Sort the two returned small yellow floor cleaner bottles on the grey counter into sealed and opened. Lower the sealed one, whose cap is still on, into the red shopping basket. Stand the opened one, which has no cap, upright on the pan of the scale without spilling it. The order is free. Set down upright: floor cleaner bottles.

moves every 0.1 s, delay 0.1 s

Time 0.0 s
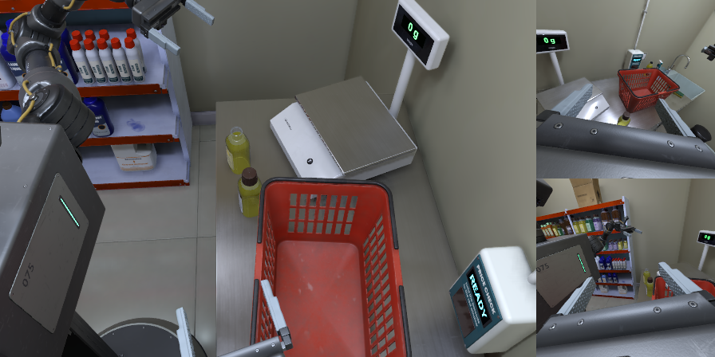C555 R483657311471507596595490529110e460691212 L460665461580529448446499416110e357687485

hold
L500504500
L501510500
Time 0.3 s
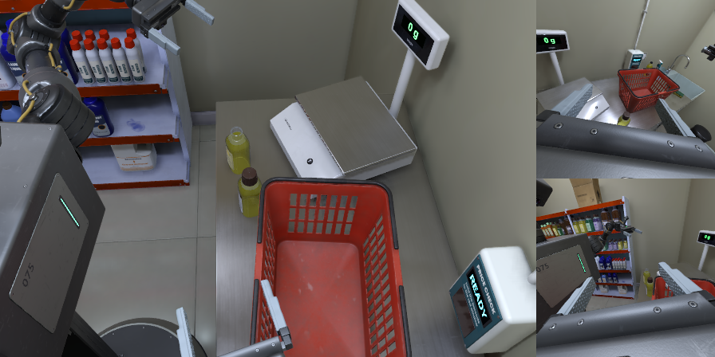C555 R483657311471507596595490529110e460691212 L460666461580529448446499416110e357687485

L502521500501498503500
L502533501503495508500
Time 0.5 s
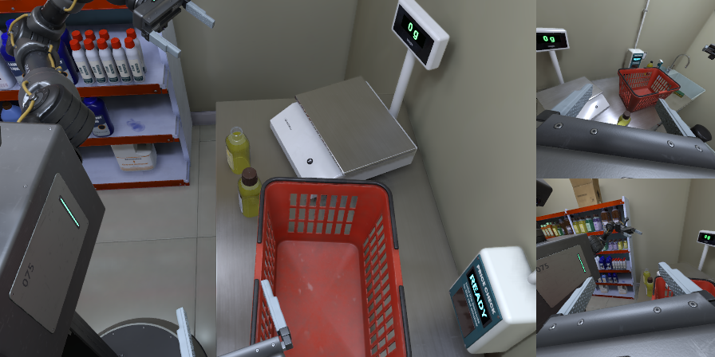C555 R483657311471507596595490529110e460691212 L461669461580530449447499416110e356688484

L502542502504493512500
L502546502505492514500e497493500
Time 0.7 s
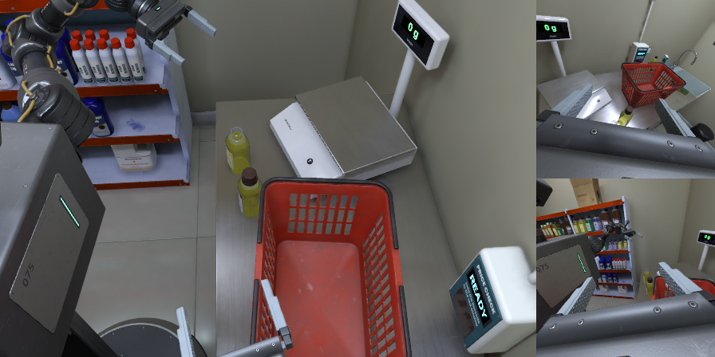C555 R483657311471507596595490529110e460691212 L461678461580538454451497413110e354687483

L502547502506491515500e501493502
L503548502507491516478e505491505
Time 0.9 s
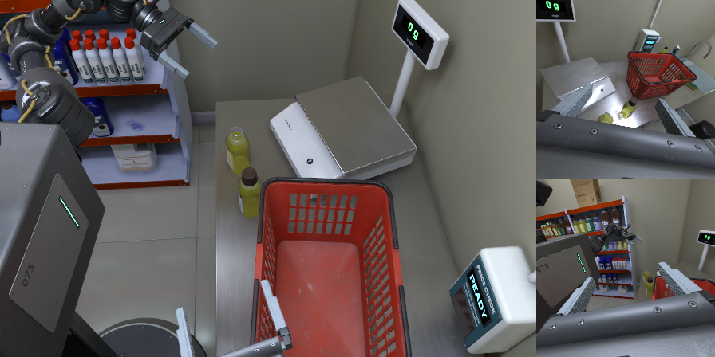C555 R483657311471507596595490529110e460691212 L462685462579545458455496411110e353687483

L503548503506491517500
L502548503506490517500
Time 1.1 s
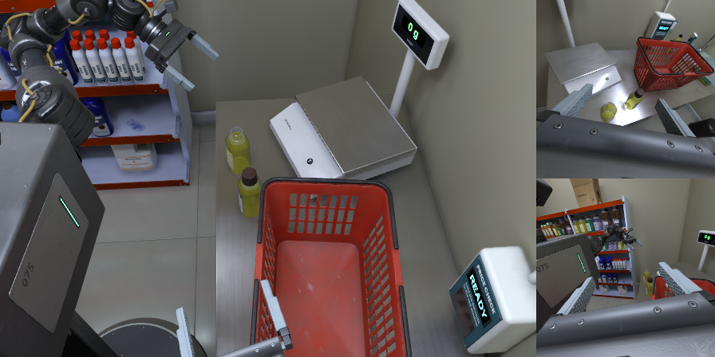C555 R483657311471507596595490529110e460691212 L462697462574559467463496407098e355684485

L501546503506490516500
L501546502506490516500e519486512
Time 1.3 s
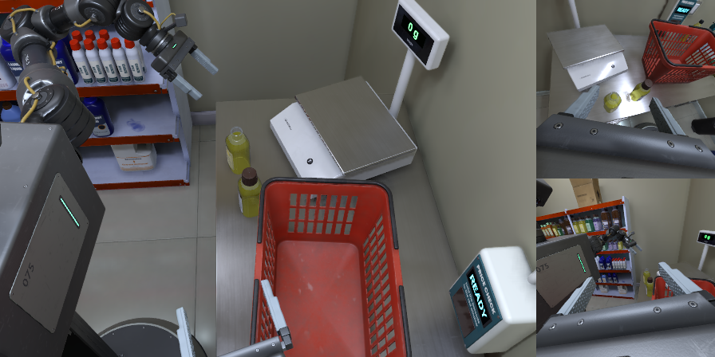C555 R483657311471507596595490529110e460691212 L463707463569568475470496405088e358680487

L502546502506491516500e526489514
L502546502506491516500e533487516
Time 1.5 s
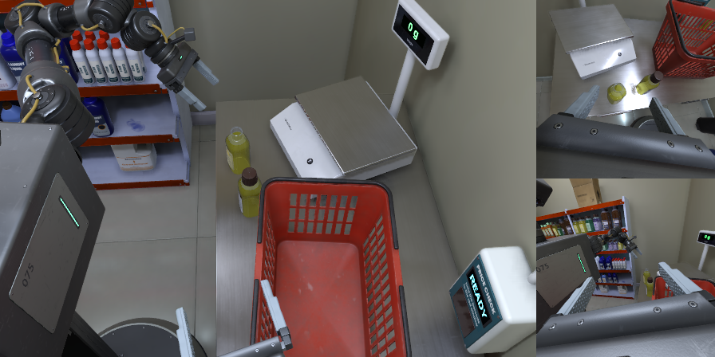C555 R483657311471507596595490529110e460690212 L463717463562576483477497403088e363678490

L503546502506492514500e534489514
L504546501504494511500
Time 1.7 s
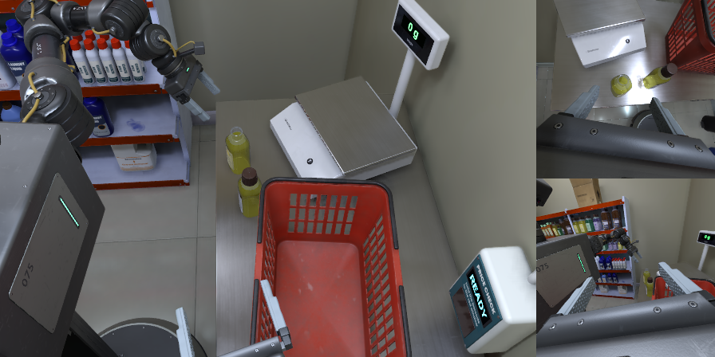C555 R483658311471507596595491529110e460691212 L464726464555583489483499401088e370676493

L505536500502496506500
L502525500
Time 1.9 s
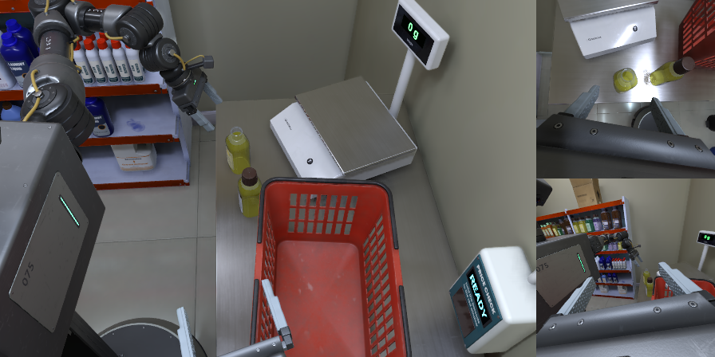C555 R483658311471507596595491529110e459690211 L465735464551586492486500401088e375675494

L501513500
hold
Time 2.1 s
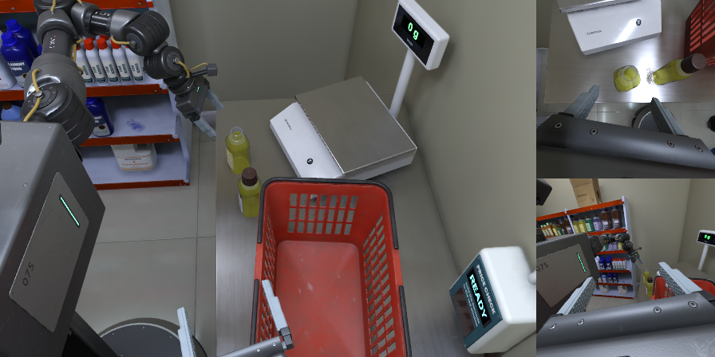C555 R483657311471507596595490529110e459690211 L465738464550586493486500401088e375675494

hold
hold
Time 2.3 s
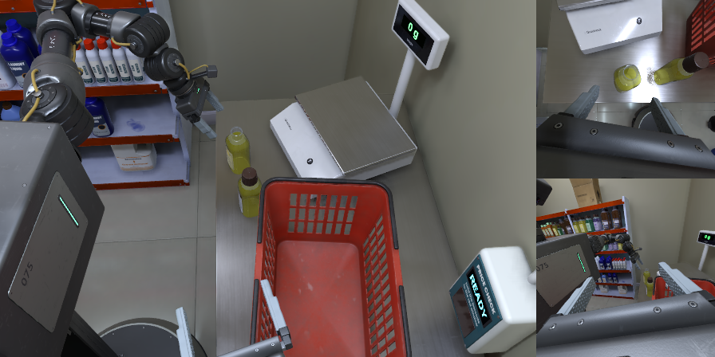C555 R483657311471507596595490529110e459690211 L465738464550586493486500401088e375675494

hold
L502504499
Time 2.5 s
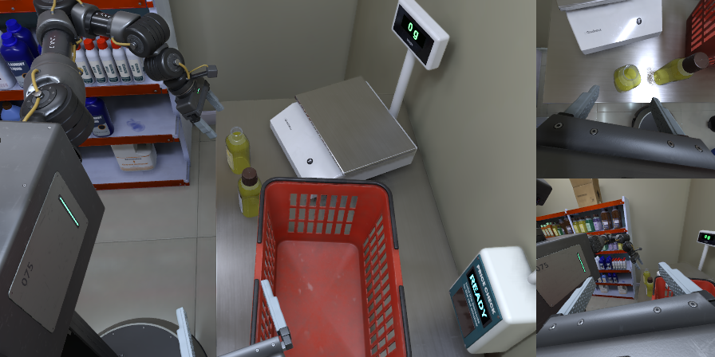C555 R483657311471507596595490529110e459690211 L465738464550586493486500401088e375675494

L505509499
L511518499
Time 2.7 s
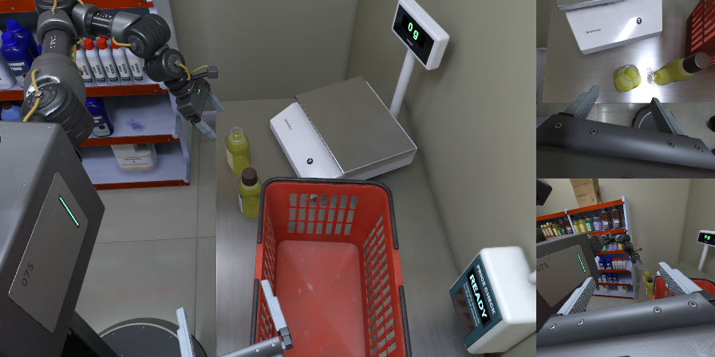C555 R483657311471507596595490529110e460690211 L466740464550586493486500401088e376675494

L516526499
L520533498e524503506
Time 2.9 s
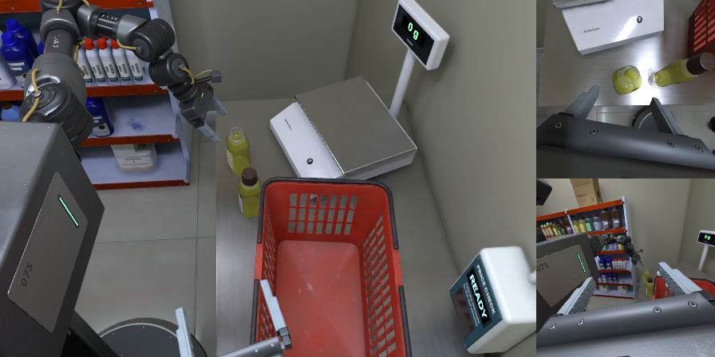C555 R483657311471507596595490529110e459690211 L469745463550586493486500401088e380675495

L521535498501500500497
L518531498
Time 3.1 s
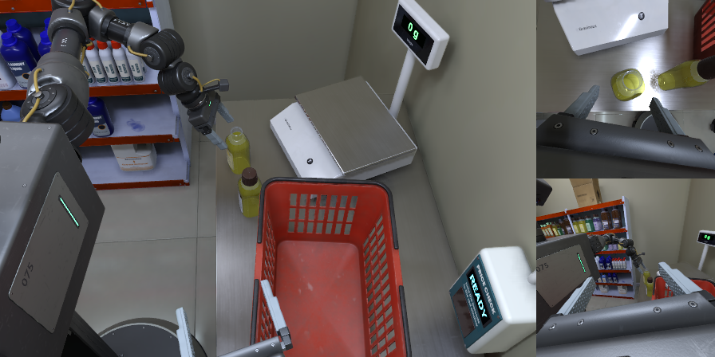C555 R483658311471507596595490529110e460690211 L473751463550586493486500401088e383675496

L514525498e527492504
L509517498500500500497e521492503
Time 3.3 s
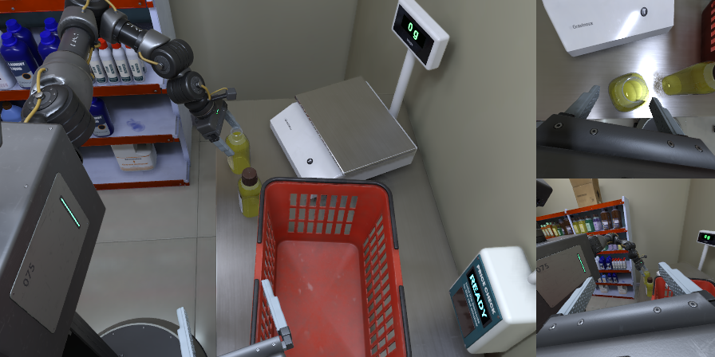C555 R483657311471507596595490529110e460691212 L477758462550586493486500401085e392674497

L506511499500500500497e515494502
L504505499500500499497e507497501
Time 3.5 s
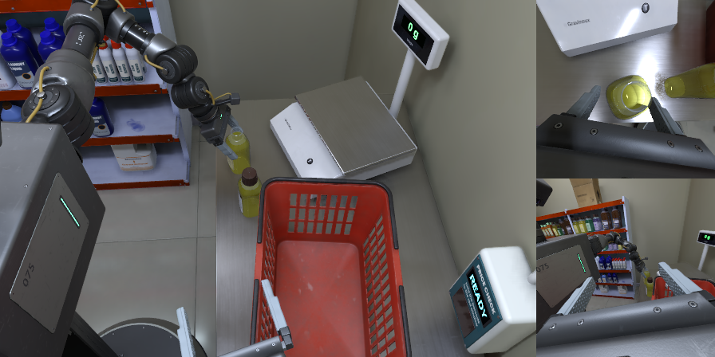C555 R483657311471507596595490529110e460691212 L478760462550586493486500401082e396673498

L501501500500500499497
hold
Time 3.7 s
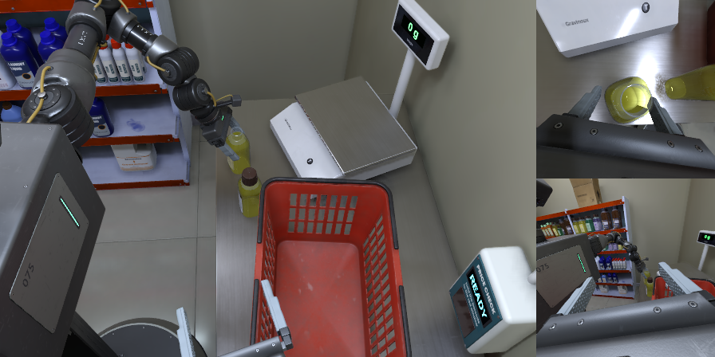C555 R483657311471507596595490529110e460691212 L479761462551586493486500401079e396673498

L499500500500500500497
L500500500
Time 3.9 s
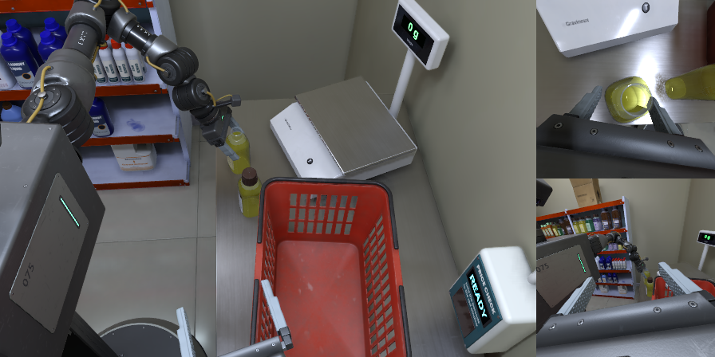C555 R483657311471507596595490529110e460691212 L478761462551586493486500401076e396673498

L500500500500500500497
hold
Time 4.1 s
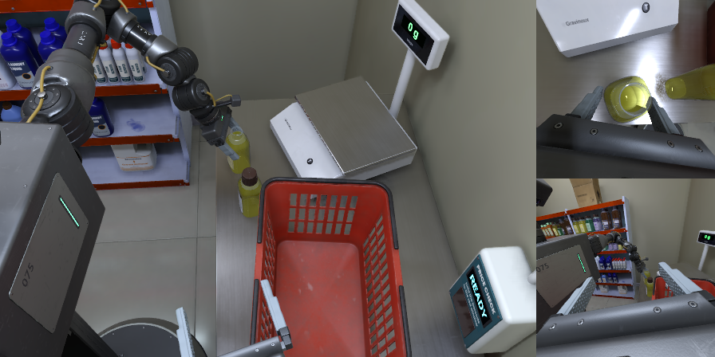C555 R483657311471507596595490529110e460691212 L478761462551586493486500401073e396672498

L500500500500500500497
hold
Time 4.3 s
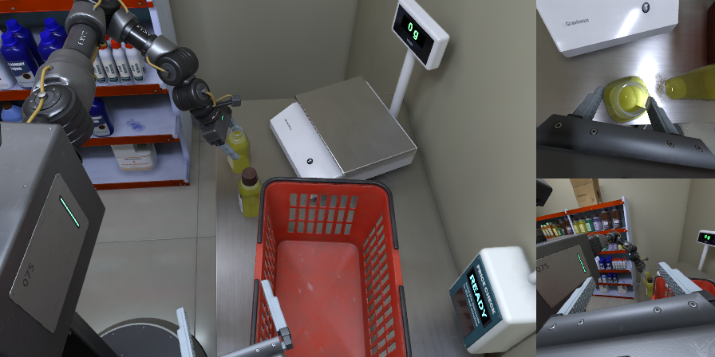C555 R483657311471507596595490529110e460691212 L479761462551586493486500401071e396673498

L500500500500500500497
hold
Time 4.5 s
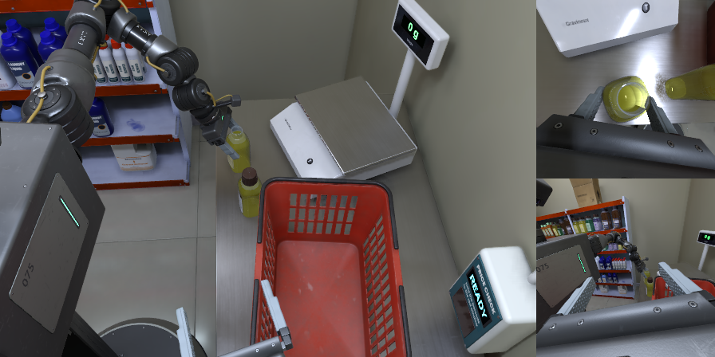C555 R483657311471507596595490529110e460691212 L479761462551586493486500401070e396672498

hold
L500500500500500500497
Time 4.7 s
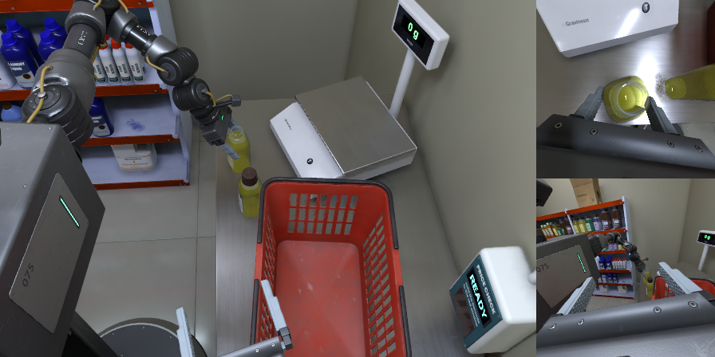C555 R483657311471507596595490529110e460691212 L479761462551586493486500401070e396672498

hold
hold
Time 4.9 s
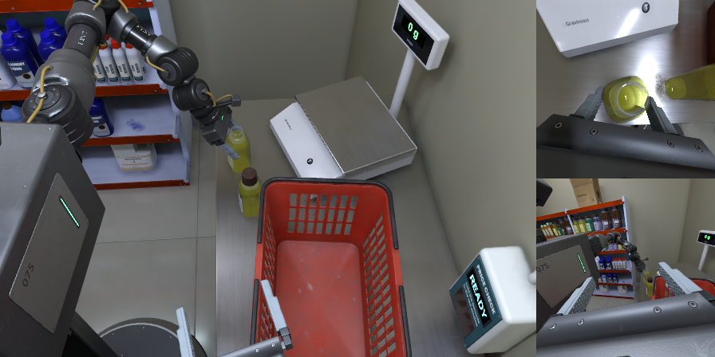C555 R483657311471507596595490529110e460691212 L479761462551586493486500401070e396672498

L500495500
L500489500
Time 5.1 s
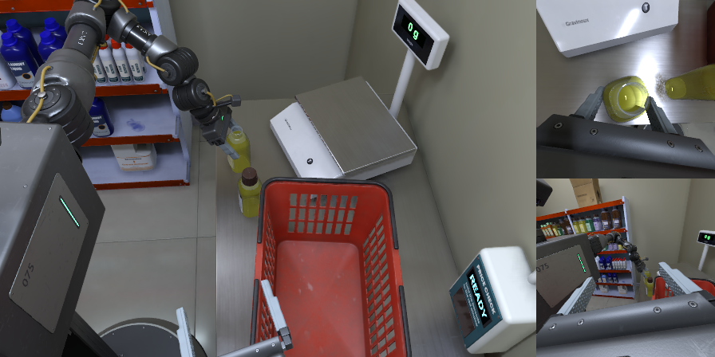C555 R483657311471507596595490529110e460691212 L478761462550586493486500401070e396673498

L502478500
L503469500
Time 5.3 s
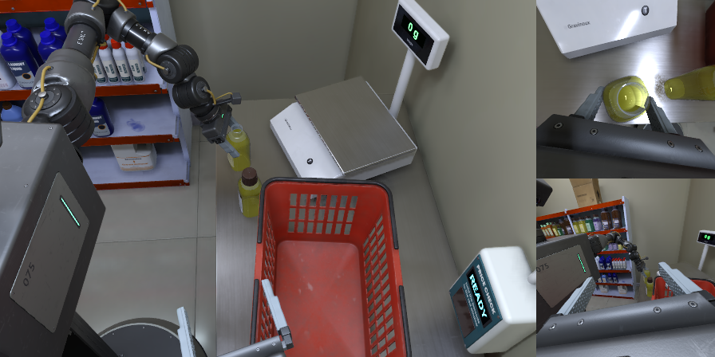C555 R483657312471507596595491529110e460691212 L479759462550586493486500401070e395672498

L509457501500499500500
L516451503500497500500
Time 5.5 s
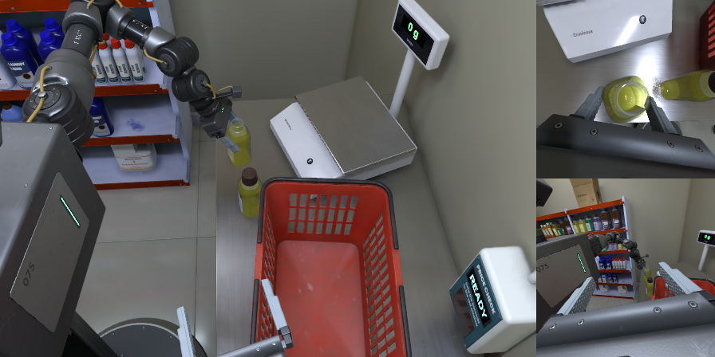C555 R483657311471507596595490529110e460691212 L480749463550586494487500401070e394672498

L527451506500495500500
L536456508500494499500
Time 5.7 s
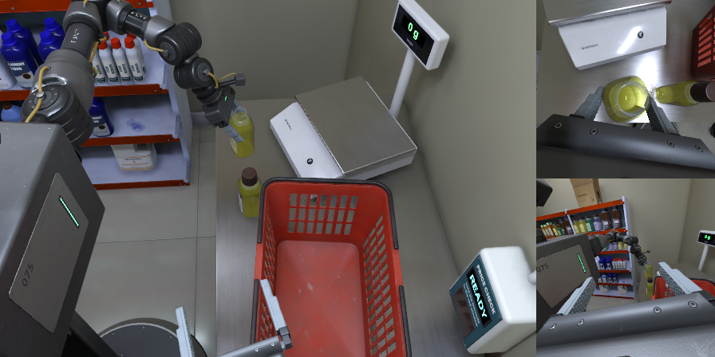C555 R483657311471507596595490529110e460691212 L485739464550586495490500401070e398670498

L544461511500493499500
L548466512500493499500
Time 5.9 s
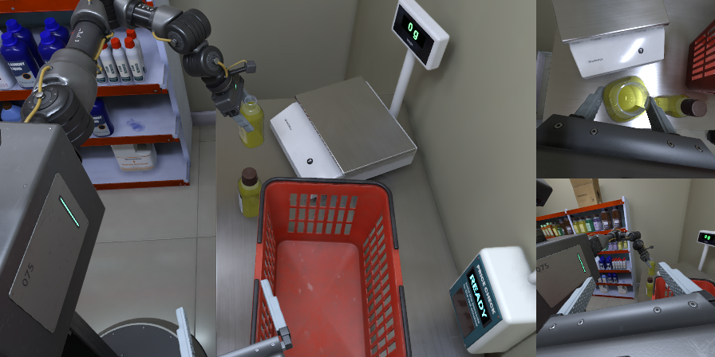C555 R483657311471507596595490529110e460691212 L491733465551586497493500400070e401669498

L551471513500493500500
L552477513500493500500
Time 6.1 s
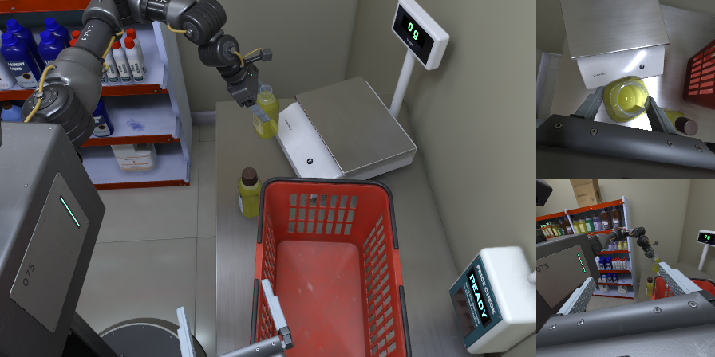C555 R483657311471507596595491529110e460691212 L503726469550586500499500400070e415666497

L555482513500493499500e548485488
L555487514500493499500e545485487
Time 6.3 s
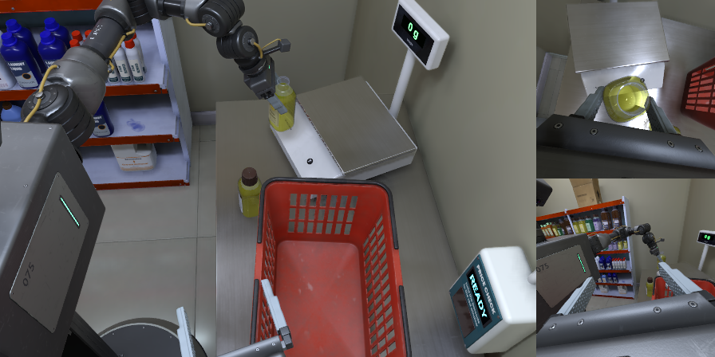C555 R483657311471507596595490529110e460691212 L512723471550587501503500400070e420664496

L556489515501493499500
L556493515501493499500
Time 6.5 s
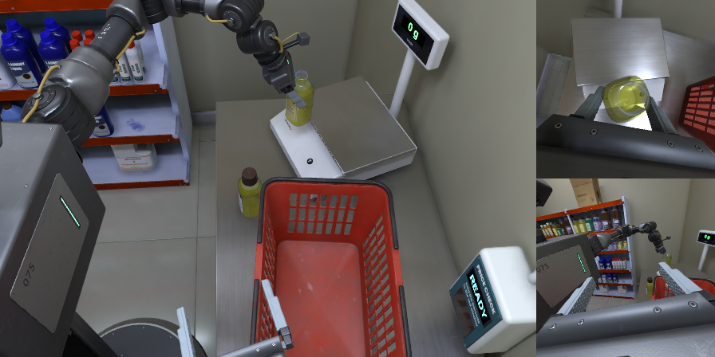C555 R483657311471507596595491529110e460691212 L523721474550586504508499400070e429661493

L555497514501493499500
L555500514500494499500
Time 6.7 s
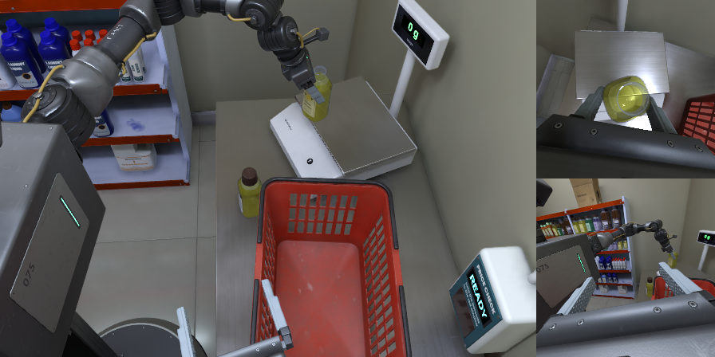C555 R483657311471507596595490529110e460691212 L535720477550586506513500401070e439659489

L549506513500495500500
L542512511501496499500
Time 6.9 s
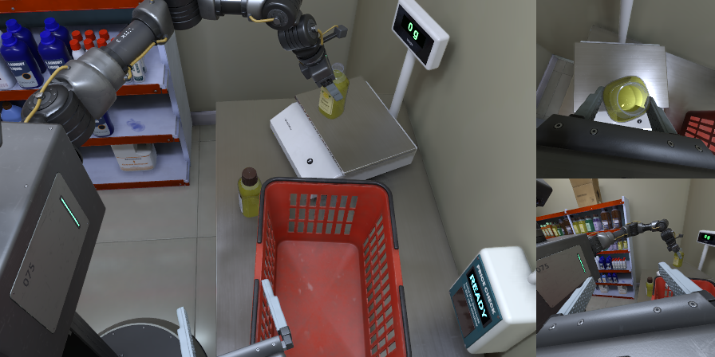C555 R483657311471507596595491529110e460691212 L549721480549587508518499402070e454658481

L529518508501497499500
L517520505
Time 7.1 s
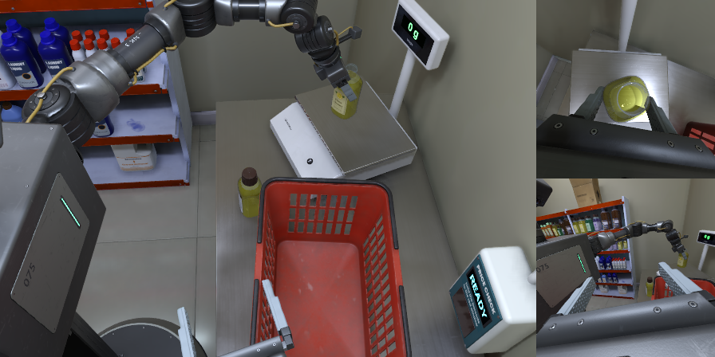C555 R484658311471507596595491529110e460691212 L556725481549586510520500402070e460660476

L507517503
L501511501
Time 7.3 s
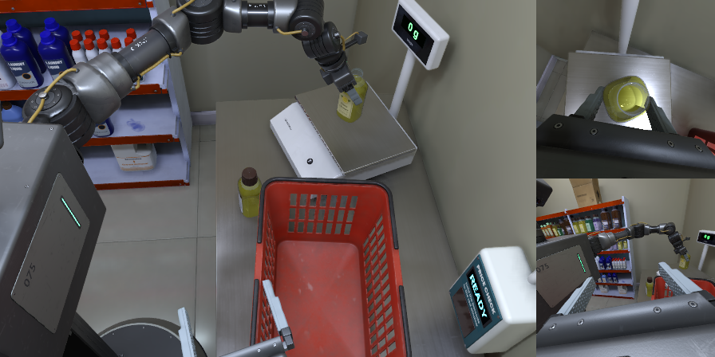C555 R484658311471507596595491529110e460691212 L558728482549586510520500402070e462661475

L499505501
hold
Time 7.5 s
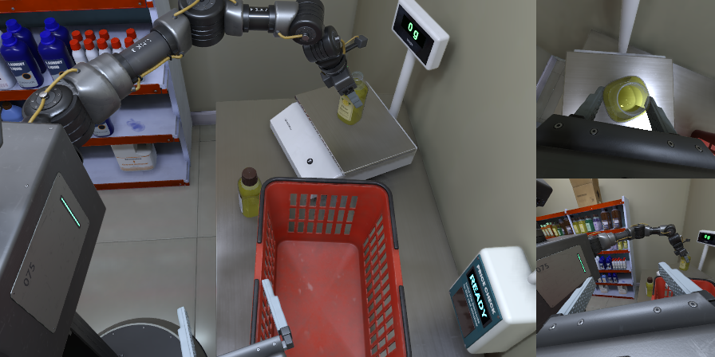C555 R483657312471507596595491529110e460691212 L558731482550586510520500402070e462662474

hold
hold
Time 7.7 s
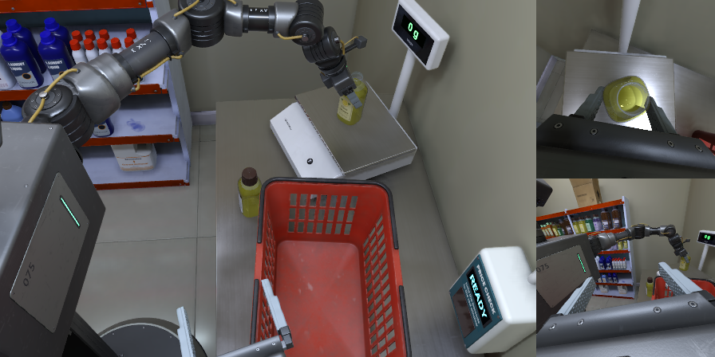C555 R483657311471507596595490529110e460691212 L558731482550586510520500402070e462663474

hold
hold
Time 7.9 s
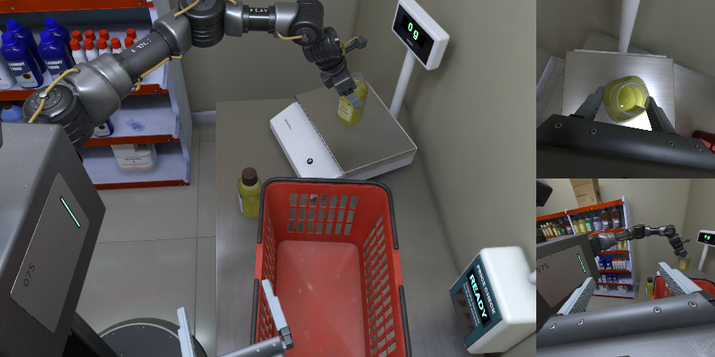C555 R483657311471507596595491529110e460691212 L558731482550586510520500402070e462663474

L498497499
L498497499
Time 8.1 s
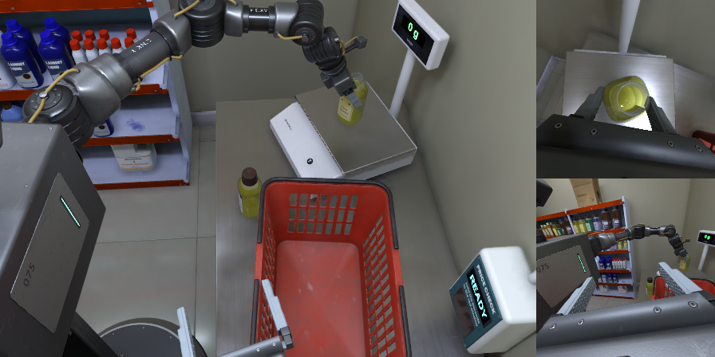C555 R483657311471507596595491529110e460691212 L558731482550586510520500402070e462663474

hold
hold
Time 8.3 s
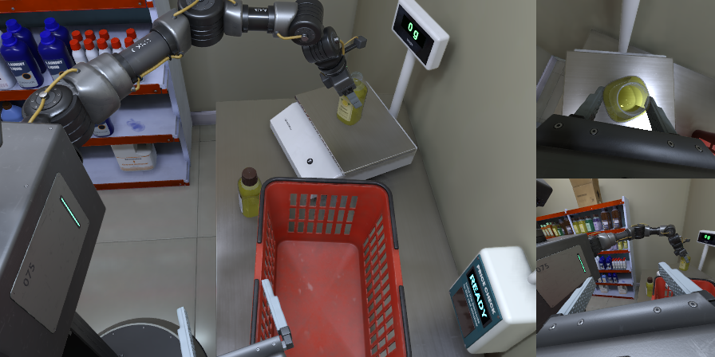C555 R483657311471507596595491529110e460691212 L557731482550586510520500402070e462662474

L499504500
L499509500
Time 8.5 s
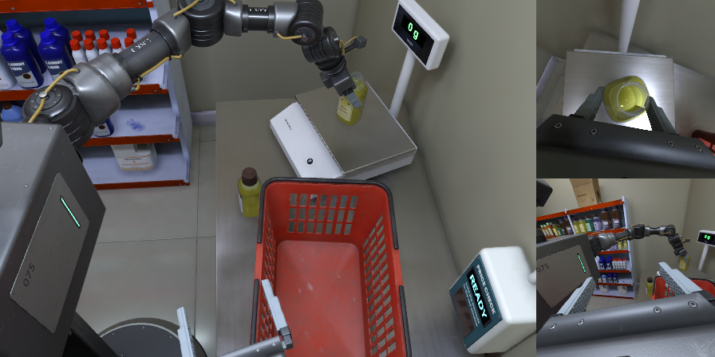C555 R483657311471507596595491529110e460691212 L557731482550586510520500402070e462662474

L499510500
L500505499
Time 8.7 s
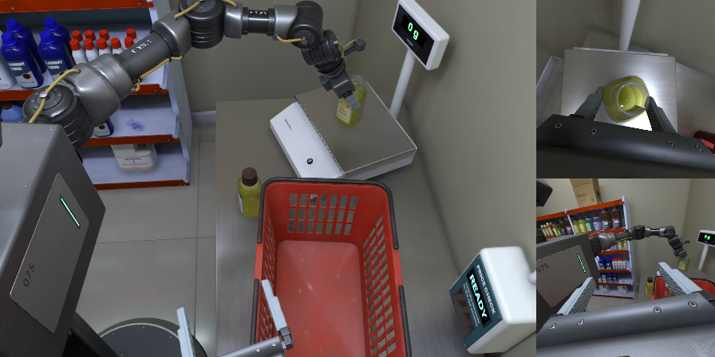C555 R483657311471507596595491529110e460691212 L557734482550586510520500402070e462664474

hold
L499500499
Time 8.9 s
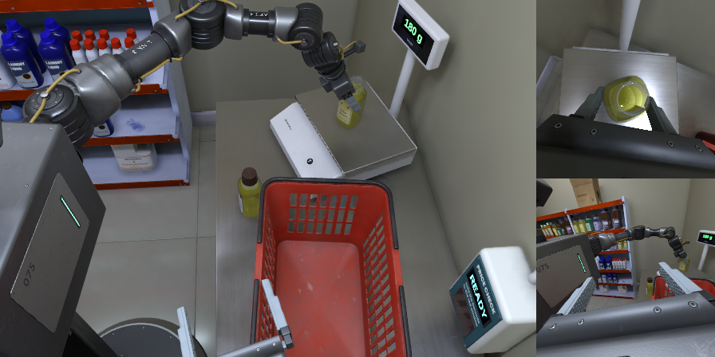C555 R483657311471507596595491529110e460691212 L558735482550586510520500402070e462664474

hold
hold
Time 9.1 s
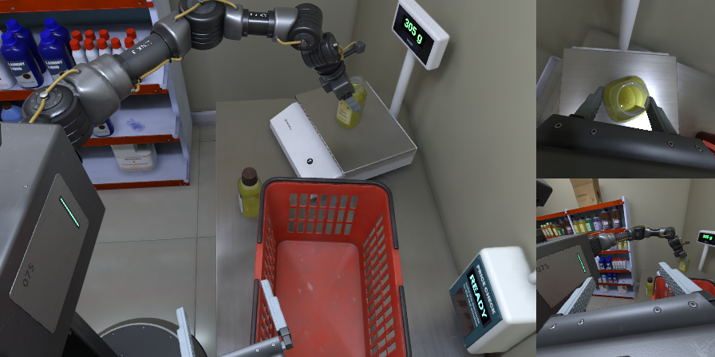C555 R483657311471507596595490529110e460691212 L557735482550586510520500402070e462664474

hold
L500499500
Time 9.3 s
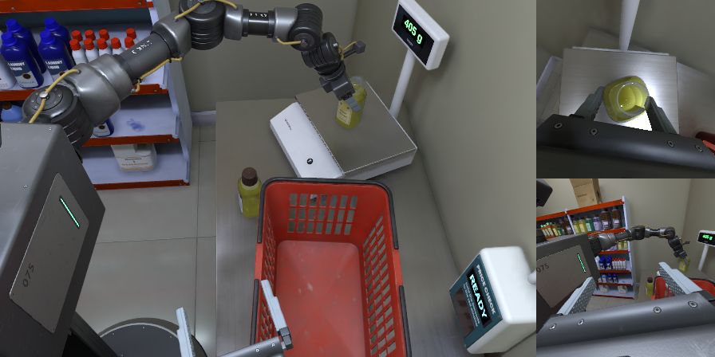C555 R483657311471507596595490529110e460691212 L557735482550586510520500402070e462664474

hold
hold
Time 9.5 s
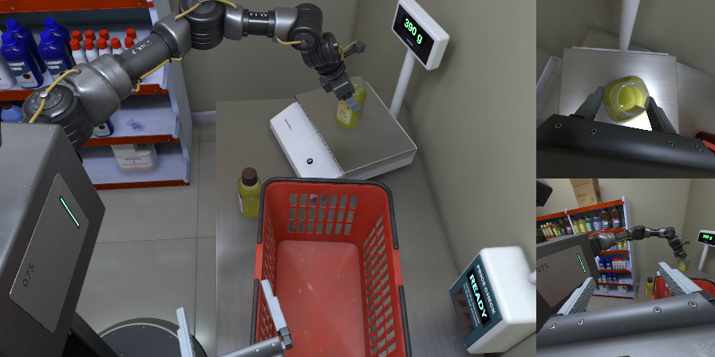C555 R483657311471507596595490529110e460691212 L557735482550586510520500402070e462664474

hold
L500500500500500500518
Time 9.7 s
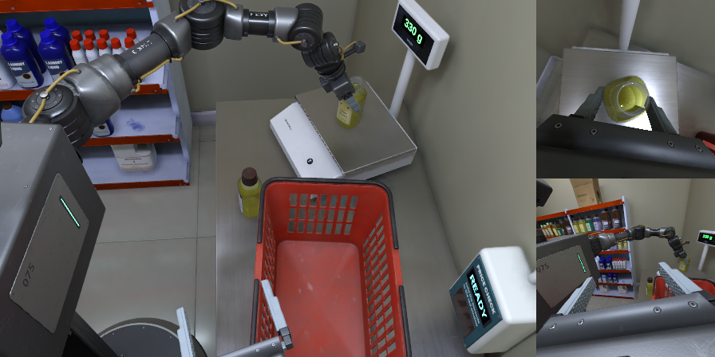C555 R483657311471507596595490529110e460691212 L557735482550586510520500402070e462664474

hold
hold
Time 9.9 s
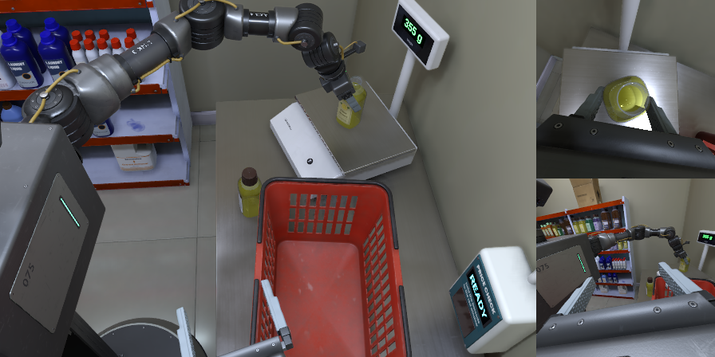C555 R483657311471507596595490529110e460691212 L558735482550586510520500402077e463664474

hold
hold
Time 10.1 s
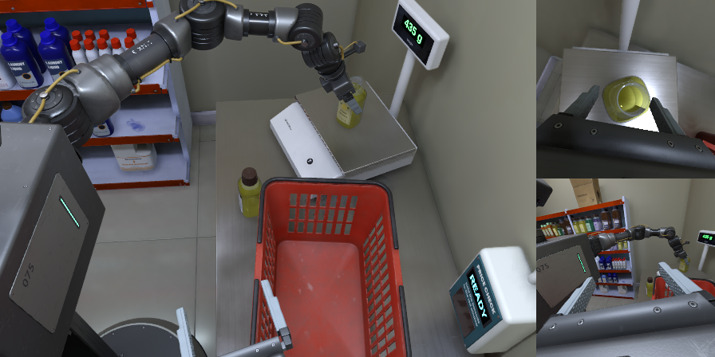C555 R483657311471507596595490529110e460691212 L558735482550586510520500402088e463664474

hold
hold
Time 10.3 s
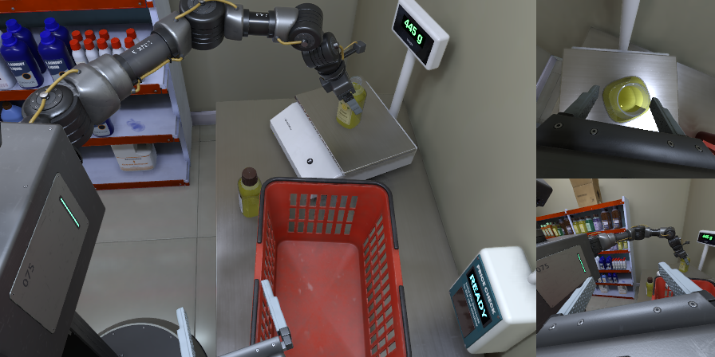C555 R483657311471507596595490529110e460691212 L558735482550586510520500402088e462664474

hold
L496495499
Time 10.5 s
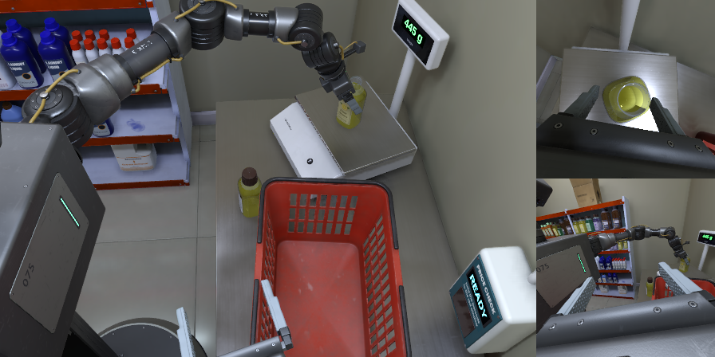C555 R483657311471507596595490529110e460691212 L558735482550586510520500402088e462664474

L493488498
L487474497
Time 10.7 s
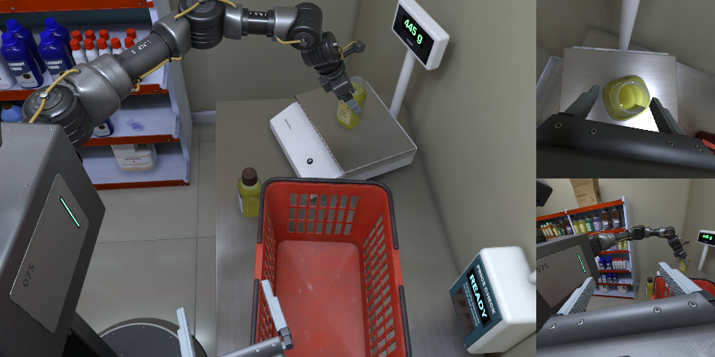C555 R483657311471507596595490529110e460691212 L557734482550586510520500402088e462664475

L483462496
L478453495
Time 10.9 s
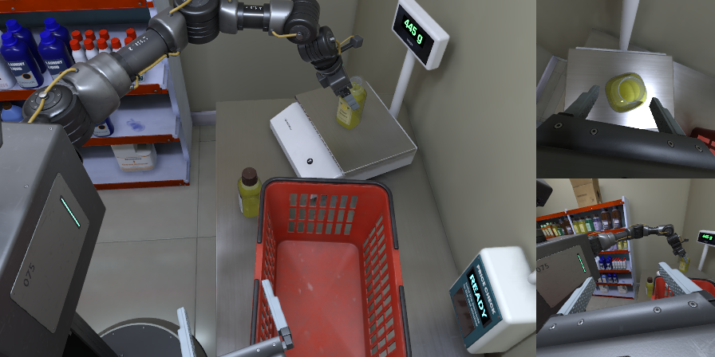C555 R483657311471507596595491529110e460691212 L553725481550586510520500402088e458660478

L475451493500501500500
L471456489500506500500
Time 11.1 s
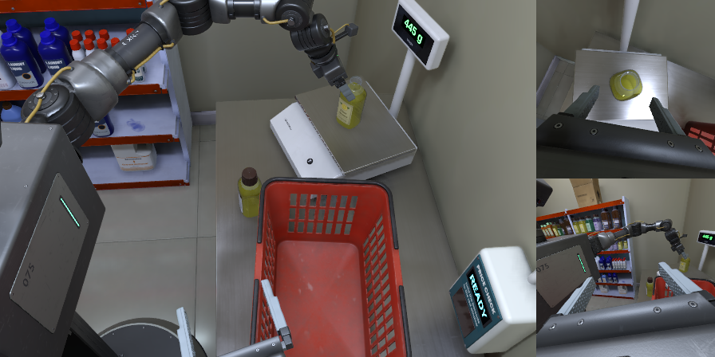C555 R483657311471507596595490529110e460691212 L548715480550586510520500402088e453656481

L467465485500511501500
L463480480500516502500
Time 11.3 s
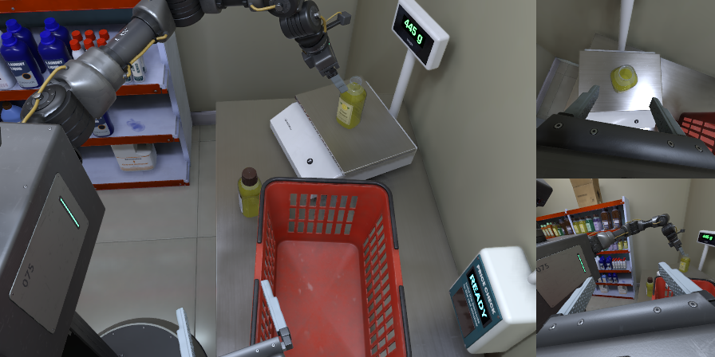C555 R483657311471507596595490529110e460691212 L541708477551586507513500401088e447654484

L460494476500519502500
L456507472500520501500
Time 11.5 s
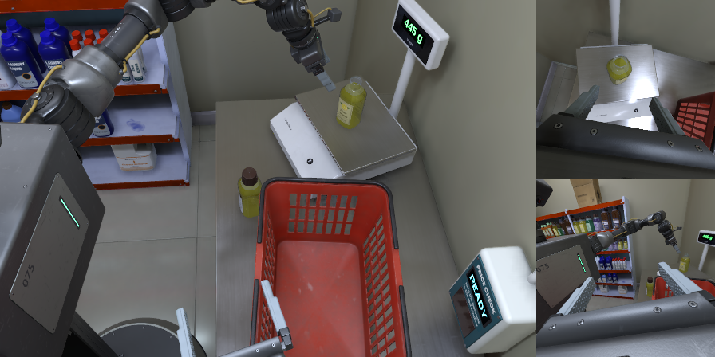C555 R483657311471507596595490529110e460691212 L533706473550586501500501400088e441655487

L453514468500520501500
L452518466500520502500
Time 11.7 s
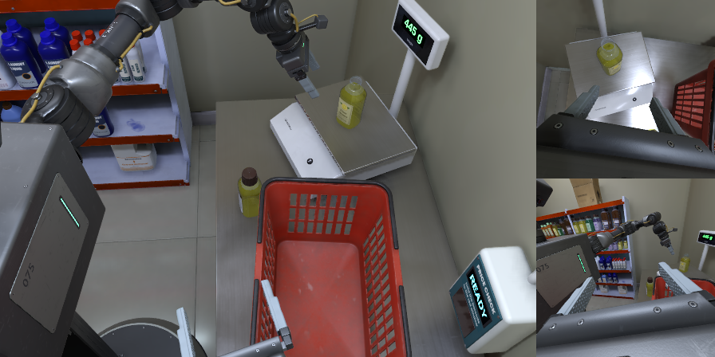C555 R483657311471507596595490529110e460691212 L526708468550586496490501401088e438656489

L453518466500521502500
L453519466499521502500
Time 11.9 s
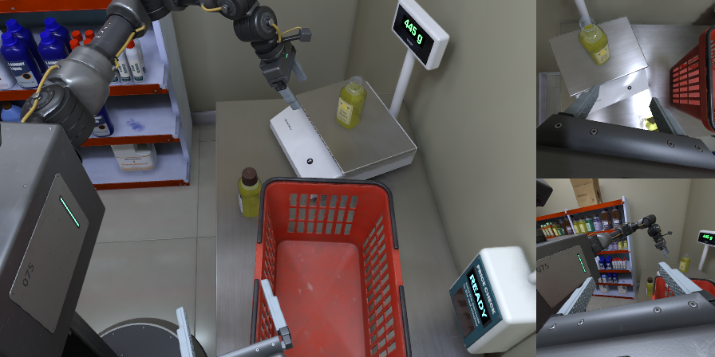C555 R483657311471507596595490529110e460691212 L514712460548587488472502404088e428660494

L453519467499521501500
L454520467500521501500
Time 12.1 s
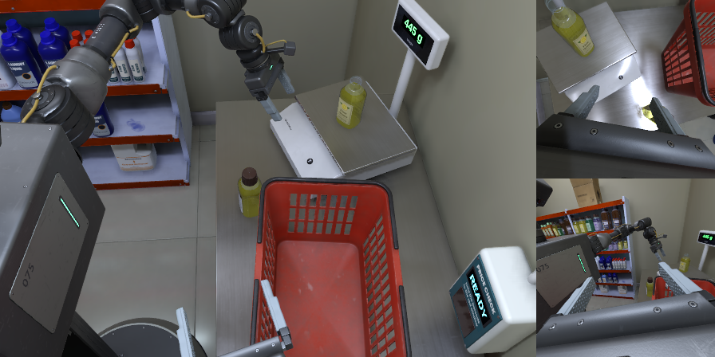C555 R483657311471507596595490529110e460691212 L507715455546587483462501407088e424662494

L454521467500521502500
L456522468499520502500
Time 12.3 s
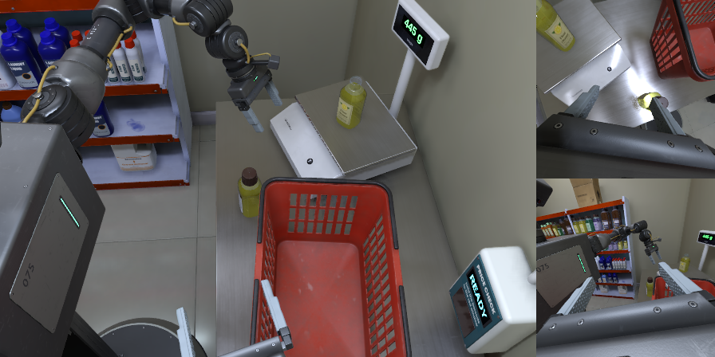C555 R483657311471507596595490529110e460691212 L495720447541588475446502416088e416664496

L459524469499519502500
L464527471500516501500
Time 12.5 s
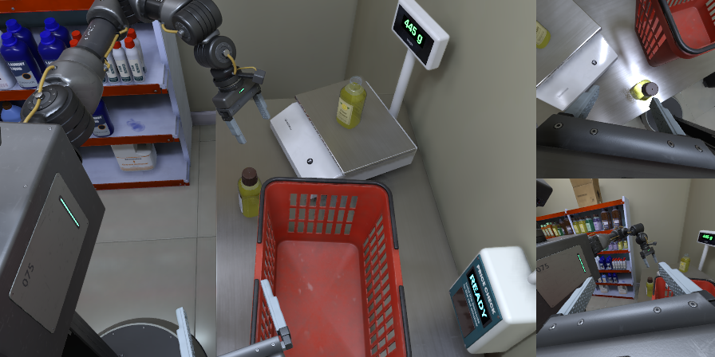C555 R483657311471507596595490529110e460691212 L487725441537588470436501423088e412666497

L471528475500511501500
L482525483499506501500
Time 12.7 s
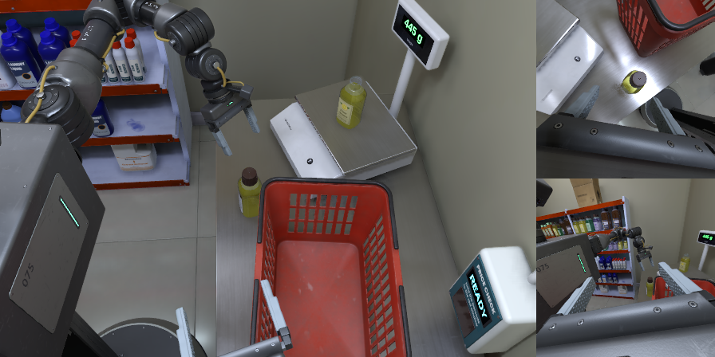C555 R483657311471507596595490529110e460691212 L481730435534588467429501429088e411667497

L493518491
L499509497
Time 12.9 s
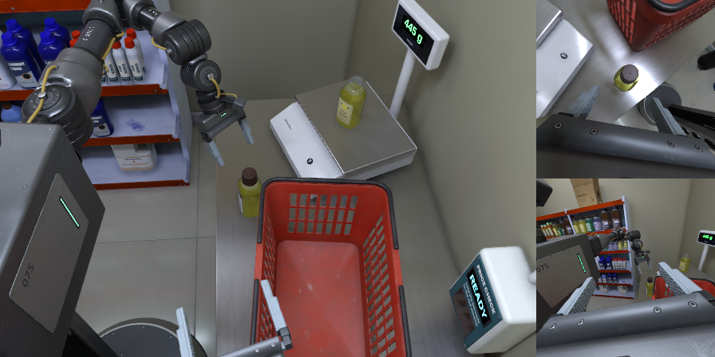C555 R483657311471507596595490529110e460691212 L479734433533588466428500431088e411667497

hold
hold
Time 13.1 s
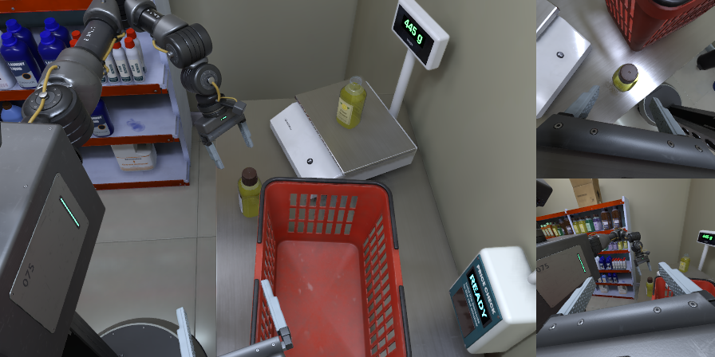C555 R483657311471507596595490529110e460691212 L479735433532588466428500431088e411667497

L500500500
hold
L501502499
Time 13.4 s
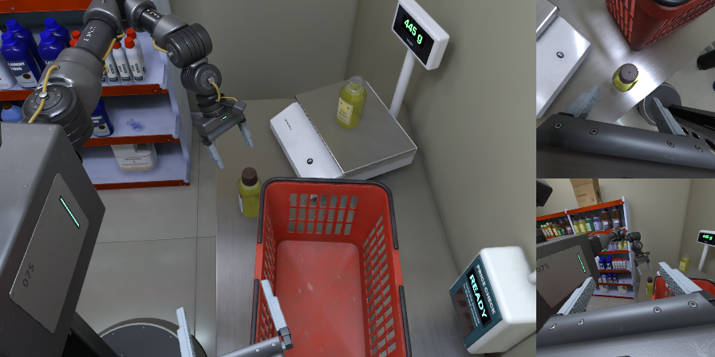C555 R483657311471507596595490529110e460691212 L479735433532588466428500431088e411667497

L503506498
L506514494
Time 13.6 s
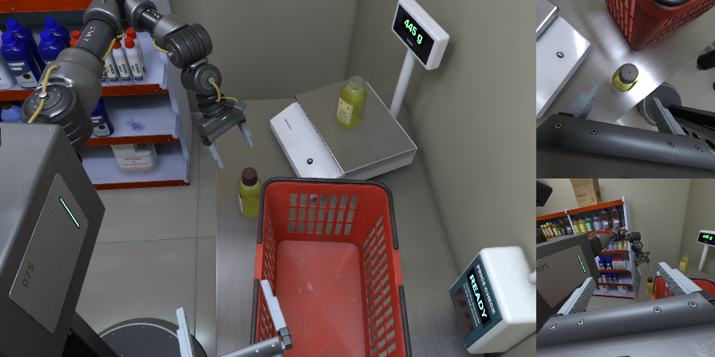C555 R483657311471507596595490529110e460691212 L479736433532588466428500431088e412667497

L509522490
L512531487
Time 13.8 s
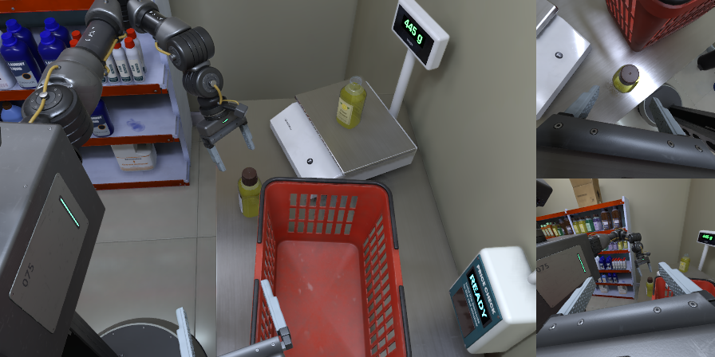C555 R483657311471507596595490529110e460691212 L480739431532588466428500431088e416668497

Re500500500 L515537486e531503494
L514536486500500499497
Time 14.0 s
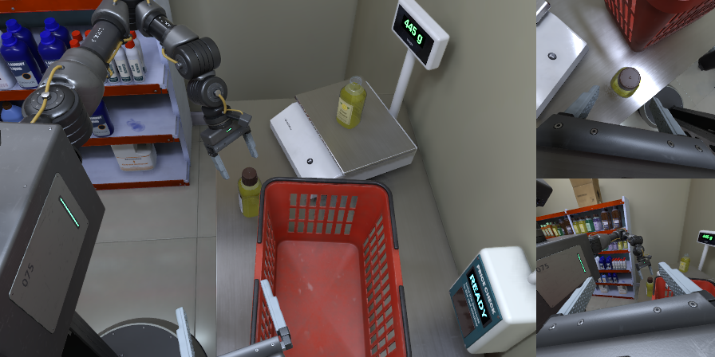C555 R483657311471507596595490529110e460691212 L483746429532588466428499431088e422669495

L512529489
L507522491
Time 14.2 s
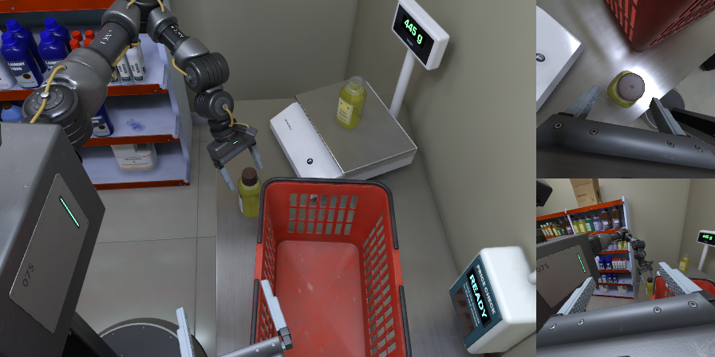C555 R483657311471507596595491529110e460691212 L486753426533588466428500431086e428670494

L505515494500500500497
L502508497
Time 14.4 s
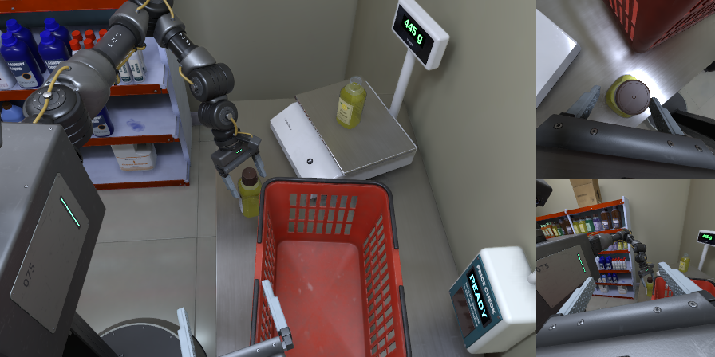C555 R483657311471507596595491529110e460691212 L487757424533588466428500431085e429671493

L501503499500500500497
hold
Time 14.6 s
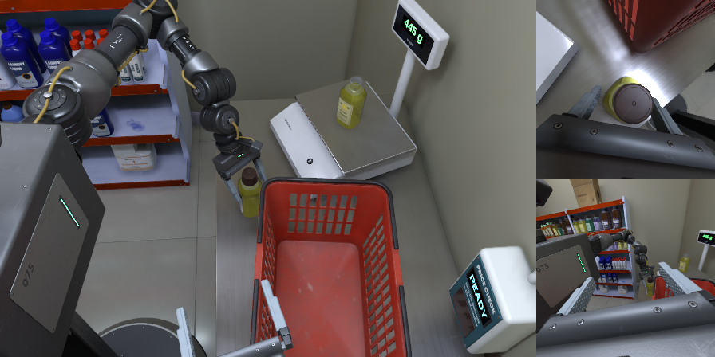C555 R483657311471507596595490529110e460691212 L488759424533588466428500431079e431671492

L500500500500500500497
hold
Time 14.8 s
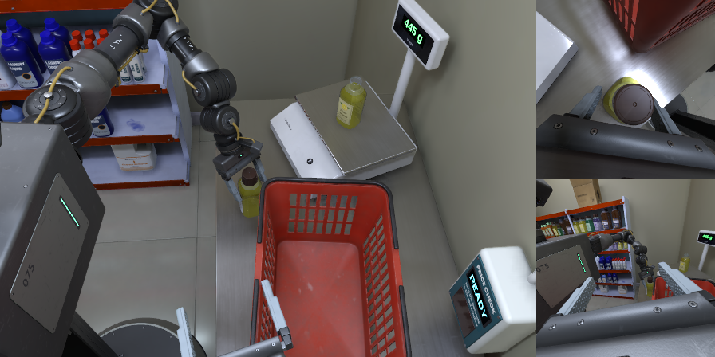C555 R483657311471507596595490529110e460691212 L488759424533588466428500431079e431671492

L500500500500500500497
hold
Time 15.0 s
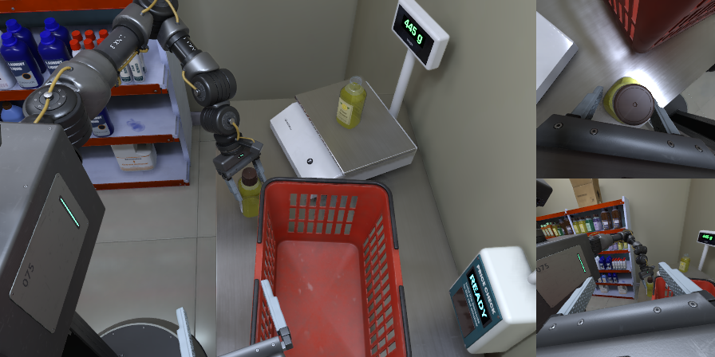C555 R483657311471507596595490529110e460691212 L488759424533588466428500431073e431671492

L500500499500500500497
hold
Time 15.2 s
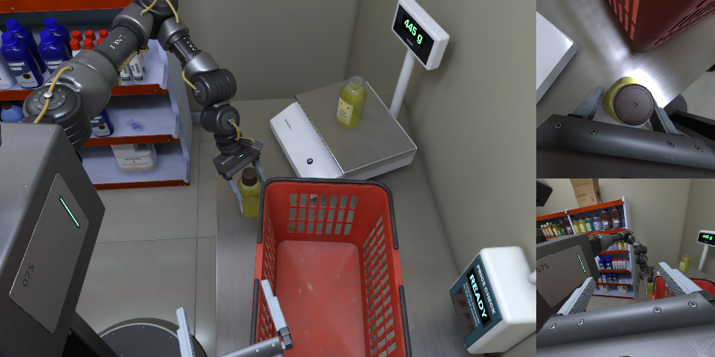C555 R483657311471507596595490529110e460691212 L488759424533588466428500431073e431671492

L500499500500500500497
hold
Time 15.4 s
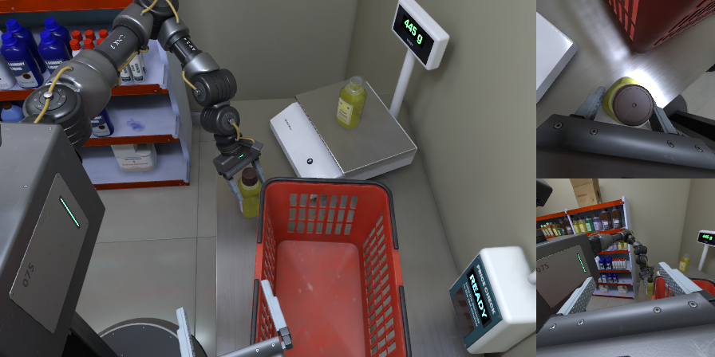C555 R483657311471507596595490529110e460691212 L488759423533588466428500431070e432671492

L500499500500500500497
hold
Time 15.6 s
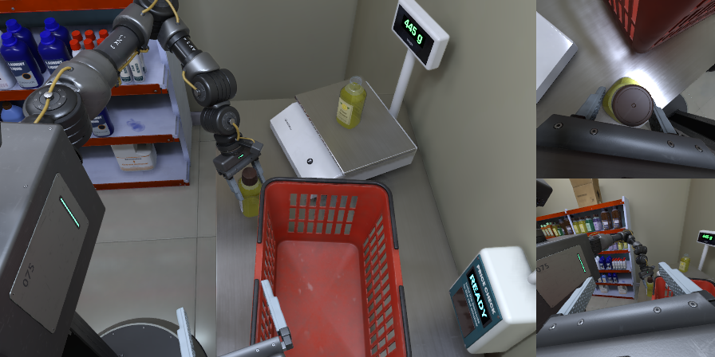C555 R483657311471507596595490529110e460691212 L488759424532588466428500431068e432671492

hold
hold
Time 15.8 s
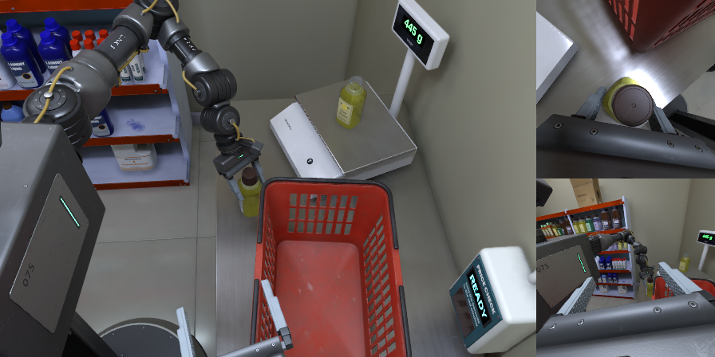C555 R483657311471507596595490529110e460691212 L488759424532588466428500431068e432671492

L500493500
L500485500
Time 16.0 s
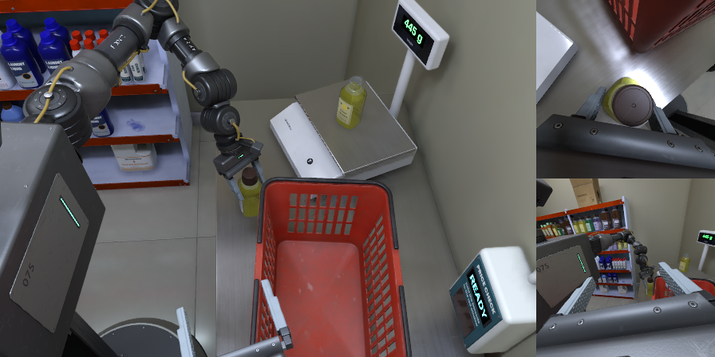C555 R483657311471507596595490529110e460691212 L488759424532588466428500431068e431671492

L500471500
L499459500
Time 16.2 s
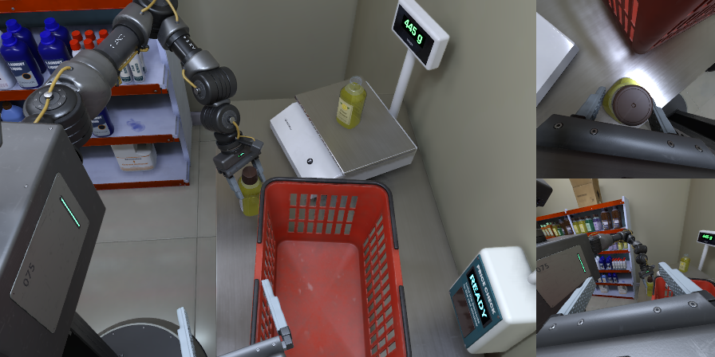C555 R483657311471507596595491529110e460691212 L488755424532588466428500431068e430670493

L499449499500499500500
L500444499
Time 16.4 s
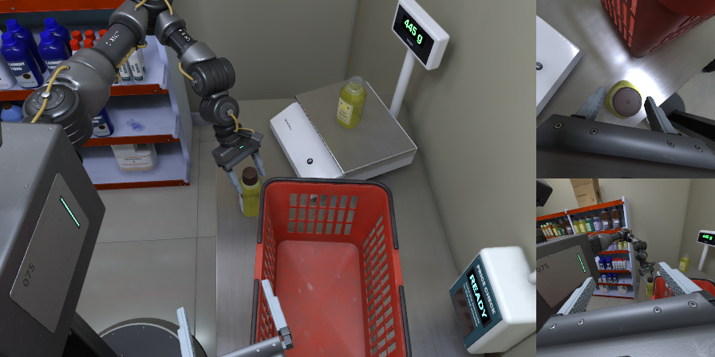C555 R483657311471507596595490529110e460691212 L488746424533588466428500431068e428667494

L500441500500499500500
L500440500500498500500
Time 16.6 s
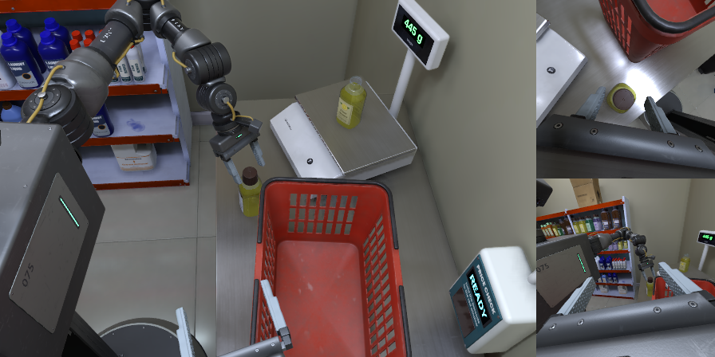C555 R483657311471507596595490529110e460691212 L488734423533588466429500430068e426664494

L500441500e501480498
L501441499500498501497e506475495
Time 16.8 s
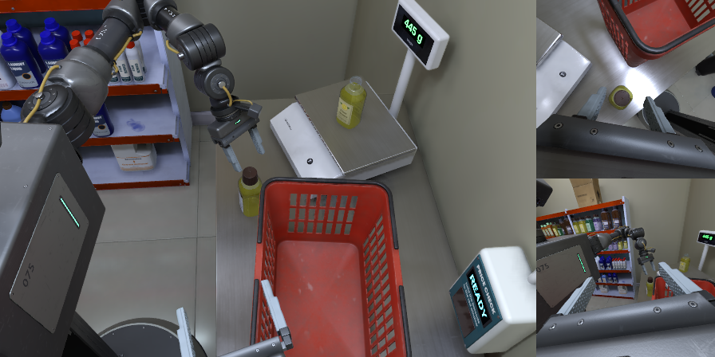C555 R483657311471507596595490529110e460691212 L488722424534588466430500429065e426660494

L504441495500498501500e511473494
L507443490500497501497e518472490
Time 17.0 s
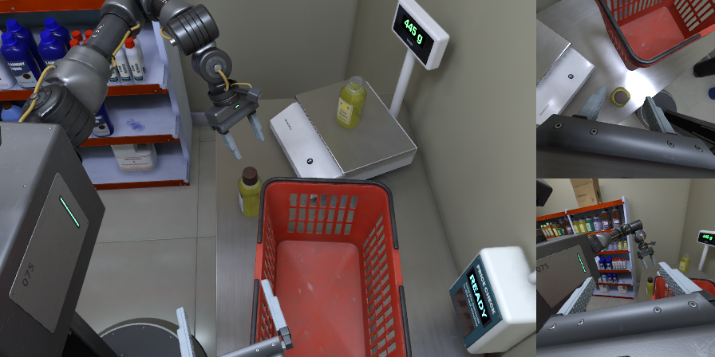C555 R483657311471507596595490529110e460691212 L488713424534588467430500428064e427658494

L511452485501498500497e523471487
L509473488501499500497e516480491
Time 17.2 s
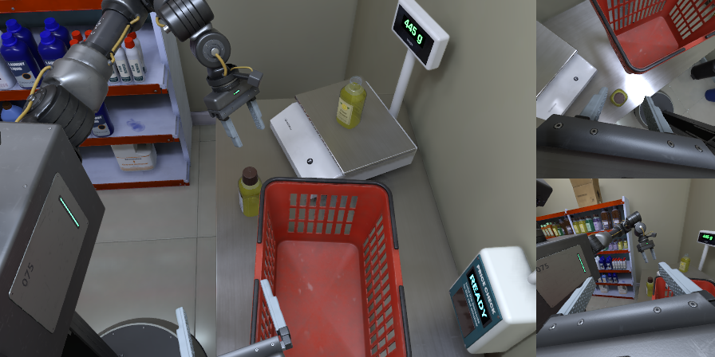C555 R483657311471507596595490529110e460691212 L490698421535588468432500426059e432649491

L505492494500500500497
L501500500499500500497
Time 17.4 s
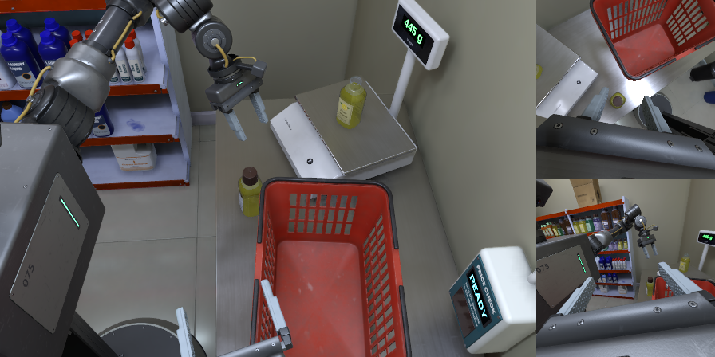C555 R483657311471507596595490529110e460691212 L492694419535588469433501426056e434647489

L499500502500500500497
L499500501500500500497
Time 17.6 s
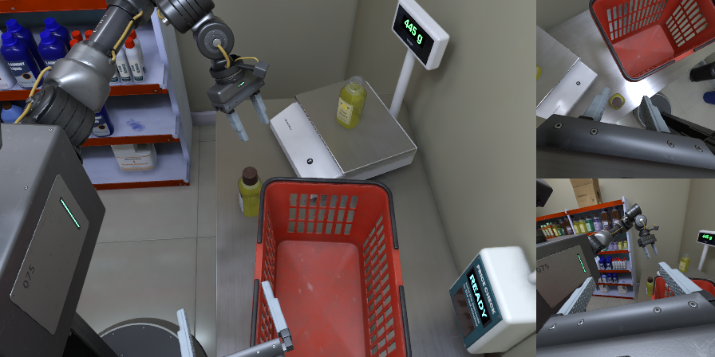C555 R483657311471507596595490529110e460691212 L492694419535588468433500426055e434647489

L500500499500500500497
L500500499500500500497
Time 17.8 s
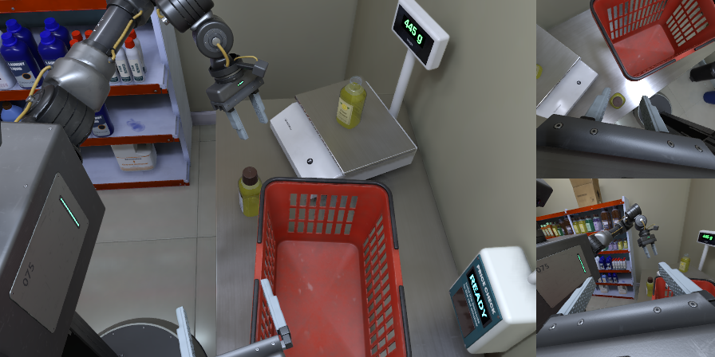C555 R483657312471507596595490529110e460691212 L492694419535588468433500426050e434647489

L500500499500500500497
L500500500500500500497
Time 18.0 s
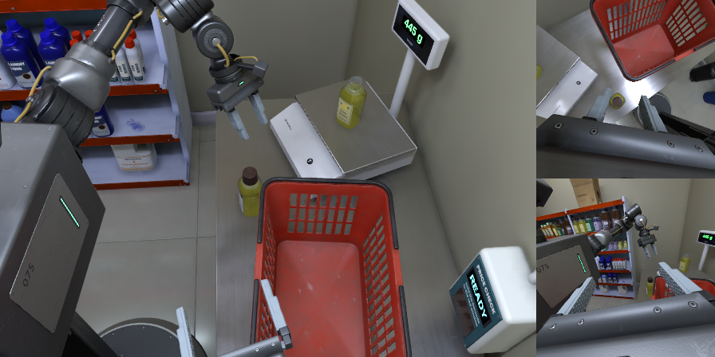C555 R483657311471507596595490529110e460691212 L492694419535588468433500426047e434647489

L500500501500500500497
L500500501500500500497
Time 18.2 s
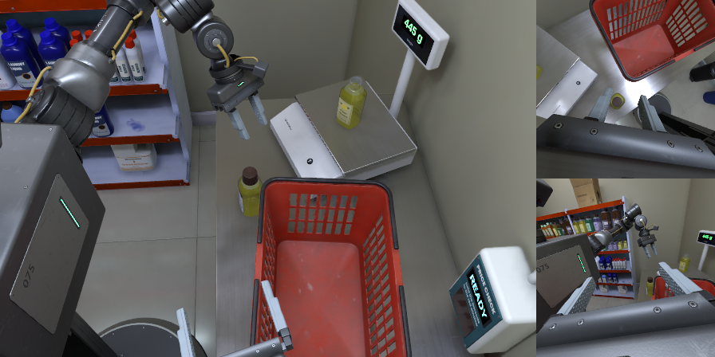C555 R483657311471507596595490529110e460691212 L492694419535588468433500426044e434647489

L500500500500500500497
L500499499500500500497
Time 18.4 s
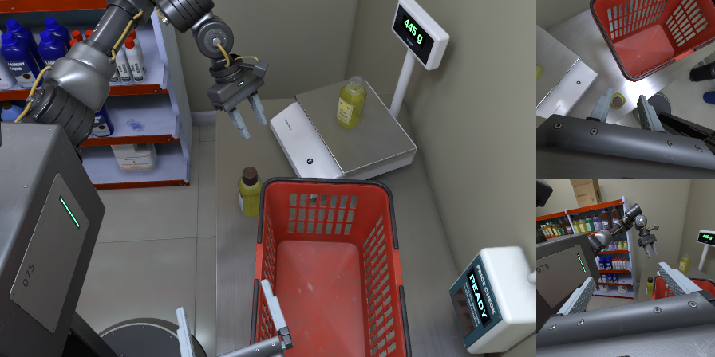C555 R483657311471507596595490529110e460691212 L492694419535588468433500426041e434647489

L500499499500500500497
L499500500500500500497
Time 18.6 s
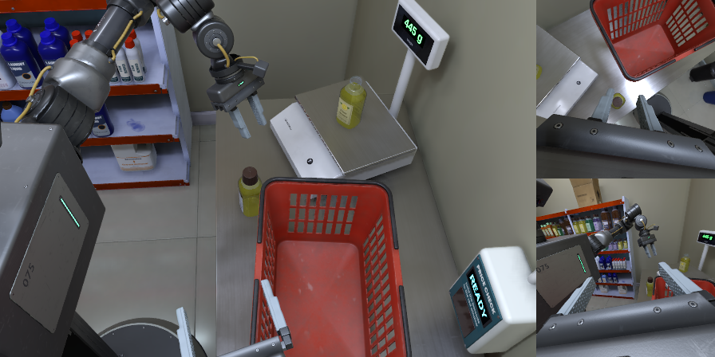C555 R483657311471507596595490529110e460691212 L492694419535588468433500426038e434647489

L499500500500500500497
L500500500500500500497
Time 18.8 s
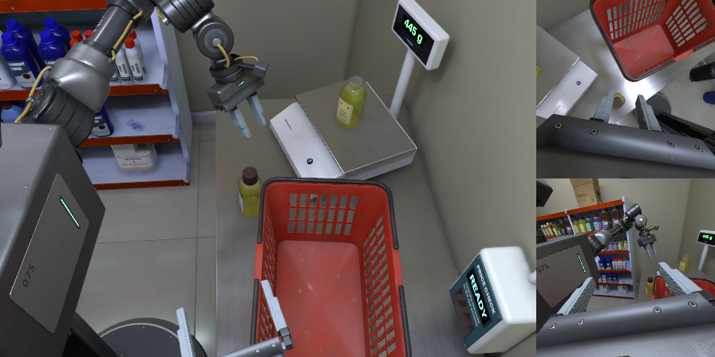C555 R483657311471507596595490529110e460691212 L492694419535588468433500426037e434647489

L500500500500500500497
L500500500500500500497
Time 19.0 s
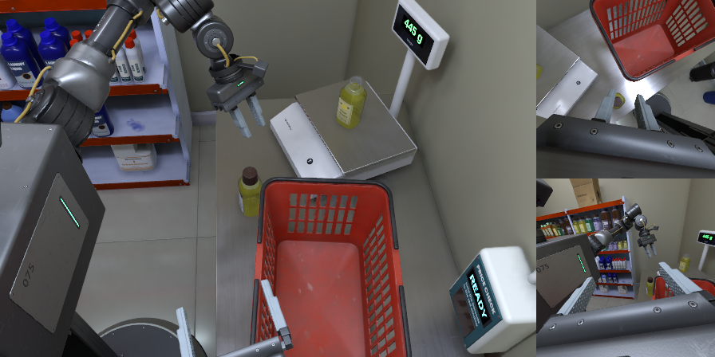C555 R483657311471507596595490529110e460691212 L492694419535588468433500426032e434647489

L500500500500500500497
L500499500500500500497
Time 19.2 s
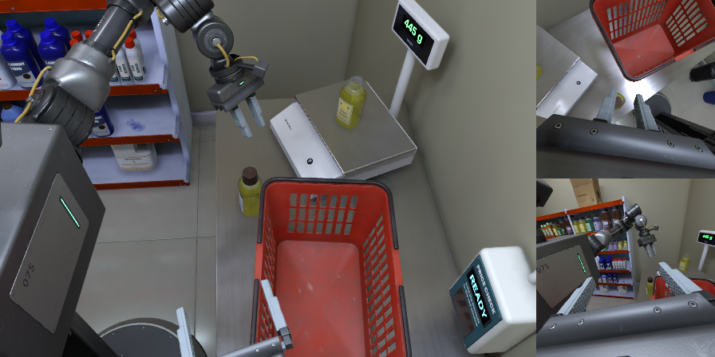C555 R483657311471507596595490529110e460691212 L492694419535588468433500426029e434647489

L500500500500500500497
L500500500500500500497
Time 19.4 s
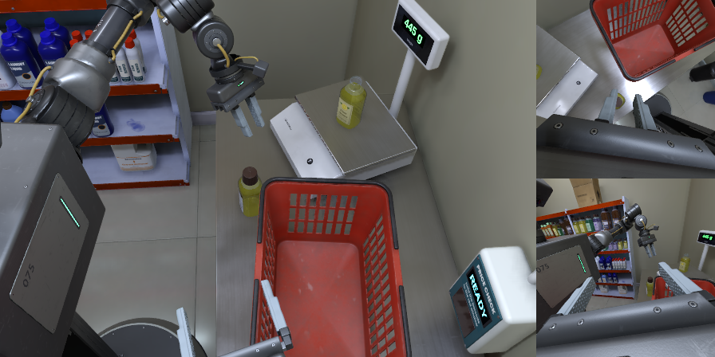C555 R483657311471507596595490529110e460691212 L492694419535588468433500426026e434647489

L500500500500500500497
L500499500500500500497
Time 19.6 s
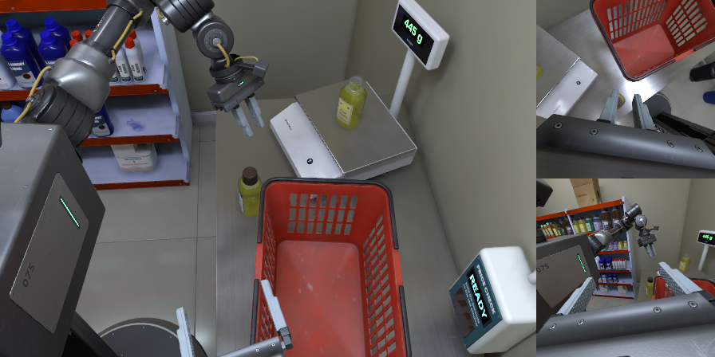C555 R483657311471507596595490529110e460691212 L492694419535588468433500426025e434647489

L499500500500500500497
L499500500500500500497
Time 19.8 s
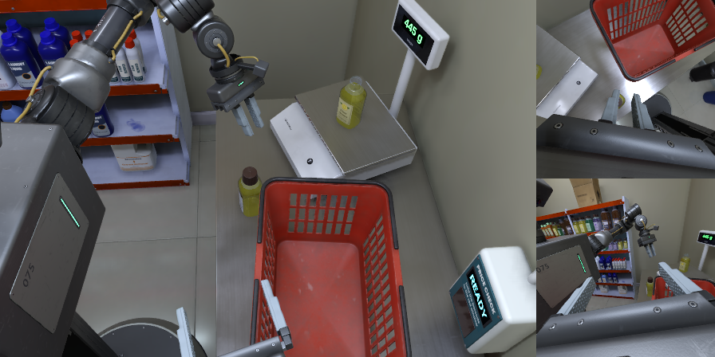C555 R483657311471507596595490529110e460691212 L492694419535588468433500426020e434647489

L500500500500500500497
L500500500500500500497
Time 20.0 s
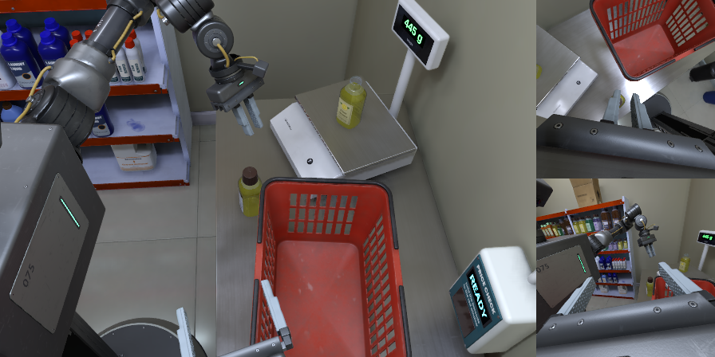C555 R483657311471507596595490529110e460691212 L492694419535588468433500426017e434647489

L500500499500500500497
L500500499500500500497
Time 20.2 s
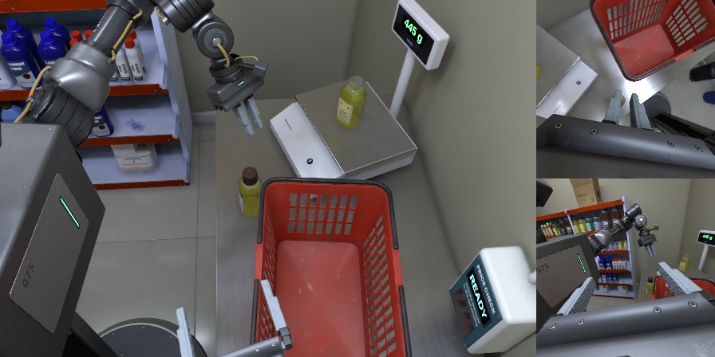C555 R483657311471507596595490529110e460691212 L492694419535588468433500426016e434647489

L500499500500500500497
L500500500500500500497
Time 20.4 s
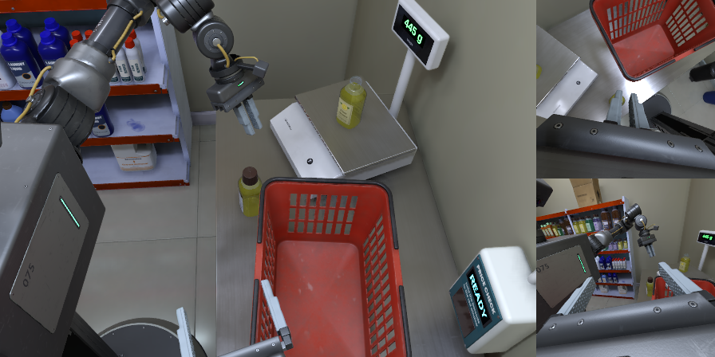C555 R483657311471507596595490529110e460691212 L492694419535588468433500426013e434647489

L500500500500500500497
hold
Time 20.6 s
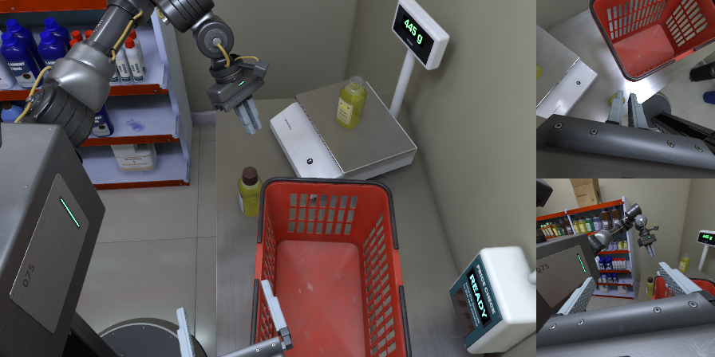C555 R483657311471507596595490529110e460691212 L492694419535588468433500426006e434647489

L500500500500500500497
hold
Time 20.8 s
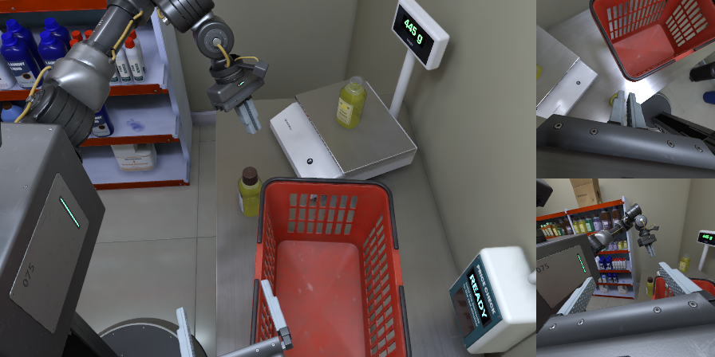C555 R483657311471507596595490529110e460691212 L492694419535588468433500426006e434647489

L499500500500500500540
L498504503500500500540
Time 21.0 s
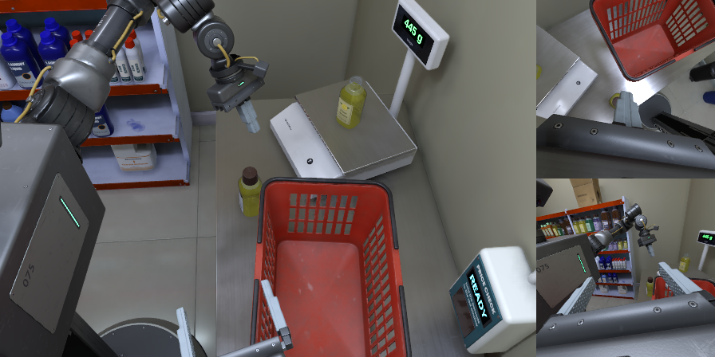C555 R483657311471507596595490529110e460691212 L492694419535588468433500426000e434647489

L497509506500501500540
L494520512500505500540
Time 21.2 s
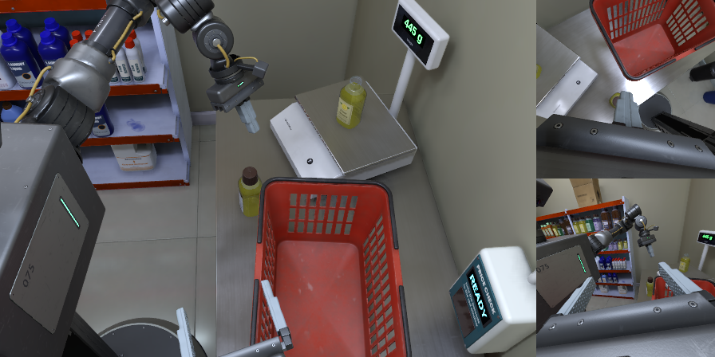C555 R483657311471507596595490529110e460691212 L491696420535588468432500426000e433649490

L491531517500510500540
L489541522500513500540
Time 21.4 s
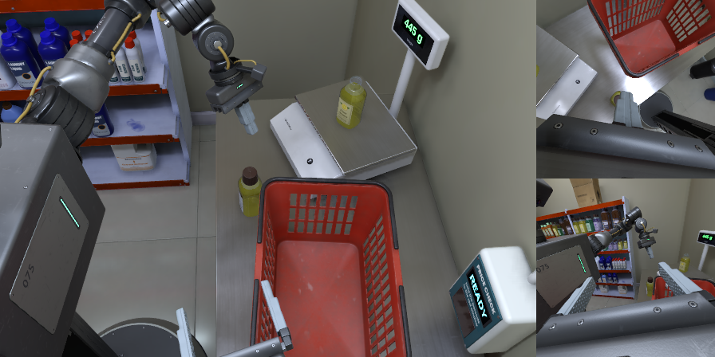C555 R483657311471507596595490529110e460691212 L490702423533588466428500431000e429653492

L488545523500516500540
L487547523500517500540
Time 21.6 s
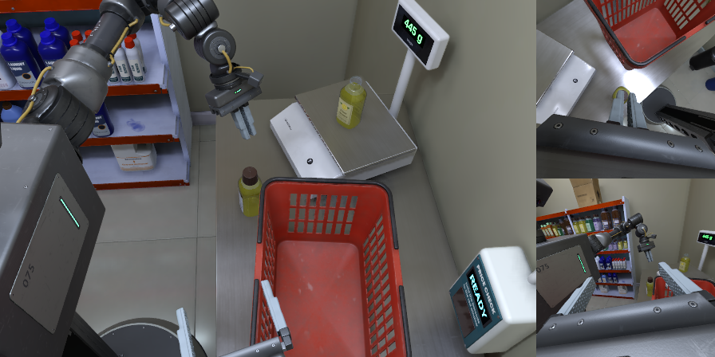C555 R483657311471507596595490529110e460691212 L487711428528588462420500439022e423659495

L488548521500517500540
L491547516500515500540
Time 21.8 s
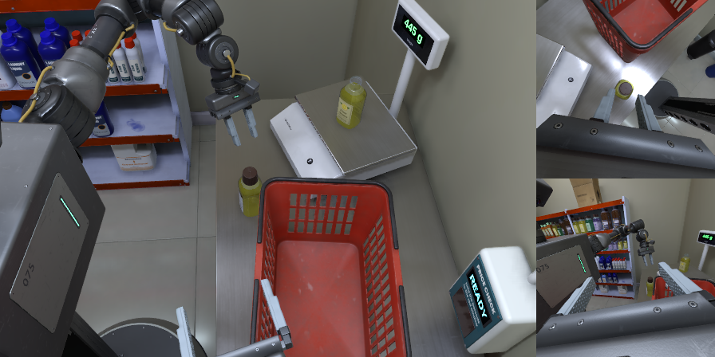C555 R483657311471507596595490529110e460691212 L485721432523588459414500449051e419663496

L494543511501511500533
L497531505501506499500
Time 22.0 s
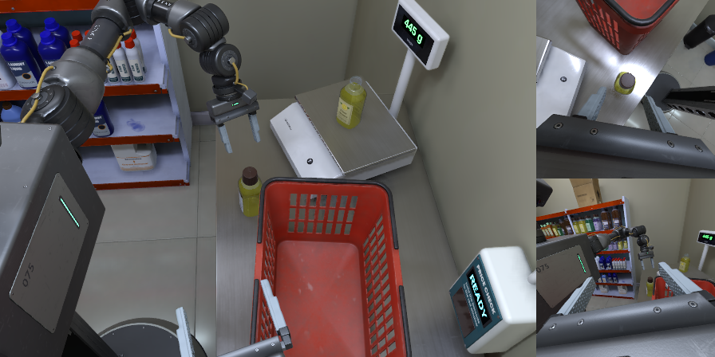C555 R483657311471507596595490529110e460691212 L483730435520588457410500457080e418666496

L499520501
L500509499500500500500
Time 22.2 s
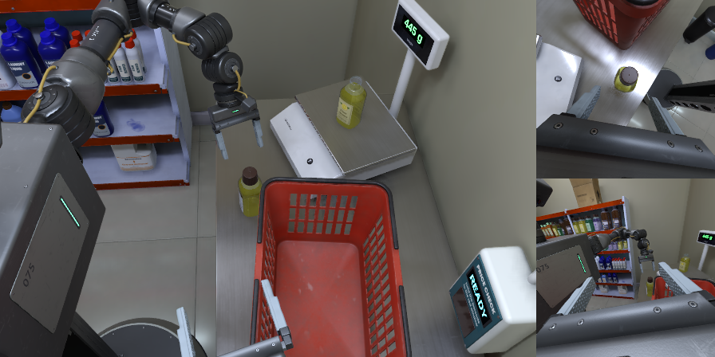C555 R483657311471507596595490529110e460691212 L483734435519588457409500459084e417666496

L499503499
L500500499
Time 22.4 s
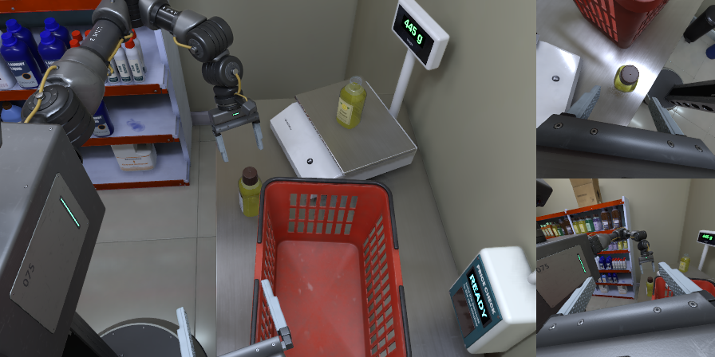C555 R483657311471507596595490529110e460691212 L483736435519588457409500459084e418666496

hold
hold
hold
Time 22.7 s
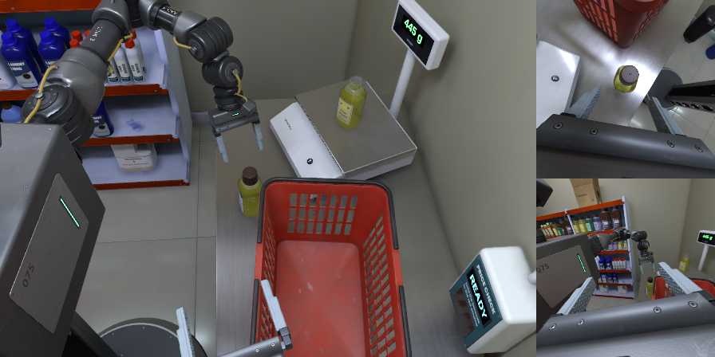C555 R483657311471507596595490529110e460691212 L483736435519588457409500459084e418666496

hold
hold
L501500500
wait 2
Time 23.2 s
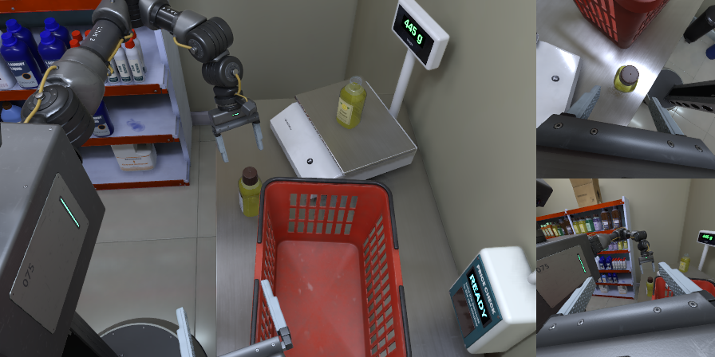C555 R483657311471507596595490529110e460691212 L484736435519588457409500459084e418666496

hold
L502503498500501500497
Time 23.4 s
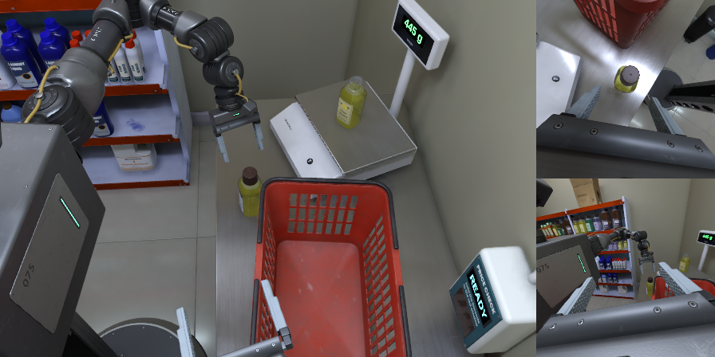C555 R483657311471507596595490529110e460691212 L484736435519588457409500459084e418666496

L504508496500503500497
L506518492500506500500
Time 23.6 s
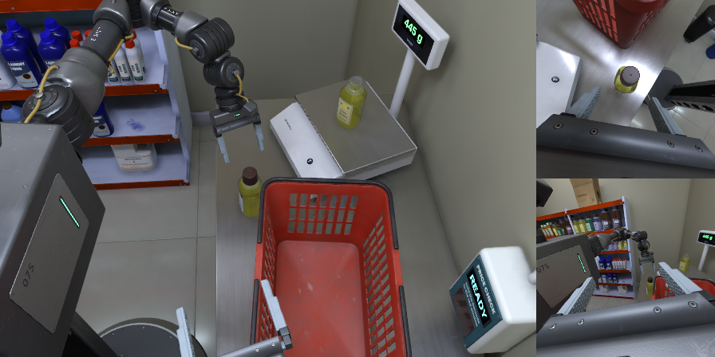C555 R483657311471507596595490529110e460691212 L484737435519588457408500460083e419666496

L507527488500509500500
L507535483500507500500e527501493
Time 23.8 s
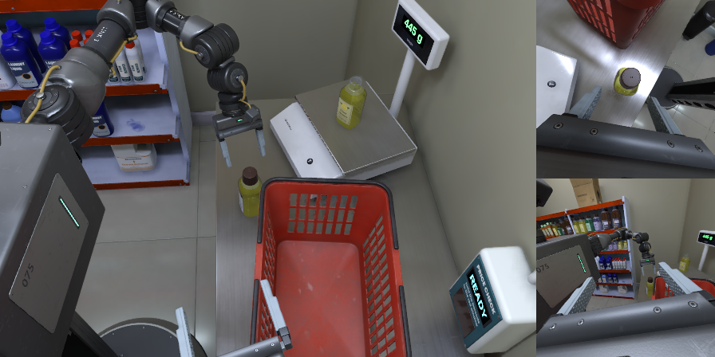C555 R483657311471507596595490529110e460691212 L486743432516588456406500466081e424667495

L507538481500503500497e528502492
L505534483500500500497
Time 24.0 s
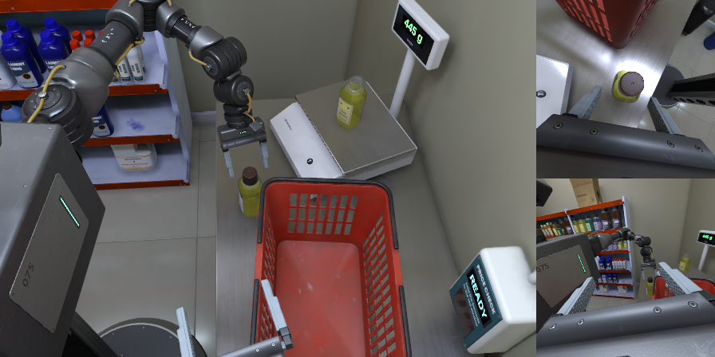C555 R483657311471507596595490529110e460690211 L487751428514588456405500469078e430667493

L503527486500499499497
L503518490
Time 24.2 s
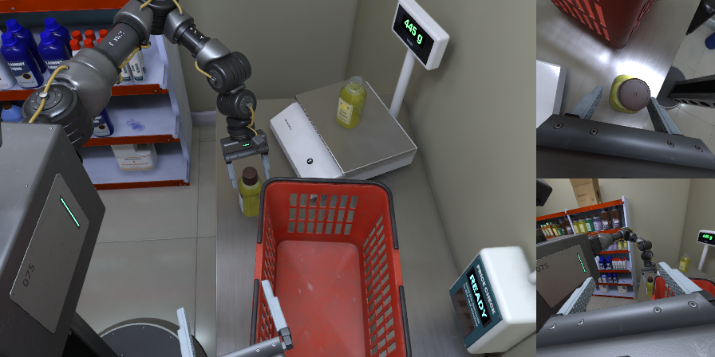C555 R483658311471507596595491529110e460691212 L488755426514588456405499469075e433668492

L502512494500500500497
L501506497
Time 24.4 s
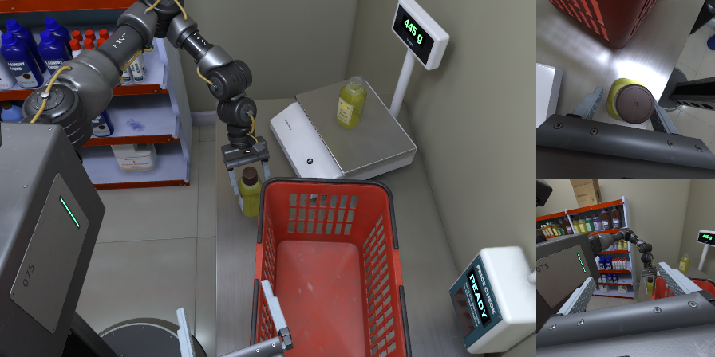C555 R483657311471507596595490529110e460691212 L489759424515588456405500468072e435669491

hold
hold
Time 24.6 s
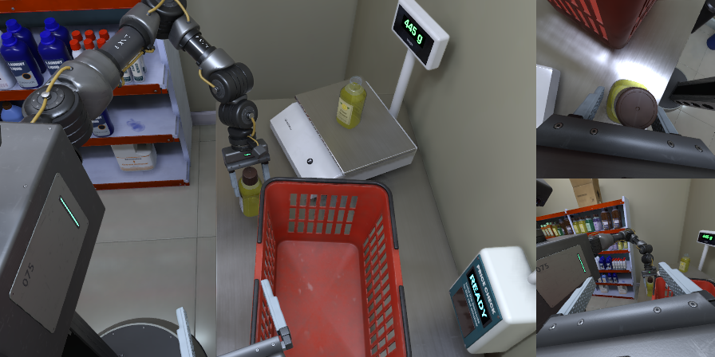C555 R483657311471507596595490529110e460691212 L489760423514588456405500469072e437670490

L499499500500500500497
hold
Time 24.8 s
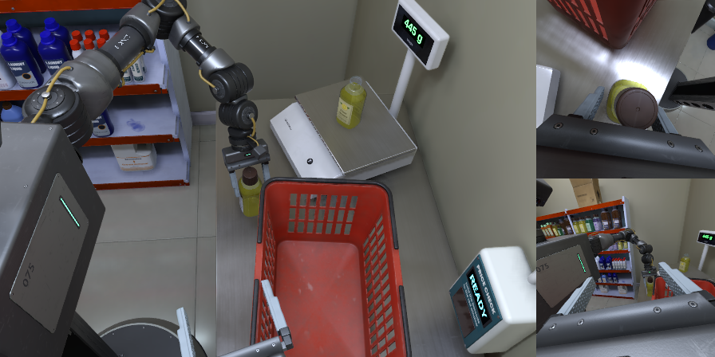C555 R483657311471507596595490529110e460691212 L489760423514588456405500469069e437670490

L500500500500500500497
hold
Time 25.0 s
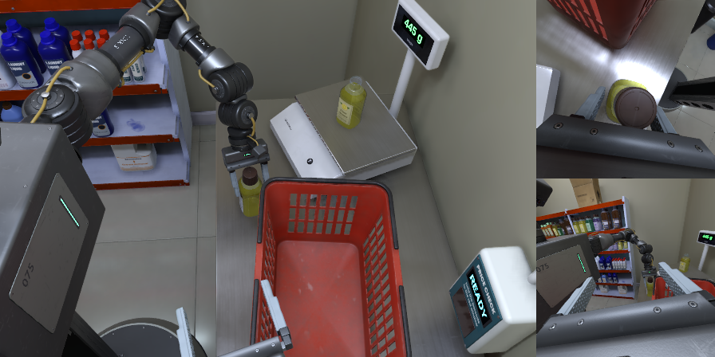C555 R483657311471507596595490529110e460691212 L489760423514588456405500469066e437670490

L500500500500500500497
hold
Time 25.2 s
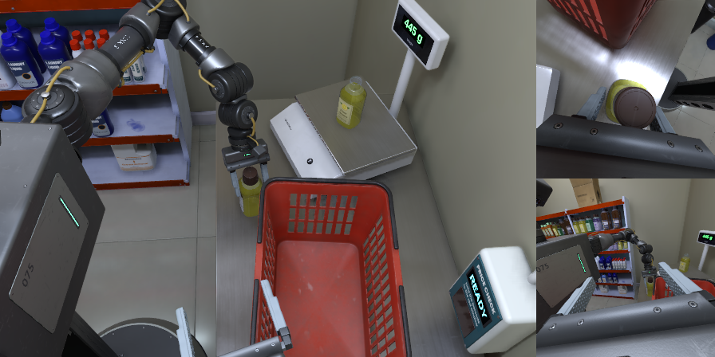C555 R483657311471507596595490529110e460691212 L489760423514588456405500469063e437670490

L500500500500500500497
hold
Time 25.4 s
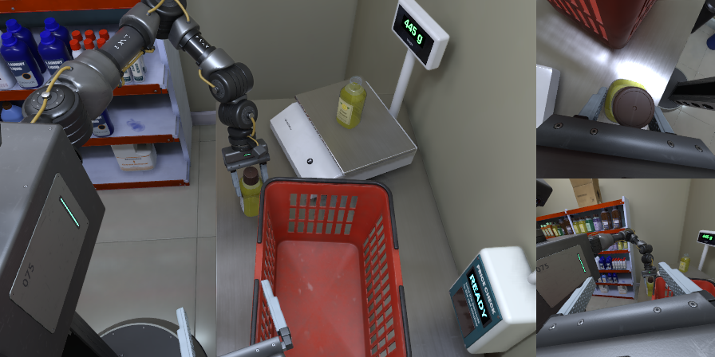C555 R483657311471507596595490529110e460691212 L489760423514588456405500469062e437670490

L500500500500500499497
hold
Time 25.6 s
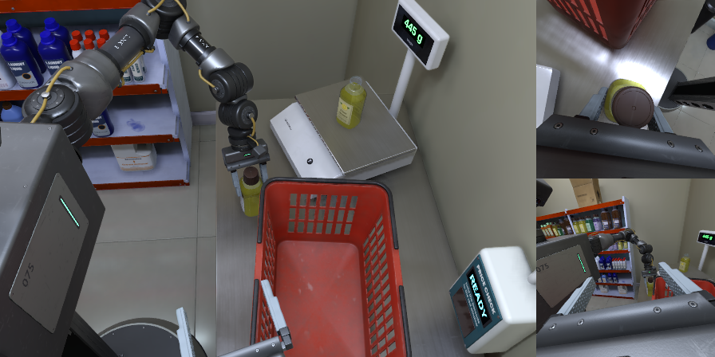C555 R483657311471507596595490529110e460691212 L489760423514588456405500469061e437670490

L500500500500500500497
L500500500500500500497
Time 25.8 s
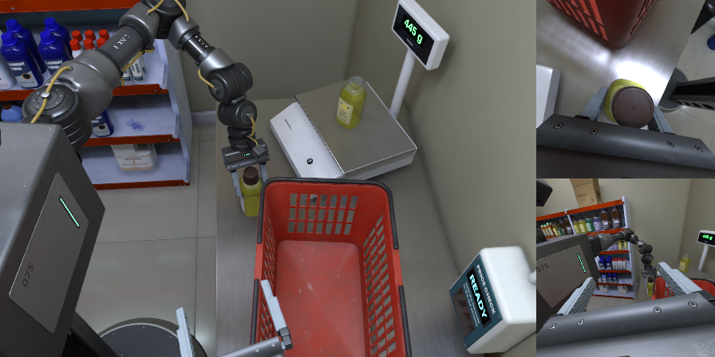C555 R483657311471507596595490529110e460691212 L489760423515588456405500469061e437670490

L500500500500500500497
L500500500500500500497
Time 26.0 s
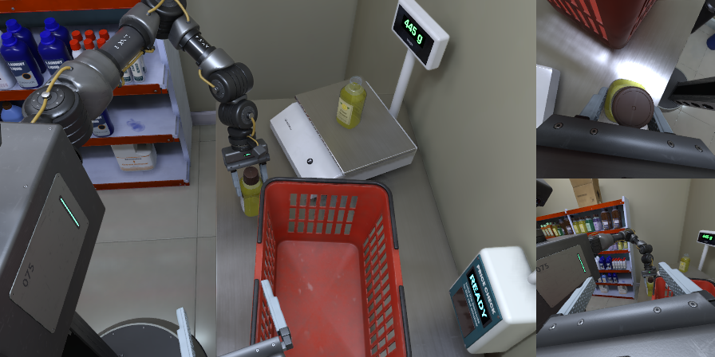C555 R483657311471507596595490529110e460691212 L489760423514588455405500469061e437670490

L500500500500500500497
L500500500500500499497
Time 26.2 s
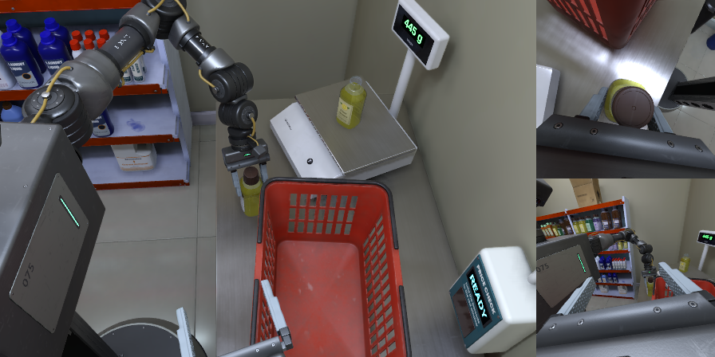C555 R483657311471507596595490529110e460691212 L489760423514588456405500469061e437670490

L500500500500500500497
L500497500500500500497
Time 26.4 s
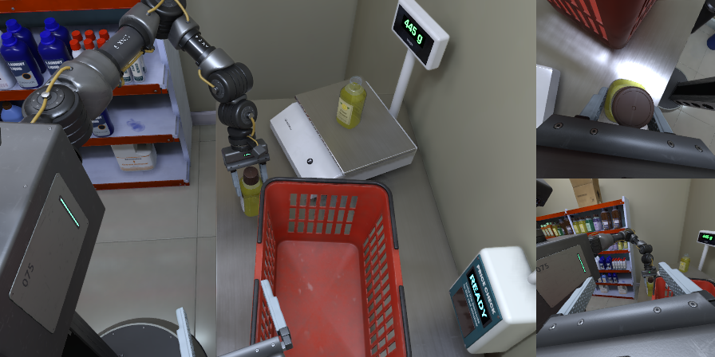C555 R483657311471507596595490529110e460691212 L489760423515588456405500469061e437670490

L500491500500500500497
L501478500500500499497
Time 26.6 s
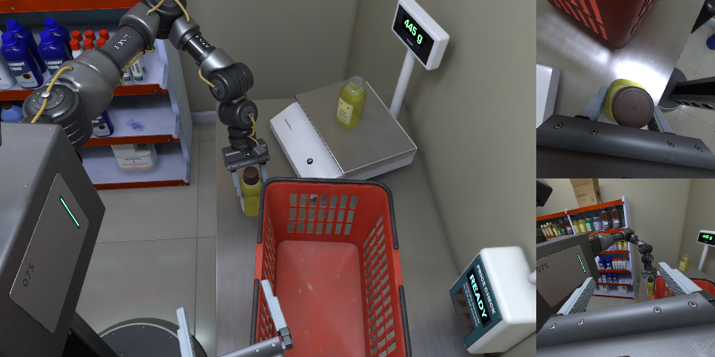C555 R483657311471507596595491529110e460691212 L489759423514589456405499469061e436669491

L500463499500500499497
L499452499500499500497
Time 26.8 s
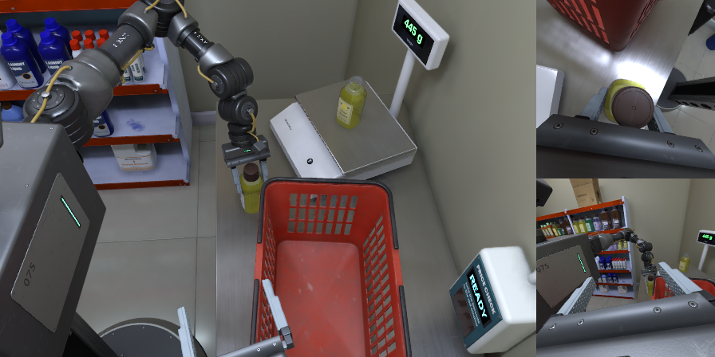C555 R483657312471507596595491529110e460691212 L489752424515588456405500469061e434667491

L500443499500498500497
L500440500500498500497
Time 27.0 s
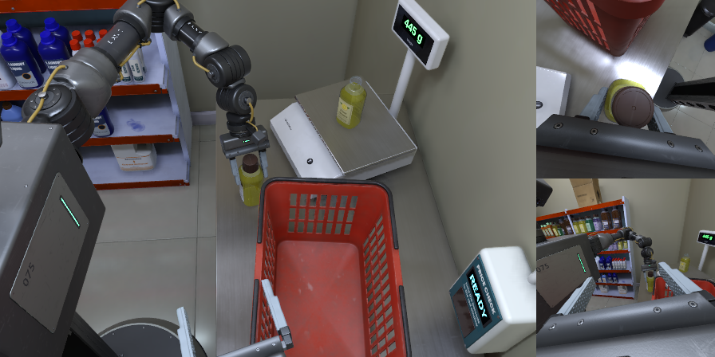C555 R483657311471507596595490529110e460691212 L489744424515589456405500468061e433666492

L501439500499497500497
L501439499499496500497e493482502
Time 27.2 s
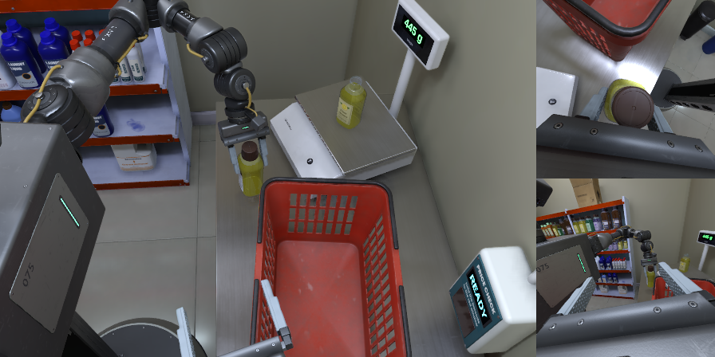C555 R483657311471507596595490529110e460691212 L489729424516588456406500465061e430662493

L501438499500496500497e498479499
L502439497500496500497e502478497
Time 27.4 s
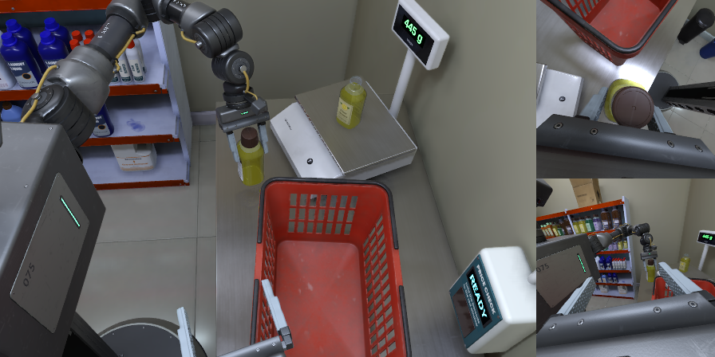C555 R483657312471507596595491529110e460691212 L489717424517588457407500463061e429658493

L505440493500496500497
L510443485500495499497
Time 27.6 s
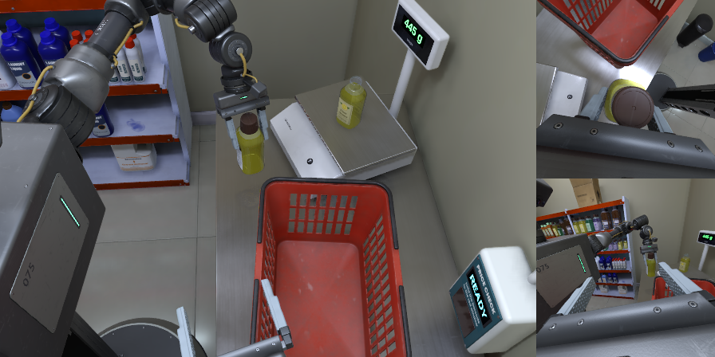C555 R483657311471507596595490529110e460691212 L490705423518589457408500460061e431653492

L517448476500494499497
L525458467500494500497
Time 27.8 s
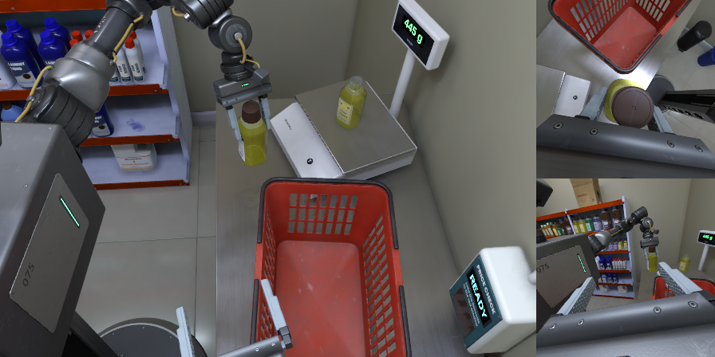C555 R483657312471507596595490529110e460691212 L493694419521588458410500456061e435647489

L531469460499495500497
L534481455499495500497e540473469
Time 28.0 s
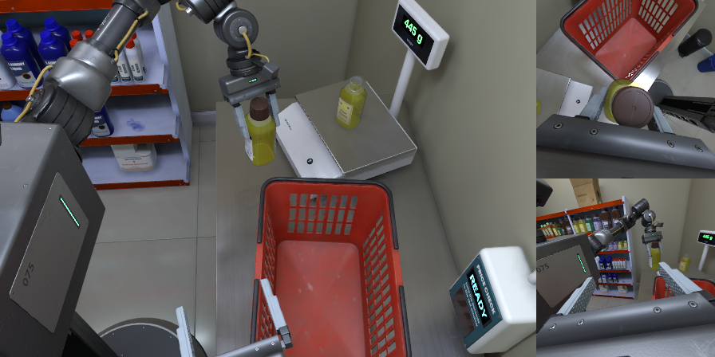C555 R483657311471507596595490529110e460691212 L499687411522588459412500453061e443641483

L535490453500495500497e541477466
L536496453500496499500e541481462
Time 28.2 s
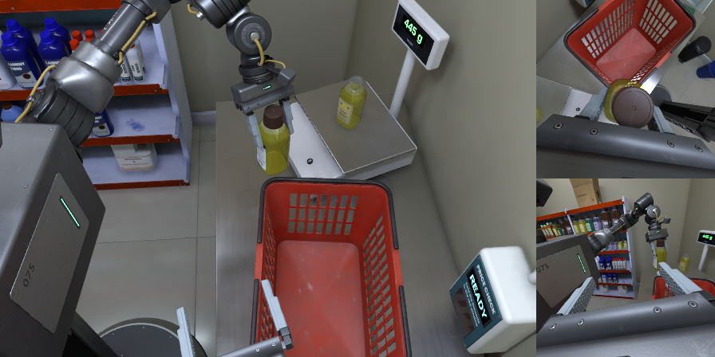C555 R483657311471507596595491529110e460691212 L506685401523589460414500450061e452636476

L536498452500496499500e540485460
L536499452500496499500e538488458
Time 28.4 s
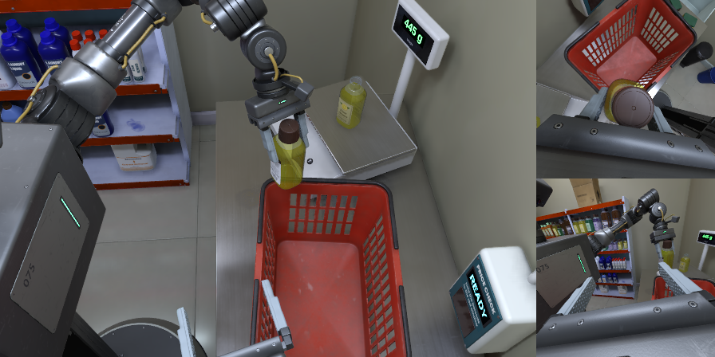C555 R483657311471507596595491529110e460691212 L512685394524588460415500448061e456634472

L536499452500495500500e537490455
L535501454500495500500e533493455
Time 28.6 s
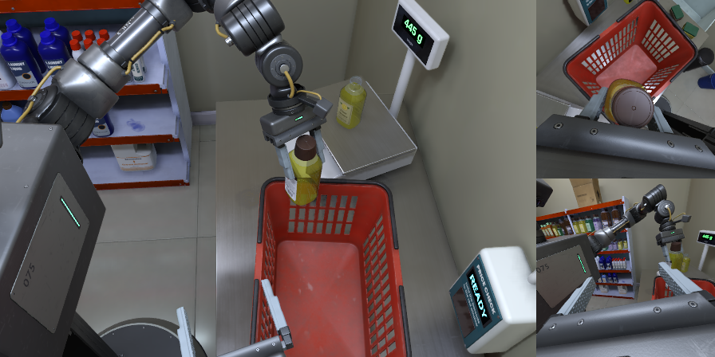C555 R483657311471507596595491529110e460691212 L519685384525589461416500445061e464632463

L534505454500495499500e531497454
L531515459500495499500e528504458
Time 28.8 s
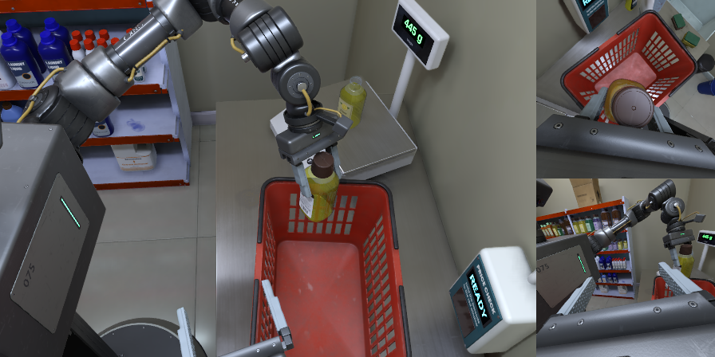C555 R483658311471507596595491529110e460691212 L528686372527589462419500442061e474630449

L527527466499495499500e525512465
L519539477499496500500e520521478
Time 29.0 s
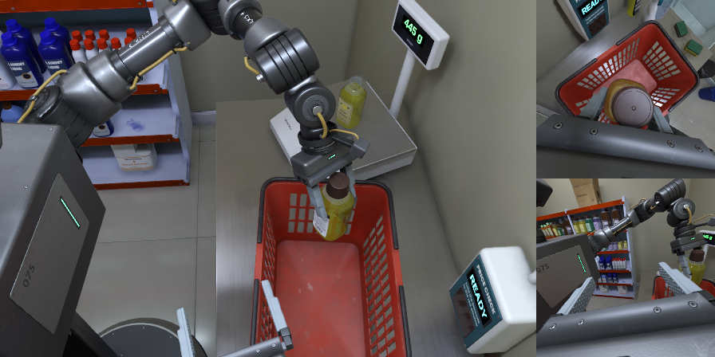C555 R483657311471507596595490529110e460691212 L533691364528588463421500439061e479632441

L511550488500497500500e516528488
L505556496500498500500e512533498
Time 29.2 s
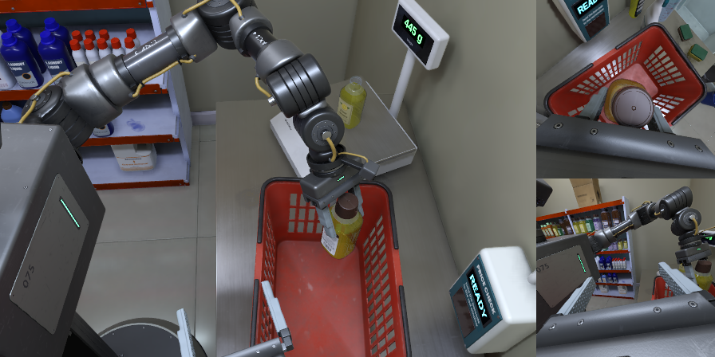C555 R483658311471507596595490529110e460691212 L536701360529589464422500437061e483637438

L501559500e510535501
L499559502e508536503
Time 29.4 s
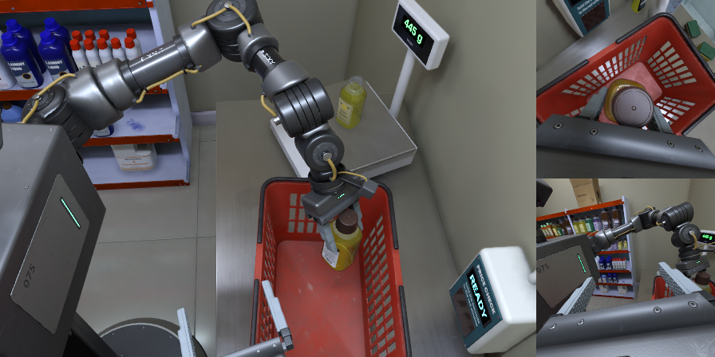C555 R483657311471507596595491529110e460691212 L537714360529588464423500437061e485645437

L498559502e507536501
L498558502
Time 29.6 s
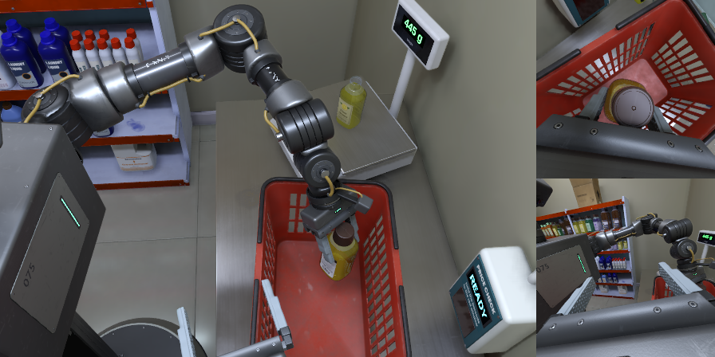C555 R483657311471507596595490529110e460691212 L537723360529588464423500437061e486648438

L499559501
L499555502
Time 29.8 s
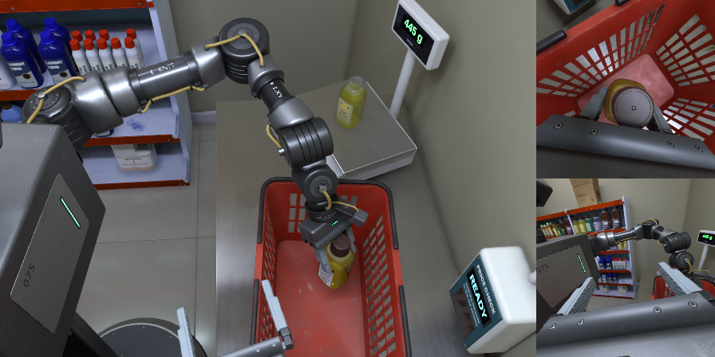C555 R483657311471507596595490529110e460691212 L537738360529588464423500437061e488660437

L499546502
L498533502
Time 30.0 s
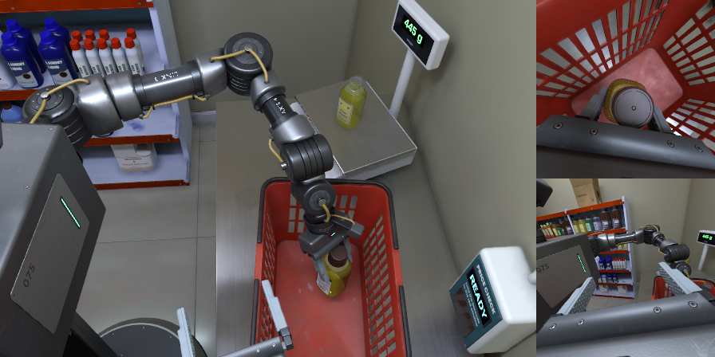C555 R483657311471507596595491529110e460691212 L537748360529588464423500437061e489667437

L498522501
L499512500
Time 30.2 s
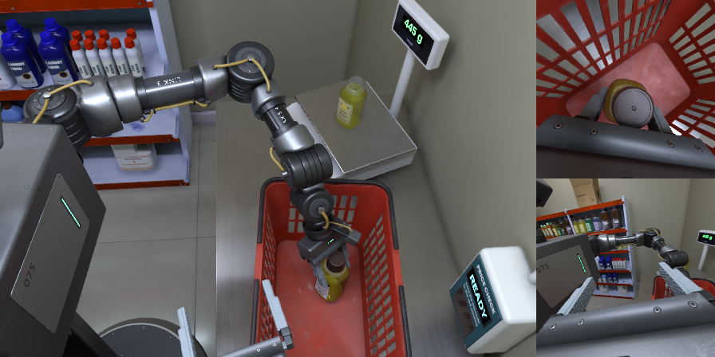C555 R483657311471507596595491529110e460691212 L537753360529588464423500437061e489669437

hold
L499499501
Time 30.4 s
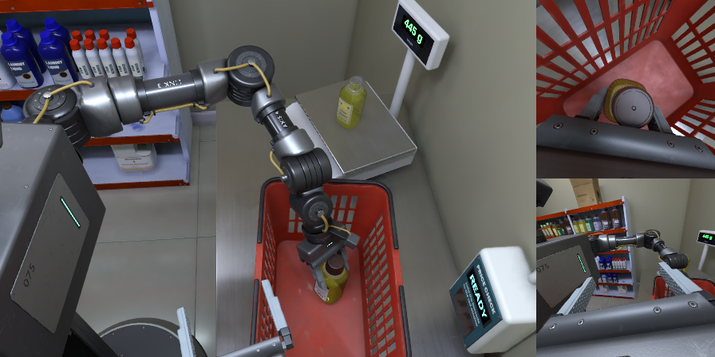C555 R483657311471507596595490529110e460691212 L537755360529588464423500437061e489671436

L499498501500500499497
L499498501500499499497
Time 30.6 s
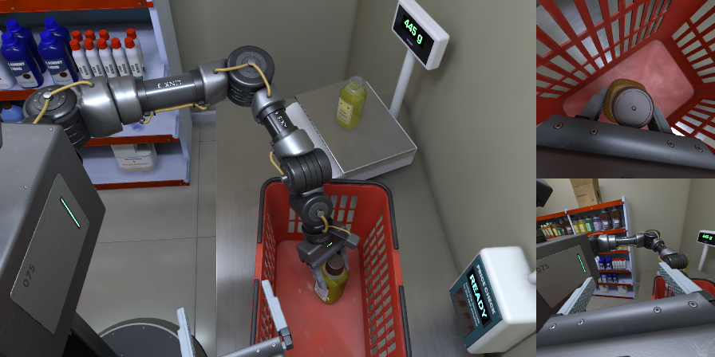C555 R483657311471507596595490529110e460691212 L537755360530588464423500437061e489671436

L499498500500500500497
L499498500500500500497
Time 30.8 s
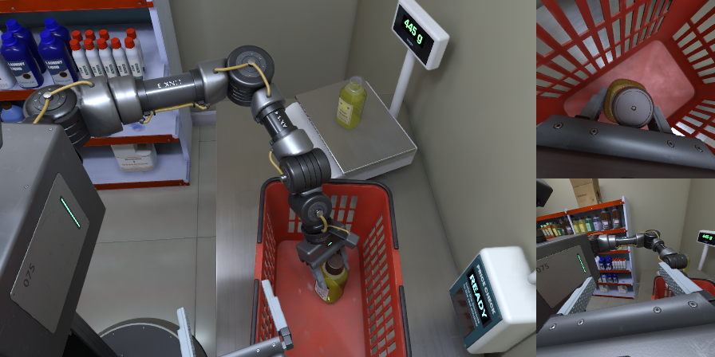C555 R483657311471507596595490529110e460691212 L537755361530588464423500436061e489671436

L499498500500500500497
L499499500500500500497
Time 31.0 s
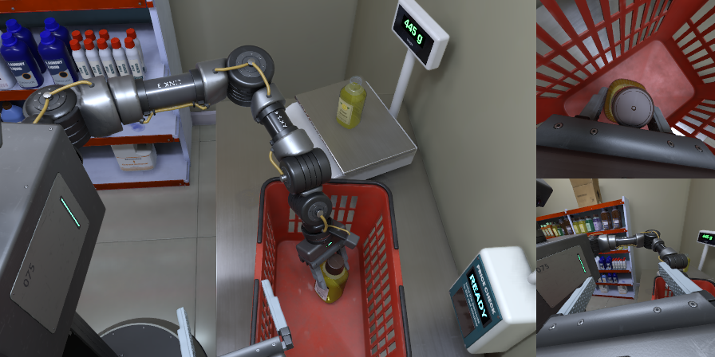C555 R483657311471507596595490529110e460691212 L537755360530588464423500436061e489671436

L499499500500500500497
L499498500500500500497
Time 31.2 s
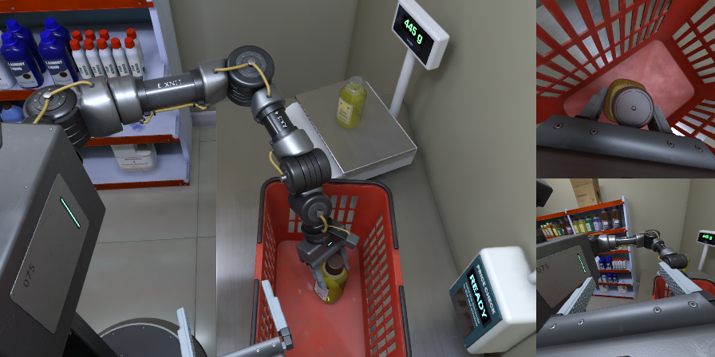C555 R483657311471507596595491529110e460691212 L537755360530588464423500436061e489671436

L499499500500500500497
L500503500500500500497
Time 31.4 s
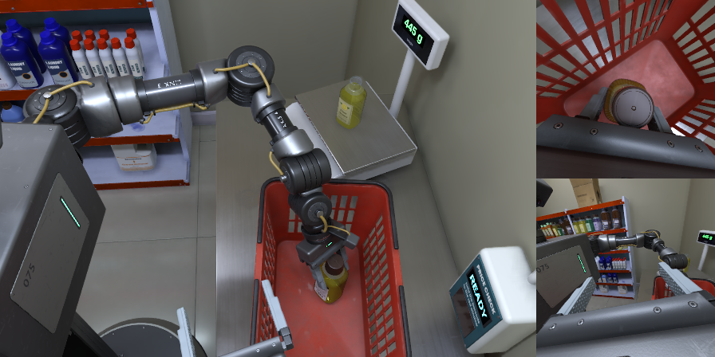C555 R483657311471507596595491529110e460691212 L537755360530588464423500436061e489671436

L500509500500500500497
L500509500500500500497
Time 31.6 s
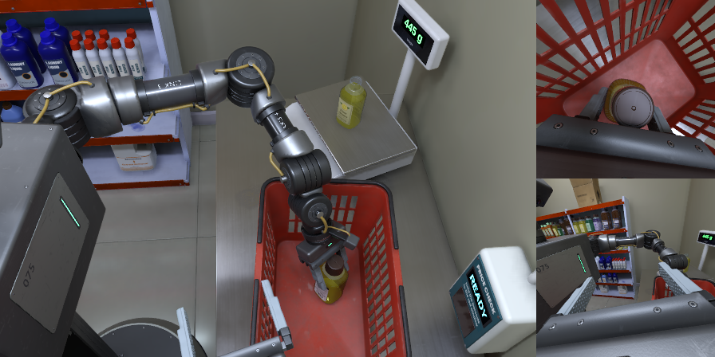C555 R483657311471507596595490529110e460691212 L537757360530589464423500436061e489673436

L499506500499500500497
L499502501499500500497
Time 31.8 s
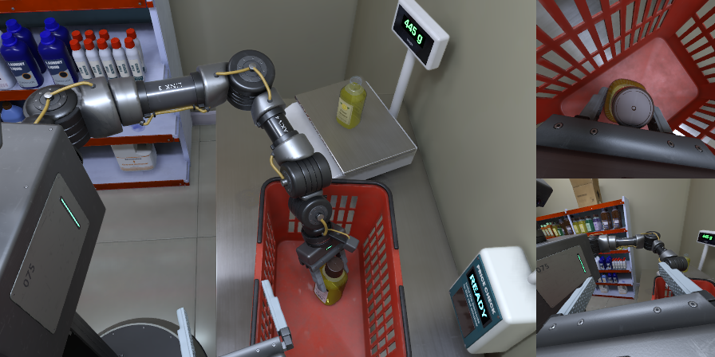C555 R483657311471507596595491529110e460691212 L537759360530588464423500436061e489674436

L499500501500500500500
hold
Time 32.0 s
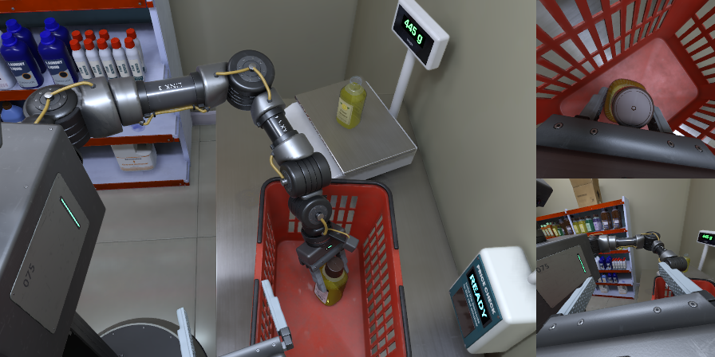C555 R483657311471507596595490529110e460691212 L537759360530588464423500436061e489674436

hold
hold
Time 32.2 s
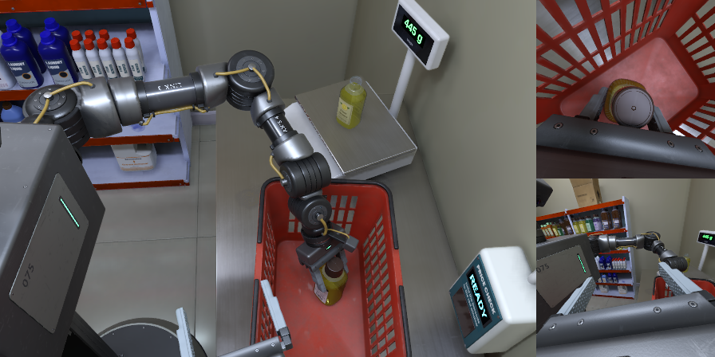C555 R483657311471507596595490529110e460691212 L537759360530588464423500436061e489674436

L500499500
L500499500500500500497
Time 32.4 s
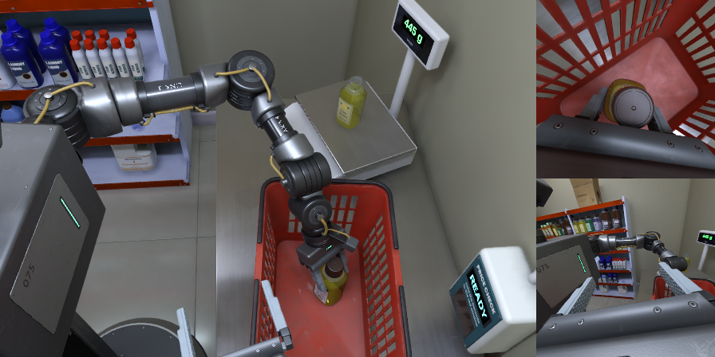C555 R483657311471507596595490529110e460691212 L537759360530588464423500436061e489674436

L500499500500500500497
L500499500500500500497
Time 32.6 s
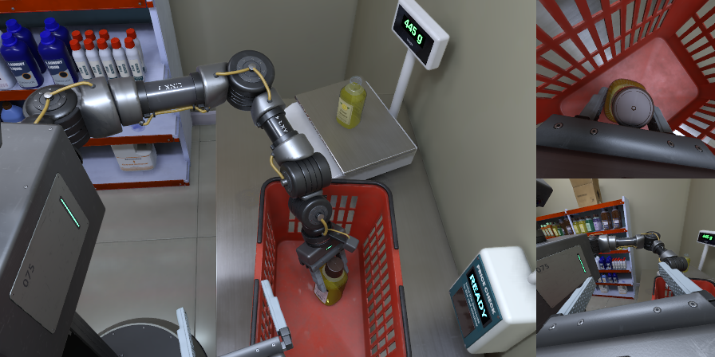C555 R483657311471507596595490529110e460691212 L537759360530588464423500436061e489674436

L500499500500500500497
L500499500500500500497
L500499500500500500497
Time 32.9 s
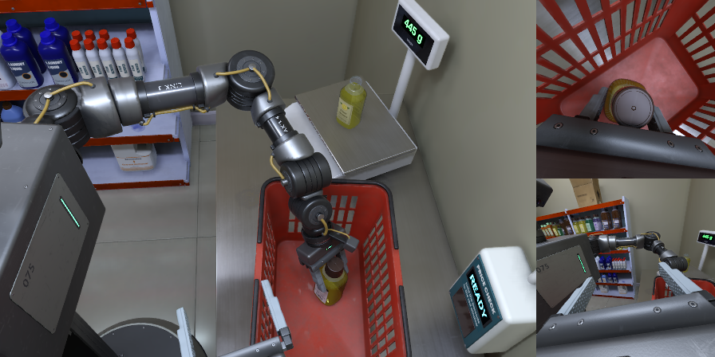C555 R483657311471507596595490529110e460691212 L537759360529588464423500436061e489674436

L499499500500500500497
L500500500500500500527
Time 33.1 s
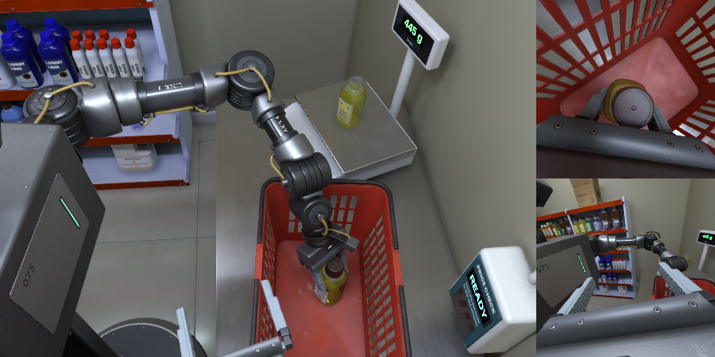C555 R483657311471507596595490529110e460691212 L537759360529588464423500436061e489674436

hold
hold
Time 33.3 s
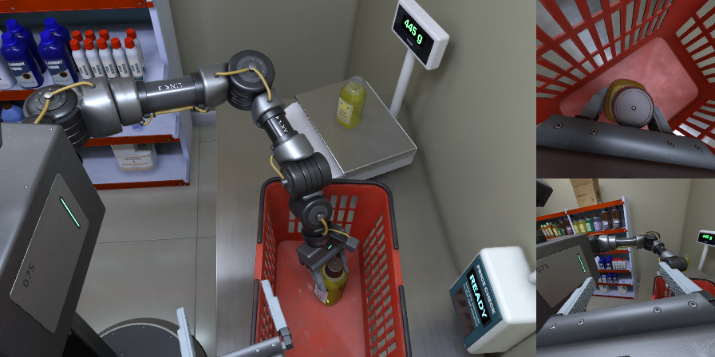C555 R483657311471507596595490529110e460691212 L537759360530588464423500436067e489674436

hold
hold
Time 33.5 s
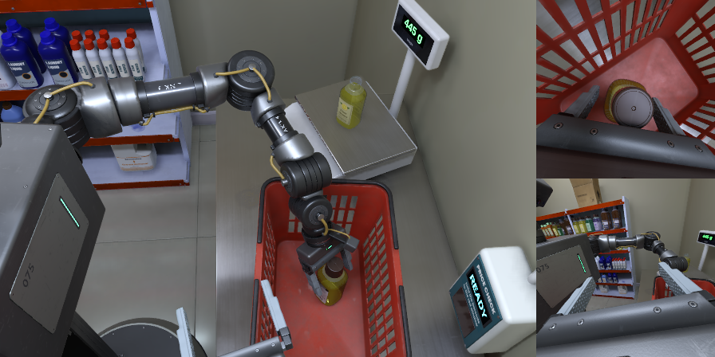C555 R483657311471507596595490529110e460691212 L537759360529588464423500436088e489674436

hold
L499499500
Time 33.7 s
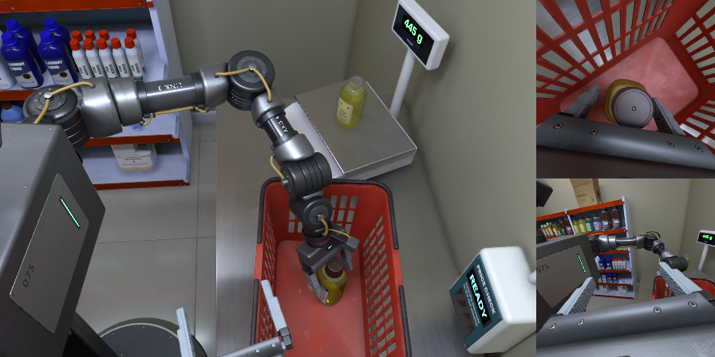C555 R483657311471507596595490529110e460691212 L537759360529588464423500436088e489674436

L498494501
L498485502
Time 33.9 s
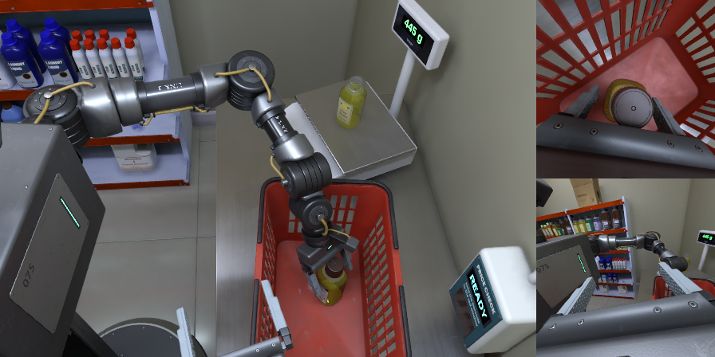C555 R483657311471507596595490529110e460691212 L537758360529589464423500436088e489673436

L497470504500500499500
L496457505
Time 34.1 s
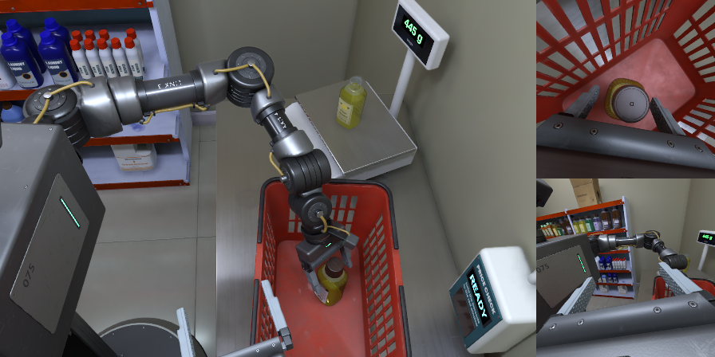C555 R483657311471507596595490529110e460691212 L536753361530588464423500436088e488670438

L494448506
L494444506
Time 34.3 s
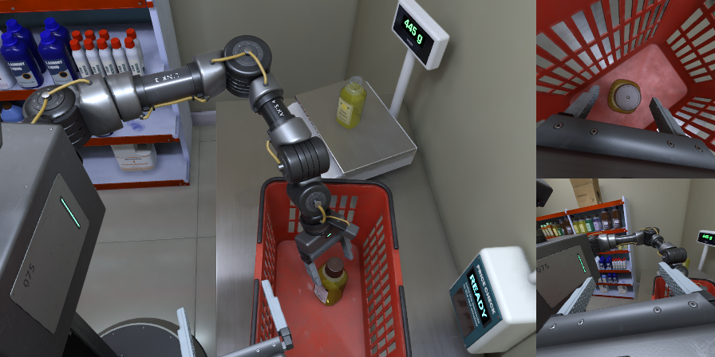C555 R483657311471507596595490529110e460691212 L535745362530588464423500436088e488667439

L494442506
L495442507e491462508
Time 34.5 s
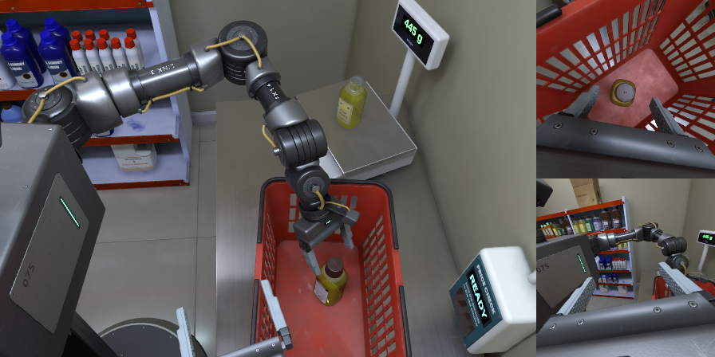C555 R483657311471507596595490529110e460691212 L534733363530588464423500436088e486660441

L495447506e491464505
L495453505e491469504
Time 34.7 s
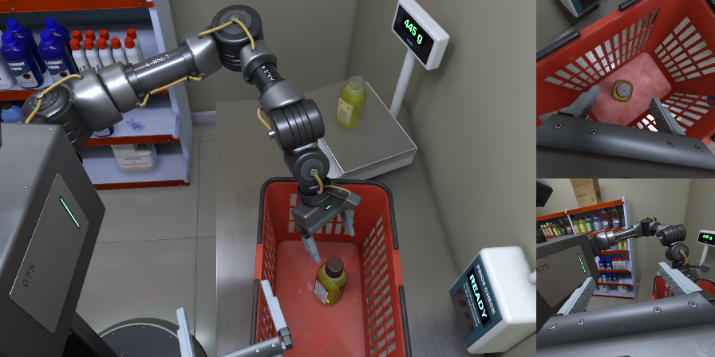C555 R483657311471507596595490529110e460691212 L533722365531588464423501436088e485653443

L496466504
L498479503
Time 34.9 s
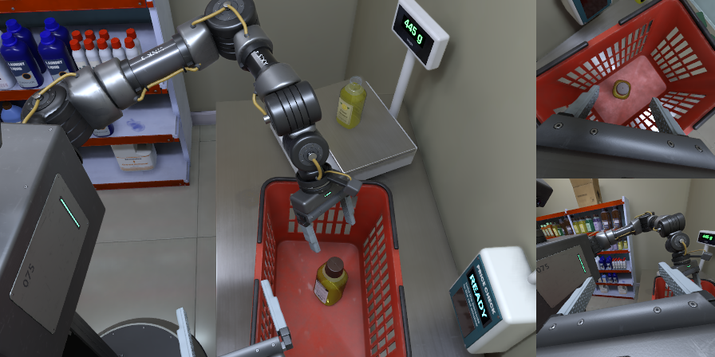C555 R483657311471507596595490529110e460691212 L532712366530588464423501436088e483646444

L500491501
hold
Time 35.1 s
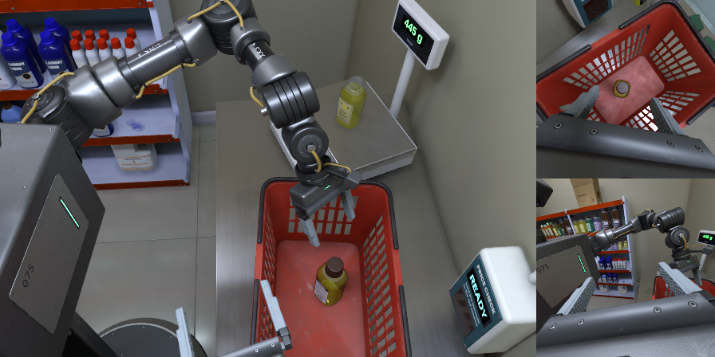C555 R483657311471507596595490529110e460691212 L532709366530588464423500436088e482643445

hold
hold
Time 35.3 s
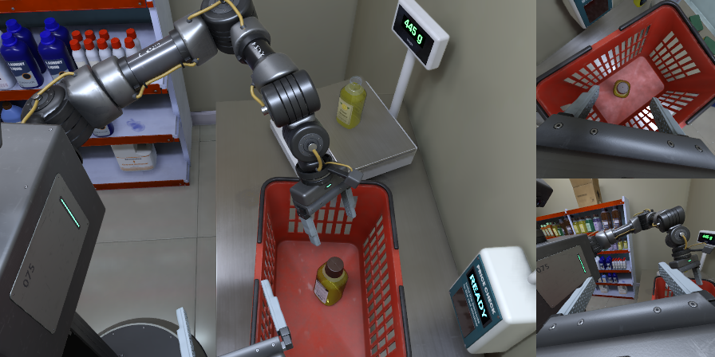C555 R483657311471507596595490529110e460691212 L532709366530588464423500436088e481643445

hold
hold
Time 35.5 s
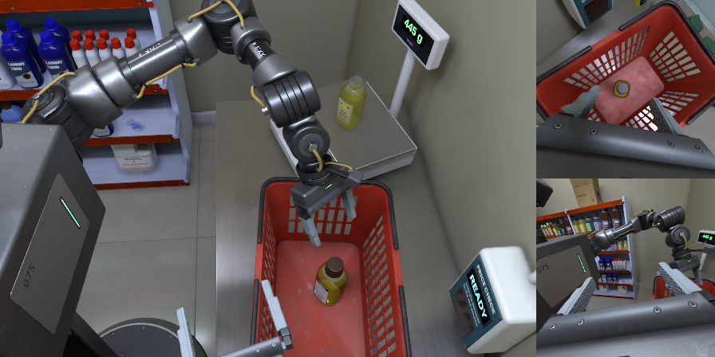C555 R483657311471507596595490529110e460691212 L532709366530588464423500436088e481643445

hold
hold
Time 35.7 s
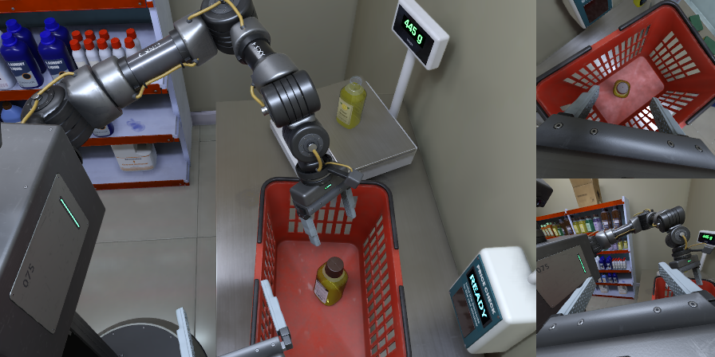C555 R483657311471507596595490529110e460691212 L532709366530588464423500436088e481643445

hold
hold
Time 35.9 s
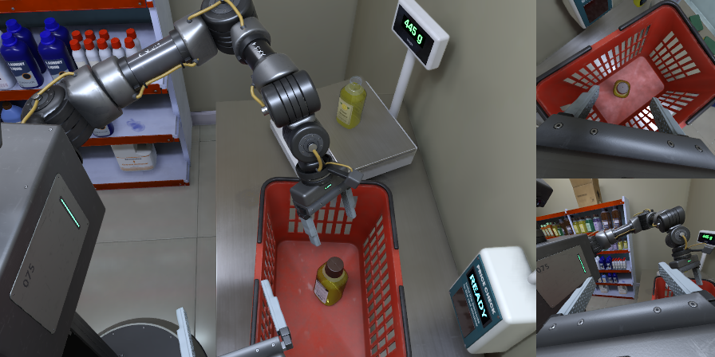C555 R483657311471507596595490529110e460691212 L532709366530588464423500436088e481643445

hold
hold
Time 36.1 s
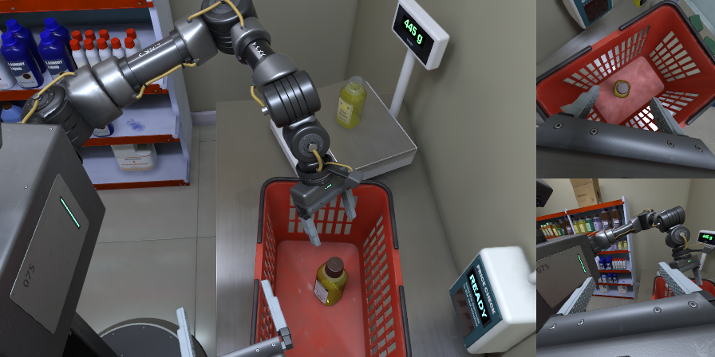C555 R483657311471507596595490529110e460691212 L532709366530588464423500436088e481643445

done
